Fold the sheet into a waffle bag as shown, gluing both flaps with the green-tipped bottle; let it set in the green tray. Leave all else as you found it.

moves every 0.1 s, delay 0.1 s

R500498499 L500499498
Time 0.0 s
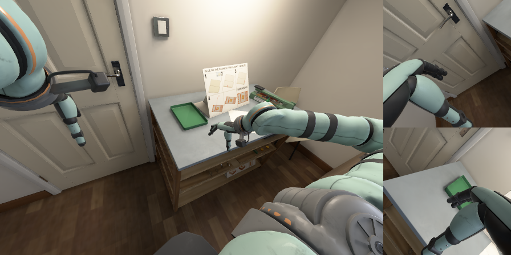C543 R536594334500600500439500579081t513490603i518589604m503590605e619539287 L443552300500600500561500421080t513510603i518411604m503410605e400509232

B500498499
B500492497
B501484494
L503498501 B502476491
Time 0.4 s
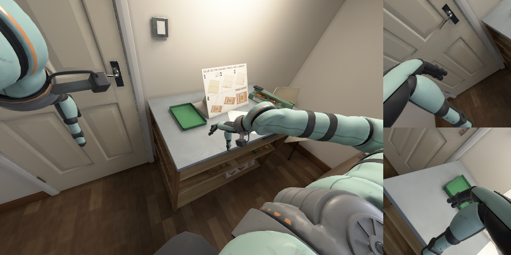C542 R537593334500600500439500579081t513490603i518589604m503590605e620539288 L444552300500600500561500421080t513510603i518411604m503410605e402509234

B502469487
B502462484
B502456482
B502450480
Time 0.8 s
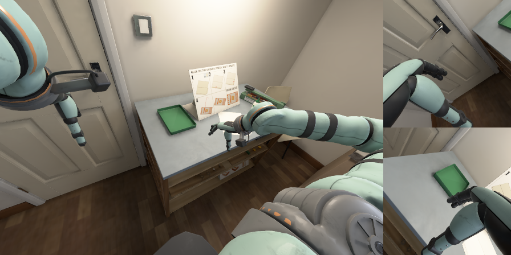C543 R537594334500600500439500579081t513490603i518589604m503590605e619539287 L443552300500600500561500421080t513510603i518411604m503410605e401509233

B502444478
B503440476
B503436474
B503433473
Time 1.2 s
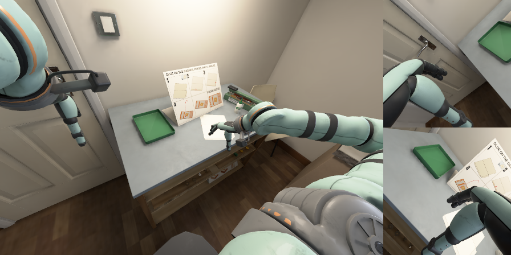C543 R537594334500600500439500579081t513490603i518589604m503590605e619539287 L443552300500600500561500421080t513510603i518411604m503410605e401509233

R501499499 B503432473
B503431472
B503430472
B503431473
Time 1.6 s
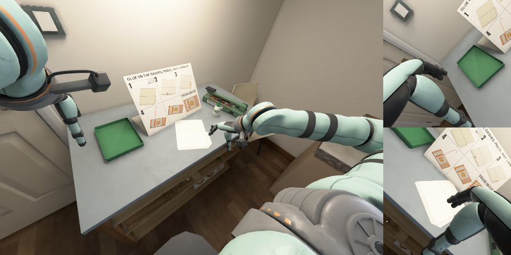C543 R537594334500600500439500579081t513490603i518589604m503590605e619539286 L443552300500600500561500421080t513510603i518411604m503410605e401509232

B502434473
B502437474
B503439476
B503444478
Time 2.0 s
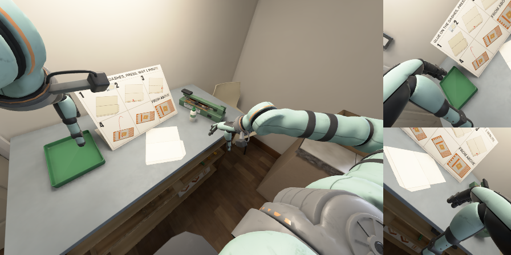C543 R536594333500600500439500579081t513490603i518589604m503590605e618539286 L443552300500600500561500421080t513510603i518411604m503410605e400509232

B502449480
B502455482
B502462484
B502468487
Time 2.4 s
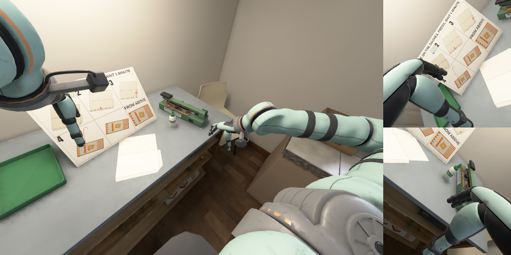C543 R536594333500600500439500579081t513490603i518589604m503590605e618539286 L443552299500600500561500421080t513510603i518411604m503410605e399509231

B501476491
B501484494
B501491496
hold
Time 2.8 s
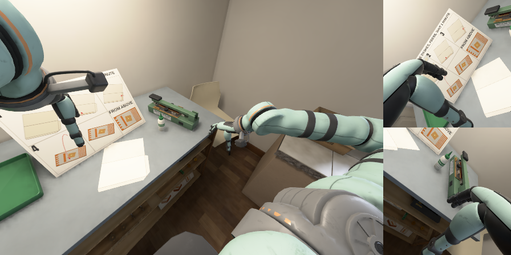C543 R536594333500600500439500579081t513490603i518589604m503590605e618539286 L443552299500600500561500421080t513510603i518411604m503410605e399509231

hold
hold
hold
hold
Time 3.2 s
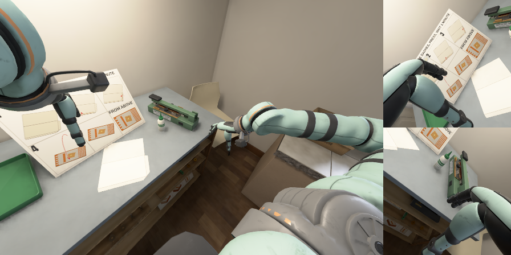C543 R536594334500600500439500579081t513490603i518589604m503590605e619539287 L443552300500600500561500421080t513510603i518411604m503410605e401509233

hold
hold
hold
hold
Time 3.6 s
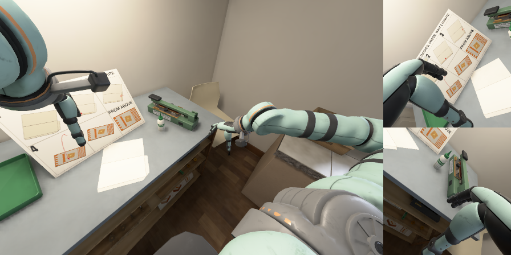C543 R536594334500600500439500579081t513490603i518589604m503590605e619539287 L443552300500600500561500421080t513510603i518411604m503410605e400509232

Ri499500500m500494500
Ri497500500m500472495
Ri496500500m501453477
Ri496500500m502456463
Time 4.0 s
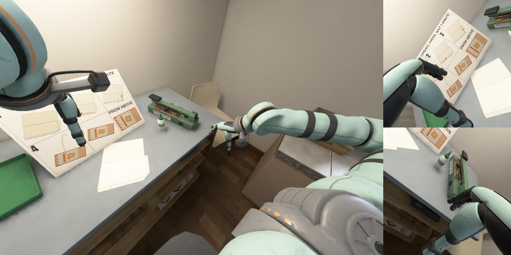C543 R536594334500600500439500579073t513490603i515589604m503562600e619539287 L443552300500600500561500421080t513510603i518411604m503410605e400509232

Rm502474466
hold
Rm500498493
Rm500499495
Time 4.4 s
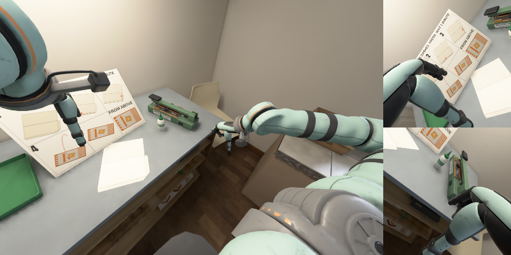C543 R536594334500600500439500579060t513489603i513588604m505537566e619539287 L443552300500600500561500421080t513510603i518411604m503410605e400509232

Rm500500496
R500499499
R500499500500501501500
R500500501499503502500e501507501
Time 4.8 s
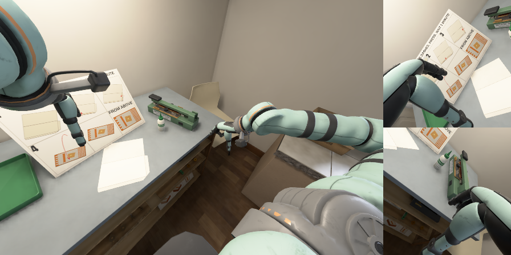C543 R536594334499600500439500579060t513489603i513588604m505537563e619539287 L443552300500600500561500421080t513510603i518411604m503410605e400509232

R500502503498505503500e502514502
R499503504498506504500e501515503
R498504505498506505500e501517503
R496506505497507506500e499522505
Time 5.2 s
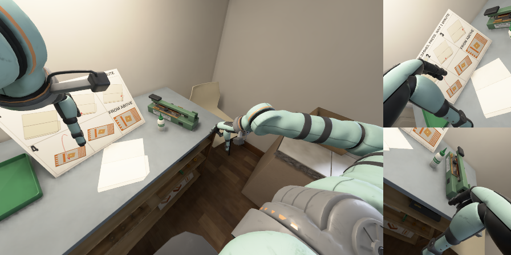C543 R536596336493600497446499584060t513489603i513588604m505537562e619546288 L443552300500600500561500421080t513510603i518411604m503410605e400509232

R493508505495508507500e497526508
R489510506494508508500e496529510
R485511506494507508500e493531512 Le500501501
R480512505494506508500e488534516
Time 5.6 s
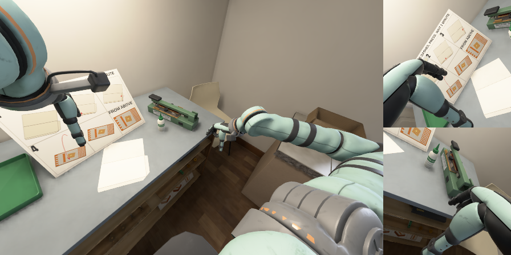C543 R531601339481598489457502590060t513489603i513588604m505537562e617559292 L443552300500600500561500421080t513510603i518411604m503410605e400509232

R473513503493505509500e484535519
R467513501492504509500e480534522
R461511499492502507500e476532526
R456509497492501506500e470530529
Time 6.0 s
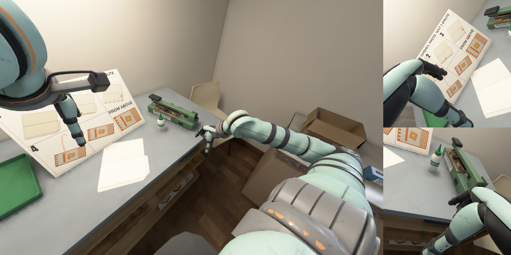C543 R516608340469593479461508592060t513489603i513588604m505537562e608573302 L443552300500600500561500421080t513510603i518411604m503410605e400509232

R451507494492499505500e464526532
R448505491494497504500
R446502488495496503500
R447499485497495501500e453507532
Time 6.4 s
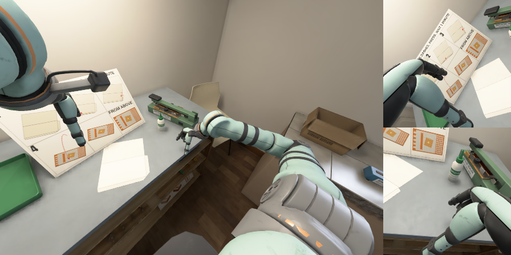C543 R493611337465588468458515589060t513489603i513588604m505537562e591583316 L443552300500600500561500421080t513510603i518411604m503410605e401509232

R449496483499494499500e452497532
R452494483501494497500e451492530
R457493483504495496500e452487527
R461492484506495496500e454482523
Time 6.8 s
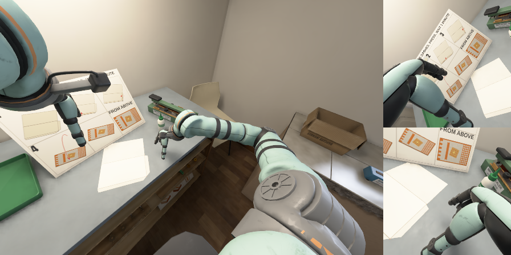C543 R472610330472590467451516586060t513489603i513588604m505537562e570579330 L443552300500600500561500421080t513510603i518411604m503410605e401509232

R466491486507495496500e457479519
R472491489508496495500e460476515
R477491492509497495500e464475511
R480490494510497496500e468475508
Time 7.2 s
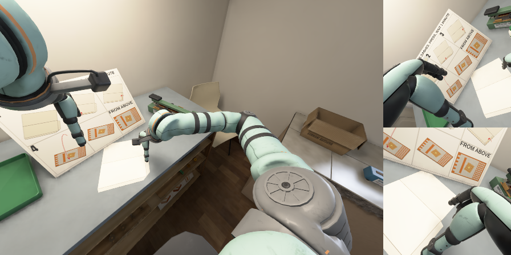C543 R459607326481595477447510584060t513489603i513588604m505537562e552569337 L444552300500600500561500421080t513510603i518411604m503410605e401509232

R484491496509498497500e473477506
R488492498508499497500e478479504
R491492499508499497500e482482502
R493493500506500498500e486486501
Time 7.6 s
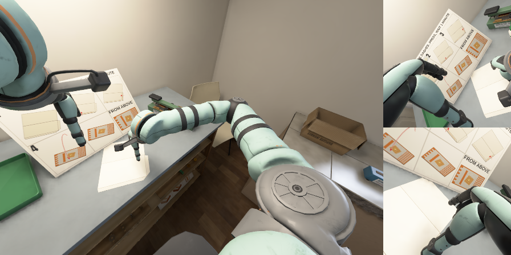C543 R454604326486599490445501584060t513489603i513588604m505537562e542559339 L444552300500600500561500421080t513510603i518411604m503410605e401509232

R496495500504500499500e491491500
R498496499e495495500
R500497499501500500500
hold
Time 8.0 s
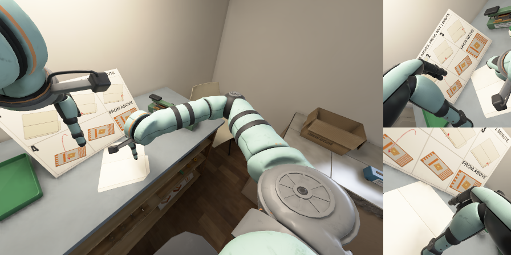C543 R452603326487599494445498584060t513489603i513588604m505537562e540556339 L444552300500600500561500421080t513510603i518411604m503410605e401509232

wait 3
R500498498
R500497498
hold
hold
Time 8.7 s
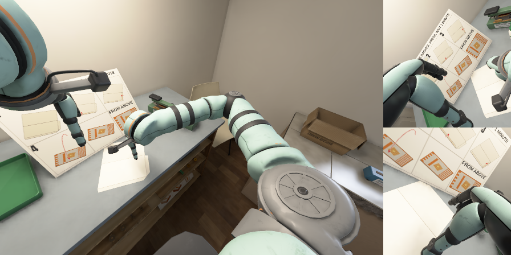C543 R452603326487599494445498584060t513489603i513588604m505537562e540556339 L444552300500600500561500421080t513510603i518411604m503410605e401509232

R501501498 L500500499
R501513498 L495506499500503501500
R500526499 L490513499500507502500
R500531499 L483522499500512503500
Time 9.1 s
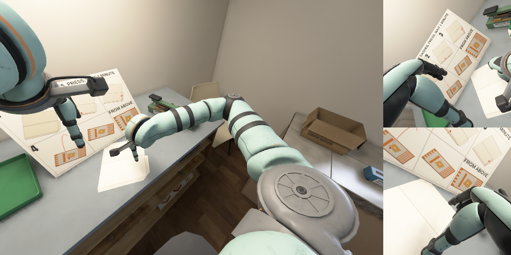C543 R452609326488599493445499584060t513489603i513588604m505537562e539560339 L441555300498600500557501418080t513510603i518411604m503410605e398512232

R500529499 L478529500500515503500
R500517498 L476532500500515504500
R500504498 L476532499500515504500
R501499498 L477532499501516504500
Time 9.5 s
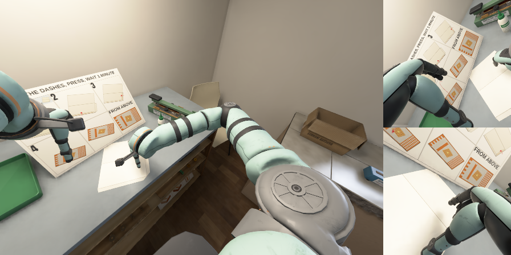C543 R453618326487599494445499584060t513489603i513588604m505537562e540565338 L431569300493600500536503407080t513510603i518411604m503410605e388528227

L478532500501516504500
L482532504500516504500
L487532508500515504500
L493531512500515504500
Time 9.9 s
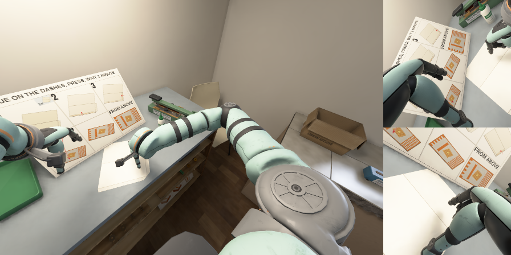C543 R453618326487599494445498584060t513489603i513588604m505537562e540566338 L423584303487599503512505401080t513510603i518411604m503410605e382544222

L498531516500516504500
L503531520501516504500
L507530522501516504500
L508530523501516504500
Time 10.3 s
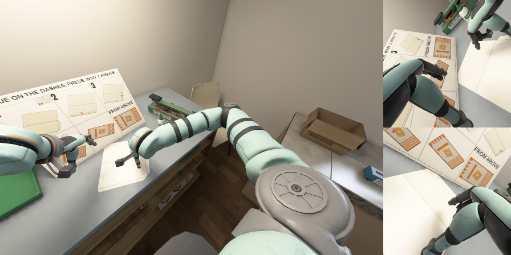C543 R453618326487599494445498584060t513489603i513588604m505537562e540565338 L423599312482598507487504401080t513510603i518411604m503410605e384556225

L509530524501515504500
L509531524500515503500
L508529523500515503500
L507523518501513503500
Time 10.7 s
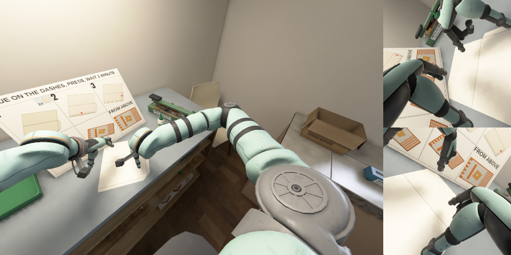C543 R453618326487599494445498584060t513489603i513588604m505537562e540565338 L426613323479597511464503407080t513510603i518411604m503410605e390565233

L505515513501509502500
L503507506501504501500
L502501501
hold
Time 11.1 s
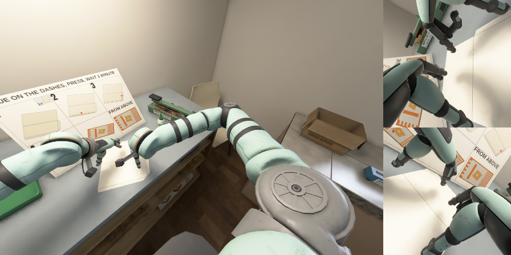C543 R453618325487599494445498584060t513489603i513588604m505537562e540565338 L427618327478597513456503410080t513510603i518411604m503410605e392568235

hold
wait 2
L501497498
hold
hold
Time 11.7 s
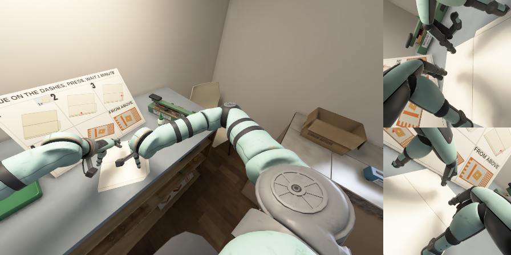C543 R453618326487599494445498584060t513489603i513588604m505537562e540565338 L427617326478597514457503410080t513510603i518411604m503410605e392568235

L500498499
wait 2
R501504499 L501505498500501500500
R501511499501500500500 L501511498
R501516499 L501516499
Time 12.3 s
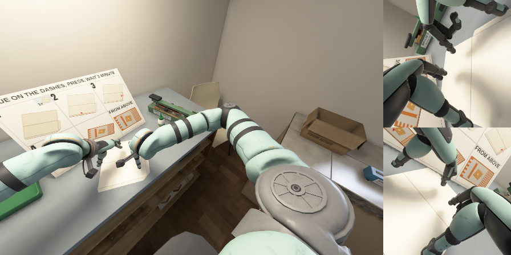C543 R453620326487599494445498584060t513489603i513588604m505537562e540567337 L427620326478597514456503410080t513510603i518411604m503410605e392570235

R500517499 L501517499
R500514499 L500514499
R501509499 L500509499
R501505499 L501506499
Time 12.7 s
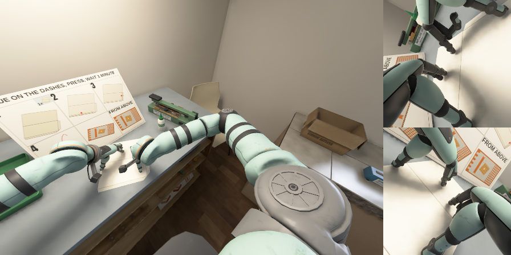C543 R453627326487599494445498584060t513489603i513588604m505537562e540572336 L428627326478597514456503410080t513510603i518411604m503410605e394574235

R501503499 L501504499
R500503499
R500503499
Ri500502499 Lt503499501
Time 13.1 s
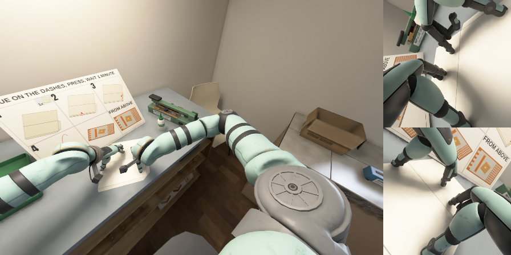C543 R452627326488599494445498584061t513489603i513588604m505537562e539572337 L428627327478597514456503410080t511511603i517411604m503410605e394574236

hold
Rt499501500 Li501500500
Ri500503499 Lt504498501
R501503499 L500503499500500500500
R504503501501498500500i500504499 L502503500500498500500
R507503505501495500500t499502501 L506503501500496500500t505498501i502500500
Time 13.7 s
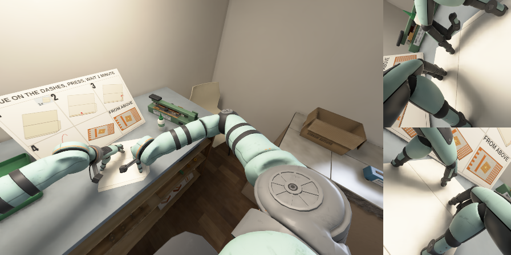C543 R453627326488599494445499583062t514489603i513589604m505537562e540571337 L428627327478597513456502410080t511512603i517411604m503411605e394574236

R512502510501493501500 L511503504500493500500t505497501
R516502514501491501500t494503500 L516503506500491500500t506497501
R517502515501490501500t493503500 L518503506500491500500
R517502515501490501500t492504500i499501499e522489501 L518503506500491500500t507496502
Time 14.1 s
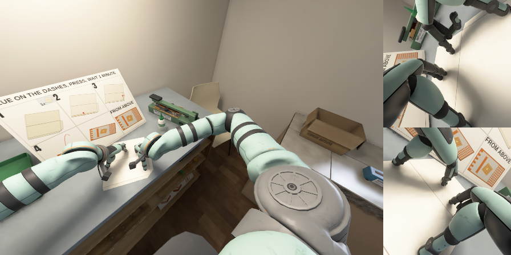C543 R458627331489599492436499577063t517487603i513590604m505537562e549568338 L432627329476596512466503406080t510512602i517411604m503410605e398576240

R517502515501490500500t491505501 L518503506500490500500t508495502
R516502515501490500500t490505501 L518503505500490500500t509495502
R516502515501491501500t490505501 L518503505499490500500
R517502515501491501500t492506501 L518503505500490499500t510495502
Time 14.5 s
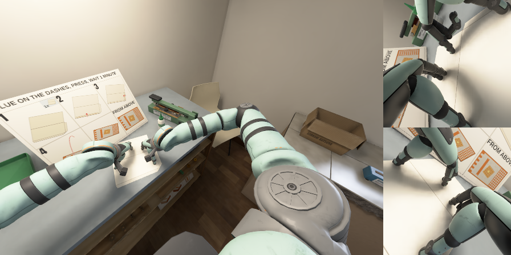C543 R464627337490599491426498567063t514487602i513588604m505537562e558563338 L439627331475596508480503402080t510512603i518411604m503410605e405578246

R517502515500490501500t493507501 L519503505500490499500i502500500
R516503514500490500500t493508501 L519503505500490500500t510495502
R515503514501490500500 L519503505500490500500t510495502
R515503514501490501500t494508501 L519503505500491500500
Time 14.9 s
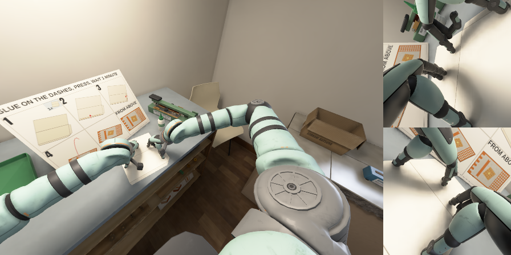C543 R470627342492599489417499556061t512489603i513589604m505537562e564558337 L447627333474596504495502400080t512511603i518410604m503410605e412580251

R513503512501492501500t494508501 L516503504501493500500t510495502i502501500
R510503510501494501500 L512503503501495500500i502502500
Rt493505500 L507503502500497500500t510494502i502503501
Rt493504499 Li501506502
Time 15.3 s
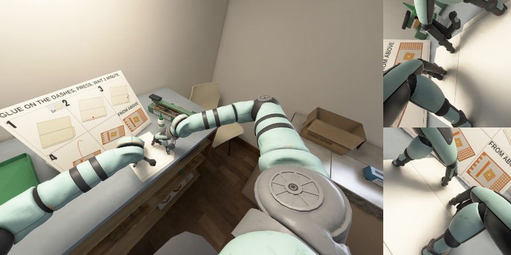C543 R475627346493599489412499547058t513492603i513588604m505537562e566555337 L452627335473596501504502400080t512511603i518410603m503410605e418581254

Li501507502
Rt493504499 Li501508502
Rt494504500i501503499 Li501510503
Rt495504500i501503498 Li501512503
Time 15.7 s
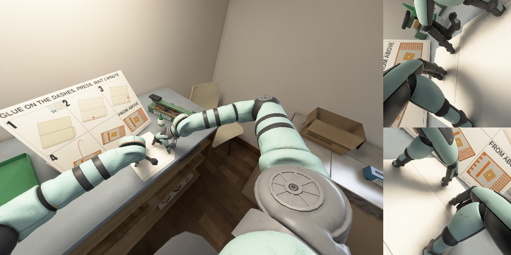C543 R475627346493599489412499547059t512491602i513588604m505537562e567555337 L452627335474596501504502400080t514511603i518412604m503410605e418581254

Rt496504500 Li500513503
Rt495504500 Lt508493502
Rt498503500 Li500513503
Rt499503500i500504498 Lt507493502i501513503
Rt497503500 L500501499
Rt497503500i500504498 L499497498
Ri500504498 L495495498500503499500t504495501
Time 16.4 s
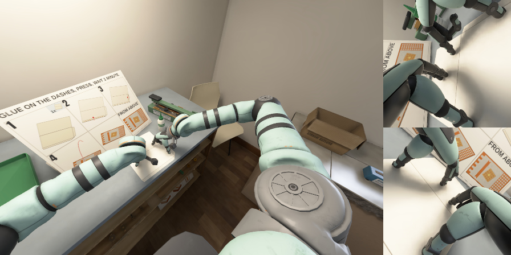C543 R475627346492599489412499547059t514491602i513588604m505537562e567555337 L452626335474596501504503400080t517509604i518419606m503410605e417581253

Rt500503501i500504498 L490494498499508497500t501497501i500505501
R501502500t497503501 L483495497499512496500t498500500i500494499
Rt496503500i500504497 L479497496499515495500t494505499i499487497
Rt496503500i499504497 L478499496499516495500t494505498i500487497e477492486
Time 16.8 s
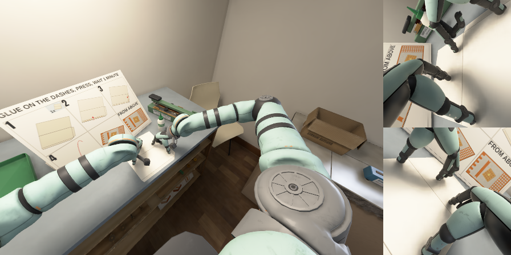C543 R475627346492599489411498547059t515491602i514589604m505537562e567555336 L447625334478598504490502401076t519505605i518423607m503410605e409579248

Rt495503500i499505497 L478499496499516495500
Rt496503500i499505497 L478499496499517495500i500496499
Ri499505497 L478499496498517495500t499502500
Rt498503500 L478499497498516495500
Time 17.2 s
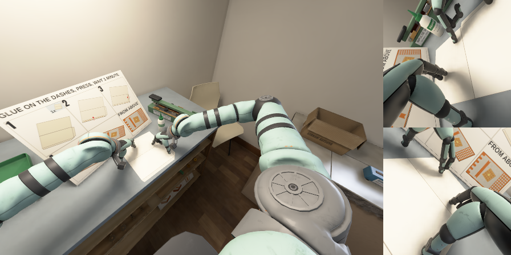C543 R475627346492599489412499547059t514491602i513590603m505537562e567555336 L438625333487599506465501406080t513510603i518411604m503410605e401576243

Rt496503500i500504497 L479499498499516495500
Rt497503501 L482499500500511497500
Rt499502501 L486499502
Rt496503501 L487500503500502500500
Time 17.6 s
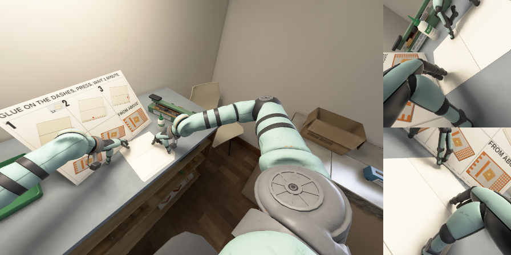C543 R475627346493599489412499547060t514491602i512591603m505537562e567555336 L430625333494600507448503415080t513511603i518411604m503410605e399576241

Rt497503501i500503498 L486499503500502500500
Rt496503500i500503498 L486499502500503500500
Rt497503500 L486499502500504500500
Rt496503500i500502499 L485499502500504500500
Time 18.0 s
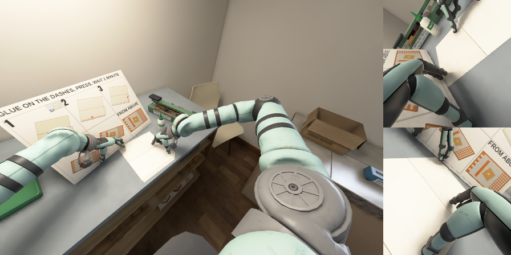C543 R475627346492599489412499547060t514492602i512591603m505537562e567555336 L423625334494600507444503417080t514511603i518411604m504410605e399576241

Rt497503500i501499500 L485499502500504500500t498499500
Rt500502500 L485499502500503500500
Rt497503500i500499500 L485500501500503501500
Rt496503501 L485499501500504501500
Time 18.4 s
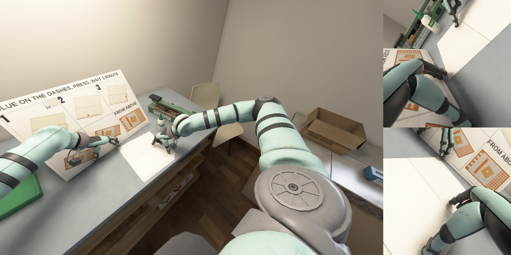C543 R475627346492599489412498547059t515491602i513589604m505537562e567555336 L417625335495600507440503420080t513510603i518411604m504410605e401576243

L486499502500504500500
L489499502500503500500
Rt496503500 L491499501
Rt498503500 Lt500501500
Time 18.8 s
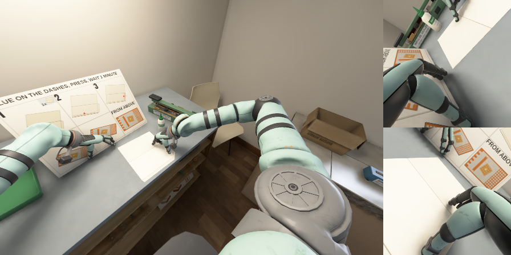C543 R475627346492599489412498547059t514491602i513588604m505537562e567555336 L411625336495600508436503424080t512510603i518411604m504410605e403575245

Rt496503500 Lm499501500
Rt500503500i501502499 L500499499
Rt496503501
Rt497503501 L500499499500500500500
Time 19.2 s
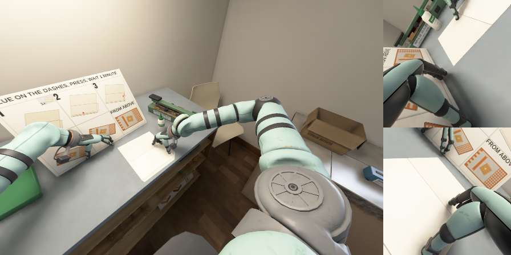C543 R475627346492599489412498547059t514491602i513588604m505537562e567555336 L410625337495600508435503424080t512511603i518411604m504410605e403575245

Ri500503499
Rt496504500
Rt497503500
Rt496503500i500502499 Lm499501501
R501501500t498503500
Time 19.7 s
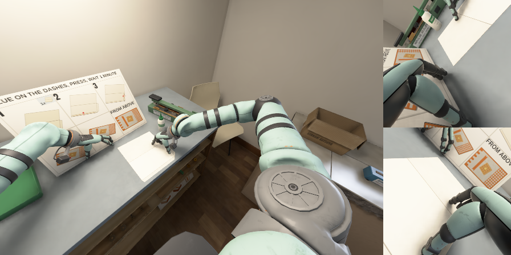C543 R475627346492599489412499547059t514491602i513590603m505537562e567555336 L410625337495600508435503424080t512511603i518411604m504410605e403575245

R501498500t496503500i500500499 L498499500m499502501
R500493499t497503500 L497499501
R500488499t501501500 L498499501
R500487498t502498501i500502499 Lm499501500
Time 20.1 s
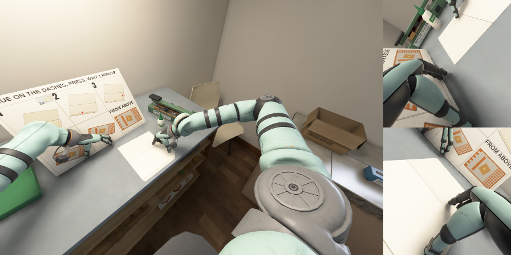C543 R475625346492599489411498546055t511494602i513587604m505537562e568553335 L410625337495600508435503424080t512511603i518411604m503411606e404575245

R500491498t503496501i500502499 L499498498
Rt502496501
Rt500498500
Rt499499500
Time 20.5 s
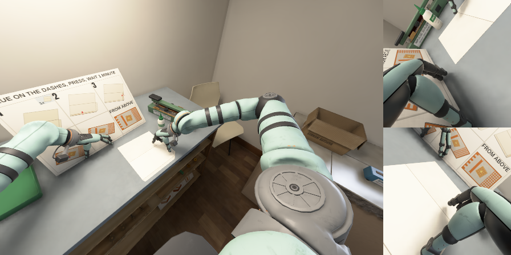C543 R475623346492599489411498546059t514490603i513586605m505537562e568552335 L409625337495600508435503424080t512511603i518411604m503411606e404574246

Lm499500499
L500499498
Rt499507501i499498500
R503498494501499502500t500510499i500493497 L504498496
R506497489503499505500t500513494i500489492 L509496492m500499500
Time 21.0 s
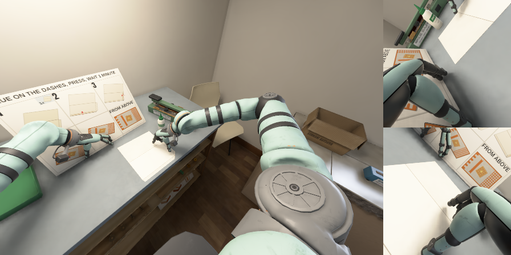C543 R476623345491599490411496546052t513495604i513582606m505537562e570553335 L410625337495600507435503424080t512511603i518411604m503411605e403575245

R511496482506500508500t500511497i500492497 L515495490501498501500
R515496476508499510500t500517499i500487501m500500498 L521495490501495501500
R516496474509499512500t500500498i500500497m501500500 L526497492500491502500
R515497475508499512500t500505498i500496498 L529498496501487503500
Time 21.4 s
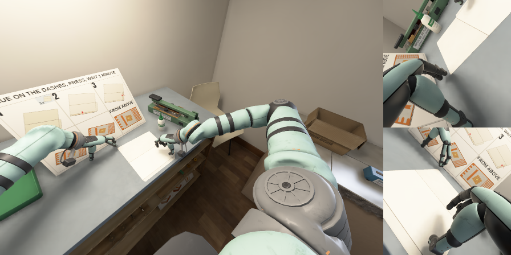C543 R481622337477597501413478544030t513510601i513569603m505537561e581557330 L419624334492599508442501419080t512511603i518411604m503410605e399575240

R511502481506499509500t501515495i502485495m500500498 L530499498501485503500
R507508488504499506500t500495498i500505498m500500501 L530500499501484503500
R503509493t500498499i500502499m499500500e503510497 L530499499502484503500
R501507497t500493496i499503494m500500502 L529499499502484503500
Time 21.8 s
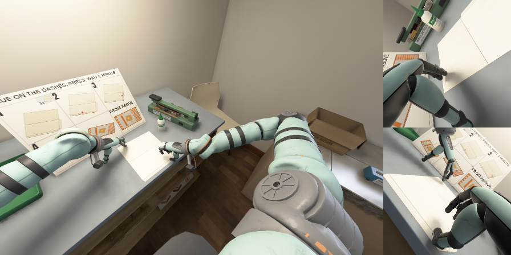C543 R484624331467594507415467541030t513510599i513569599m505536562e587562326 L431624333485599507463501407080t512511603i518411604m503410605e399574242

R500504498t500502492i500498492 L529499499501484503500
R500502498t499497496i499504497 L530498499501484504500
Rt499494500i499508502 L530498499502484504500
R500499499 L529499499502484504500e524502517
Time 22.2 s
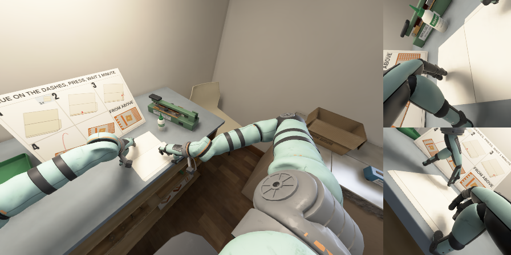C543 R484626331467594506415467541033t513508594i513571595m505537563e586564326 L444624333478597505487502401080t512511603i518411604m503410605e407576248

R500499499501500500500t500496502i500503502 L522501499501487503500
L514503498500492502500
Rt500498501 L507505498500496501500
L502506499
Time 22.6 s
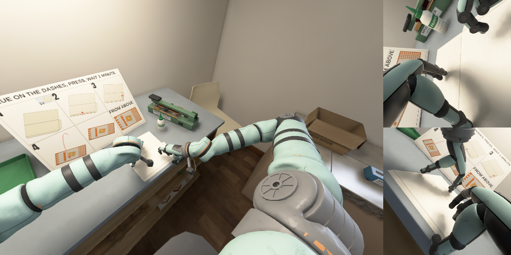C543 R484626331467594507415467540037t513506595i512574597m505537563e586564326 L451626333474596502501502400080t512511603i518411604m503410605e414577252

Rt500497501 L500505499
L500503499
L500503498t501499500
Rt500496501
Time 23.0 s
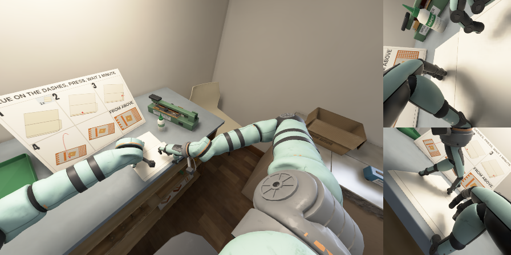C543 R484626331467594507415467540036t512506596i512574597m505537563e586564326 L451627334474596502501502400080t511512603i517411604m503410605e414578253

Lt503498501
Rt501495501
hold
R499500501 L499503499t504498501m501501501
R498500504500499500500t501494500 Li502501500
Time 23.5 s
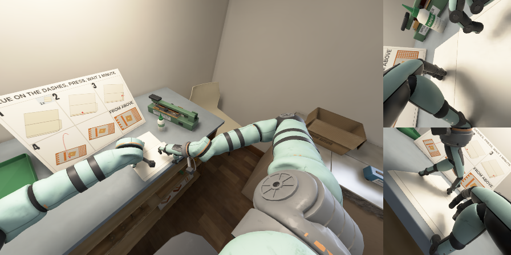C543 R484626332467594507415467540037t513506596i512574597m505537563e586564327 L451627334474596502501502400080t511511603i517410604m503410605e415578253

R497500506 L499504499
R496501505 Lt505498501
R497500503503500504500t497498500
R499499500508500509500
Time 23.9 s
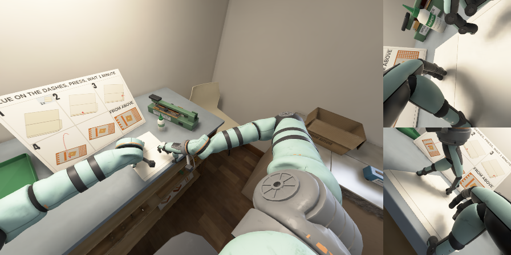C543 R482626334467594507414467539042t515501596i512574597m505537563e585564327 L451627334474596502501502400080t511511603i518410604m503410605e415578253

R501496498511500512500t496501501 Lt505497501
R502494498512500513500t497501501
R501493499510500510500t498502500 Lt506496501
R498493500505500505500t499503500 Li501502501
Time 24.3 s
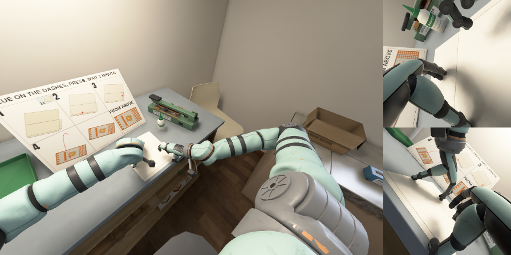C543 R483623334452586521421448533042t512501597i512574597m505537563e592574320 L451627334474596502501502400080t512512603i518411604m504411605e414578253

R494495504500500499500t499504499 Lt506496502
R491498507497500492500 Li501502500
R490501508495500488500t500502499 Lt506495502i501503500
R492502506495500487500t501500500 Lt506495502i501504501
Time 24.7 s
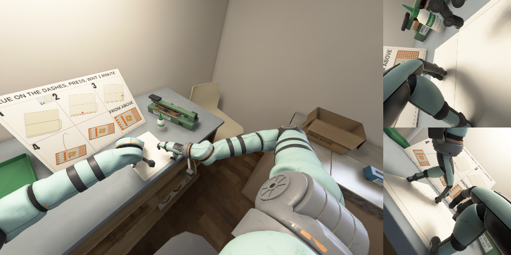C543 R480623336458588520418453533038t511504596i512574597m505537563e586569325 L451627334474596502501502400080t512512603i518411604m503411605e414578253

R496501503496500490500 Li501507503
Lt506494502i501509503
hold
Lt507494502i501509502
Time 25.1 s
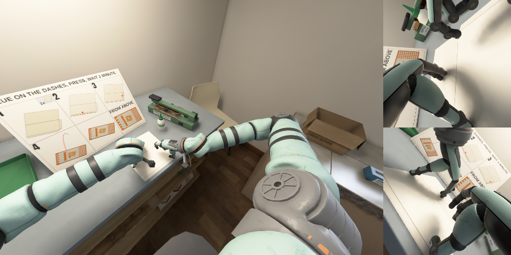C543 R479624337468593515414464536038t512504596i512574597m505537563e583565328 L451627334474596502501503400080t512512603i518411604m504411606e415578253

Li501510502m500499500
Li501511502
R499499500 Lt507493502i501512503
Li500514503
Li500515504
Lt506492502i500514503
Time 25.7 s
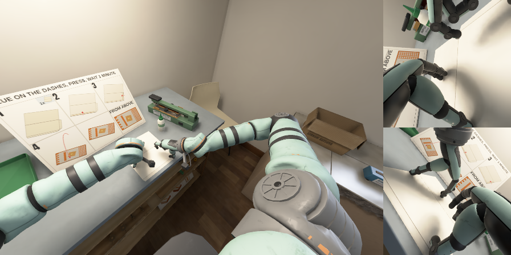C543 R479624337468593515414464536038t512504596i512574597m505537563e583565328 L451627334474596503500503400080t513512603i518413604m504410606e414578253

Li501513503
hold
Lt506491502
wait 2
Lt506491502
R499499500 Lt506493502
Lt506495501
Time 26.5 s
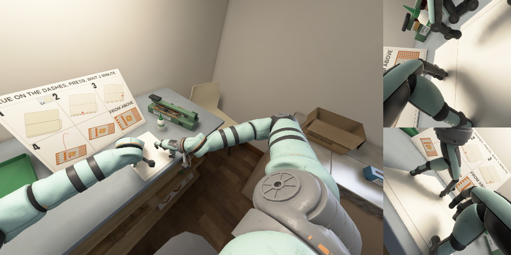C543 R479624337468593515414464536038t512504596i512574597m505537563e582565329 L451627334474596502501503400080t513510603i517415605m504410606e414578253

Lt505496500
Lt505496500
hold
hold
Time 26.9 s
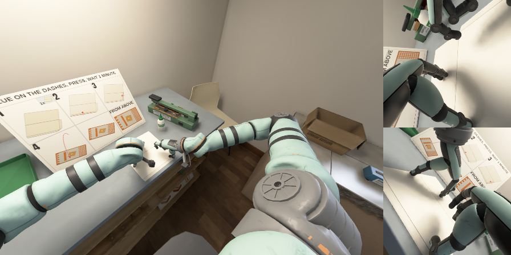C543 R479624337468593515414464536038t512504596i512574597m505537563e582565329 L451627334474596503500503400080t513510603i517415605m504410606e414578253

Lt504496501
hold
Lt506496501
hold
hold
hold
Li502511502
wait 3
Lt505496500
hold
Lt504496500
hold
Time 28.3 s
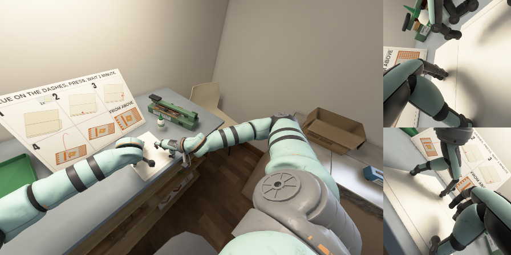C543 R479624337468593515414464536038t512504596i512574597m505537563e582565329 L451627334474597502501503400080t514510602i518415605m504410606e414578253

Li501511502
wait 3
Lt503496501
R500499499
R504499495497500498500
R508499492493500496500
R509500491492499496500
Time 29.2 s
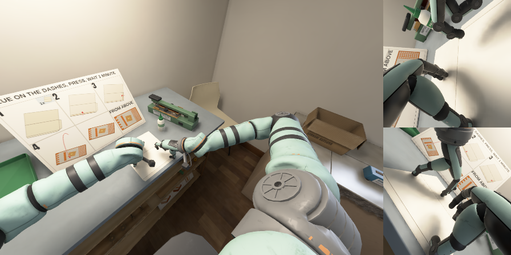C543 R481624335470595511413468537038t512504596i512574597m505537563e583562329 L451627334474597502501503400080t514510602i518416605m504410606e414578253

R508500492492499497500
R505502495495500498500
R502504497
R500505499
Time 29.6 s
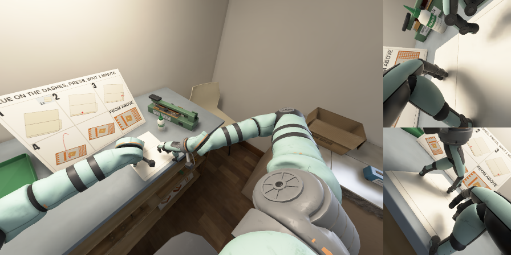C543 R484625333473596503412474539038t512504596i512574597m505537563e584560328 L451627334474597502501503400080t514510602i518415605m504410606e414578253

R500504499
R500502499
R499500500
R498500501 Lt502497500
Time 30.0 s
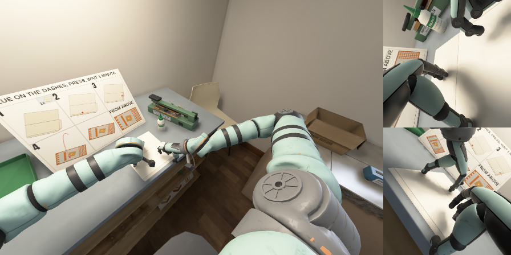C543 R484627333473596503412474539038t512505596i512574597m505537563e583561328 L451627334474597502501503400080t514510602i518415605m504410606e414578253

R496500502
R495500504
R495500504
R496500502500500500500e495498503
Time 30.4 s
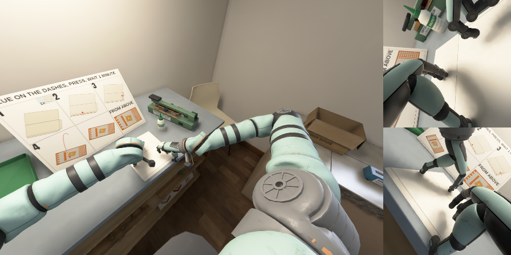C543 R482627334473596503412474539038t513504596i512574597m505537563e582561329 L451627334474597503501503400080t513510602i517415605m504410606e414578253

R498500501t500500501 Lt503496501
hold
hold
hold
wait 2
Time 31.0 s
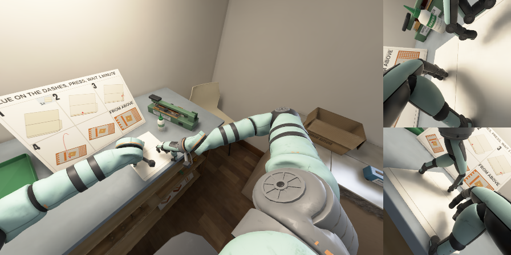C543 R482627335473596503412474539039t513504596i512574597m505537563e581560330 L451627334474597502501503400080t513509602i517415605m504410606e414578253

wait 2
R500499499505500505500t499501500
R501497498509500510500
R502494498511500513500
R502492498512500513500t499501500
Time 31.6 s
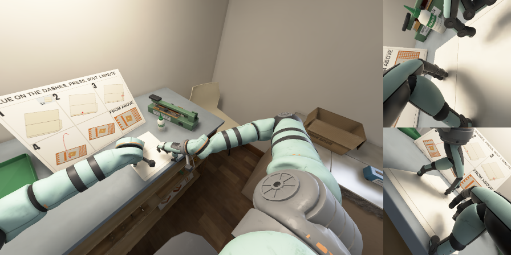C543 R482625334462592513415460535039t513504596i512574597m505537563e586566326 L451627334474597502501503400080t513510602i517416605m504410606e414578253

R500492499508500508500
R497494502
R494497505499500497500t498502500
R492500507497500492500
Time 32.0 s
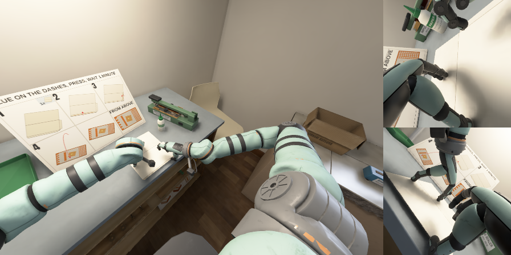C543 R481623335458589518417454533039t514504596i512574597m505537563e587568325 L451627334474596502501503400080t513509602i517416606m504410606e414578253

R491502508497500490500t498502500
R493502506497500490500 Li502510502
R496500503498500494500
R499499500499500498500
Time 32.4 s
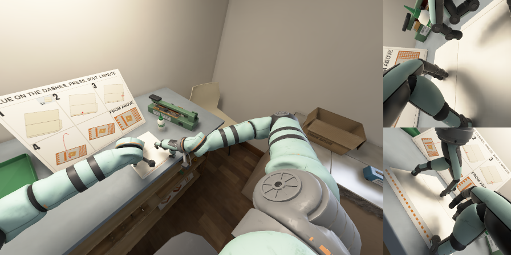C543 R479624338470594514412467535038t512505596i512574597m505537563e581563329 L451627334474597503501503400080t514509602i518416606m504410606e414578253

hold
hold
Rt500499500
hold
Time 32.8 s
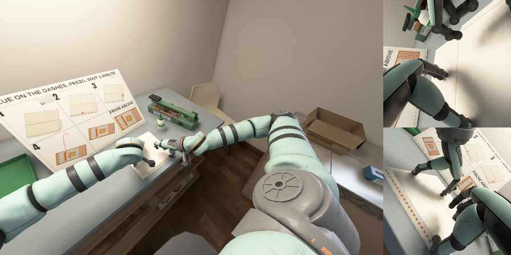C543 R479624337470594514412467535037t512506596i512574597m505537563e581563330 L451627334474597503501503400080t514509602i518416606m504410606e414578253

R499500500t501499500
R499500501
R499500500
hold
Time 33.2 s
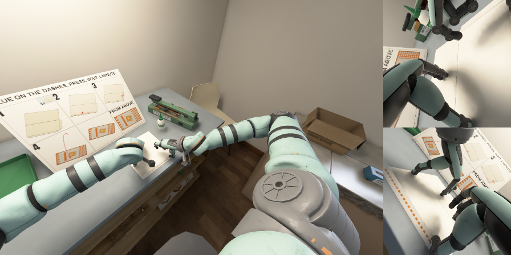C543 R479624338470594514412467535038t513505596i512574597m505537563e581563330 L451627334474597503501503400080t514509602i518416606m504410606e414578253

hold
hold
hold
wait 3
Rt501499499
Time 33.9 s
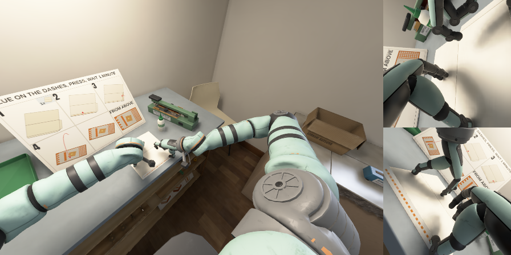C543 R479624338470594514412467535038t513505596i512574597m505537563e581564330 L451627334474597503501503400080t514509602i518416606m504410606e414578253

hold
R500500500499500499500
R500502500499501497500
R500504500498501495500 Li501510502
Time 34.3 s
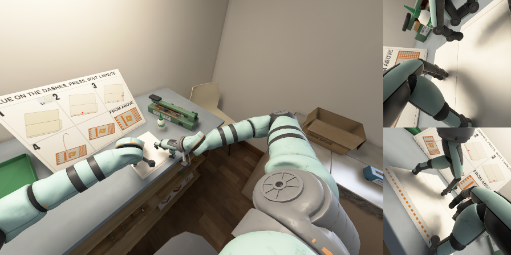C543 R479625338472595513412469536039t513504595i512574597m505537563e580563330 L451627334474597503501503400080t514509602i518416606m504410606e414578253

R500507499498500495500t499500501
R500508499498500496500
R500509499 Lt503497500
R500509500
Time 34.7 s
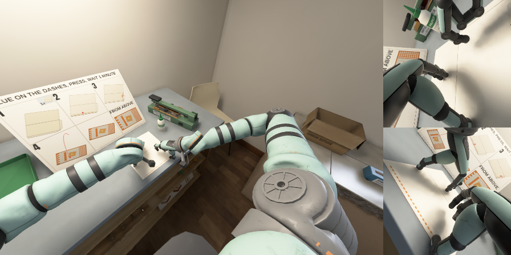C542 R479627338478597511410475537036t512506594i512574597m505537563e578563332 L451627334474596502501503400080t514509602i518416606m504410606e414578254

hold
Rt501496503
R499507501t501495503
Rt501495504
Rt501494504 Li501509502
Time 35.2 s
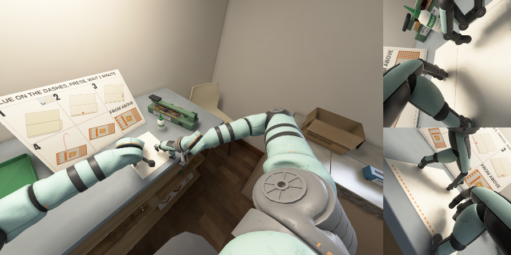C542 R480628338479597510410476537035t512507594i512574597m505537563e578562332 L451627335474596503501503400080t513509602i517416606m504410606e414578254

hold
R498508501t502492504
Li501509501
R499509501t502491504 Lt503497501i502508501
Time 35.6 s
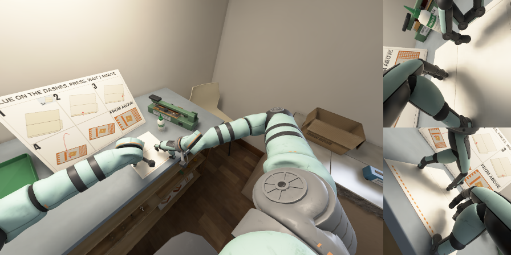C542 R479627338479597510410477537036t512507595i512574597m505537563e577562332 L451627335474596503501503400080t513509602i517416606m504410606e414578254

hold
Rt502490503
R499507501 Li501509502
R499504501t503489502
R499496501 Li501511502
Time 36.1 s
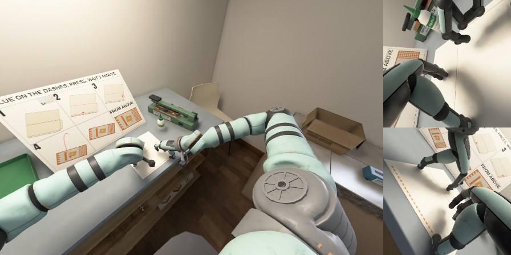C542 R480627338479597510410477537036t512507596i512574597m505537563e578562332 L451627335474597502501503400080t513509602i518416605m504410606e414578254

R499487500 Li501510502
R500481501501497502500t501492500
R500480503502492502500t499503499
R500487505503488501500t498507498 Lt503497500
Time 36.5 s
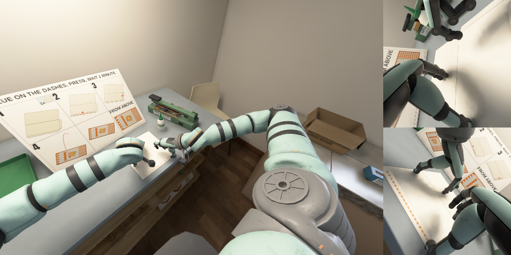C543 R480621338477597510409475533046t515496598i512574597m505537563e580556331 L451627334474597503501503400080t513509602i517417606m504410606e414578253

R500494506503485500500
R500497507503483501500t499504499
R500498507503483501500
R500498507504483501500
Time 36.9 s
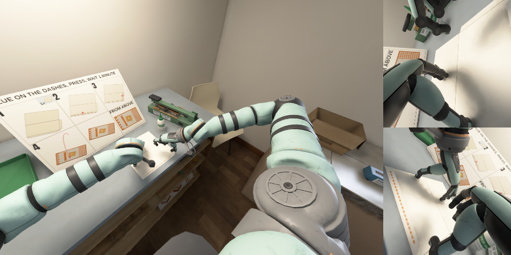C543 R480619341474596509404473510039t513504596i512574597m505537563e578548332 L451627334474597503501503400080t514509602i517417606m504410606e414578253

R499498507504483501500
R500497508504484500500
R501497509504484500500
R501499507503483500500e473481503 Lt503497501
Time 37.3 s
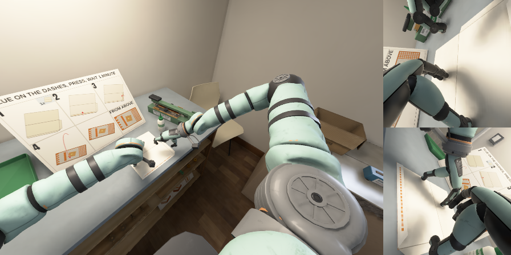C543 R480617344469595508406471484039t513504596i512574597m505537563e564531335 L451627334474597503501503400080t514509602i518417606m504410606e414578253

R502502506503483499500e481493503
R502510505502489499500e487507505
R500518502501496499500e495517506
R500519500e498519505 Le501502499
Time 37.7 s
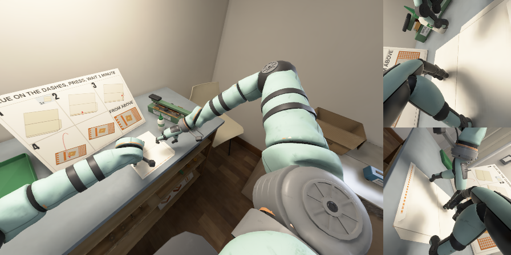C543 R481620347468595506411472464039t513504596i512574597m505537563e559532336 L452626334474597503501503400080t514509602i517417606m504410606e414578253

R500514500 Li502508501
R500508499 Lt503498500
R500506499
R499502500 Li501509502
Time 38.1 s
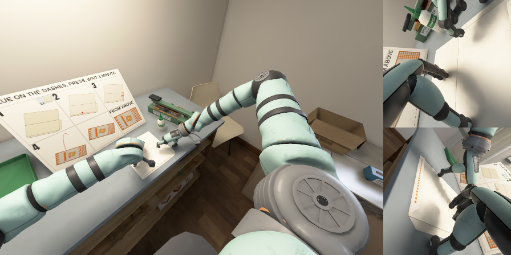C543 R481626347469595506411473464038t513504596i512574597m505537563e559537337 L451627334474597503501503400080t514508602i518417606m504410606e414578253

Li501510502
hold
Li501509502
R499501499
hold
Li501508501
hold
Li502507501
hold
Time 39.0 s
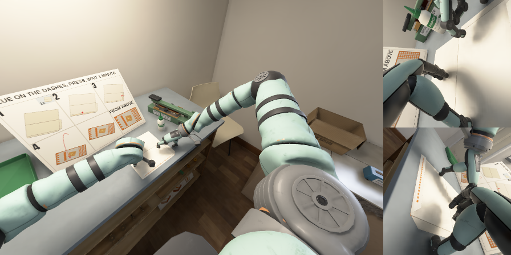C543 R481626347469595506411473464038t512505596i512574597m505537563e559536337 L451627334474597503501503400080t514508602i518417606m504410606e414578253

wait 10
Rt501499501 Li501508502
hold
hold
R497501498 Li501508501
R496501497 Li501507501
R495501495 Li501506501
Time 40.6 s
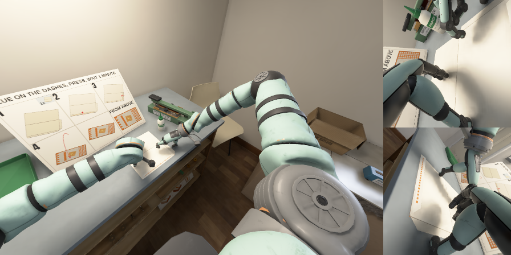C543 R480626347469595506411473464039t512504596i512574597m505537563e558536337 L451627334474596503501503400080t514508602i517417606m504410606e414578253

R495501495499500501500
R497500497495500505500
R500498500490500509500
R501496501487500512500 Li502506501
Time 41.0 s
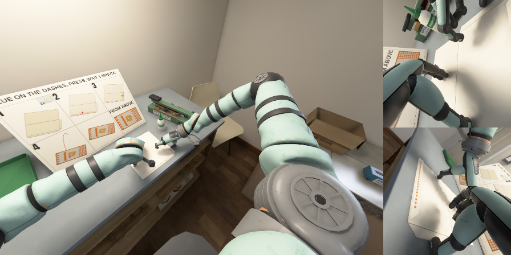C543 R479625346463593499412465466040t511503596i512574597m505537563e559539337 L451627334474597503501503400080t513508602i517417606m504410606e414578253

R500494500487500512500t503501501
R498493499491501508500
R497494497497501504500t504503500
R495496493502500499500t504504499
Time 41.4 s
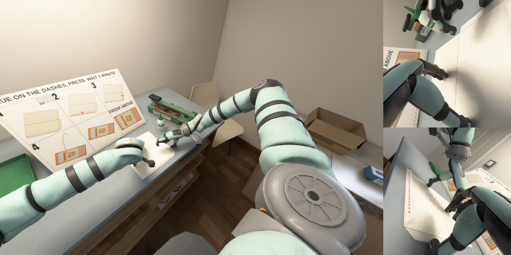C543 R479623345453588489417452471042t511501597i512574597m505537563e561542337 L451627334474596503501503400080t513509602i517417606m504410606e414578252

R492498489505499494500t505505499 Li502506502
R492500490507499492500t501502499
R494502493508500492500t498500499 Li502506501
R497501496505500494500t498499500
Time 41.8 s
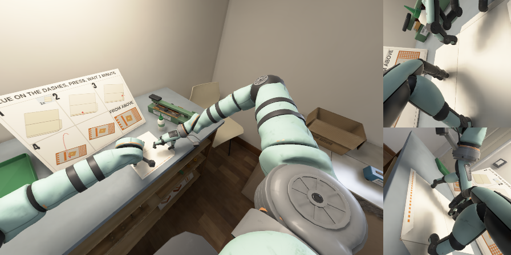C543 R477624342463593497413464466037t514505596i512574597m505537563e559538337 L451627334474597502501503400080t514508602i518418606m504410606e414578253

Li502503500
Li502501500
Li502499500
Li502498499
Li502496499
Li502496499
Li502494498
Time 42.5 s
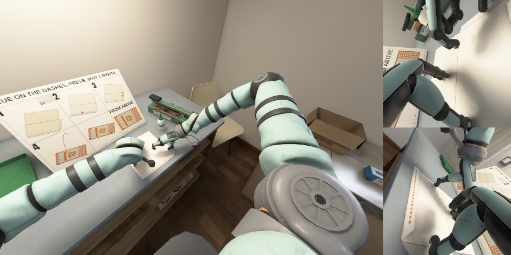C543 R477624342465594498412466466038t513504596i512574597m505537563e559537337 L451627334474597502501503400080t514508602i518417606m504410606e414578253

Li502494498
Li502493498
R502500503502500499500 Li502493497
R507500508505501497500 Li502493497
R508500510506501497500 Li501494498
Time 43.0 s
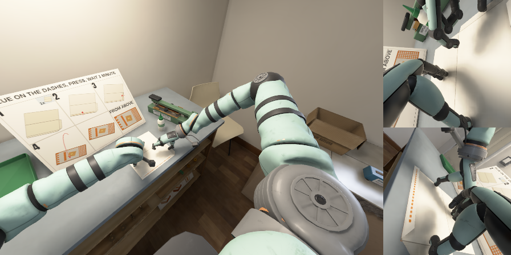C543 R477624343466594500412468465038t513504596i512574597m505537563e559537337 L451627334474597501501501400080t513508602i519413605m504410606e415577253

R506501507504500498500
R503504504502500499500
R501506501
R500505500 Li500499499
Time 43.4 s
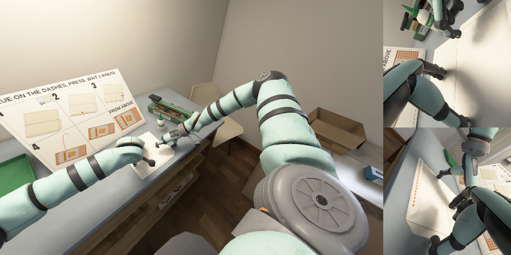C543 R480626346468595505411472464038t513504596i512574597m505537563e560537337 L451627334474597501501501400080t513508602i519408603m503410606e415577253

Li499500500
R499501499 Lm500501500
R498500498 Li499500500
R497500497500500500500 Li499501500m500501499
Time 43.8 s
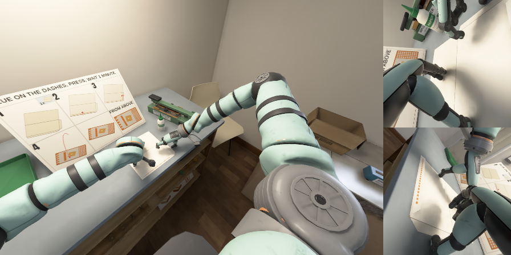C543 R480626346469595506411472464038t512505596i512574597m505537563e559537337 L451627334474596501501501400080t513508602i518408603m503410605e415577253

R496500496
Li499502501
R498500498
Li500503501m500499501
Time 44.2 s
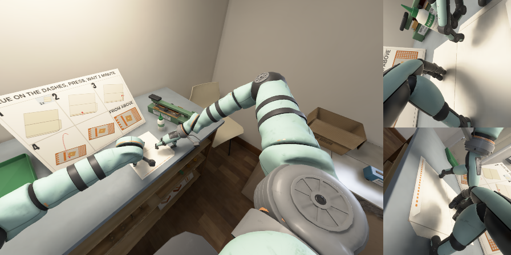C543 R479626345469595506411473464038t512504596i512574597m505537563e559537337 L451627334474597500501501400080t513508602i518409603m503411605e415577253

hold
Li500503501
hold
Rt502500500
hold
Li501503501
hold
R499499499497500503500 Li501504501
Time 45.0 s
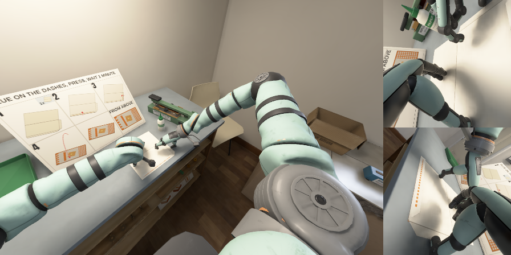C543 R479626345469595506411473464039t512504596i512574597m505537563e559537337 L451627334474596501501501400080t513508602i518411604m503410606e415577253

R500496501491500508500 Li500505501
R501493502487500512500t502501500 Lm501500499
R501491501487501513500t502501500 Li500506502
R500492499490501509500t502502500 Li500508503
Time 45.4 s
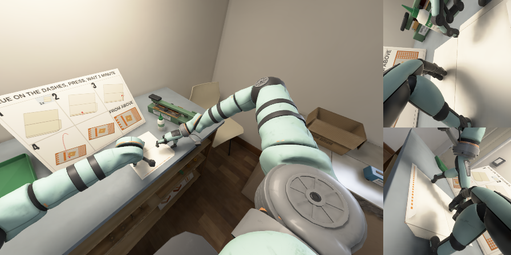C543 R479624345455589491416455470040t513503596i512574597m505537563e562542337 L451627334474596501501501400080t513509602i518411604m504410605e414577253

R497495496496500504500 Li500509502
R494497493502500499500 Li500509502m499500501
R493499490505500494500
R492501489507499492500e490489501 Li501509502
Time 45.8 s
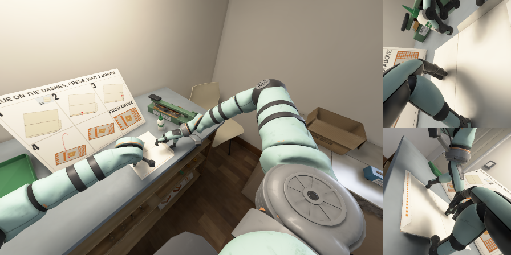C543 R478623343456589492415456470038t514505596i512574597m505537563e562541337 L451627334474597502501502400080t513509602i517413605m503410605e414578253

R493502492508499492500 Li501509502
R495502494506500494500 Li501510502
R498500497502500497500t499500500 Li500511503
Li500512503
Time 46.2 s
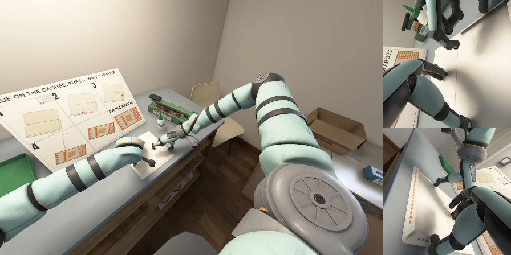C543 R477624341464593499412466466038t514505596i512574597m505537563e559538337 L451627334474597502501502400080t513509602i518414605m503410606e415578253

Lt504497501
Rt499499500 Li500512502
hold
hold
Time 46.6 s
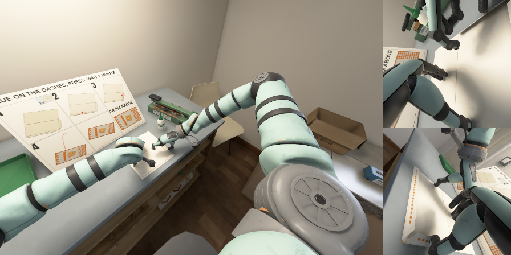C543 R477624341464593498412466466038t513504596i512574597m505537563e559537337 L451627334474597502501503400080t513509602i517415605m503410606e414578253

hold
Li501510502
Lt504498500
R499500500502500498500
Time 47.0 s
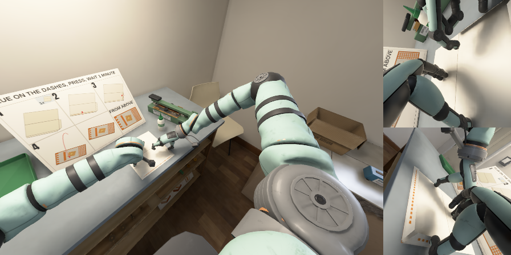C543 R477624341464593498412466466039t513504596i512574597m505537563e559537337 L451627334474597502501503400080t513509602i517416606m503410606e414578253

R499502500503500496500
R500504500504499496500
R500507500504499495500
R500508500503500496500
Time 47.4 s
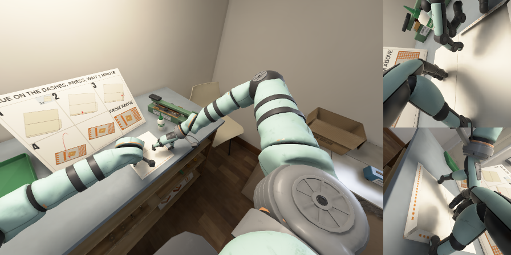C543 R477626342470595503411473464038t513504596i512574597m505537563e556536337 L451627334474596503501503400080t513509602i517416606m503410606e414578253

R500509500
R500509500 Li502510502
hold
Rt501497503
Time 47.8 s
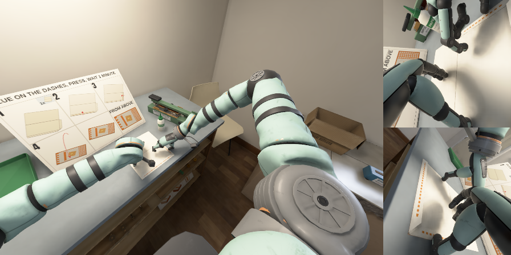C543 R477627343473596505410476464036t512507594i512574597m505537563e555536338 L451627334474596502501503400080t513508602i517416606m503410606e414578254

Rt501496503
hold
Rt501495504
hold
Rt501495504
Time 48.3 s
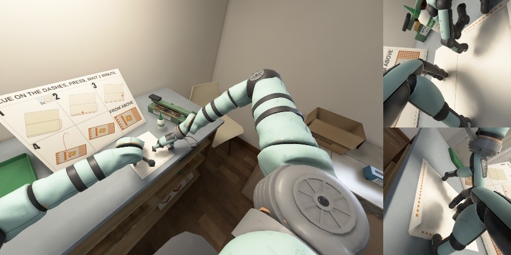C543 R477627343473596505410477464036t512506594i512574597m505537563e555536338 L451627334474596503501503400080t513508602i517416606m503410606e414578254

R498508500t501494504
hold
Rt501494504
R499509500
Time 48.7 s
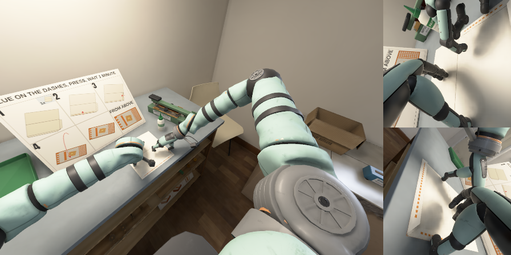C542 R477627343473596506410477464037t512506595i512574597m505537563e554536339 L451627335474596502501503400080t513508602i517416606m503410606e414578254

R499507500t501494503
R499503500
R499496501
R500488501
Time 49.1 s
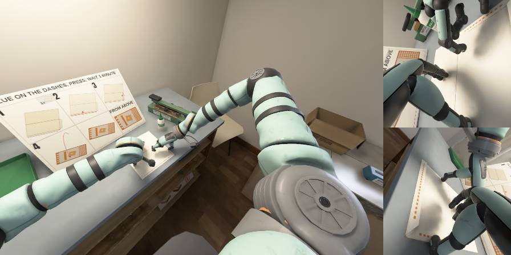C543 R477625342473596505410477464039t513503598i512574597m505537563e555534338 L451626334474597503501503400080t513509602i518417606m503410606e414578253

R500482499
R500479498t500502498
R500486499t499504498
Li502508501
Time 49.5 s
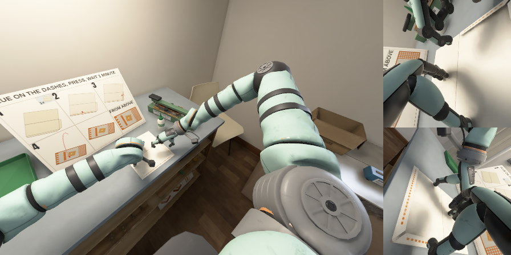C543 R477619342472596505410475464040t513502597i512574597m505537563e557529336 L451626334474596503501503400080t513509602i518417606m503410606e414578253

hold
Lt503497501
hold
hold
hold
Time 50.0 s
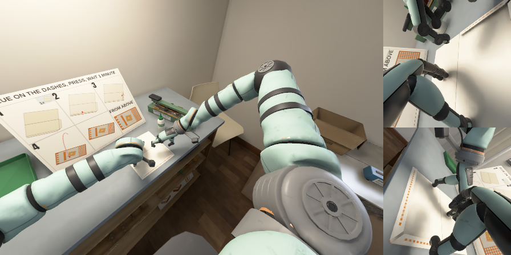C543 R477619342472596505410475464038t512504596i512574597m505537563e557530336 L451626334474596503501503400080t513509602i518417606m503410606e414578253

Li501509502
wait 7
Li501508501
hold
hold
Li501509502
hold
hold
hold
Rt501498502i501503503m500500505
Rt501494506i502509507m499504521
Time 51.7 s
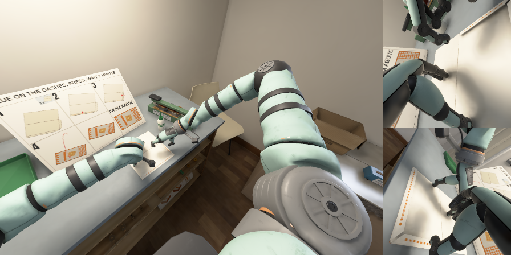C543 R477619342472596505410475464038t512504596i512574597m505537563e557530336 L451627334474597503501503400080t513509602i517417606m503410606e414578253

Rt502489507i504511507m498525537 Li502508501
Rt500488505i505511504m498544536
Rt500491502m498545522 Li502507501
Rt499496500m501532507 Li501508501
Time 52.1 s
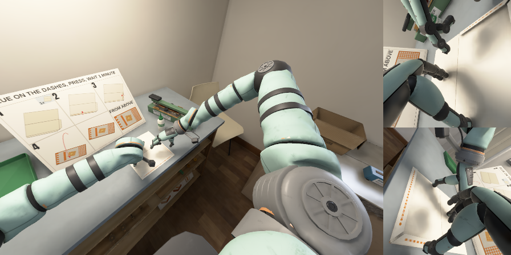C543 R477619342472596505410475464072t513492604i517588604m503565603e557530336 L451627334474597503501503400080t513509602i518417606m503410606e414578253

Rm501517500 Li501509502
hold
Li501510502
R499498500501500500500t500503501i500492501m500497500 L499505498i501509501
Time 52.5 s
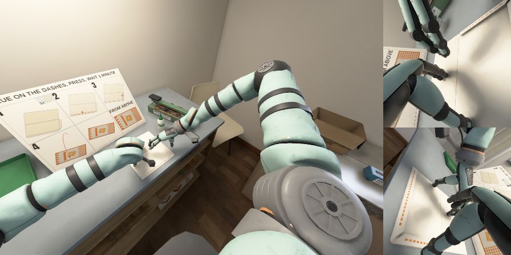C543 R477619342472596505410475464081t513490603i518589604m504589605e557530336 L451627334474597503501503400080t513508602i517417606m503410606e414578253

R499497503504500500500t500508501i500491501m500490500 L499499498
R499495507508501501500t500511501i500492501m500488500 L498492498499501500500
R498493511512502501500t500506500i500494500m500495500 L494484496499504499500t501501501i501509502
R499492513516503501500t500504500m500495500 L490480493498507497500t498503501i500496501
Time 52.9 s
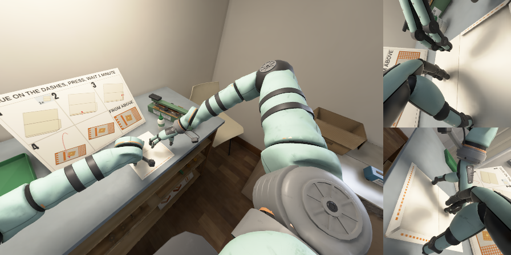C543 R477617344471595513410478463069t513499605i518580605m504580605e560529334 L451624333474597502499502400076t516506603i518425607m503410606e412576251

R498491514518503501500t500501500i500498500m500499500 L484485491496511495500t497504500i499489498
R498492515518503501500t500513501i500492501m500494500 L479491490495514494500i499486497
R498493516517503502500t500502500i500499500m500499500 L477494490495516493500
R498493516517503502500t500509500i500494500m500497500 L477494491495516493500
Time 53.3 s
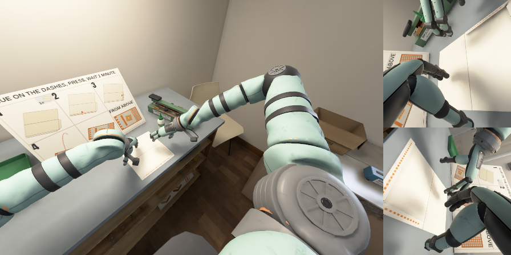C543 R476614353471587539409486462058t513505605i518574606m504576605e567534334 L444619330482598500481497402080t513510603i518414605m503410606e402573245

R498492517518503501500t500496499i500503500m500501500 L476494490495516493500
R499492517518503501500i500503500 L477494490496515493500i500499500
R498493515517502501500 L482495492497512494500
R498493515516502502500 L488497494497508496500
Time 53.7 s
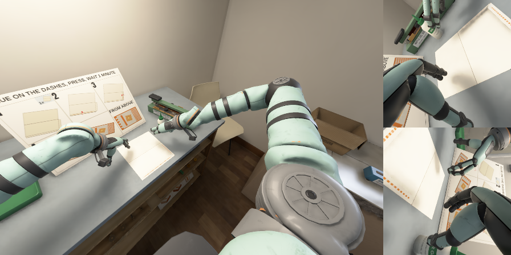C543 R475611361472574561407495463059t513504604i518575606m504576605e571541334 L434617326491600497458494409080t513511603i518411604m503410606e396571239

R499494512514502502500 L494498497
R499496508510502501500 L498499498
R499497503 L500499498500500500500e500497501
L500499498
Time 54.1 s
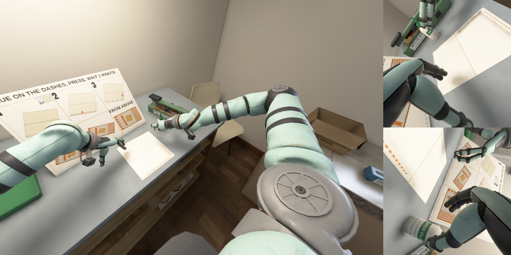C543 R475609367473561574406500465061t513503604i518576605m504576605e572545334 L432617325494600496454493412080t513511603i518412605m503410606e396571239

R500498498501500500500
hold
R500499499
hold
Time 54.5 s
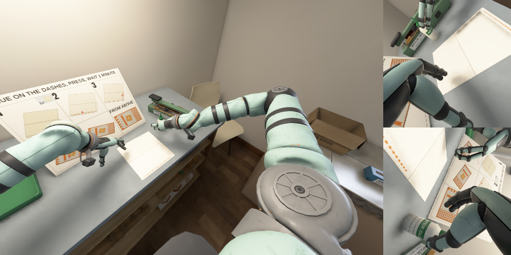C543 R475609367473561575406500465061t513503604i518576605m504576605e572546334 L432617325494600495453493412080t513511603i518412605m503410606e396570239

hold
R500498498
R501498497
R501498498
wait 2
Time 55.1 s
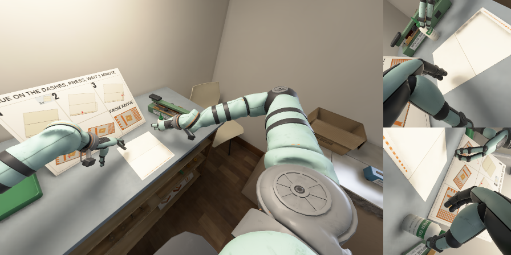C543 R475609367473561575406500465061t513503604i518576605m504576605e572546334 L432617325494600496453493412080t513511603i518412605m503410606e396570239

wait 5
R498502503t500504500i500498500m500497500
R496507509t500506500i500496500m500495500
R494512515i500496500
R493514518i500496500m500496500
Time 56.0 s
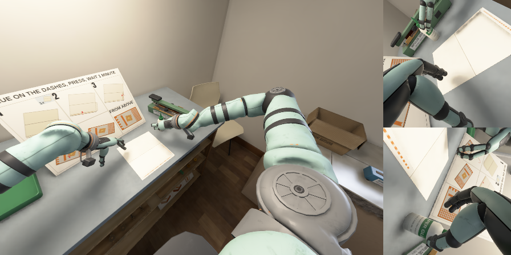C543 R474612370473561574406500465055t513506604i518574605m504573605e570549335 L432617325494600496453493412080t513511603i518412605m503410606e396570239

R494512516t500506500m500498500
R495509512t500516498i499491499m500495499
R496505507t500503500i500498500m500499500
R498503504t500496500
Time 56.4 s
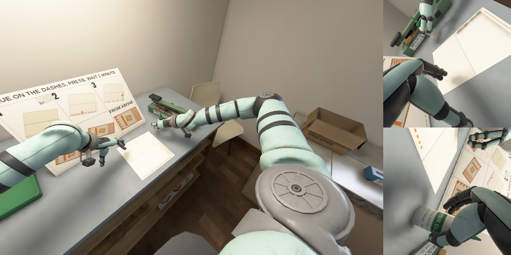C543 R471617377473561574406500465039t513516604i517567605m504569605e566553336 L432617325494600495453493412080t513511603i518412605m503410606e396570239

Ri500503500
R500499500500501500500
R500498499i500501500
hold
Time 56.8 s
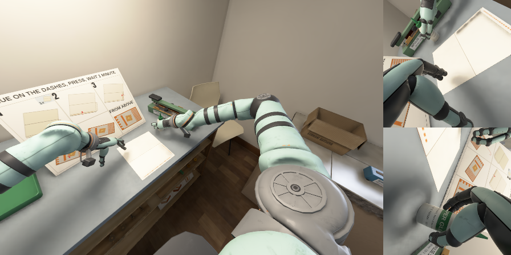C543 R471618378473561575406500466047t513510604i518569605m504570605e566554336 L432617325494600496453493412080t513511603i518412605m503410606e396570239

hold
hold
R500497499
hold
hold
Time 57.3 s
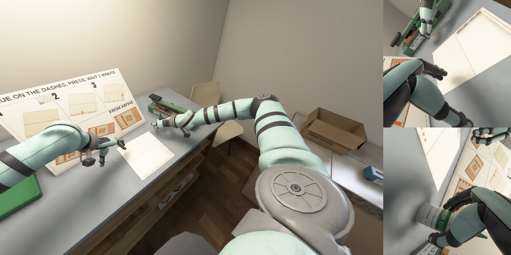C543 R471618378473561575406500466048t513509604i518570605m504570605e566553336 L432617325494600496453493412080t513511603i518412605m503410606e396570239

R500498498
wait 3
R500499499t500505500i500496500m500495500
R500499500t500506500i500495500
Ri500495500m500495500
R499499499t500504500i500495500m500495500
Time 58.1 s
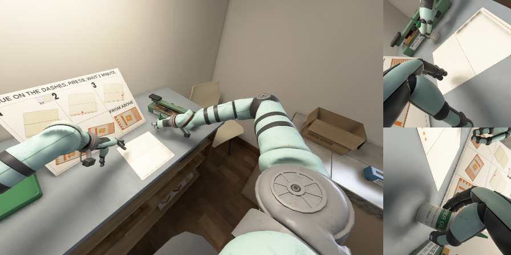C543 R471618379473561575406500466039t513514604i518566605m504565605e565554336 L432617325494600496453493412080t513511603i518412605m503410606e396570239

Rt500504500i500495500m500495500
R500498499i500495500m500495500
Rt500503500i500495500m500495500
R500497499t500502500i500498500m500499500
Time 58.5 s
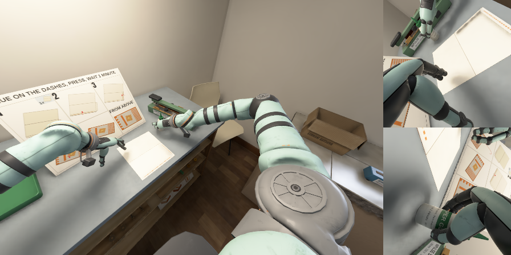C543 R471618379473561575406500466033t513516604i518561606m504560606e565554336 L432617325494600496453493412080t513511603i518412605m503410606e396570239

R500492499t500509499i500495499m500498499
R500485499t501515497i500492498m500497498
R500479497t501517496i500491497m500495498
R499476494499500500500t501517496i499489497m500493498
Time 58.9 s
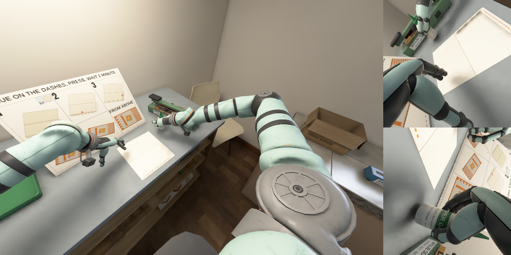C543 R471613378473561575406500466030t513517604i518561605m504560605e566549336 L432617325494600495453493412080t513511603i518412605m503410606e396570239

R498482491493502502500
R497489487487504503500
R496493485484505504500i500489498
R495495484484506504500
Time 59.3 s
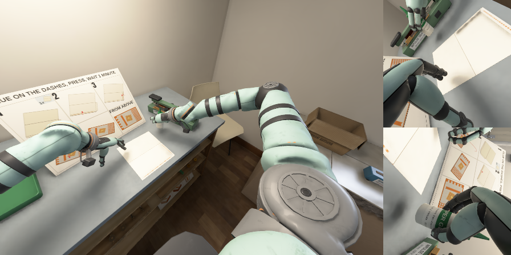C543 R470608374474572565405491472030t513518604i517560605m504560605e565543336 L432617325494600495453493412080t513511603i518412605m503410606e396570239

R495496483484506504500
R496497482484505503500
R496497482484505503500
R496497482484506504500
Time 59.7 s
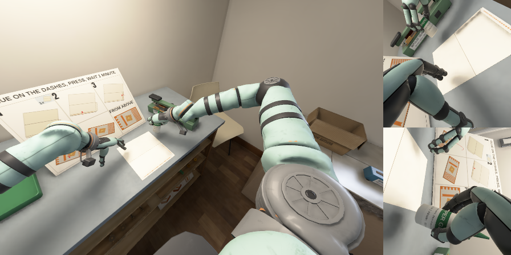C543 R468608366475584548403480484030t513517604i518560605m504560605e564540336 L432617325494600496453493412080t513511603i518412605m503410606e396570239

R496497483484506504500
R496498484485505504500
R495498483485505504500
R496497482484505504500
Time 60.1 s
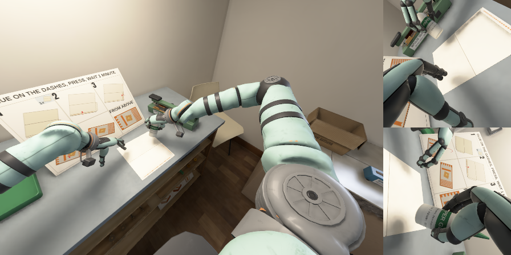C543 R466608358472592529404472499030t513517604i518560605m504560605e564540336 L432617325494600495453493412080t513511603i518412605m503410606e396570239

R496497482484505504500
R496498483484505504500
R496498483484505504500
R496498483484506504500
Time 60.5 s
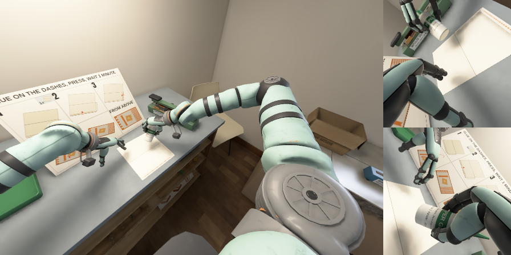C543 R464608350468594507407467514030t513517604i518560605m504560605e564540336 L432617325494600496453493412080t513511603i518412605m503410606e396570239

R496499483484506504500
R496499483485505504500
R497498483485505504500
R497499482484505504500
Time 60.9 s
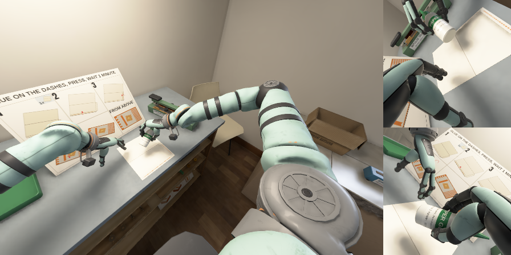C543 R462608343462592488411467530030t513517604i518560605m504560605e565544336 L432617325494600495453493412080t513511603i518412605m503410606e396570239

R496499482484505504500
R496499482484506504500
R497499482484506504500
R496500482484505504500
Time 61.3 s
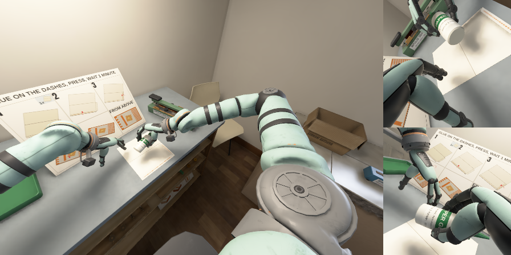C543 R460608335455584469416471546030t513517604i518560605m504560605e568550336 L432617325494600496453493412080t513511603i518412605m503410606e396570239

R496500482484505504500
R496499482485505504500
R497499482485505504500
R497500482484506504500
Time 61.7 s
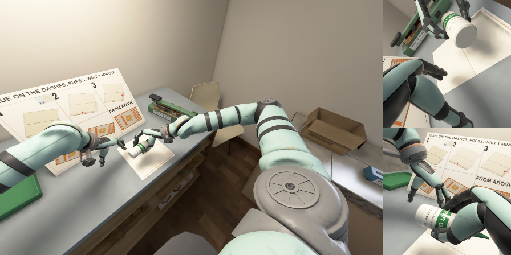C543 R458608327447571454421479558030t513517604i518560605m504560605e570560335 L432617325494600496453493412080t513511603i518412605m503410606e396570239

R496500482484506504500
R496500481484505504500
R496500482484505504500
R496500482485506504500
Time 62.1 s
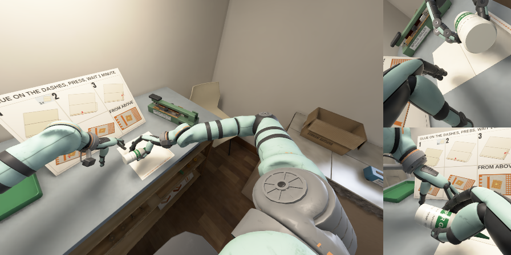C543 R456608320439555443428491569030t513517604i518560605m504560605e572572331 L432617325494600496453493412080t513511603i518412605m503410606e396570239

R497500481485506504500 L500503497
R497500481484505504500 L500508496
R496500481484505504500 L500513497
R496500482484506504500 L500517498
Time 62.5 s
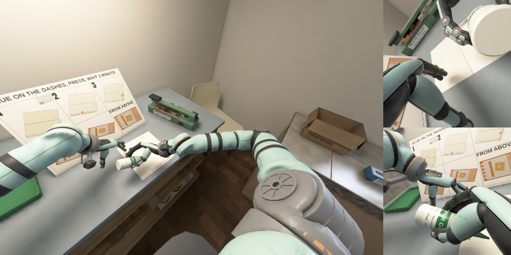C543 R454608312431537437434505575030t513517604i518560605m504560605e573587325 L432621325494600496453493412080t513511603i518412605m503410606e396573239

R496500482484506505500 L500514498
R496500481485505504500 L500509498
R497500484488504503500 L500505498
R498499489491504503500 L500503497
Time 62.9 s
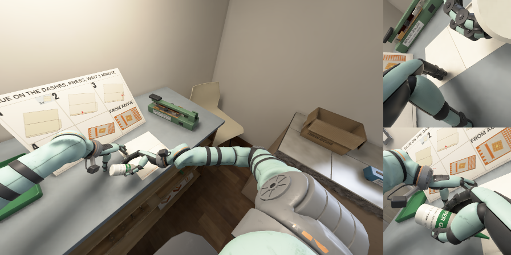C543 R452608305425518437440518577030t513517604i518560605m504560605e573601316 L432626325494600496453494412080t513511603i518412605m503410605e397575238

R499499494 L499503497m501500500
hold
Lm501502500
L500502499
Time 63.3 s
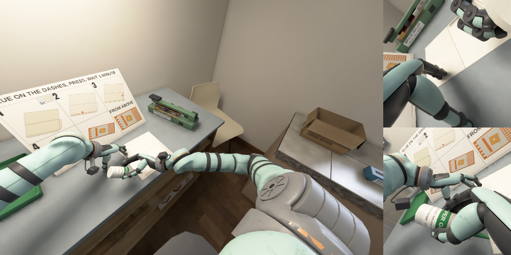C543 R452608304423515438441520578030t513517604i518560605m504560605e572604313 L432626324494600497454495412080t513511603i518412605m503409604e396576238

Lm501503501
hold
Rt501517496m500495499
Lm501503502
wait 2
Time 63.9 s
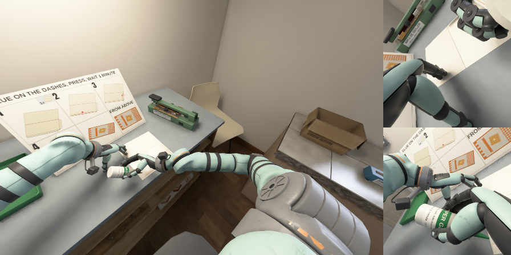C543 R452608304423515438441520578030t513518604i518560605m504560605e572604313 L432626325494600497454495412080t513511603i518412605m503409605e396576238

hold
Lm501504501
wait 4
Lm501504502
hold
hold
hold
Lm500505501
hold
R500499499
R501503499
R501508499
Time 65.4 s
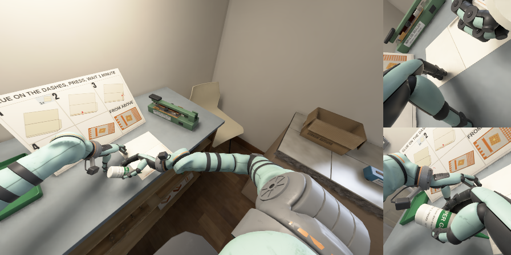C543 R452608304423515438441520578030t512518604i518560605m504560605e573604313 L432626325494600497454495412080t513511603i518412605m503410605e396576238

R501512500
R501513500 Lm501505501
R501511499
R500509499
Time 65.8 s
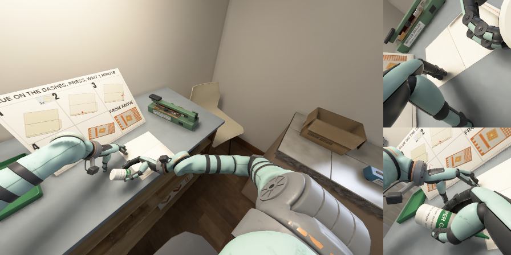C543 R452614304423515438441520578030t512518604i518560605m504560605e573605312 L432626325494600497453495412080t513511603i518412605m503410605e396576238

R500506499
R501503500
R505501505500500499500
R510499510t503517496m500494498
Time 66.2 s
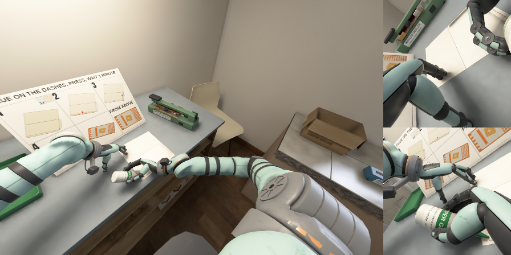C543 R453617304423515438441520578030t512518604i518560605m504560605e574604312 L432626325494600497454495412080t513511603i518412605m503410605e396576238

R512499512
R512499512
R511498512
R511498512
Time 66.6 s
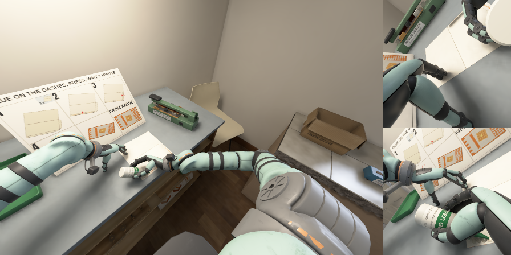C543 R458617310423515438441521578030t514518604i518560605m504560605e579596316 L432626325494600497454495412080t513511603i518412605m503410605e396576238

R511498512
R512499512
R512499512
R511498511
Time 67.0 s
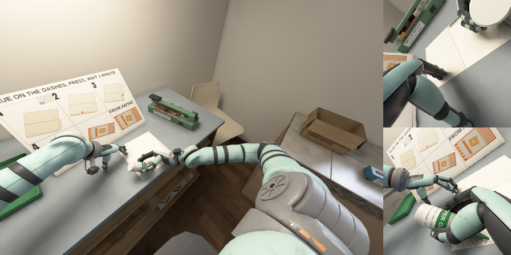C543 R463617316423515438441521578030t514518604i518560605m504560605e582587320 L432626325494600497454495412080t513511603i518412605m503410605e396576238

R511498511
R511499512
R511498512 Lm501505502
R511498512
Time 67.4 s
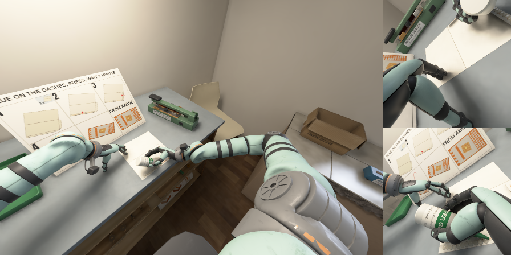C543 R468617322423515438441521578030t514518604i518560605m503560605e584578324 L432626325494600497454495412080t513511603i518412605m503410605e396576238

R511499511
R511499511
R511498511
R509496509
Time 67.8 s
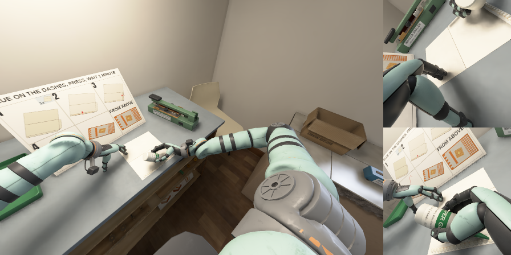C543 R474617327423515438441521578030t514518604i518560605m503560605e584571326 L432626325494600497454495412080t513511603i518412605m503410606e396576238

R505493505 Lm501505501
R501490502t500517496
R500491505
R500495509
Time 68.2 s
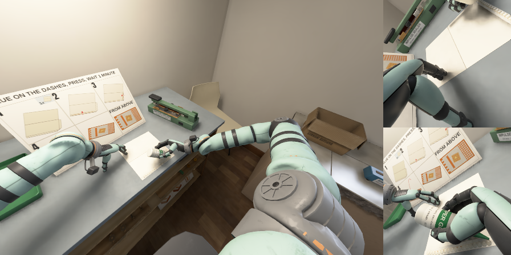C543 R476614330423515438441521578030t513518604i518560605m503560605e585567327 L431626325494600497454495412080t513511603i518412605m504410605e396576238

R500499510 Lm501505501
R500503507
R500505503
R499505500
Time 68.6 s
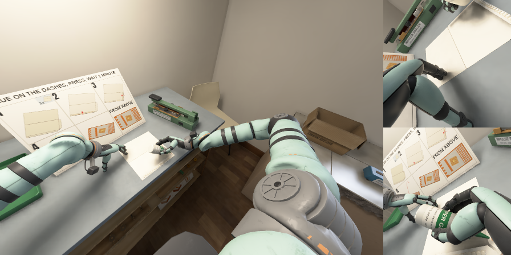C543 R476615334423515438441521578030t512518604i518560605m503560605e583566328 L432626325494600497454495412080t513511603i518412605m504410605e396576237

R497504500
R494501502
R491499507
R489499510
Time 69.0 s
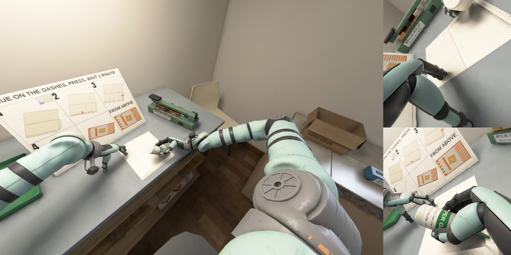C543 R474617335423515438441521578030t512518604i518560605m503560605e580567329 L431626325494600497454495412080t513511603i518412605m504410605e396576238

R487498510
R487498510
R487498510
R487499511
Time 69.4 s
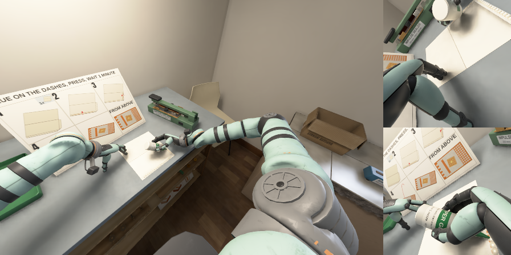C543 R469617340423515437441521578030t512518604i518560605m503560605e574568332 L432626325494600497454495412080t513511603i518412605m504410605e396576237

R487498511 Lm500505501
R488497510
R491495507t503517496i499489497m501495499
R494492503
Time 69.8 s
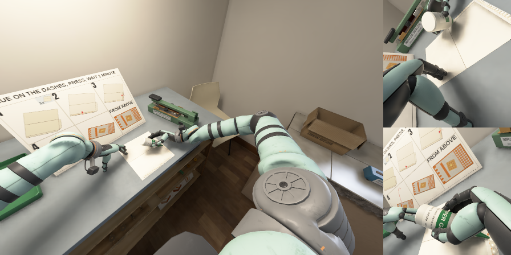C543 R463616345423515437441521578030t512518604i518560605m503560605e569567334 L432626324494600497454495412080t513511603i518412605m503410605e396576237

R497487501
R499484499
R500483498
R500485499
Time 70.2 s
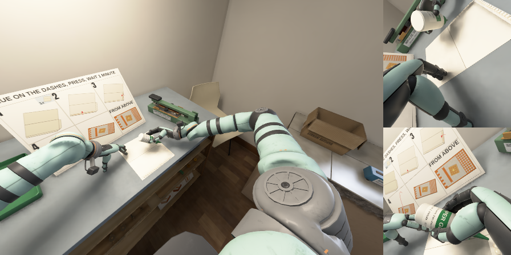C543 R462611346423515438441521578030t514517604i517560605m504560605e570564334 L432626324494600497453495412080t513511603i518412605m503410605e396576237

R500490499
hold
hold
hold
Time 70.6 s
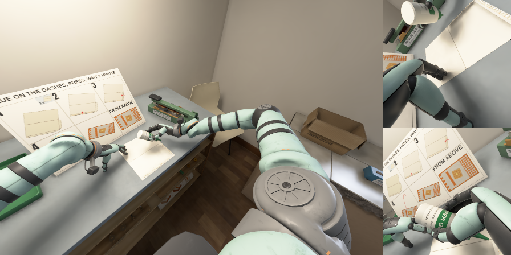C543 R462608346423515438441521578030t514517604i517560605m504560605e570562334 L432626324494600497453495412080t513511603i518412605m503410605e396576237

hold
hold
R499499499
Lm501504502
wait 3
R500499499t501517496i500489498m500495499
hold
hold
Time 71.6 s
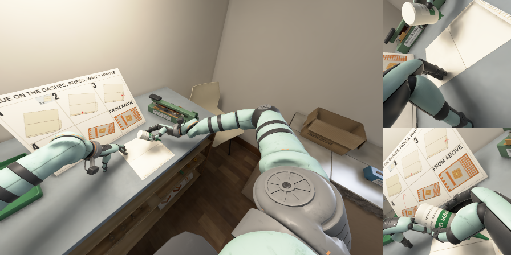C543 R462608346423515438441521578030t513518604i517560605m504560606e570562334 L432626325494600497454495412080t513511603i518412605m504410606e396576238

hold
hold
R500498500503499500500 L500497498m501505501
R500498502507497499500 L500490497
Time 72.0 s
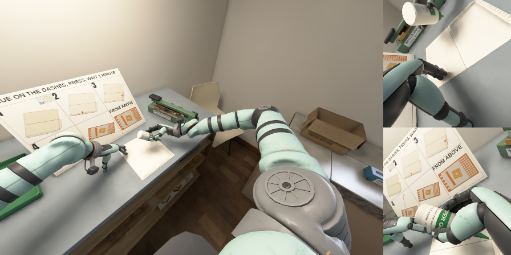C543 R462608346423516438441520578030t513518604i518560605m504560606e570562334 L432626324494600497454495412080t513511603i518412605m504410606e396576238

R501497505512496497500 L503483493498500499500m500503500
R502496506515495496500 L507480486497499497500m499497499
R502496505516494496500 L514486474495498495500m499496499
R501496505516494496500 L520493463494498492500
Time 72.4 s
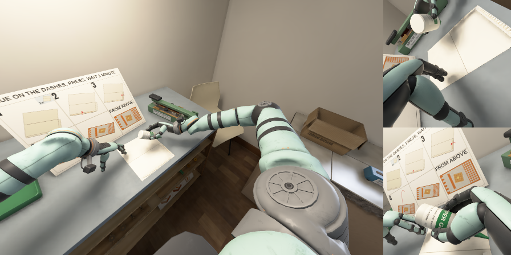C543 R463608349429531437436509576030t513518604i518560605m504560606e569557335 L434619320497600493454493411080t513511603i518412605m504413606e393572235

R501496506516494496500 L522497459493498491500
R501497506516494496500 L523498458492498490500
R501497506516495496500 L523497458492498490500m500499500
R501497505516495496500 L522498459492498490500
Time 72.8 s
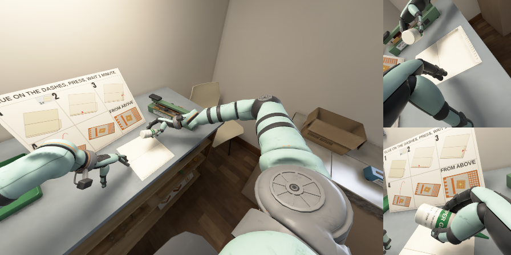C543 R464608352437550441429494571030t513518604i518560605m504560606e567553336 L444618302511598484456490411080t513511603i518412605m503411606e388572226

R501497505516494496500 L518498467494498492500
R502497505516494496500 L513498476496498494500
R502497506516494496500 L507498486497499497500
R501497506516494496500
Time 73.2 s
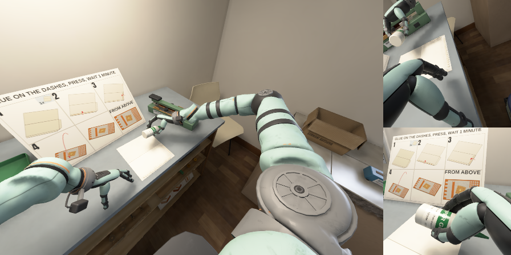C543 R465608356445567450423482561030t513518604i518560605m504560606e565549337 L451618289521595477458487410080t513511603i518412605m503410606e385573222

R501497505516495496500
R501497505516495496500
R502497505516494496500
R502497505516494496500
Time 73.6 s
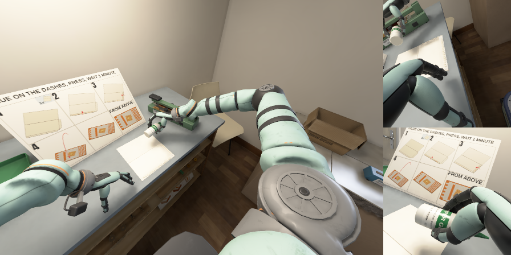C543 R466608359454581464417474549030t513518604i518560605m504560606e564545336 L452618289521595476458487410080t513511603i518412605m503410606e385573222

R501497504516494496500
R501497504516494496500
R501497504516494496500
R502498505516495496500
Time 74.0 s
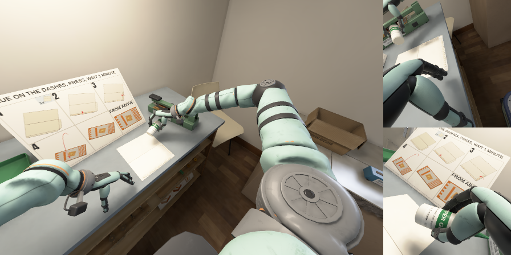C543 R467608362461590481411469533030t513518604i518560605m504560606e563541336 L452618289521595476458487410080t513511603i518412605m503410606e385573222

R502498504516495496500
R501497504516494496500
R501498505516494496500
R501498504516494496500
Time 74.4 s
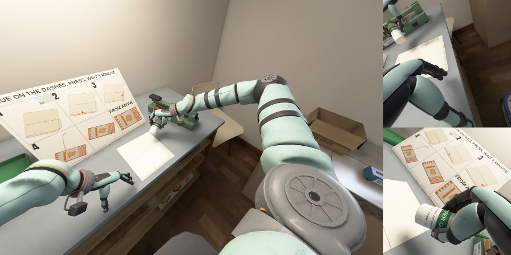C543 R468608366468595501407468517030t513518604i518560605m504560606e562538336 L452618289521595476458487410080t513511603i518412605m503410606e385573222

R502498504516494496500
R502498504516495496500
R502498505516495496500
R502498505516494496500
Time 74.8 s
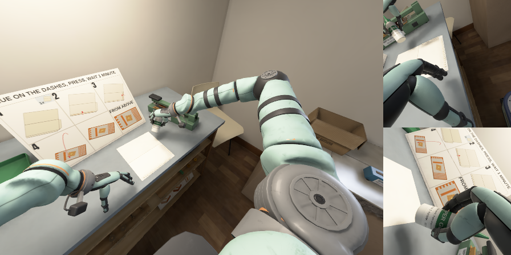C543 R468608369472594522404471502030t513518604i518560605m504560606e560535336 L452618289521595476458487410080t513511603i518412605m503410606e385573222

R502499504516494496500
R502499504516495496500
R502499504516495496500
R501499504516494496500
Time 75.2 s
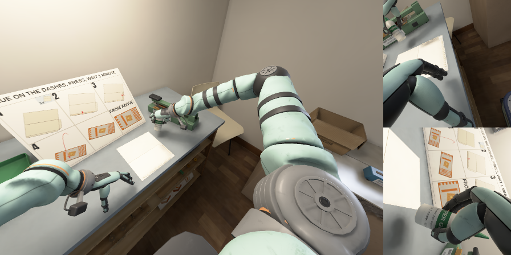C543 R470608372475587542403479487030t513518604i518560605m504560606e558532336 L452618289521595476458486410080t513511603i518412605m503410606e385573222

R502499504516494496500
R503499505516494496500
R502499505516495496500e490494500
R502500505515495496500e488494500
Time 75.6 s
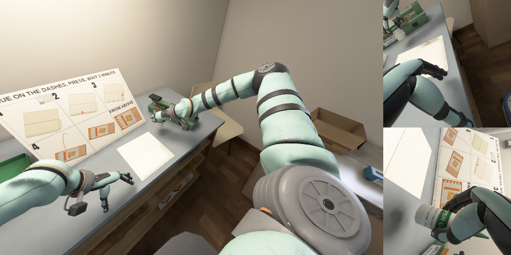C543 R471609376476576560404490474030t513518604i518560605m504560606e556530336 L452618289521595476458486410080t513511603i518412605m503410606e386573222

R502502503515495496500
R502507503513495496500
R501512502508497498500
R501518500
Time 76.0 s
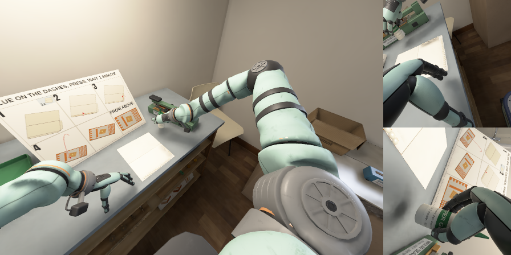C543 R471612379474564573406501466030t513518604i518560605m504560606e553532337 L451619289521595476458487410080t513511603i518412605m503410606e386574222

R500515499
R500510498
R501505498
R500502498
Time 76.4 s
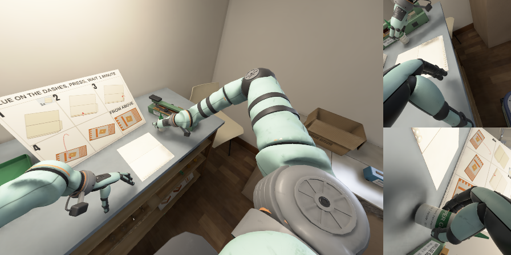C543 R471619379474563573406501466030t513518604i518560605m504560606e552536338 L451619289521595476458487410080t513511603i518412605m503410606e386574222

hold
hold
hold
R500499499t501510498i500493499m500496499
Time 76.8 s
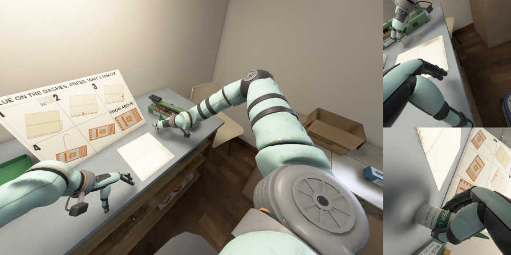C543 R471619379474563573406501466030t513518604i518560605m504560606e552537338 L451619289521595476458487410080t513511603i518412605m503410606e385574222

R500500499t500502500i500499500m500499500
Rt500499500i500501500m500501500
Rt500499500i500502500m500502500
R500499498t500499500i500502500m500503500
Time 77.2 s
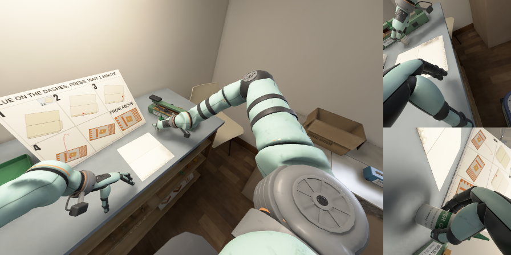C543 R471620379474563573406501466034t513515605i518562606m504561606e551537338 L451619289521595476458487410080t513511603i518412605m503410606e385574222

R501498497t500498500i500503500m500503500
R502495495t500493500i500507500m500508500
R503491491t500488500i500512500m500512500
R505487486t500486500i500514500m500514500e506492498
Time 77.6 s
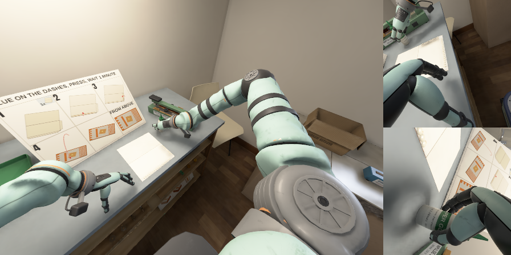C543 R472618377474563573406501466047t513510605i518569606m504569606e552535337 L451619289521595476458487410080t513511603i518412605m503410606e386574222

R506484483t500490500e511490497
R506483482m499505499e511490495
R505482483e510491496
R505486485e510492496
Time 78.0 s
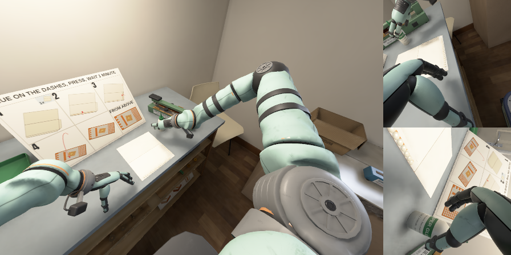C543 R474611369474563573406501466066t513500605i518579606m503578605e558530335 L452618289521595476458487410080t513511603i518412605m503410606e386573222

R504490489e506494497
R502496494e503499499
R499496498
hold
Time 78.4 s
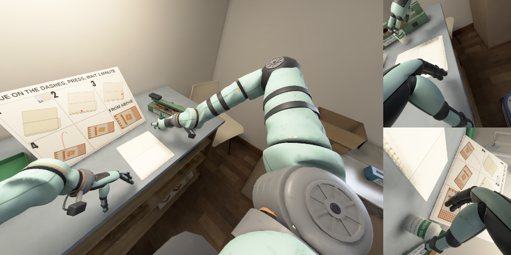C543 R476608366474563573406501466066t513500605i518579606m503578605e561527334 L452617289521595476458487410080t513511603i518412605m503410606e386572222

hold
hold
hold
hold
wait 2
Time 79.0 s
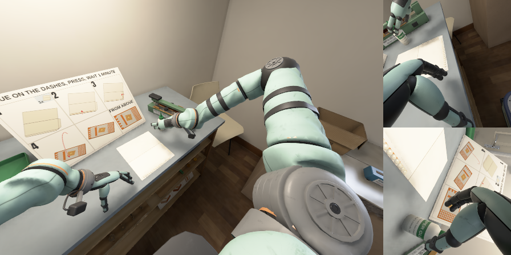C543 R476608366474563573406501466066t513500605i518579606m503578605e560527334 L452617289521595476458487410080t513511603i518412605m503410606e385573222

hold
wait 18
Re506512502
Re515519502
Re515521502 L501499499
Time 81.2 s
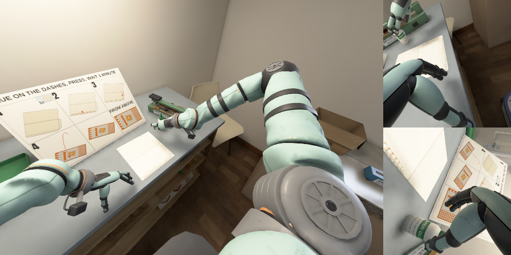C543 R475608367475563573406502466066t513500605i518579606m503578605e564532334 L452618289521595476458487410080t513511603i518412605m503410606e386573222

Re514522501 Le501502501
Re513522500
Re513522499
Re511522499
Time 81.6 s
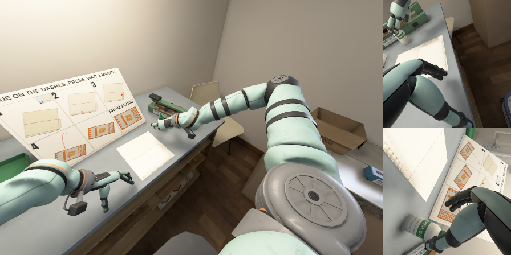C543 R475609366475563573406502466066t513500605i518579606m503578605e570541334 L452618289521595476458486410080t513511603i518412605m503410606e386573222

Re508521499
Re505517500
hold
hold
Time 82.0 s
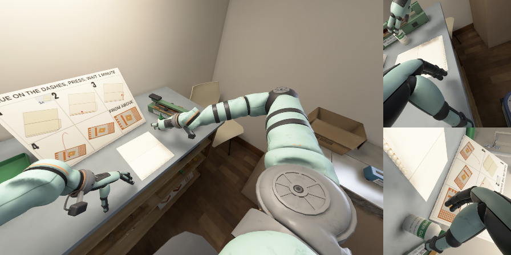C543 R475608366475563573406501466066t513500605i518579606m503578605e573546333 L452617289521595476458486410080t513511603i518412605m503410606e385573222

hold
hold
hold
Rt500499500i499501500m500497500
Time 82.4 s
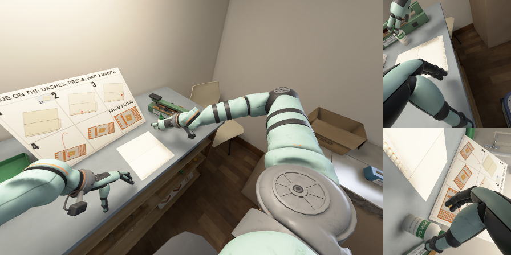C543 R475608366474563573406501466066t513500605i518579606m503578605e573546333 L452617289521595476458487410080t513511603i518412605m503410606e385573222

Rt500496500i498505500m500482494
R500498499t500493500i496508499m501463477
Rt500491499i496508498m502464463
Rm501477468
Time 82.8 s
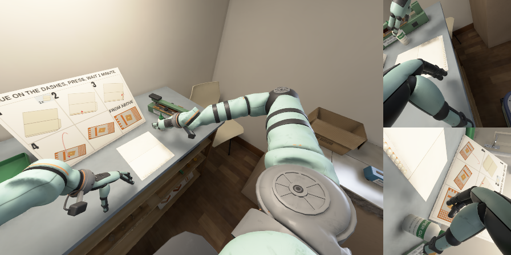C543 R475608366474563573406501466060t512493604i515587605m504544585e573546333 L452617289521595476458487410080t513511603i518412605m503410606e385573222

Rm500492479
Rm501498491
hold
Rm501500498
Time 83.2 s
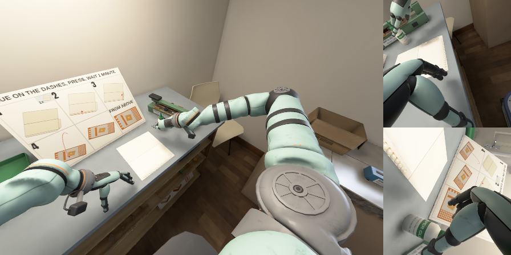C543 R475608366474563573406501466059t512490603i513586605m505536563e573546333 L452617289521595476458487410080t513511603i518412605m503410606e385573222

Rt500506501i499498500m500500499
R496499497498502499500t500510499i499493498 L500499498
R491500495495504499500t500513495i500488491 L500499497
R484502493491506498500t500513488i500490490
R479503491487508497500t500511488i500491488 L500499498500500499500
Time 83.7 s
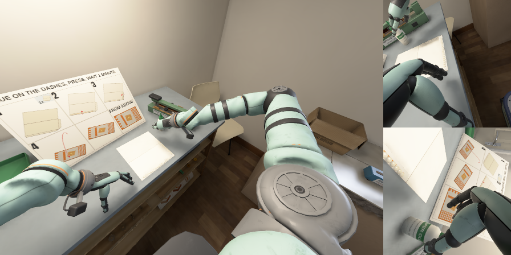C543 R473609365478567570405501470041t513502601i513575601m505536563e568545335 L452617288521595476458487410080t513511603i518412605m503410606e385573221

R478503489486509496500t500506496i500499500
R478503489486509496500t500510499i501490497m500500498
R478503489486509497500t500501498i500498497m500500499
R477503489486509497500t500505499i501494498 L501498499
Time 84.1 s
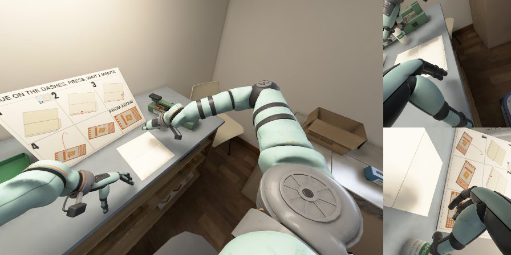C543 R463612361491582556401501483027t513512594i513567595m505537562e555543338 L452618288522595476458487410080t513511603i518412605m503410606e385573221

R477503490487509496500t501513496i502488496m500500498
R478503490487509496500t500498498i500502499m500500501
R478504490486510497500
R478504490486510497500
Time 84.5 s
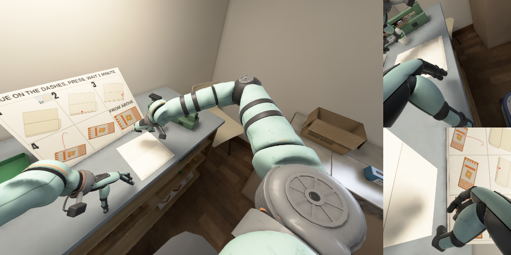C543 R454614356503592538400504497019t513517591i514561592m505536561e541542339 L452617288522595476458487410080t513511603i518412605m503410606e386573221

R478504490486509497500
R478504490486509497500
R479504490487509497500
R479504491487509497500
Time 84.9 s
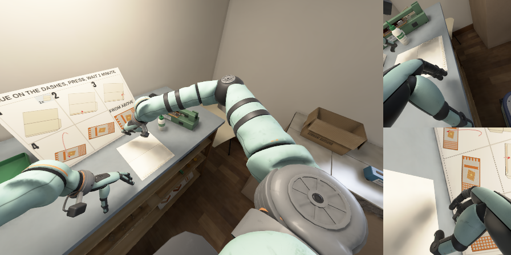C543 R444617352512598516401510510029t513511591i513568592m505536562e529544337 L452617288522595476458487410080t513511603i518412605m503410606e386573221

R482503492489508498500
R487502493492506498500
R494501496496503499500
R499499498
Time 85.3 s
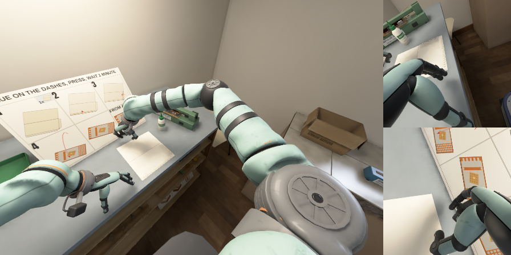C543 R437619348516599499403516518029t513511591i513568592m505536562e521547335 L452617288522595476458487410080t513511603i518412605m503410606e386573221

hold
hold
hold
hold
hold
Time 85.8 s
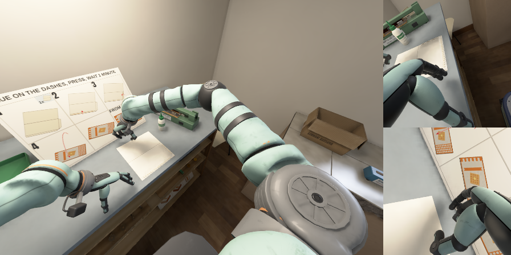C543 R437619348516599499403516519029t513511591i513568592m505536562e521547336 L452617288522595476458487410080t513511603i518412605m503410606e386573221

R502498499
hold
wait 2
Lt504498501i500497499
Lt527481502i501493497m500493499
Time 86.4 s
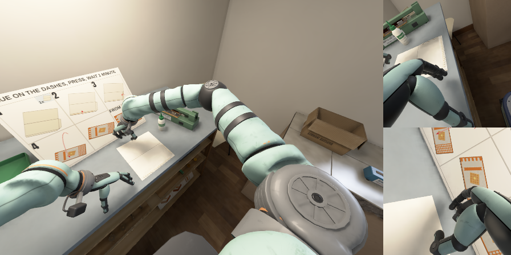C543 R437619348516599499403516519029t513511591i513568592m505536562e521547336 L452617288522595476458487410080t514510603i518411604m503410606e386573221

Lt547455492i503480489m500484496
Lt546432475i504474483m500473489
Lt517423461i504475481m500469483
Lt489439465m500481488
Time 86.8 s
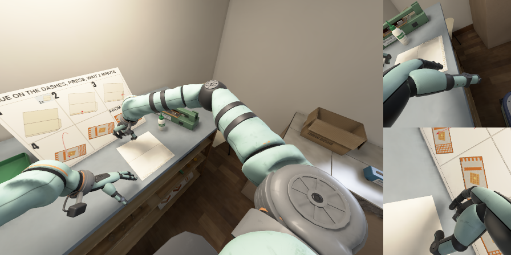C543 R437619348516599499403516519029t513511591i513568592m505536562e521547336 L452617288522595476458487410050t568449583i521387590m503384596e386573221

Lt479464479i501494494m500490492
Lt486486493i500497497m500495495
Lt493495498i500498497
R500501499499500500500 L501501499
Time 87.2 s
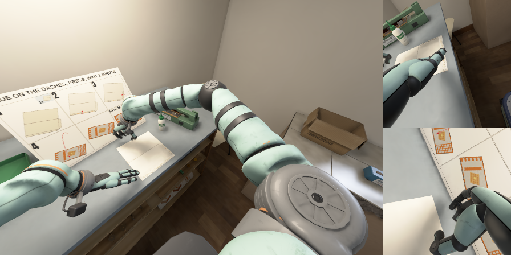C543 R437619348516599499403516519029t513511591i513568592m505536562e521547336 L452617288522595476458487410025t549414563i522381583m503372587e386573221

R500506500 L501505500500500501500t498499499
R499511500 L502510502i501497497
R499516500500500501500 L504515503
R500516501 L504516502
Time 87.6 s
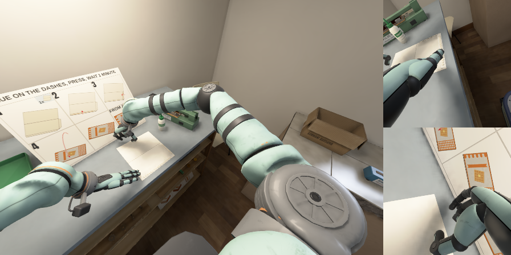C543 R436625349516599498403516518029t513511591i513568592m505536562e520551335 L453622289521595476458486410025t547413562i523379582m503372586e387576222

R500511500 L502513501
R501506499 L501509499
R501503498 L500508497i500501500
R501501498e495502498 L500506497
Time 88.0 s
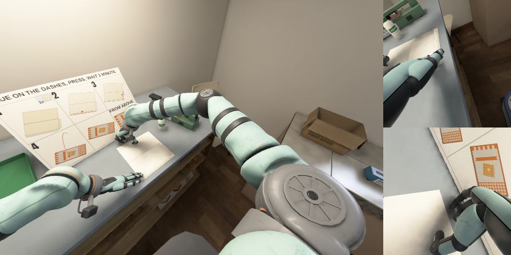C543 R436628349515599498403515518029t513511591i513567591m505536562e520554335 L453628289521595476458487410026t547413562i523379581m504371585e388580222

Re496500498 L500505498i500501501m500501500
L500504498m499501501
Lm499503503
Lm498504505
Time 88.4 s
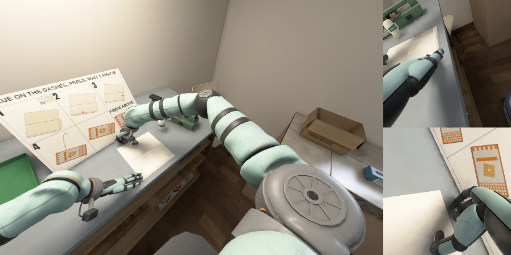C543 R436629349515599498403515518028t513511591i513567591m505536562e519554335 L453629290522595477458488410026t547413562i523380581m505368581e388581221

Lm498505506
Lm498505506
R502500499 Lm497505507
R504500498i500501501 Lm497506507
R505500497i500501501 Lm497505506
R506500496
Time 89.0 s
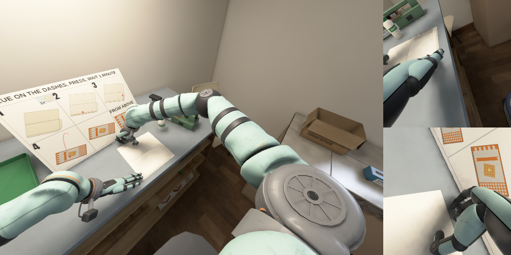C543 R436629349515599498403515518029t513511591i513568591m505536562e520553336 L453629290522595478458488410026t547413562i523380582m505369583e388581221

R505500497498500496500 Lm497507508
R502499499493500492500
R500495500490500488500 Lm497508509
R500491500488500486500
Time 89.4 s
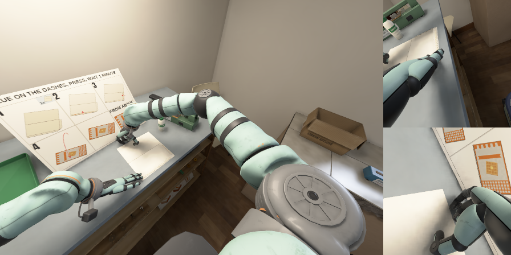C543 R437628348525596490405527517029t513511591i513569591m505536562e516554334 L453629290522595478458489410026t547413562i523380582m505369583e388581221

R500485499489500488500 Lm496508509
R500481498492500491500 L500502499498499501500m496509509
R503479497495500494500i500498500 Lm495509509
R505478495
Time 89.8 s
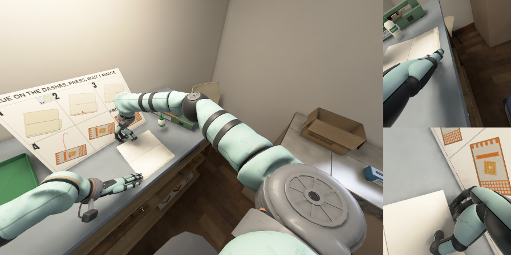C543 R438621348538590477410542512030t513511591i513570592m505536562e509554331 L453629290522595479458489410025t547413562i523380582m506370584e388581220

R508478493i501497499 Lm494509509
R510479491i501496499
R512480489e512484506
R514481487e514483505 L500502498m493509509
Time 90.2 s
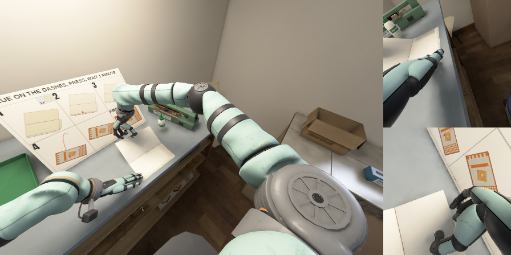C543 R441611344538590477410542513029t513511591i513569590m505536562e515546333 L453629290522595479458489410025t547413562i523380582m506371585e388581220

R515483486i500497501e515485505
R516486485i500497501e515486504 Lm492509509
R517489484
R518491484i500499502
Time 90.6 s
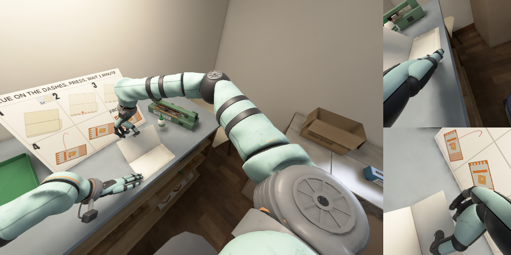C543 R447604339538590478410541513027t513511591i514565590m505536562e523539336 L453629290522595479458490410025t547413562i523380582m505371585e388582220

R519495484502502503500i500501503 Lm492509509
R519500484507504508500i499503503
R519504484509506510500i499505503
R518507485509507511500i498506503 Lm492509509
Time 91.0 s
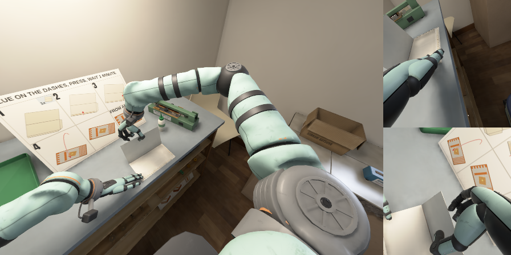C543 R454603332526595484407529521026t513511591i514562589m505536562e535533338 L453629290522595479458490410025t547413562i523380582m504371585e388582221

R514508488507505509500i498508504
Ri498509505 Lm492510509
Ri498511505 Lm493510509
Ri497512505
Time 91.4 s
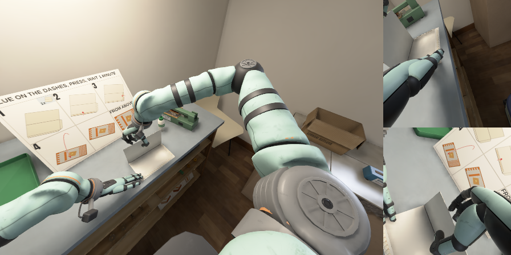C542 R456603329517598490406519527026t513511591i514562589m505536562e540532338 L452629290522595479458490410025t547413562i523380582m503371586e387582221

Ri497513505
R502507500i497514505
Ri497514505
Ri497514505
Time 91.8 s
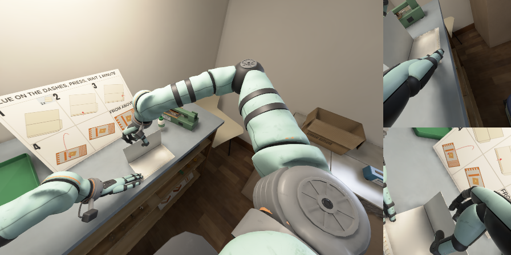C542 R456603329516598490406519527027t513511591i514565589m505536562e540532338 L452629290522595479458490410025t547413562i523380582m503371586e387582221

R502506499501502498500i497515505
R504504496503506498500
R505502494502507495500i497513505
R503501496499503488500
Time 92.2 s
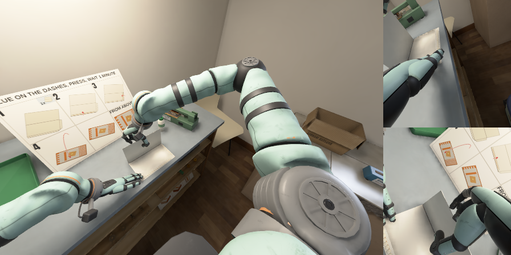C543 R458601328517598492408519534031t513511591i512572592m505536562e540529337 L452629290522595479458490410025t547413562i523380582m503371586e387582221

R502501497495500484500i498508503
R502502497494500483500i498506502 Lm494509508
R503503496494500483500i499505502
R504505496494500484500
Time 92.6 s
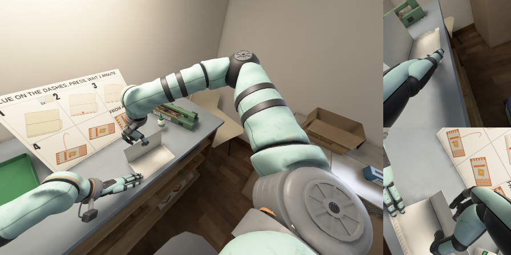C543 R459600326538591485415541532030t513511591i512570593m505536562e532526336 L453629290522595479458490410025t547413562i523380582m503371585e388582221

R505507496496500488500i499506502 Lm494509509
R505507495498500494500i500500499
R505504495i501493497
R504503496i501493497
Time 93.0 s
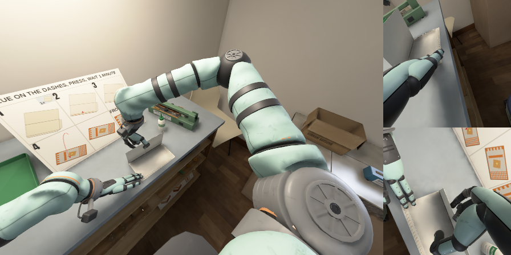C543 R462603324548586481420551530031t513511591i512573593m505536562e529527334 L453629290522595479458490410025t547413562i523380582m504371586e388581220

R502502498i501495498
R501501499
hold
hold
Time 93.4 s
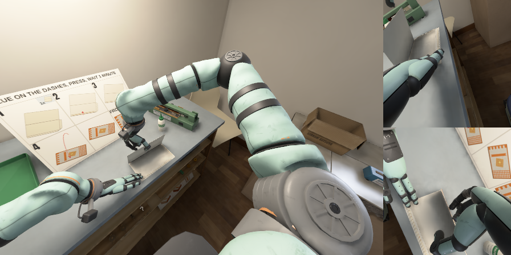C543 R462604324548586481420551530029t513511591i513568591m505536562e529527335 L453629290522595479458490410025t547413562i523380582m503371586e388582220

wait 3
R500499500
Lm494509508
R500500500
hold
hold
R505498495501500502500t501495503i500506504
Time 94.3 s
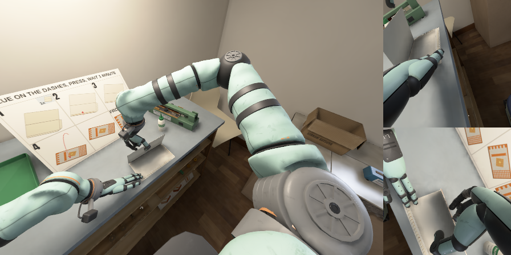C543 R462604324548586481420551530029t513511591i513568591m505536562e529527335 L453629290522595479458490410025t547413562i523380582m503372586e388582220

R509498491502500504500t500491509i500511511
R513499489502500504500t500487513i500511513e512495500
R515500487501500504500t499489510e513494500
R515502487501500504500t502493506i500503504
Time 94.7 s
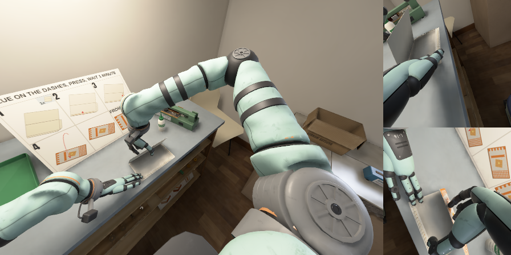C543 R467604319542589484417545532048t513498603i513581604m505536562e535524335 L453629290522595479458490410025t547413562i523380582m503371586e388582220

R514505488501500504500t500499502i500502501
R513509489501500504500t499500500 Lm495509509
R511511491501500504500
R508511493502500504500t499499500
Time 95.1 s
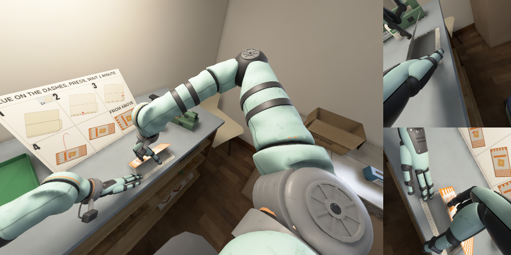C543 R472608315536592486414539533050t513497604i513583605m505536562e540526336 L453629290522595479458490410025t547413562i523380582m503371586e388582220

R506510494502500504500 Lm495509509
R505508495501500503500
R503505497 L499502499
R502504498500500501500 L499496499
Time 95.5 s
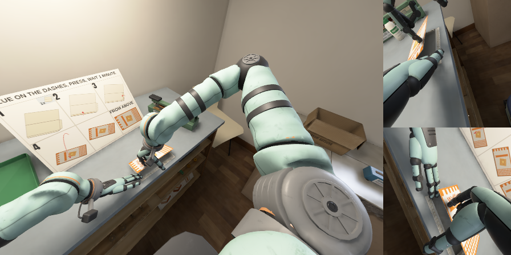C543 R474612313532594488412534533052t513496605i513583605m505536562e542528337 L453629290522595479458490410025t547413562i523380582m503372586e388582220

R502503498 L497490497m495508508
R502502498 L491488490m496507507
R502502497 L485487483m498503503
R503506496 L487482484m502499498
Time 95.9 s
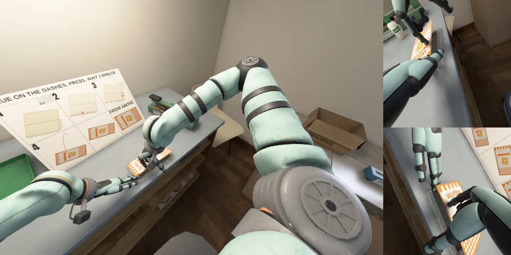C543 R475614312531594487412534533051t513496605i513583605m505536562e542529336 L449625286521595477459488410021t547413562i523380582m499379594e385577216

R504511495 L492480490m504495495
R504513496 L497487496m504495495
R503512497 L500495499m503494494
R503511497
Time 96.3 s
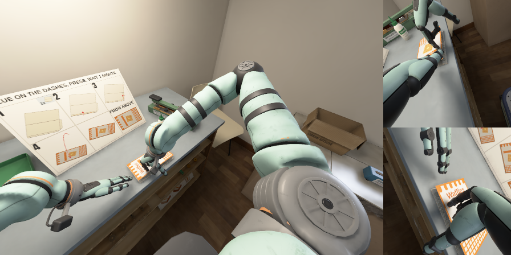C543 R477619311532594488412534533051t513496605i513583605m505536562e541533338 L447619284521595476459487410023t547413562i523380582m503374589e383573215

R502509497 Lm501497497
R500508496
R499508496
R499506497
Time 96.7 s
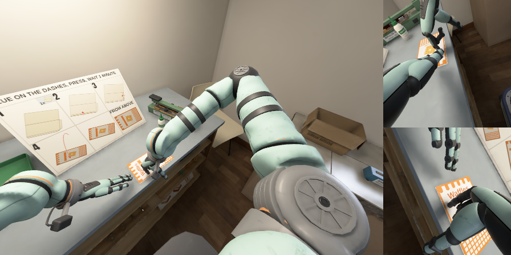C543 R476623310531594488412533534051t513496605i511581605m505536562e540536338 L447619284521595476459487410025t547413562i523380582m504371586e382573215

Ri502502500
Ri503503500
R502505499499500498500i504504500
Ri504505500
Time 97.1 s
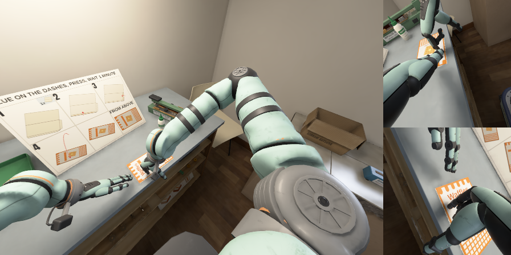C543 R476623310529595488411532534050t513496605i511579606m505536562e540536339 L446620284521595476459487410025t547413562i523380582m504371586e382573215

Ri504506499
Ri504507499 L499499500
Ri504507498
Ri504508498
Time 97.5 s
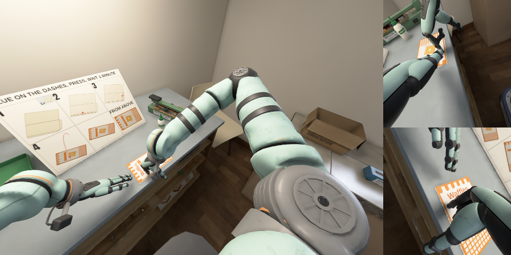C543 R476623310529595488411531534050t513496605i512580606m505536562e540536339 L446620284521595476459487410025t547413562i523380582m504371586e382573215

Ri504508497
Ri504509497
Ri504509496
Lt503501501i499501501m500501501
Ri505509495 Lt515516510i496508508m499518514
Lt518540526i493515514m499558519
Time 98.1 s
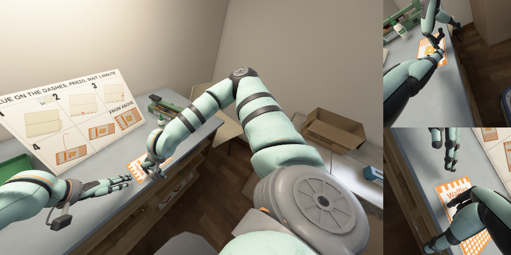C543 R476623310529595488412531534051t513496605i513582604m505536562e540537339 L446620284521595476459487410025t548414563i522380582m504372587e382573215

Ri504508498 L500498500t500564537i492522517m501585493
Ri503508500 Lt465578534i494523514m502572463
R500503497i503508500 Lt454564520i497518510
Ri503508500 Lt462536506m502509476
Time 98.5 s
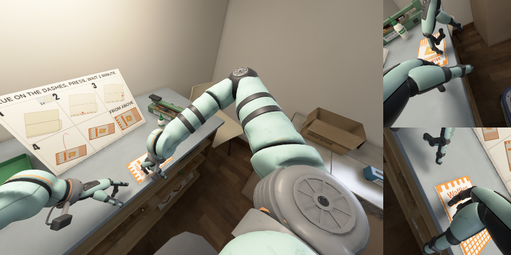C543 R476623310530595488412532534051t513496605i513583603m505536562e540536339 L446619284521595476459487410037t545482604i514404601m505460577e382573215

Lt481519498i499504502m500501493
Lt491509498m500501497
Ri503509499 Lt494505498
R501503498 Lt496494500i500505502m500500499
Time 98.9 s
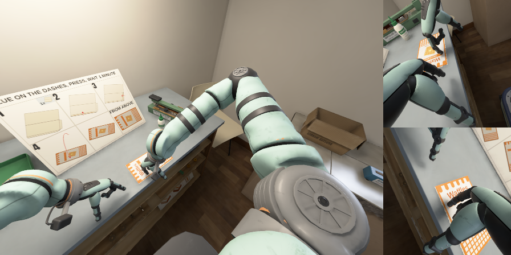C543 R476623310529595488412532534051t513496605i513582605m505536562e540536339 L446619284521595476459487410060t516509604i513410604m505463563e382573215

R501500498 L500497499t498489497i500510499
R503497501 L500496501t499486492i500511497
R508493506 L500495503501501500500t500487487i500511490
R515492512i499500500 L503495507504503501500t500490489i500511488
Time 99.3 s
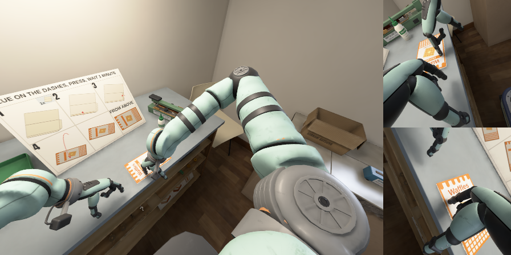C543 R477622310531594488412533534055t513496605i516590604m505536562e543535338 L447618284521595476458487410041t513497600i513422603m505463562e383572215

R524494520i497494502 L506498515509506502500t500489493i500510490
R524500520i497493502 L507501521512508503500t501490497i501510495
R513507511 L507502524514509503500t501489499i501509498
R504509503i499497501 L506502525514510503500t500497500i500505500
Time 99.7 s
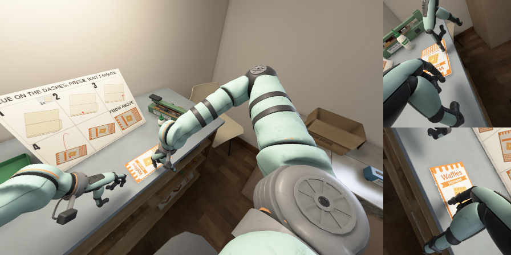C543 R485621318531594488412533534053t513496605i513585605m505536562e553535337 L448618292516598488450498414022t514484591i513435592m505463562e385576220

R500506499 L505503525514510503500i501505500
R500505499 L506503525515509503500i501504500
Ri500500499 L506503526515509503500t500500499
R502501500 L505502525513508503500t501497500i500502500
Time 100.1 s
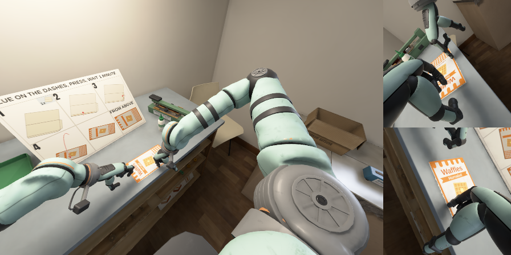C543 R485623319530595488411532534051t513496605i512582606m505536562e553536338 L451620305511599507437513423017t513482591i514442591m505463562e390582225

R503495500i501502499 L504502519510506502500t501499500
R507491506i500501499 L503501511507504502500t500497499i500503499m500500499
R515492517i500501500e517492496 L502499503t500498500i500501500m500500501
R521497524e521494494 Lt500497499i500503499m500500499
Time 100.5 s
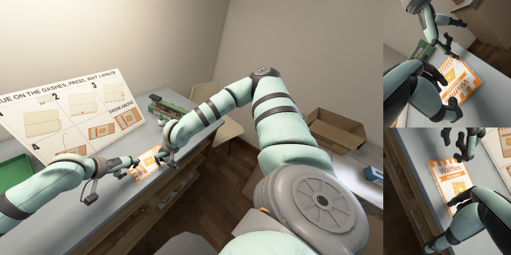C543 R488621321531594488412533534052t513496605i513583605m505536562e559533336 L452621312509598519430520431013t514480590i514444591m505463562e393585226

R521500525i500500501e521499495 Lt500500501i500499501m500500501
R515504519 Lt500499500
R507509508
R501509501
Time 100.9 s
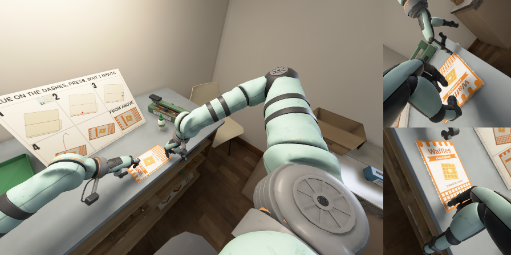C543 R495623330531594487412534533052t513496605i513584605m505536562e565534335 L452621312509598519430520431012t514478590i514444592m505463562e393585227

hold
R501504499i500501499
R501501499
R499497501 L500499501
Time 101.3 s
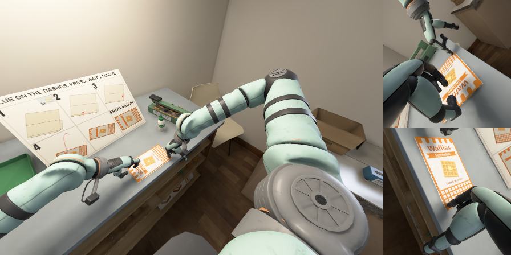C543 R495623331530595488411532534051t513496605i512582606m505536562e565534335 L452621313509598519430520431011t514477590i514443592m505463563e393585227

R495493505
R488491511
R480494519
R474497525
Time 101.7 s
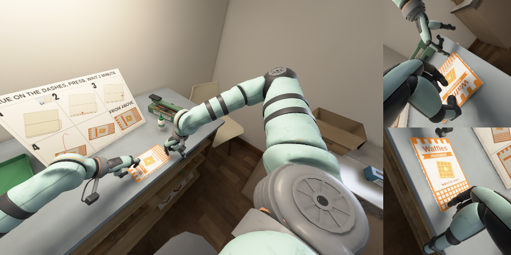C543 R491621335531594487412534533052t513496605i513583605m505536562e561533336 L452621312509598519430520431011t514477590i514443592m505463563e393585227

R472498528
R477501523
R487506513
R495508505
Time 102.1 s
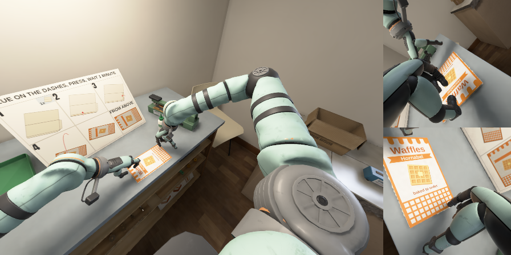C543 R481622346532594487412534533052t513496605i513583605m505536562e552536338 L452621312509598519430520431011t514477590i514443592m505463563e393585227

R499509500
R501510499
hold
R502508500i501504500
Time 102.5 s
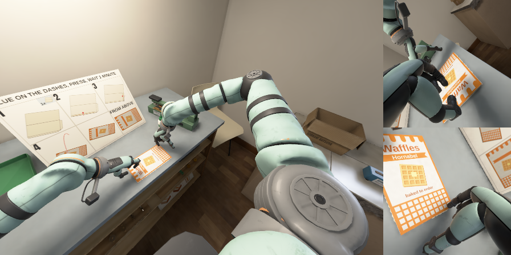C542 R479623348529595488411532534050t513496605i512580605m505536562e550538339 L452621313509598520430520431011t514477590i514443592m505463563e393585228

R503504500i502506500
R503498499
R502490499i501508498e497492499
R501482497500501499500
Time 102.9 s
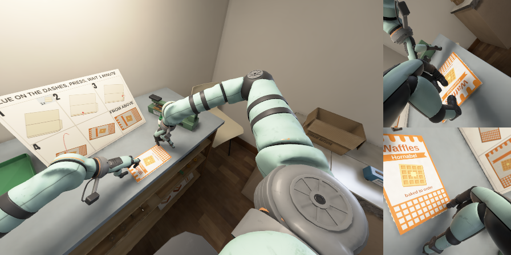C543 R480622347530595488412533534052t513496605i513583606m505536562e551536338 L452621312509598519430520431011t514477590i514443592m505463563e393585227

R501476494502502502500i500501500
R501478490505504506500i499499500
R501489487507506510500
R501496485507508513500
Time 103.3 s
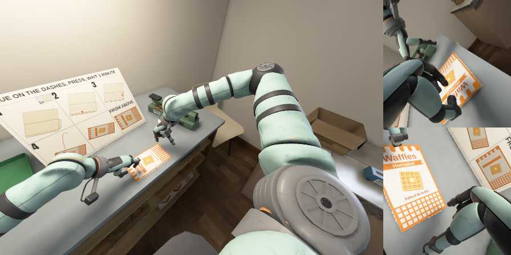C543 R480614345523597492412525540052t513496605i513583606m505536562e557531336 L453620312509598519430520431011t514477590i514443592m505463563e393584227

R500499485507508514500
R500499484508508514500
R500499483508508514500
R500499484508508514500
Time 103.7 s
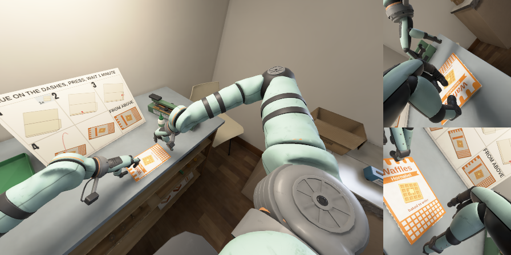C543 R479614338502600502415501552051t513496605i512583606m505536562e565536335 L452621312509598519430520431011t514477590i514443592m505463563e393584227

R499499484508508514500
R499499484508508514500
R499499484508508514500
R499499485508508514500
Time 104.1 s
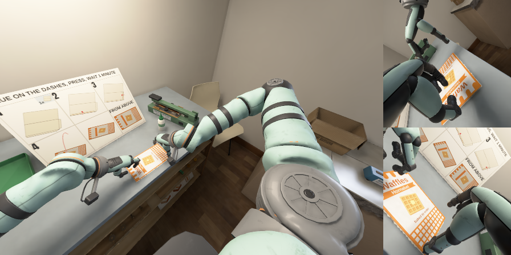C543 R478613332482597515424477560051t513496605i512583606m505536562e567545336 L452621312509598519430520431011t514477590i514443592m505463563e393584227

R499500484509508514500e492529503
R499500485508508513500e490528503
R500500488506506510500
R500500492504504506500
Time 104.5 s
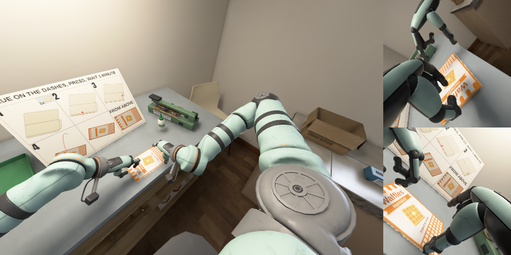C543 R477613327466589529438455565051t513496605i512583606m505536562e564557337 L452621312509598519430520431011t514477590i514443592m505463563e393585227

hold
hold
hold
hold
hold
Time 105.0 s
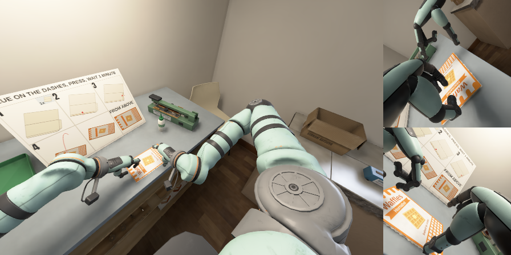C543 R477614326463587532441452565051t513496605i512583606m505536562e563559337 L452621312509598519430520431011t514477590i514443592m505463563e393585227

hold
R500498498 L501498498
hold
L500499498
R500499499
hold
Rt500502499i500497498 L497499500
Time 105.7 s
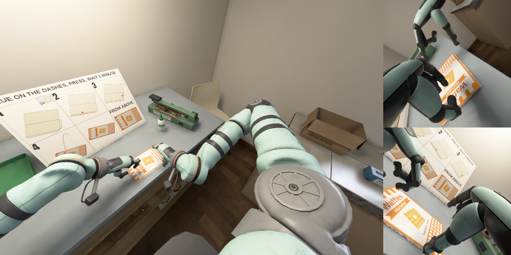C543 R477614326463587532441452565051t513496605i512583606m505536562e563559337 L452621312509598519430520431011t514477590i514443592m505463563e393585227

Rt500504497i500496497 L491501502501500499500
Rt500504496i500496495 L490506503
Rt500505494i500496494 L495515502
Rt500504494i500496494 L500518501
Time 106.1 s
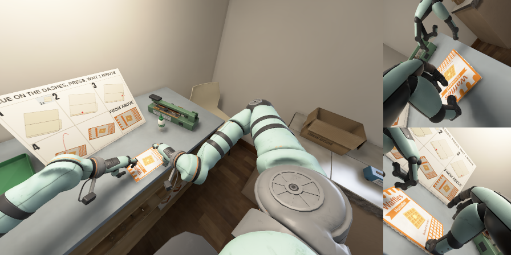C543 R477614326463587532441452565043t513501601i512577601m505536562e563559337 L449625314510597520430521431011t514477590i514443592m505463563e394587226

Rt500505498i500497500 L502513500
Rt500513499i501487499m500500498 L503507501
Rt500502499i500498500m500500499 L504503502
R498500499t500509498i501491497m500500498 L505500503
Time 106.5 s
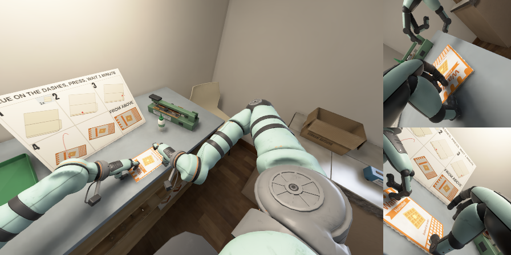C543 R477614326463587532441452565029t513510598i513567599m505537561e563559337 L450629315510597520430521431011t514477590i514443592m505463563e395589226

R495502500t501513497i501488497m500500497 L506499504t500501501
R493504501t501515497i502485496 L506498505
R492507501500500501500t500490499i499510500m500500502 L505496505
R494509501 L505493504
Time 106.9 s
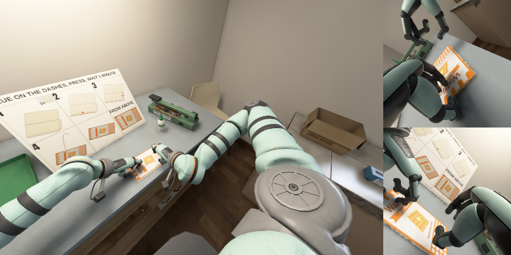C543 R474616326463587532442451565015t513520596i514558596m505536559e561561337 L453629317510598520430521431012t514478591i514443592m505463563e397589229

R498510499 L504489502
R500510498 L503486502
R500510498e495506500 L503485502
R500510499e495505500 L504485502
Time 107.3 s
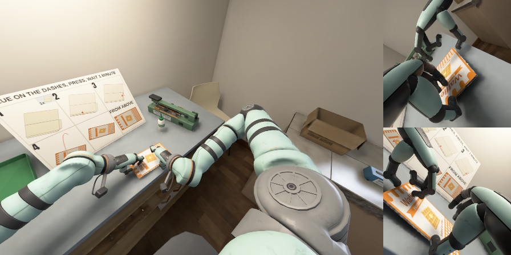C543 R474621326463587532442451565038t513505596i512573597m505537562e559565337 L454624318510597520430521431012t514478591i514443592m505463563e397586231

R500507499e497505499 L504485502
R500503500e497502499 L504486502
R498500502 L503490502
R495499504 L502493501
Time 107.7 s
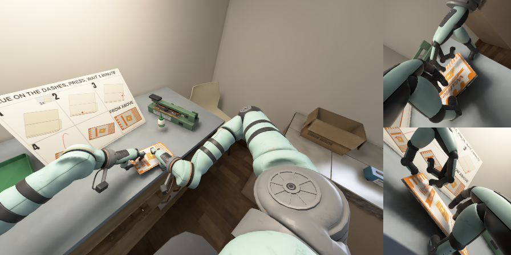C543 R473624327463587532442451565038t513504596i512574597m505537562e558566337 L456619320510597520430521431012t514478591i514443592m505463563e397583234

R492498506
R491498506
R492497506
R494496505
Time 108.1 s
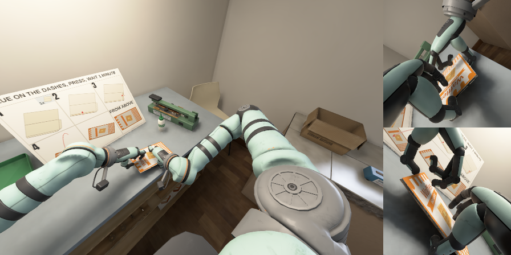C543 R470624330463587532442451565038t513504596i512574597m505537562e557565337 L456618320510597520430521431012t514478591i514443592m505463563e397583234

R497496502
hold
hold
R500498499 L500498499
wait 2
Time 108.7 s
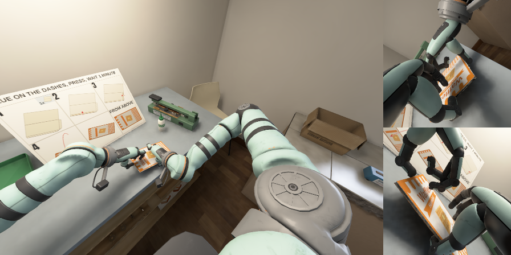C543 R469623331463587532442451565038t513504596i512574597m505537562e556564337 L456618320510597520430521431012t514478591i514443592m505463563e397583234

R501499499500501499500t500503496i500498496 L497501495500501500500t500503500i499497500
R501500498500501498500t500505495i500496494 L493502490t499508500i499491500
R500498498500500498500i500496495 L487499484t499512501i498486501
R499495500500499498500t500505498i501496498 L483494478t499515507i499483507
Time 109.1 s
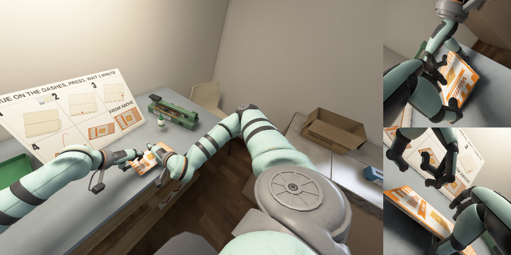C543 R469623331465588532441453566032t513509592i513570592m505537562e556564337 L453619316510597520430521432023t513485591i513436592m505463563e394583230

R498492500t500505499i500495500 L479488472500498500500t499515512i499483513
R498489500500499499500i500495500 L475483469500494500500t499518511i500484510
R498488501500499498500t501505500i501495500e497488502 L472481466499491499500t502516505i501489504
R498488501t501504500i501495500e496488502 L470481465499488498500t500510501i501494500
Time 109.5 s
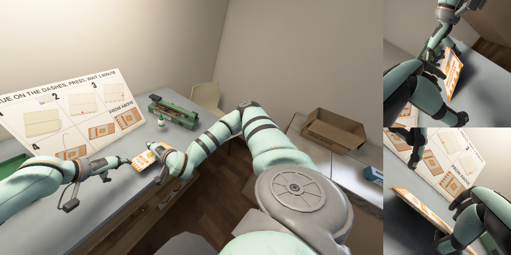C543 R468620332466589531439454565025t513513591i513564592m505537562e556560338 L442613304509597521436522426054t513506604i512414604m505463563e385579215

R498488501500500499500i501495500 L469482465500486498500t500505500
R497488502500500499500t500502500i500495500 L470482466500486498500
R496489502500499498500t500502500i500495500 L470481466500487498500
R496489503t500502500i500495500 L469481465500487499500e493481453
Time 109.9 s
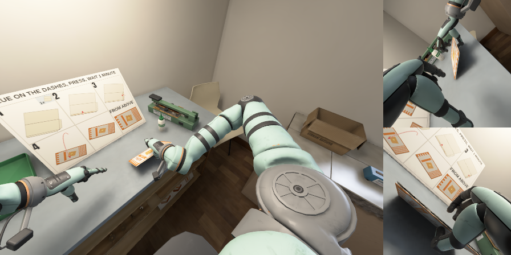C543 R467615333468590531437456564018t514517591i514558592m505537562e555556339 L428605289507597523453524415061t513511603i513411604m505463563e379572195

R496489504500500499500t501504500i501495500 L469482465500486499500
R496489504500500499500i501495500 L469482466500486498500
R497490503500499498500t501504500i501495500 L469481466500486498500
R498490503t500504500i500495500 L469481466500486498500
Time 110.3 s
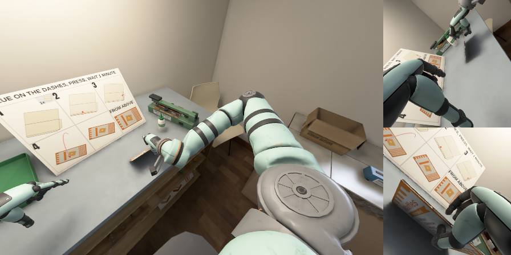C543 R465611335470590530436457564011t515521591i515553592m505537562e555552339 L414597274504597525473525407060t513510603i513411604m505463563e379559173

Rt500504500i500495500 L470482466500486498500
R502498499t500504500i500495500 L471482467500487498500
Rt500504500i501495500 L477485473500489499500
R502500499t500504499i501495499 L484489481500492500500
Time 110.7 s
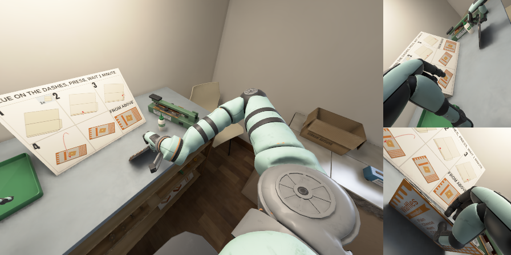C543 R465610335470591530436457564004t515525591i515547592m505537562e555552339 L401590261502597526492526404060t513510603i513411604m505463563e386538156

R502500499t500504499i501495499 L492494490
Rt500504499 L498497497
R501495499t500504500i500498500
R501491499t500499500
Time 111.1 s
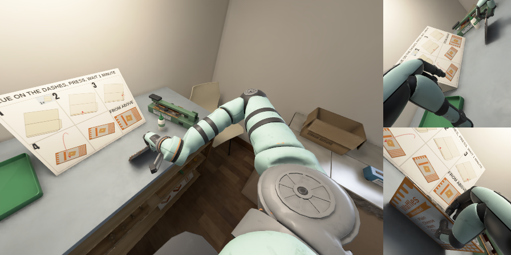C543 R465609335470591530436458564000t515529591i516543592m505537562e555551339 L399589258501597526495526404060t513510603i513411604m505463563e389532154

R501488499t500502498i500497498
R501484500t501504497i501495496m500500497e499488499
R501477500t501507497i501494496
R501471499
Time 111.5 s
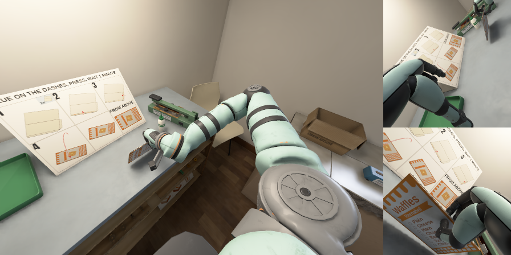C543 R465603335470591530436457564000t515530590i516542591m505537560e556546339 L399589258501597526495526404060t513510603i513411604m505463563e389532154

R501473499i501494497m500500497
R501479500t501507497
R500488500i501493496m500500497
Rm500500497
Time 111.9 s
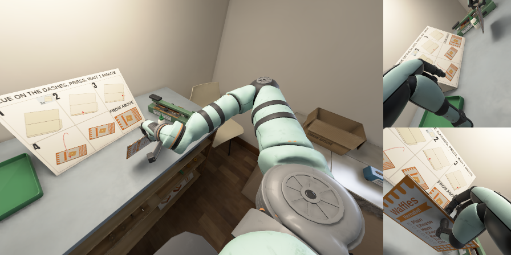C543 R465594335470591530436458564000t515530590i518542591m505537557e558541338 L399589258501597526495526404060t513510603i513411604m505463563e389532154

hold
hold
Rm500500498
hold
R502499499
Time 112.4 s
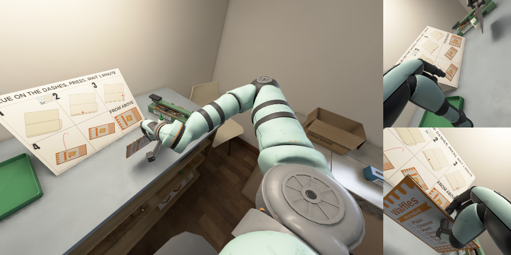C543 R465594335470591530436458564000t514530590i517542591m505537554e558541338 L399589258501597526495526404060t513510603i513411604m505463563e389532154

R502499500
Ri501493495m500501499
hold
hold
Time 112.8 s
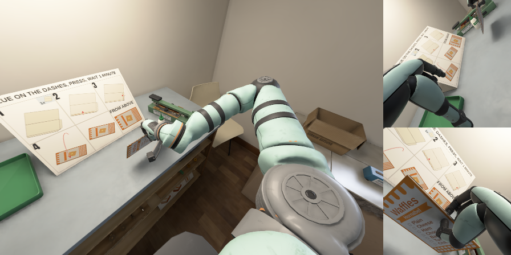C543 R465594335470591530436458564000t514530590i516542591m505537553e558541338 L399589258501597526495526404060t513510603i513411604m505463563e389532154

hold
hold
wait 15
B500503499
B500509498
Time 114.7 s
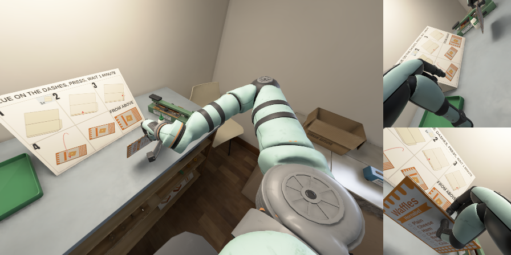C543 R465594335470591530436458564000t514530590i516542592m505538552e558541338 L398589258501597526495526404060t513510603i513411604m505463563e388532154

R500498498 B499515496
L498500497500499499500 B499521495
B499527494
B499533492
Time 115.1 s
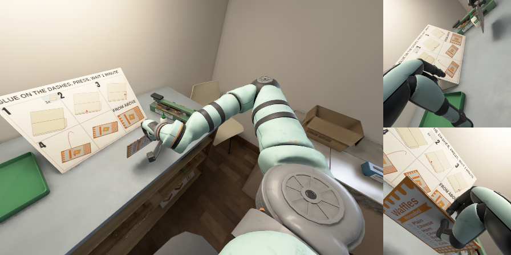C543 R465594335470591530436457564000t514530590i516542592m505538552e558541338 L398589258501597526496526403060t513510603i513411604m505463563e388532154

L499499498 B499538491
B498543490
B498547488
B499552487
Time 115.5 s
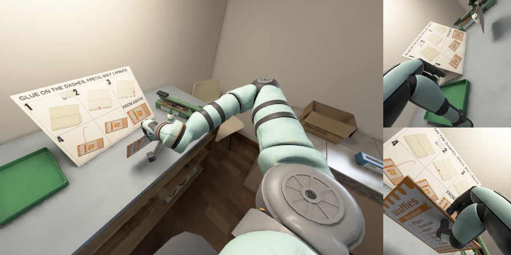C543 R465594335470591530436458564000t514530590i516542592m505538552e558541338 L398589258501597526496526403060t513510603i513411604m505463563e389532154

B499556487
B498560486
B498563485
Rt503507498 B498565484
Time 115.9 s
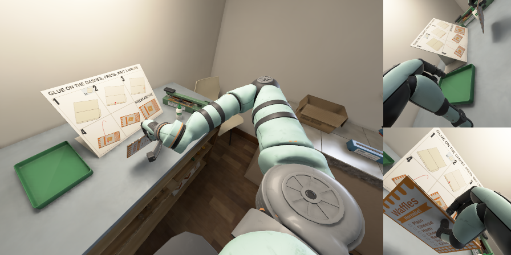C543 R465594335470591530436458564000t514530590i516542592m505538552e558541338 L398589258501597526496526403060t513510603i513411604m505463563e389532154

B498568484
B498570483
B498570483
B498571483
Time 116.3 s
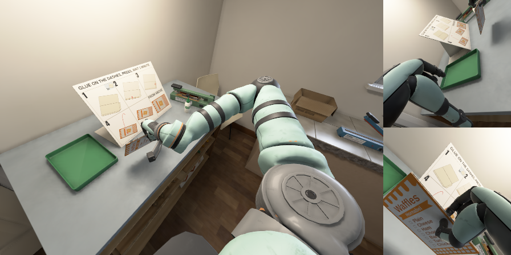C543 R466594335470591530436458564000t516530591i516542591m505538552e558541338 L398589258501597526496526403060t513510603i513411604m505463563e389532155

B498572482
B498572482
B498570483
B498569484
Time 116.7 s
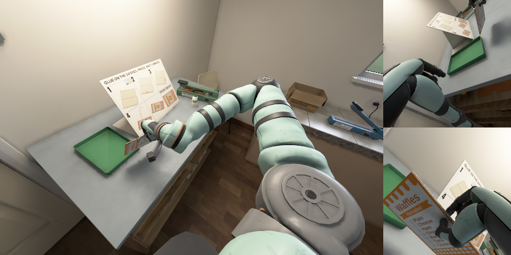C543 R466594335470591530436458564000t516530591i516542591m505538552e558541338 L398589258501597526496526403060t513510603i513411604m505463563e389532155

B498568484
B498565484
B498562485
B499559486
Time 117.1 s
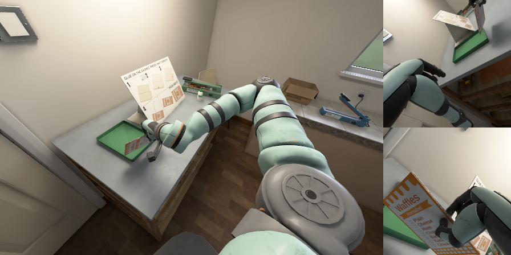C543 R466594335470591530436458564000t516531591i516542591m505538552e558541338 L399589258501597526496526403060t513510603i513411604m505463563e389532155

B499555487
B498551488
B498547489
B499543490
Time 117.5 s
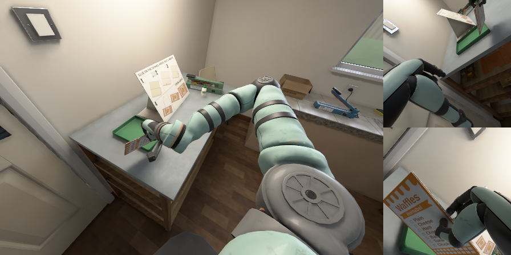C543 R466594335470591530436458564000t516530591i516542591m505538552e559541338 L399589258501597526496526403060t513510603i513411604m505463563e389532155

Rt500506497 B499537491
B499531492
B499526493
B499521495
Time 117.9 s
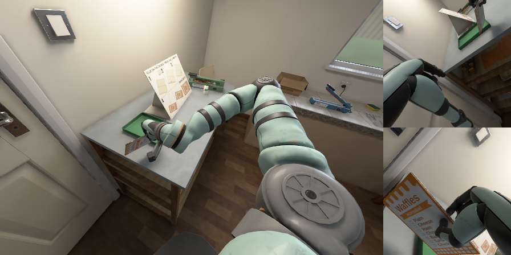C543 R466594336470591530436458564000t516530591i516542591m505538552e559541338 L399589258501597526496526403060t513510603i513411604m505463563e389533155

B499514497
B500508498
hold
hold
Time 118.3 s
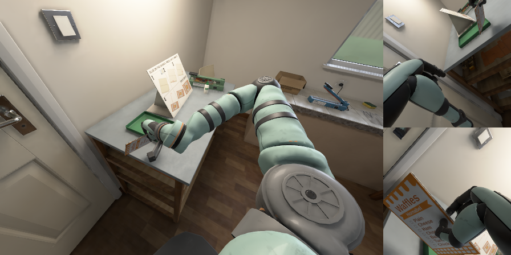C543 R466594336470591530436458564000t516530591i516542591m505538552e559541339 L399589258501597526496526403060t513510603i513411604m505463563e389533155

hold
hold
hold
hold
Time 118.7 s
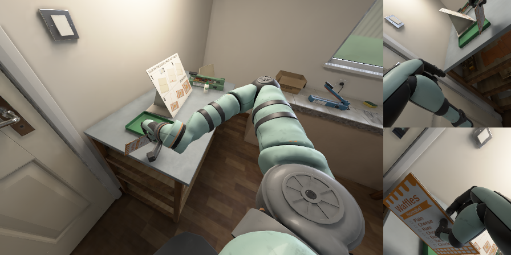C543 R466594335470591530436458564000t516530591i516542591m505538552e558541338 L398589258501597526496526403060t513510603i513411604m505463563e389532154

R500499504500504500500
R500499511501508500500
R499500516502512500500
R498500520502515500500
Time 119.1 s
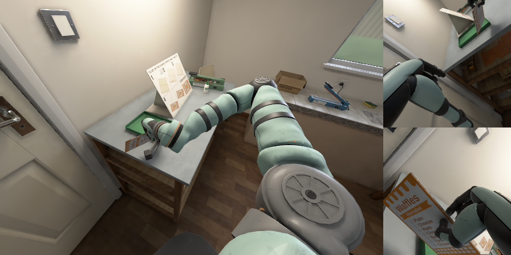C543 R465594340474590535443457570000t516530591i516542591m505538552e555542339 L398589258501597526496526403060t513510603i513411604m505463563e389532154

R497500522502517500500
R497500523502518500500
R497500523502517500500e478504501
R498500523502517500500
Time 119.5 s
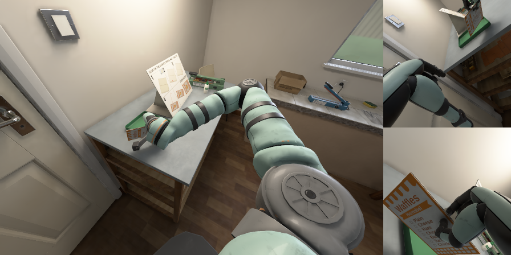C543 R464595351484589542463455581000t515530591i516542591m505538552e547545340 L398589258501597526496526403060t513510603i513411604m505463563e389532154

R498499523503517500500
R497500522503517500500
R497500522502517500500
R497500523502517500500
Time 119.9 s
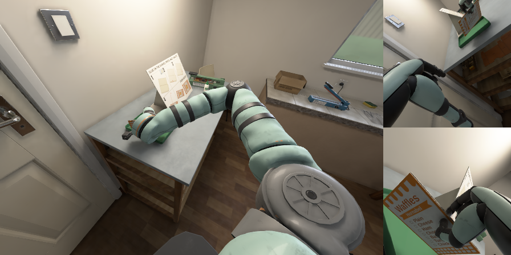C543 R463596361496588547485453587000t515530591i516542591m505538552e538548339 L399589258501597526496526403060t513510603i513411604m505463563e389532154

R498500523502517500500
R498500523503517500500t500507496e476504496
R497500523503517500500
R497500523502517500500
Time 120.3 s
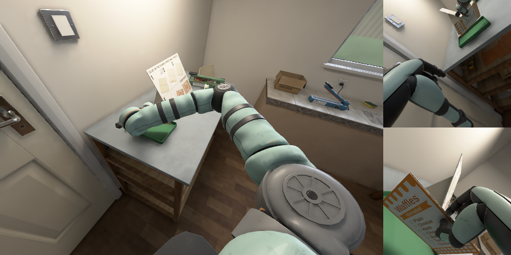C543 R462596372509586549508450586000t515530591i516542591m505538552e528550338 L399589258501597526496526403060t513510603i513411604m505463563e389532154

R497500523502517500500
R498500524502517500500
R498499524502516500500
R498499522503516500500
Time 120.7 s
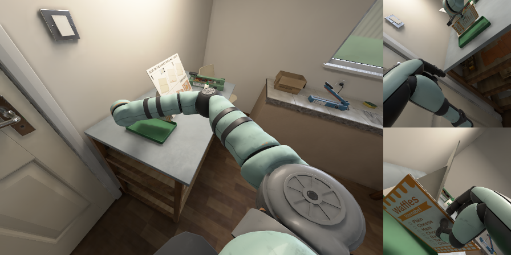C543 R461597383523585547530448580000t515530590i516542591m505538552e516554334 L399589258501597526496526403060t513510603i513411604m505463563e389532154

R498499518503513500500
R499499512502509501500
R501498506
R502498502501501500500
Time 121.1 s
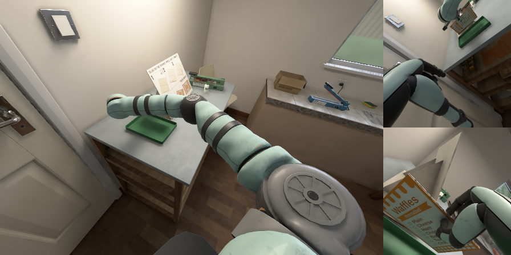C543 R460597389530584545541446573000t515530590i516542591m505538552e508556330 L399589258501597526496526403060t513510603i513411604m505463563e390532154

hold
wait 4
L502498500
hold
hold
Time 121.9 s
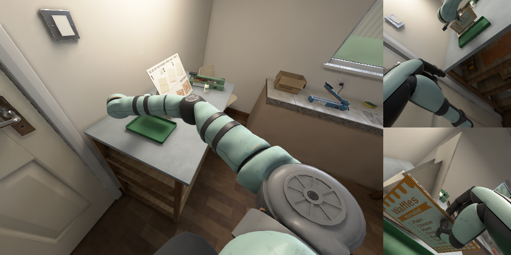C543 R460597389530584545541446573000t515530590i516542591m505538552e507556330 L399589258501597526496526403060t513510603i513411604m505463563e389532154

hold
hold
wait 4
R502504499499500500500
R503511500498501499500
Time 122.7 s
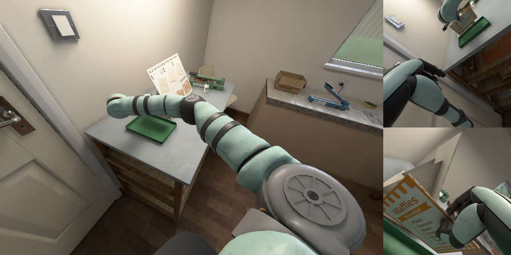C543 R460598389530584545541446573000t515530590i516542591m505538552e507557330 L399589258501597526496526403060t513510603i513411604m505463563e389532154

R503516501
R502519500500500499500
R502516499
R502510499
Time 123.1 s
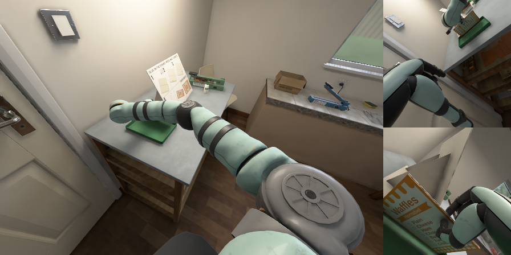C543 R460606389532584544541446574000t515530590i516542591m505538552e505562328 L399589258501597526496526403060t513510603i513411604m505463563e389532154

R502505499
R502502499
R502501499
hold
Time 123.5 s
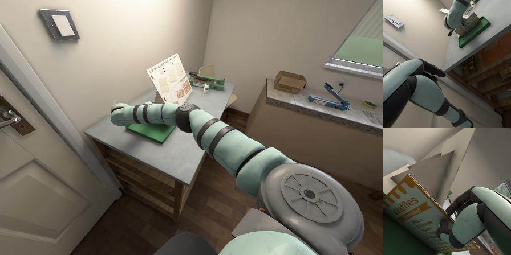C543 R460608389532584544541446574000t515530590i516542591m505538552e505563327 L399589258501597526496526403060t513510603i513411604m505463563e389532154

hold
hold
R503497502498499502500t500505498i501496497
R504496505497498503500t500501500i500499500
R504497503496498503500t500499500i500501500
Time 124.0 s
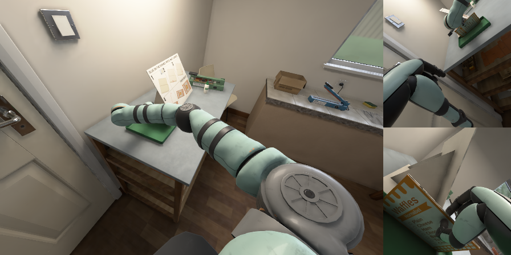C543 R461608390530585543541448575000t515530590i516542591m505538552e506562328 L399589258501597526496526403060t513510603i513411604m505463563e389532154

R502499499496498503500t500498500i499502500
R500502496496498503500t500497500i500502500
R499505493496498503500t500497500i499503500
R499508492496498504500t500493500i499510500m500499502
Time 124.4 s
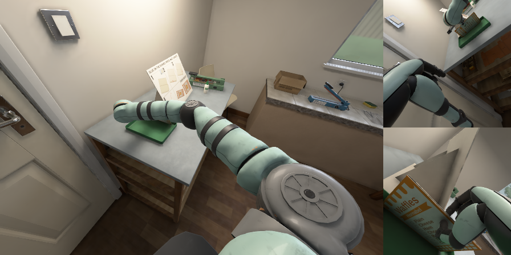C543 R460609389525589538541454579001t514528590i516544591m505538552e509561330 L399589258501597526496526403060t513510603i513411604m505463563e389532154

R498509491496498504500t499489500i498515500m500500505e501500501
R498510491496498503500t499485500i498518500m500500506
R498512491496498503500t499488502i498516500m500500505
R498513492496498503500t499492500m500500505
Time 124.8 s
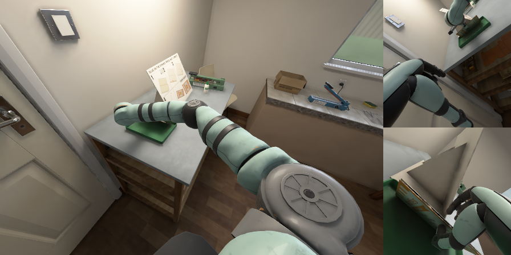C543 R458614386519592534540461583021t514515591i514560592m505537557e510562331 L399589258501597526496526403060t513510603i513411604m505463563e389532154

R498513493496497504500t499498500m500499504
R498514494496497504500
R499514494497498503500
R500513495498499502500
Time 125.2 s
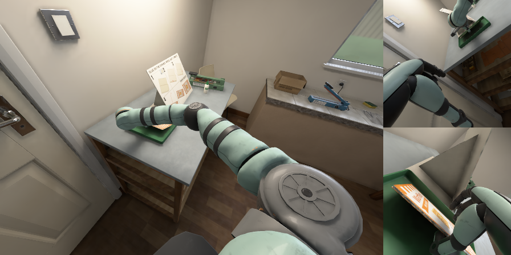C543 R457621383513595529539468586029t513511591i513568591m505536562e511565331 L399589258501597526496526403060t513510603i513411604m505463563e389532154

R500511495
R499507494
R499503494
R499500493
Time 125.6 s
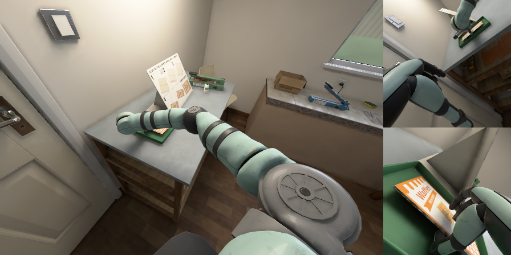C543 R456626380512595528538469587028t513511591i513568591m505536562e511567330 L399589258501597526496526403060t513510603i513411604m505463563e389532154

R499497492
R499493494
R500488497
R501482499
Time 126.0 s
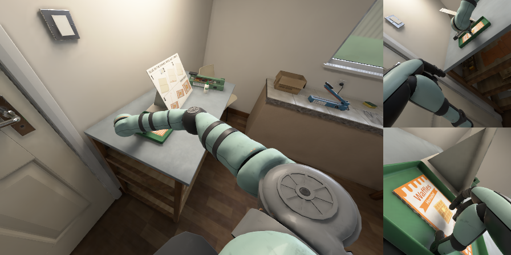C543 R455625378512595528538469587028t513511591i513568591m505536562e511566330 L399589258501597526496526403060t513510603i513411604m505463563e389532154

R501480499
R502486499
hold
hold
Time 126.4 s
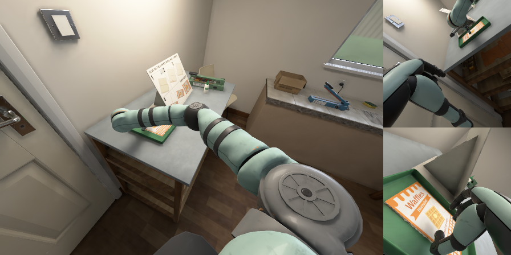C543 R455618378512595528538469587028t513511591i513568591m505536562e512563331 L399589258501597526496526403060t513510603i513411604m505463563e389532154

hold
R501477500t500499500e500486502
R501455500t500494504i500506505e503474505
R502448499t500490509i500512511
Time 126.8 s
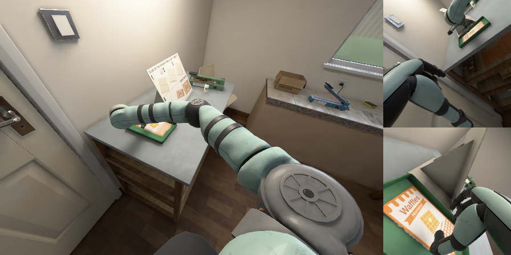C543 R454609378512595528538469587030t513510592i513569593m505536562e513557332 L399589258501597526496526403060t513510603i513411604m505463563e389532154

R502452499t500487512i500516512
R502470499t499484509i500513508
R501489499t502488504
Rt500494501i500504500
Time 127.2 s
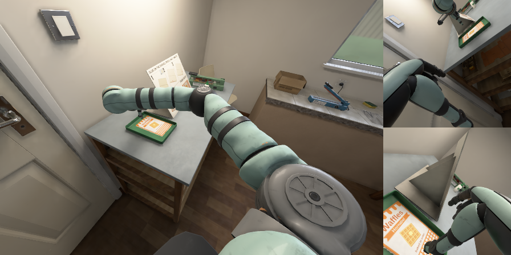C543 R454596378512595528539470587057t513492604i513587604m505536562e514551334 L399589258501597526496526403060t513510603i513411604m505463563e389533154

Rt500498499
R502499500
hold
Rt500499500
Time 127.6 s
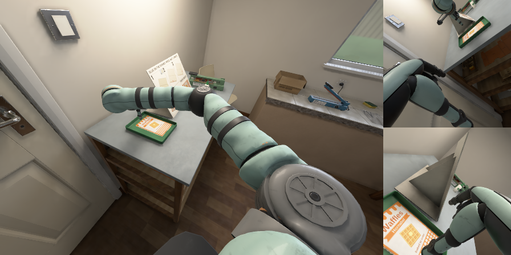C543 R454596378512595528539469587060t513490603i513588604m505536562e514551333 L399589258501597526496526403060t513510603i513411604m505463563e389532154

hold
hold
hold
hold
hold
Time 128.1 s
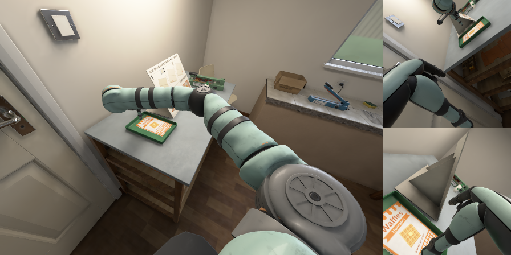C543 R454596378512595528539469587060t513490603i513588604m505536562e514551333 L399589258501597526496526403060t513510603i513411604m505463563e389532154

hold
hold
hold
hold
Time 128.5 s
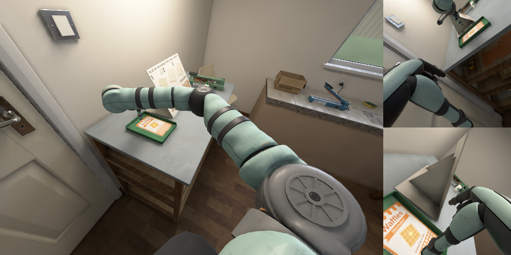C543 R454596378512595528539469587060t513490603i513588604m505536562e514551333 L399589258501597526496526403060t513510603i513411604m505463563e389532154

hold
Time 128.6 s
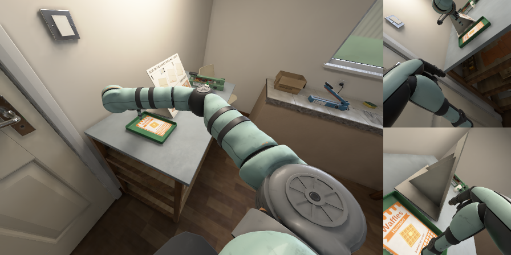C543 R454596378512595528539469587060t513490603i513588604m505536562e514551333 L399589258501597526496526403060t513510603i513411604m505463563e389532154

hold
hold
hold
hold
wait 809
done
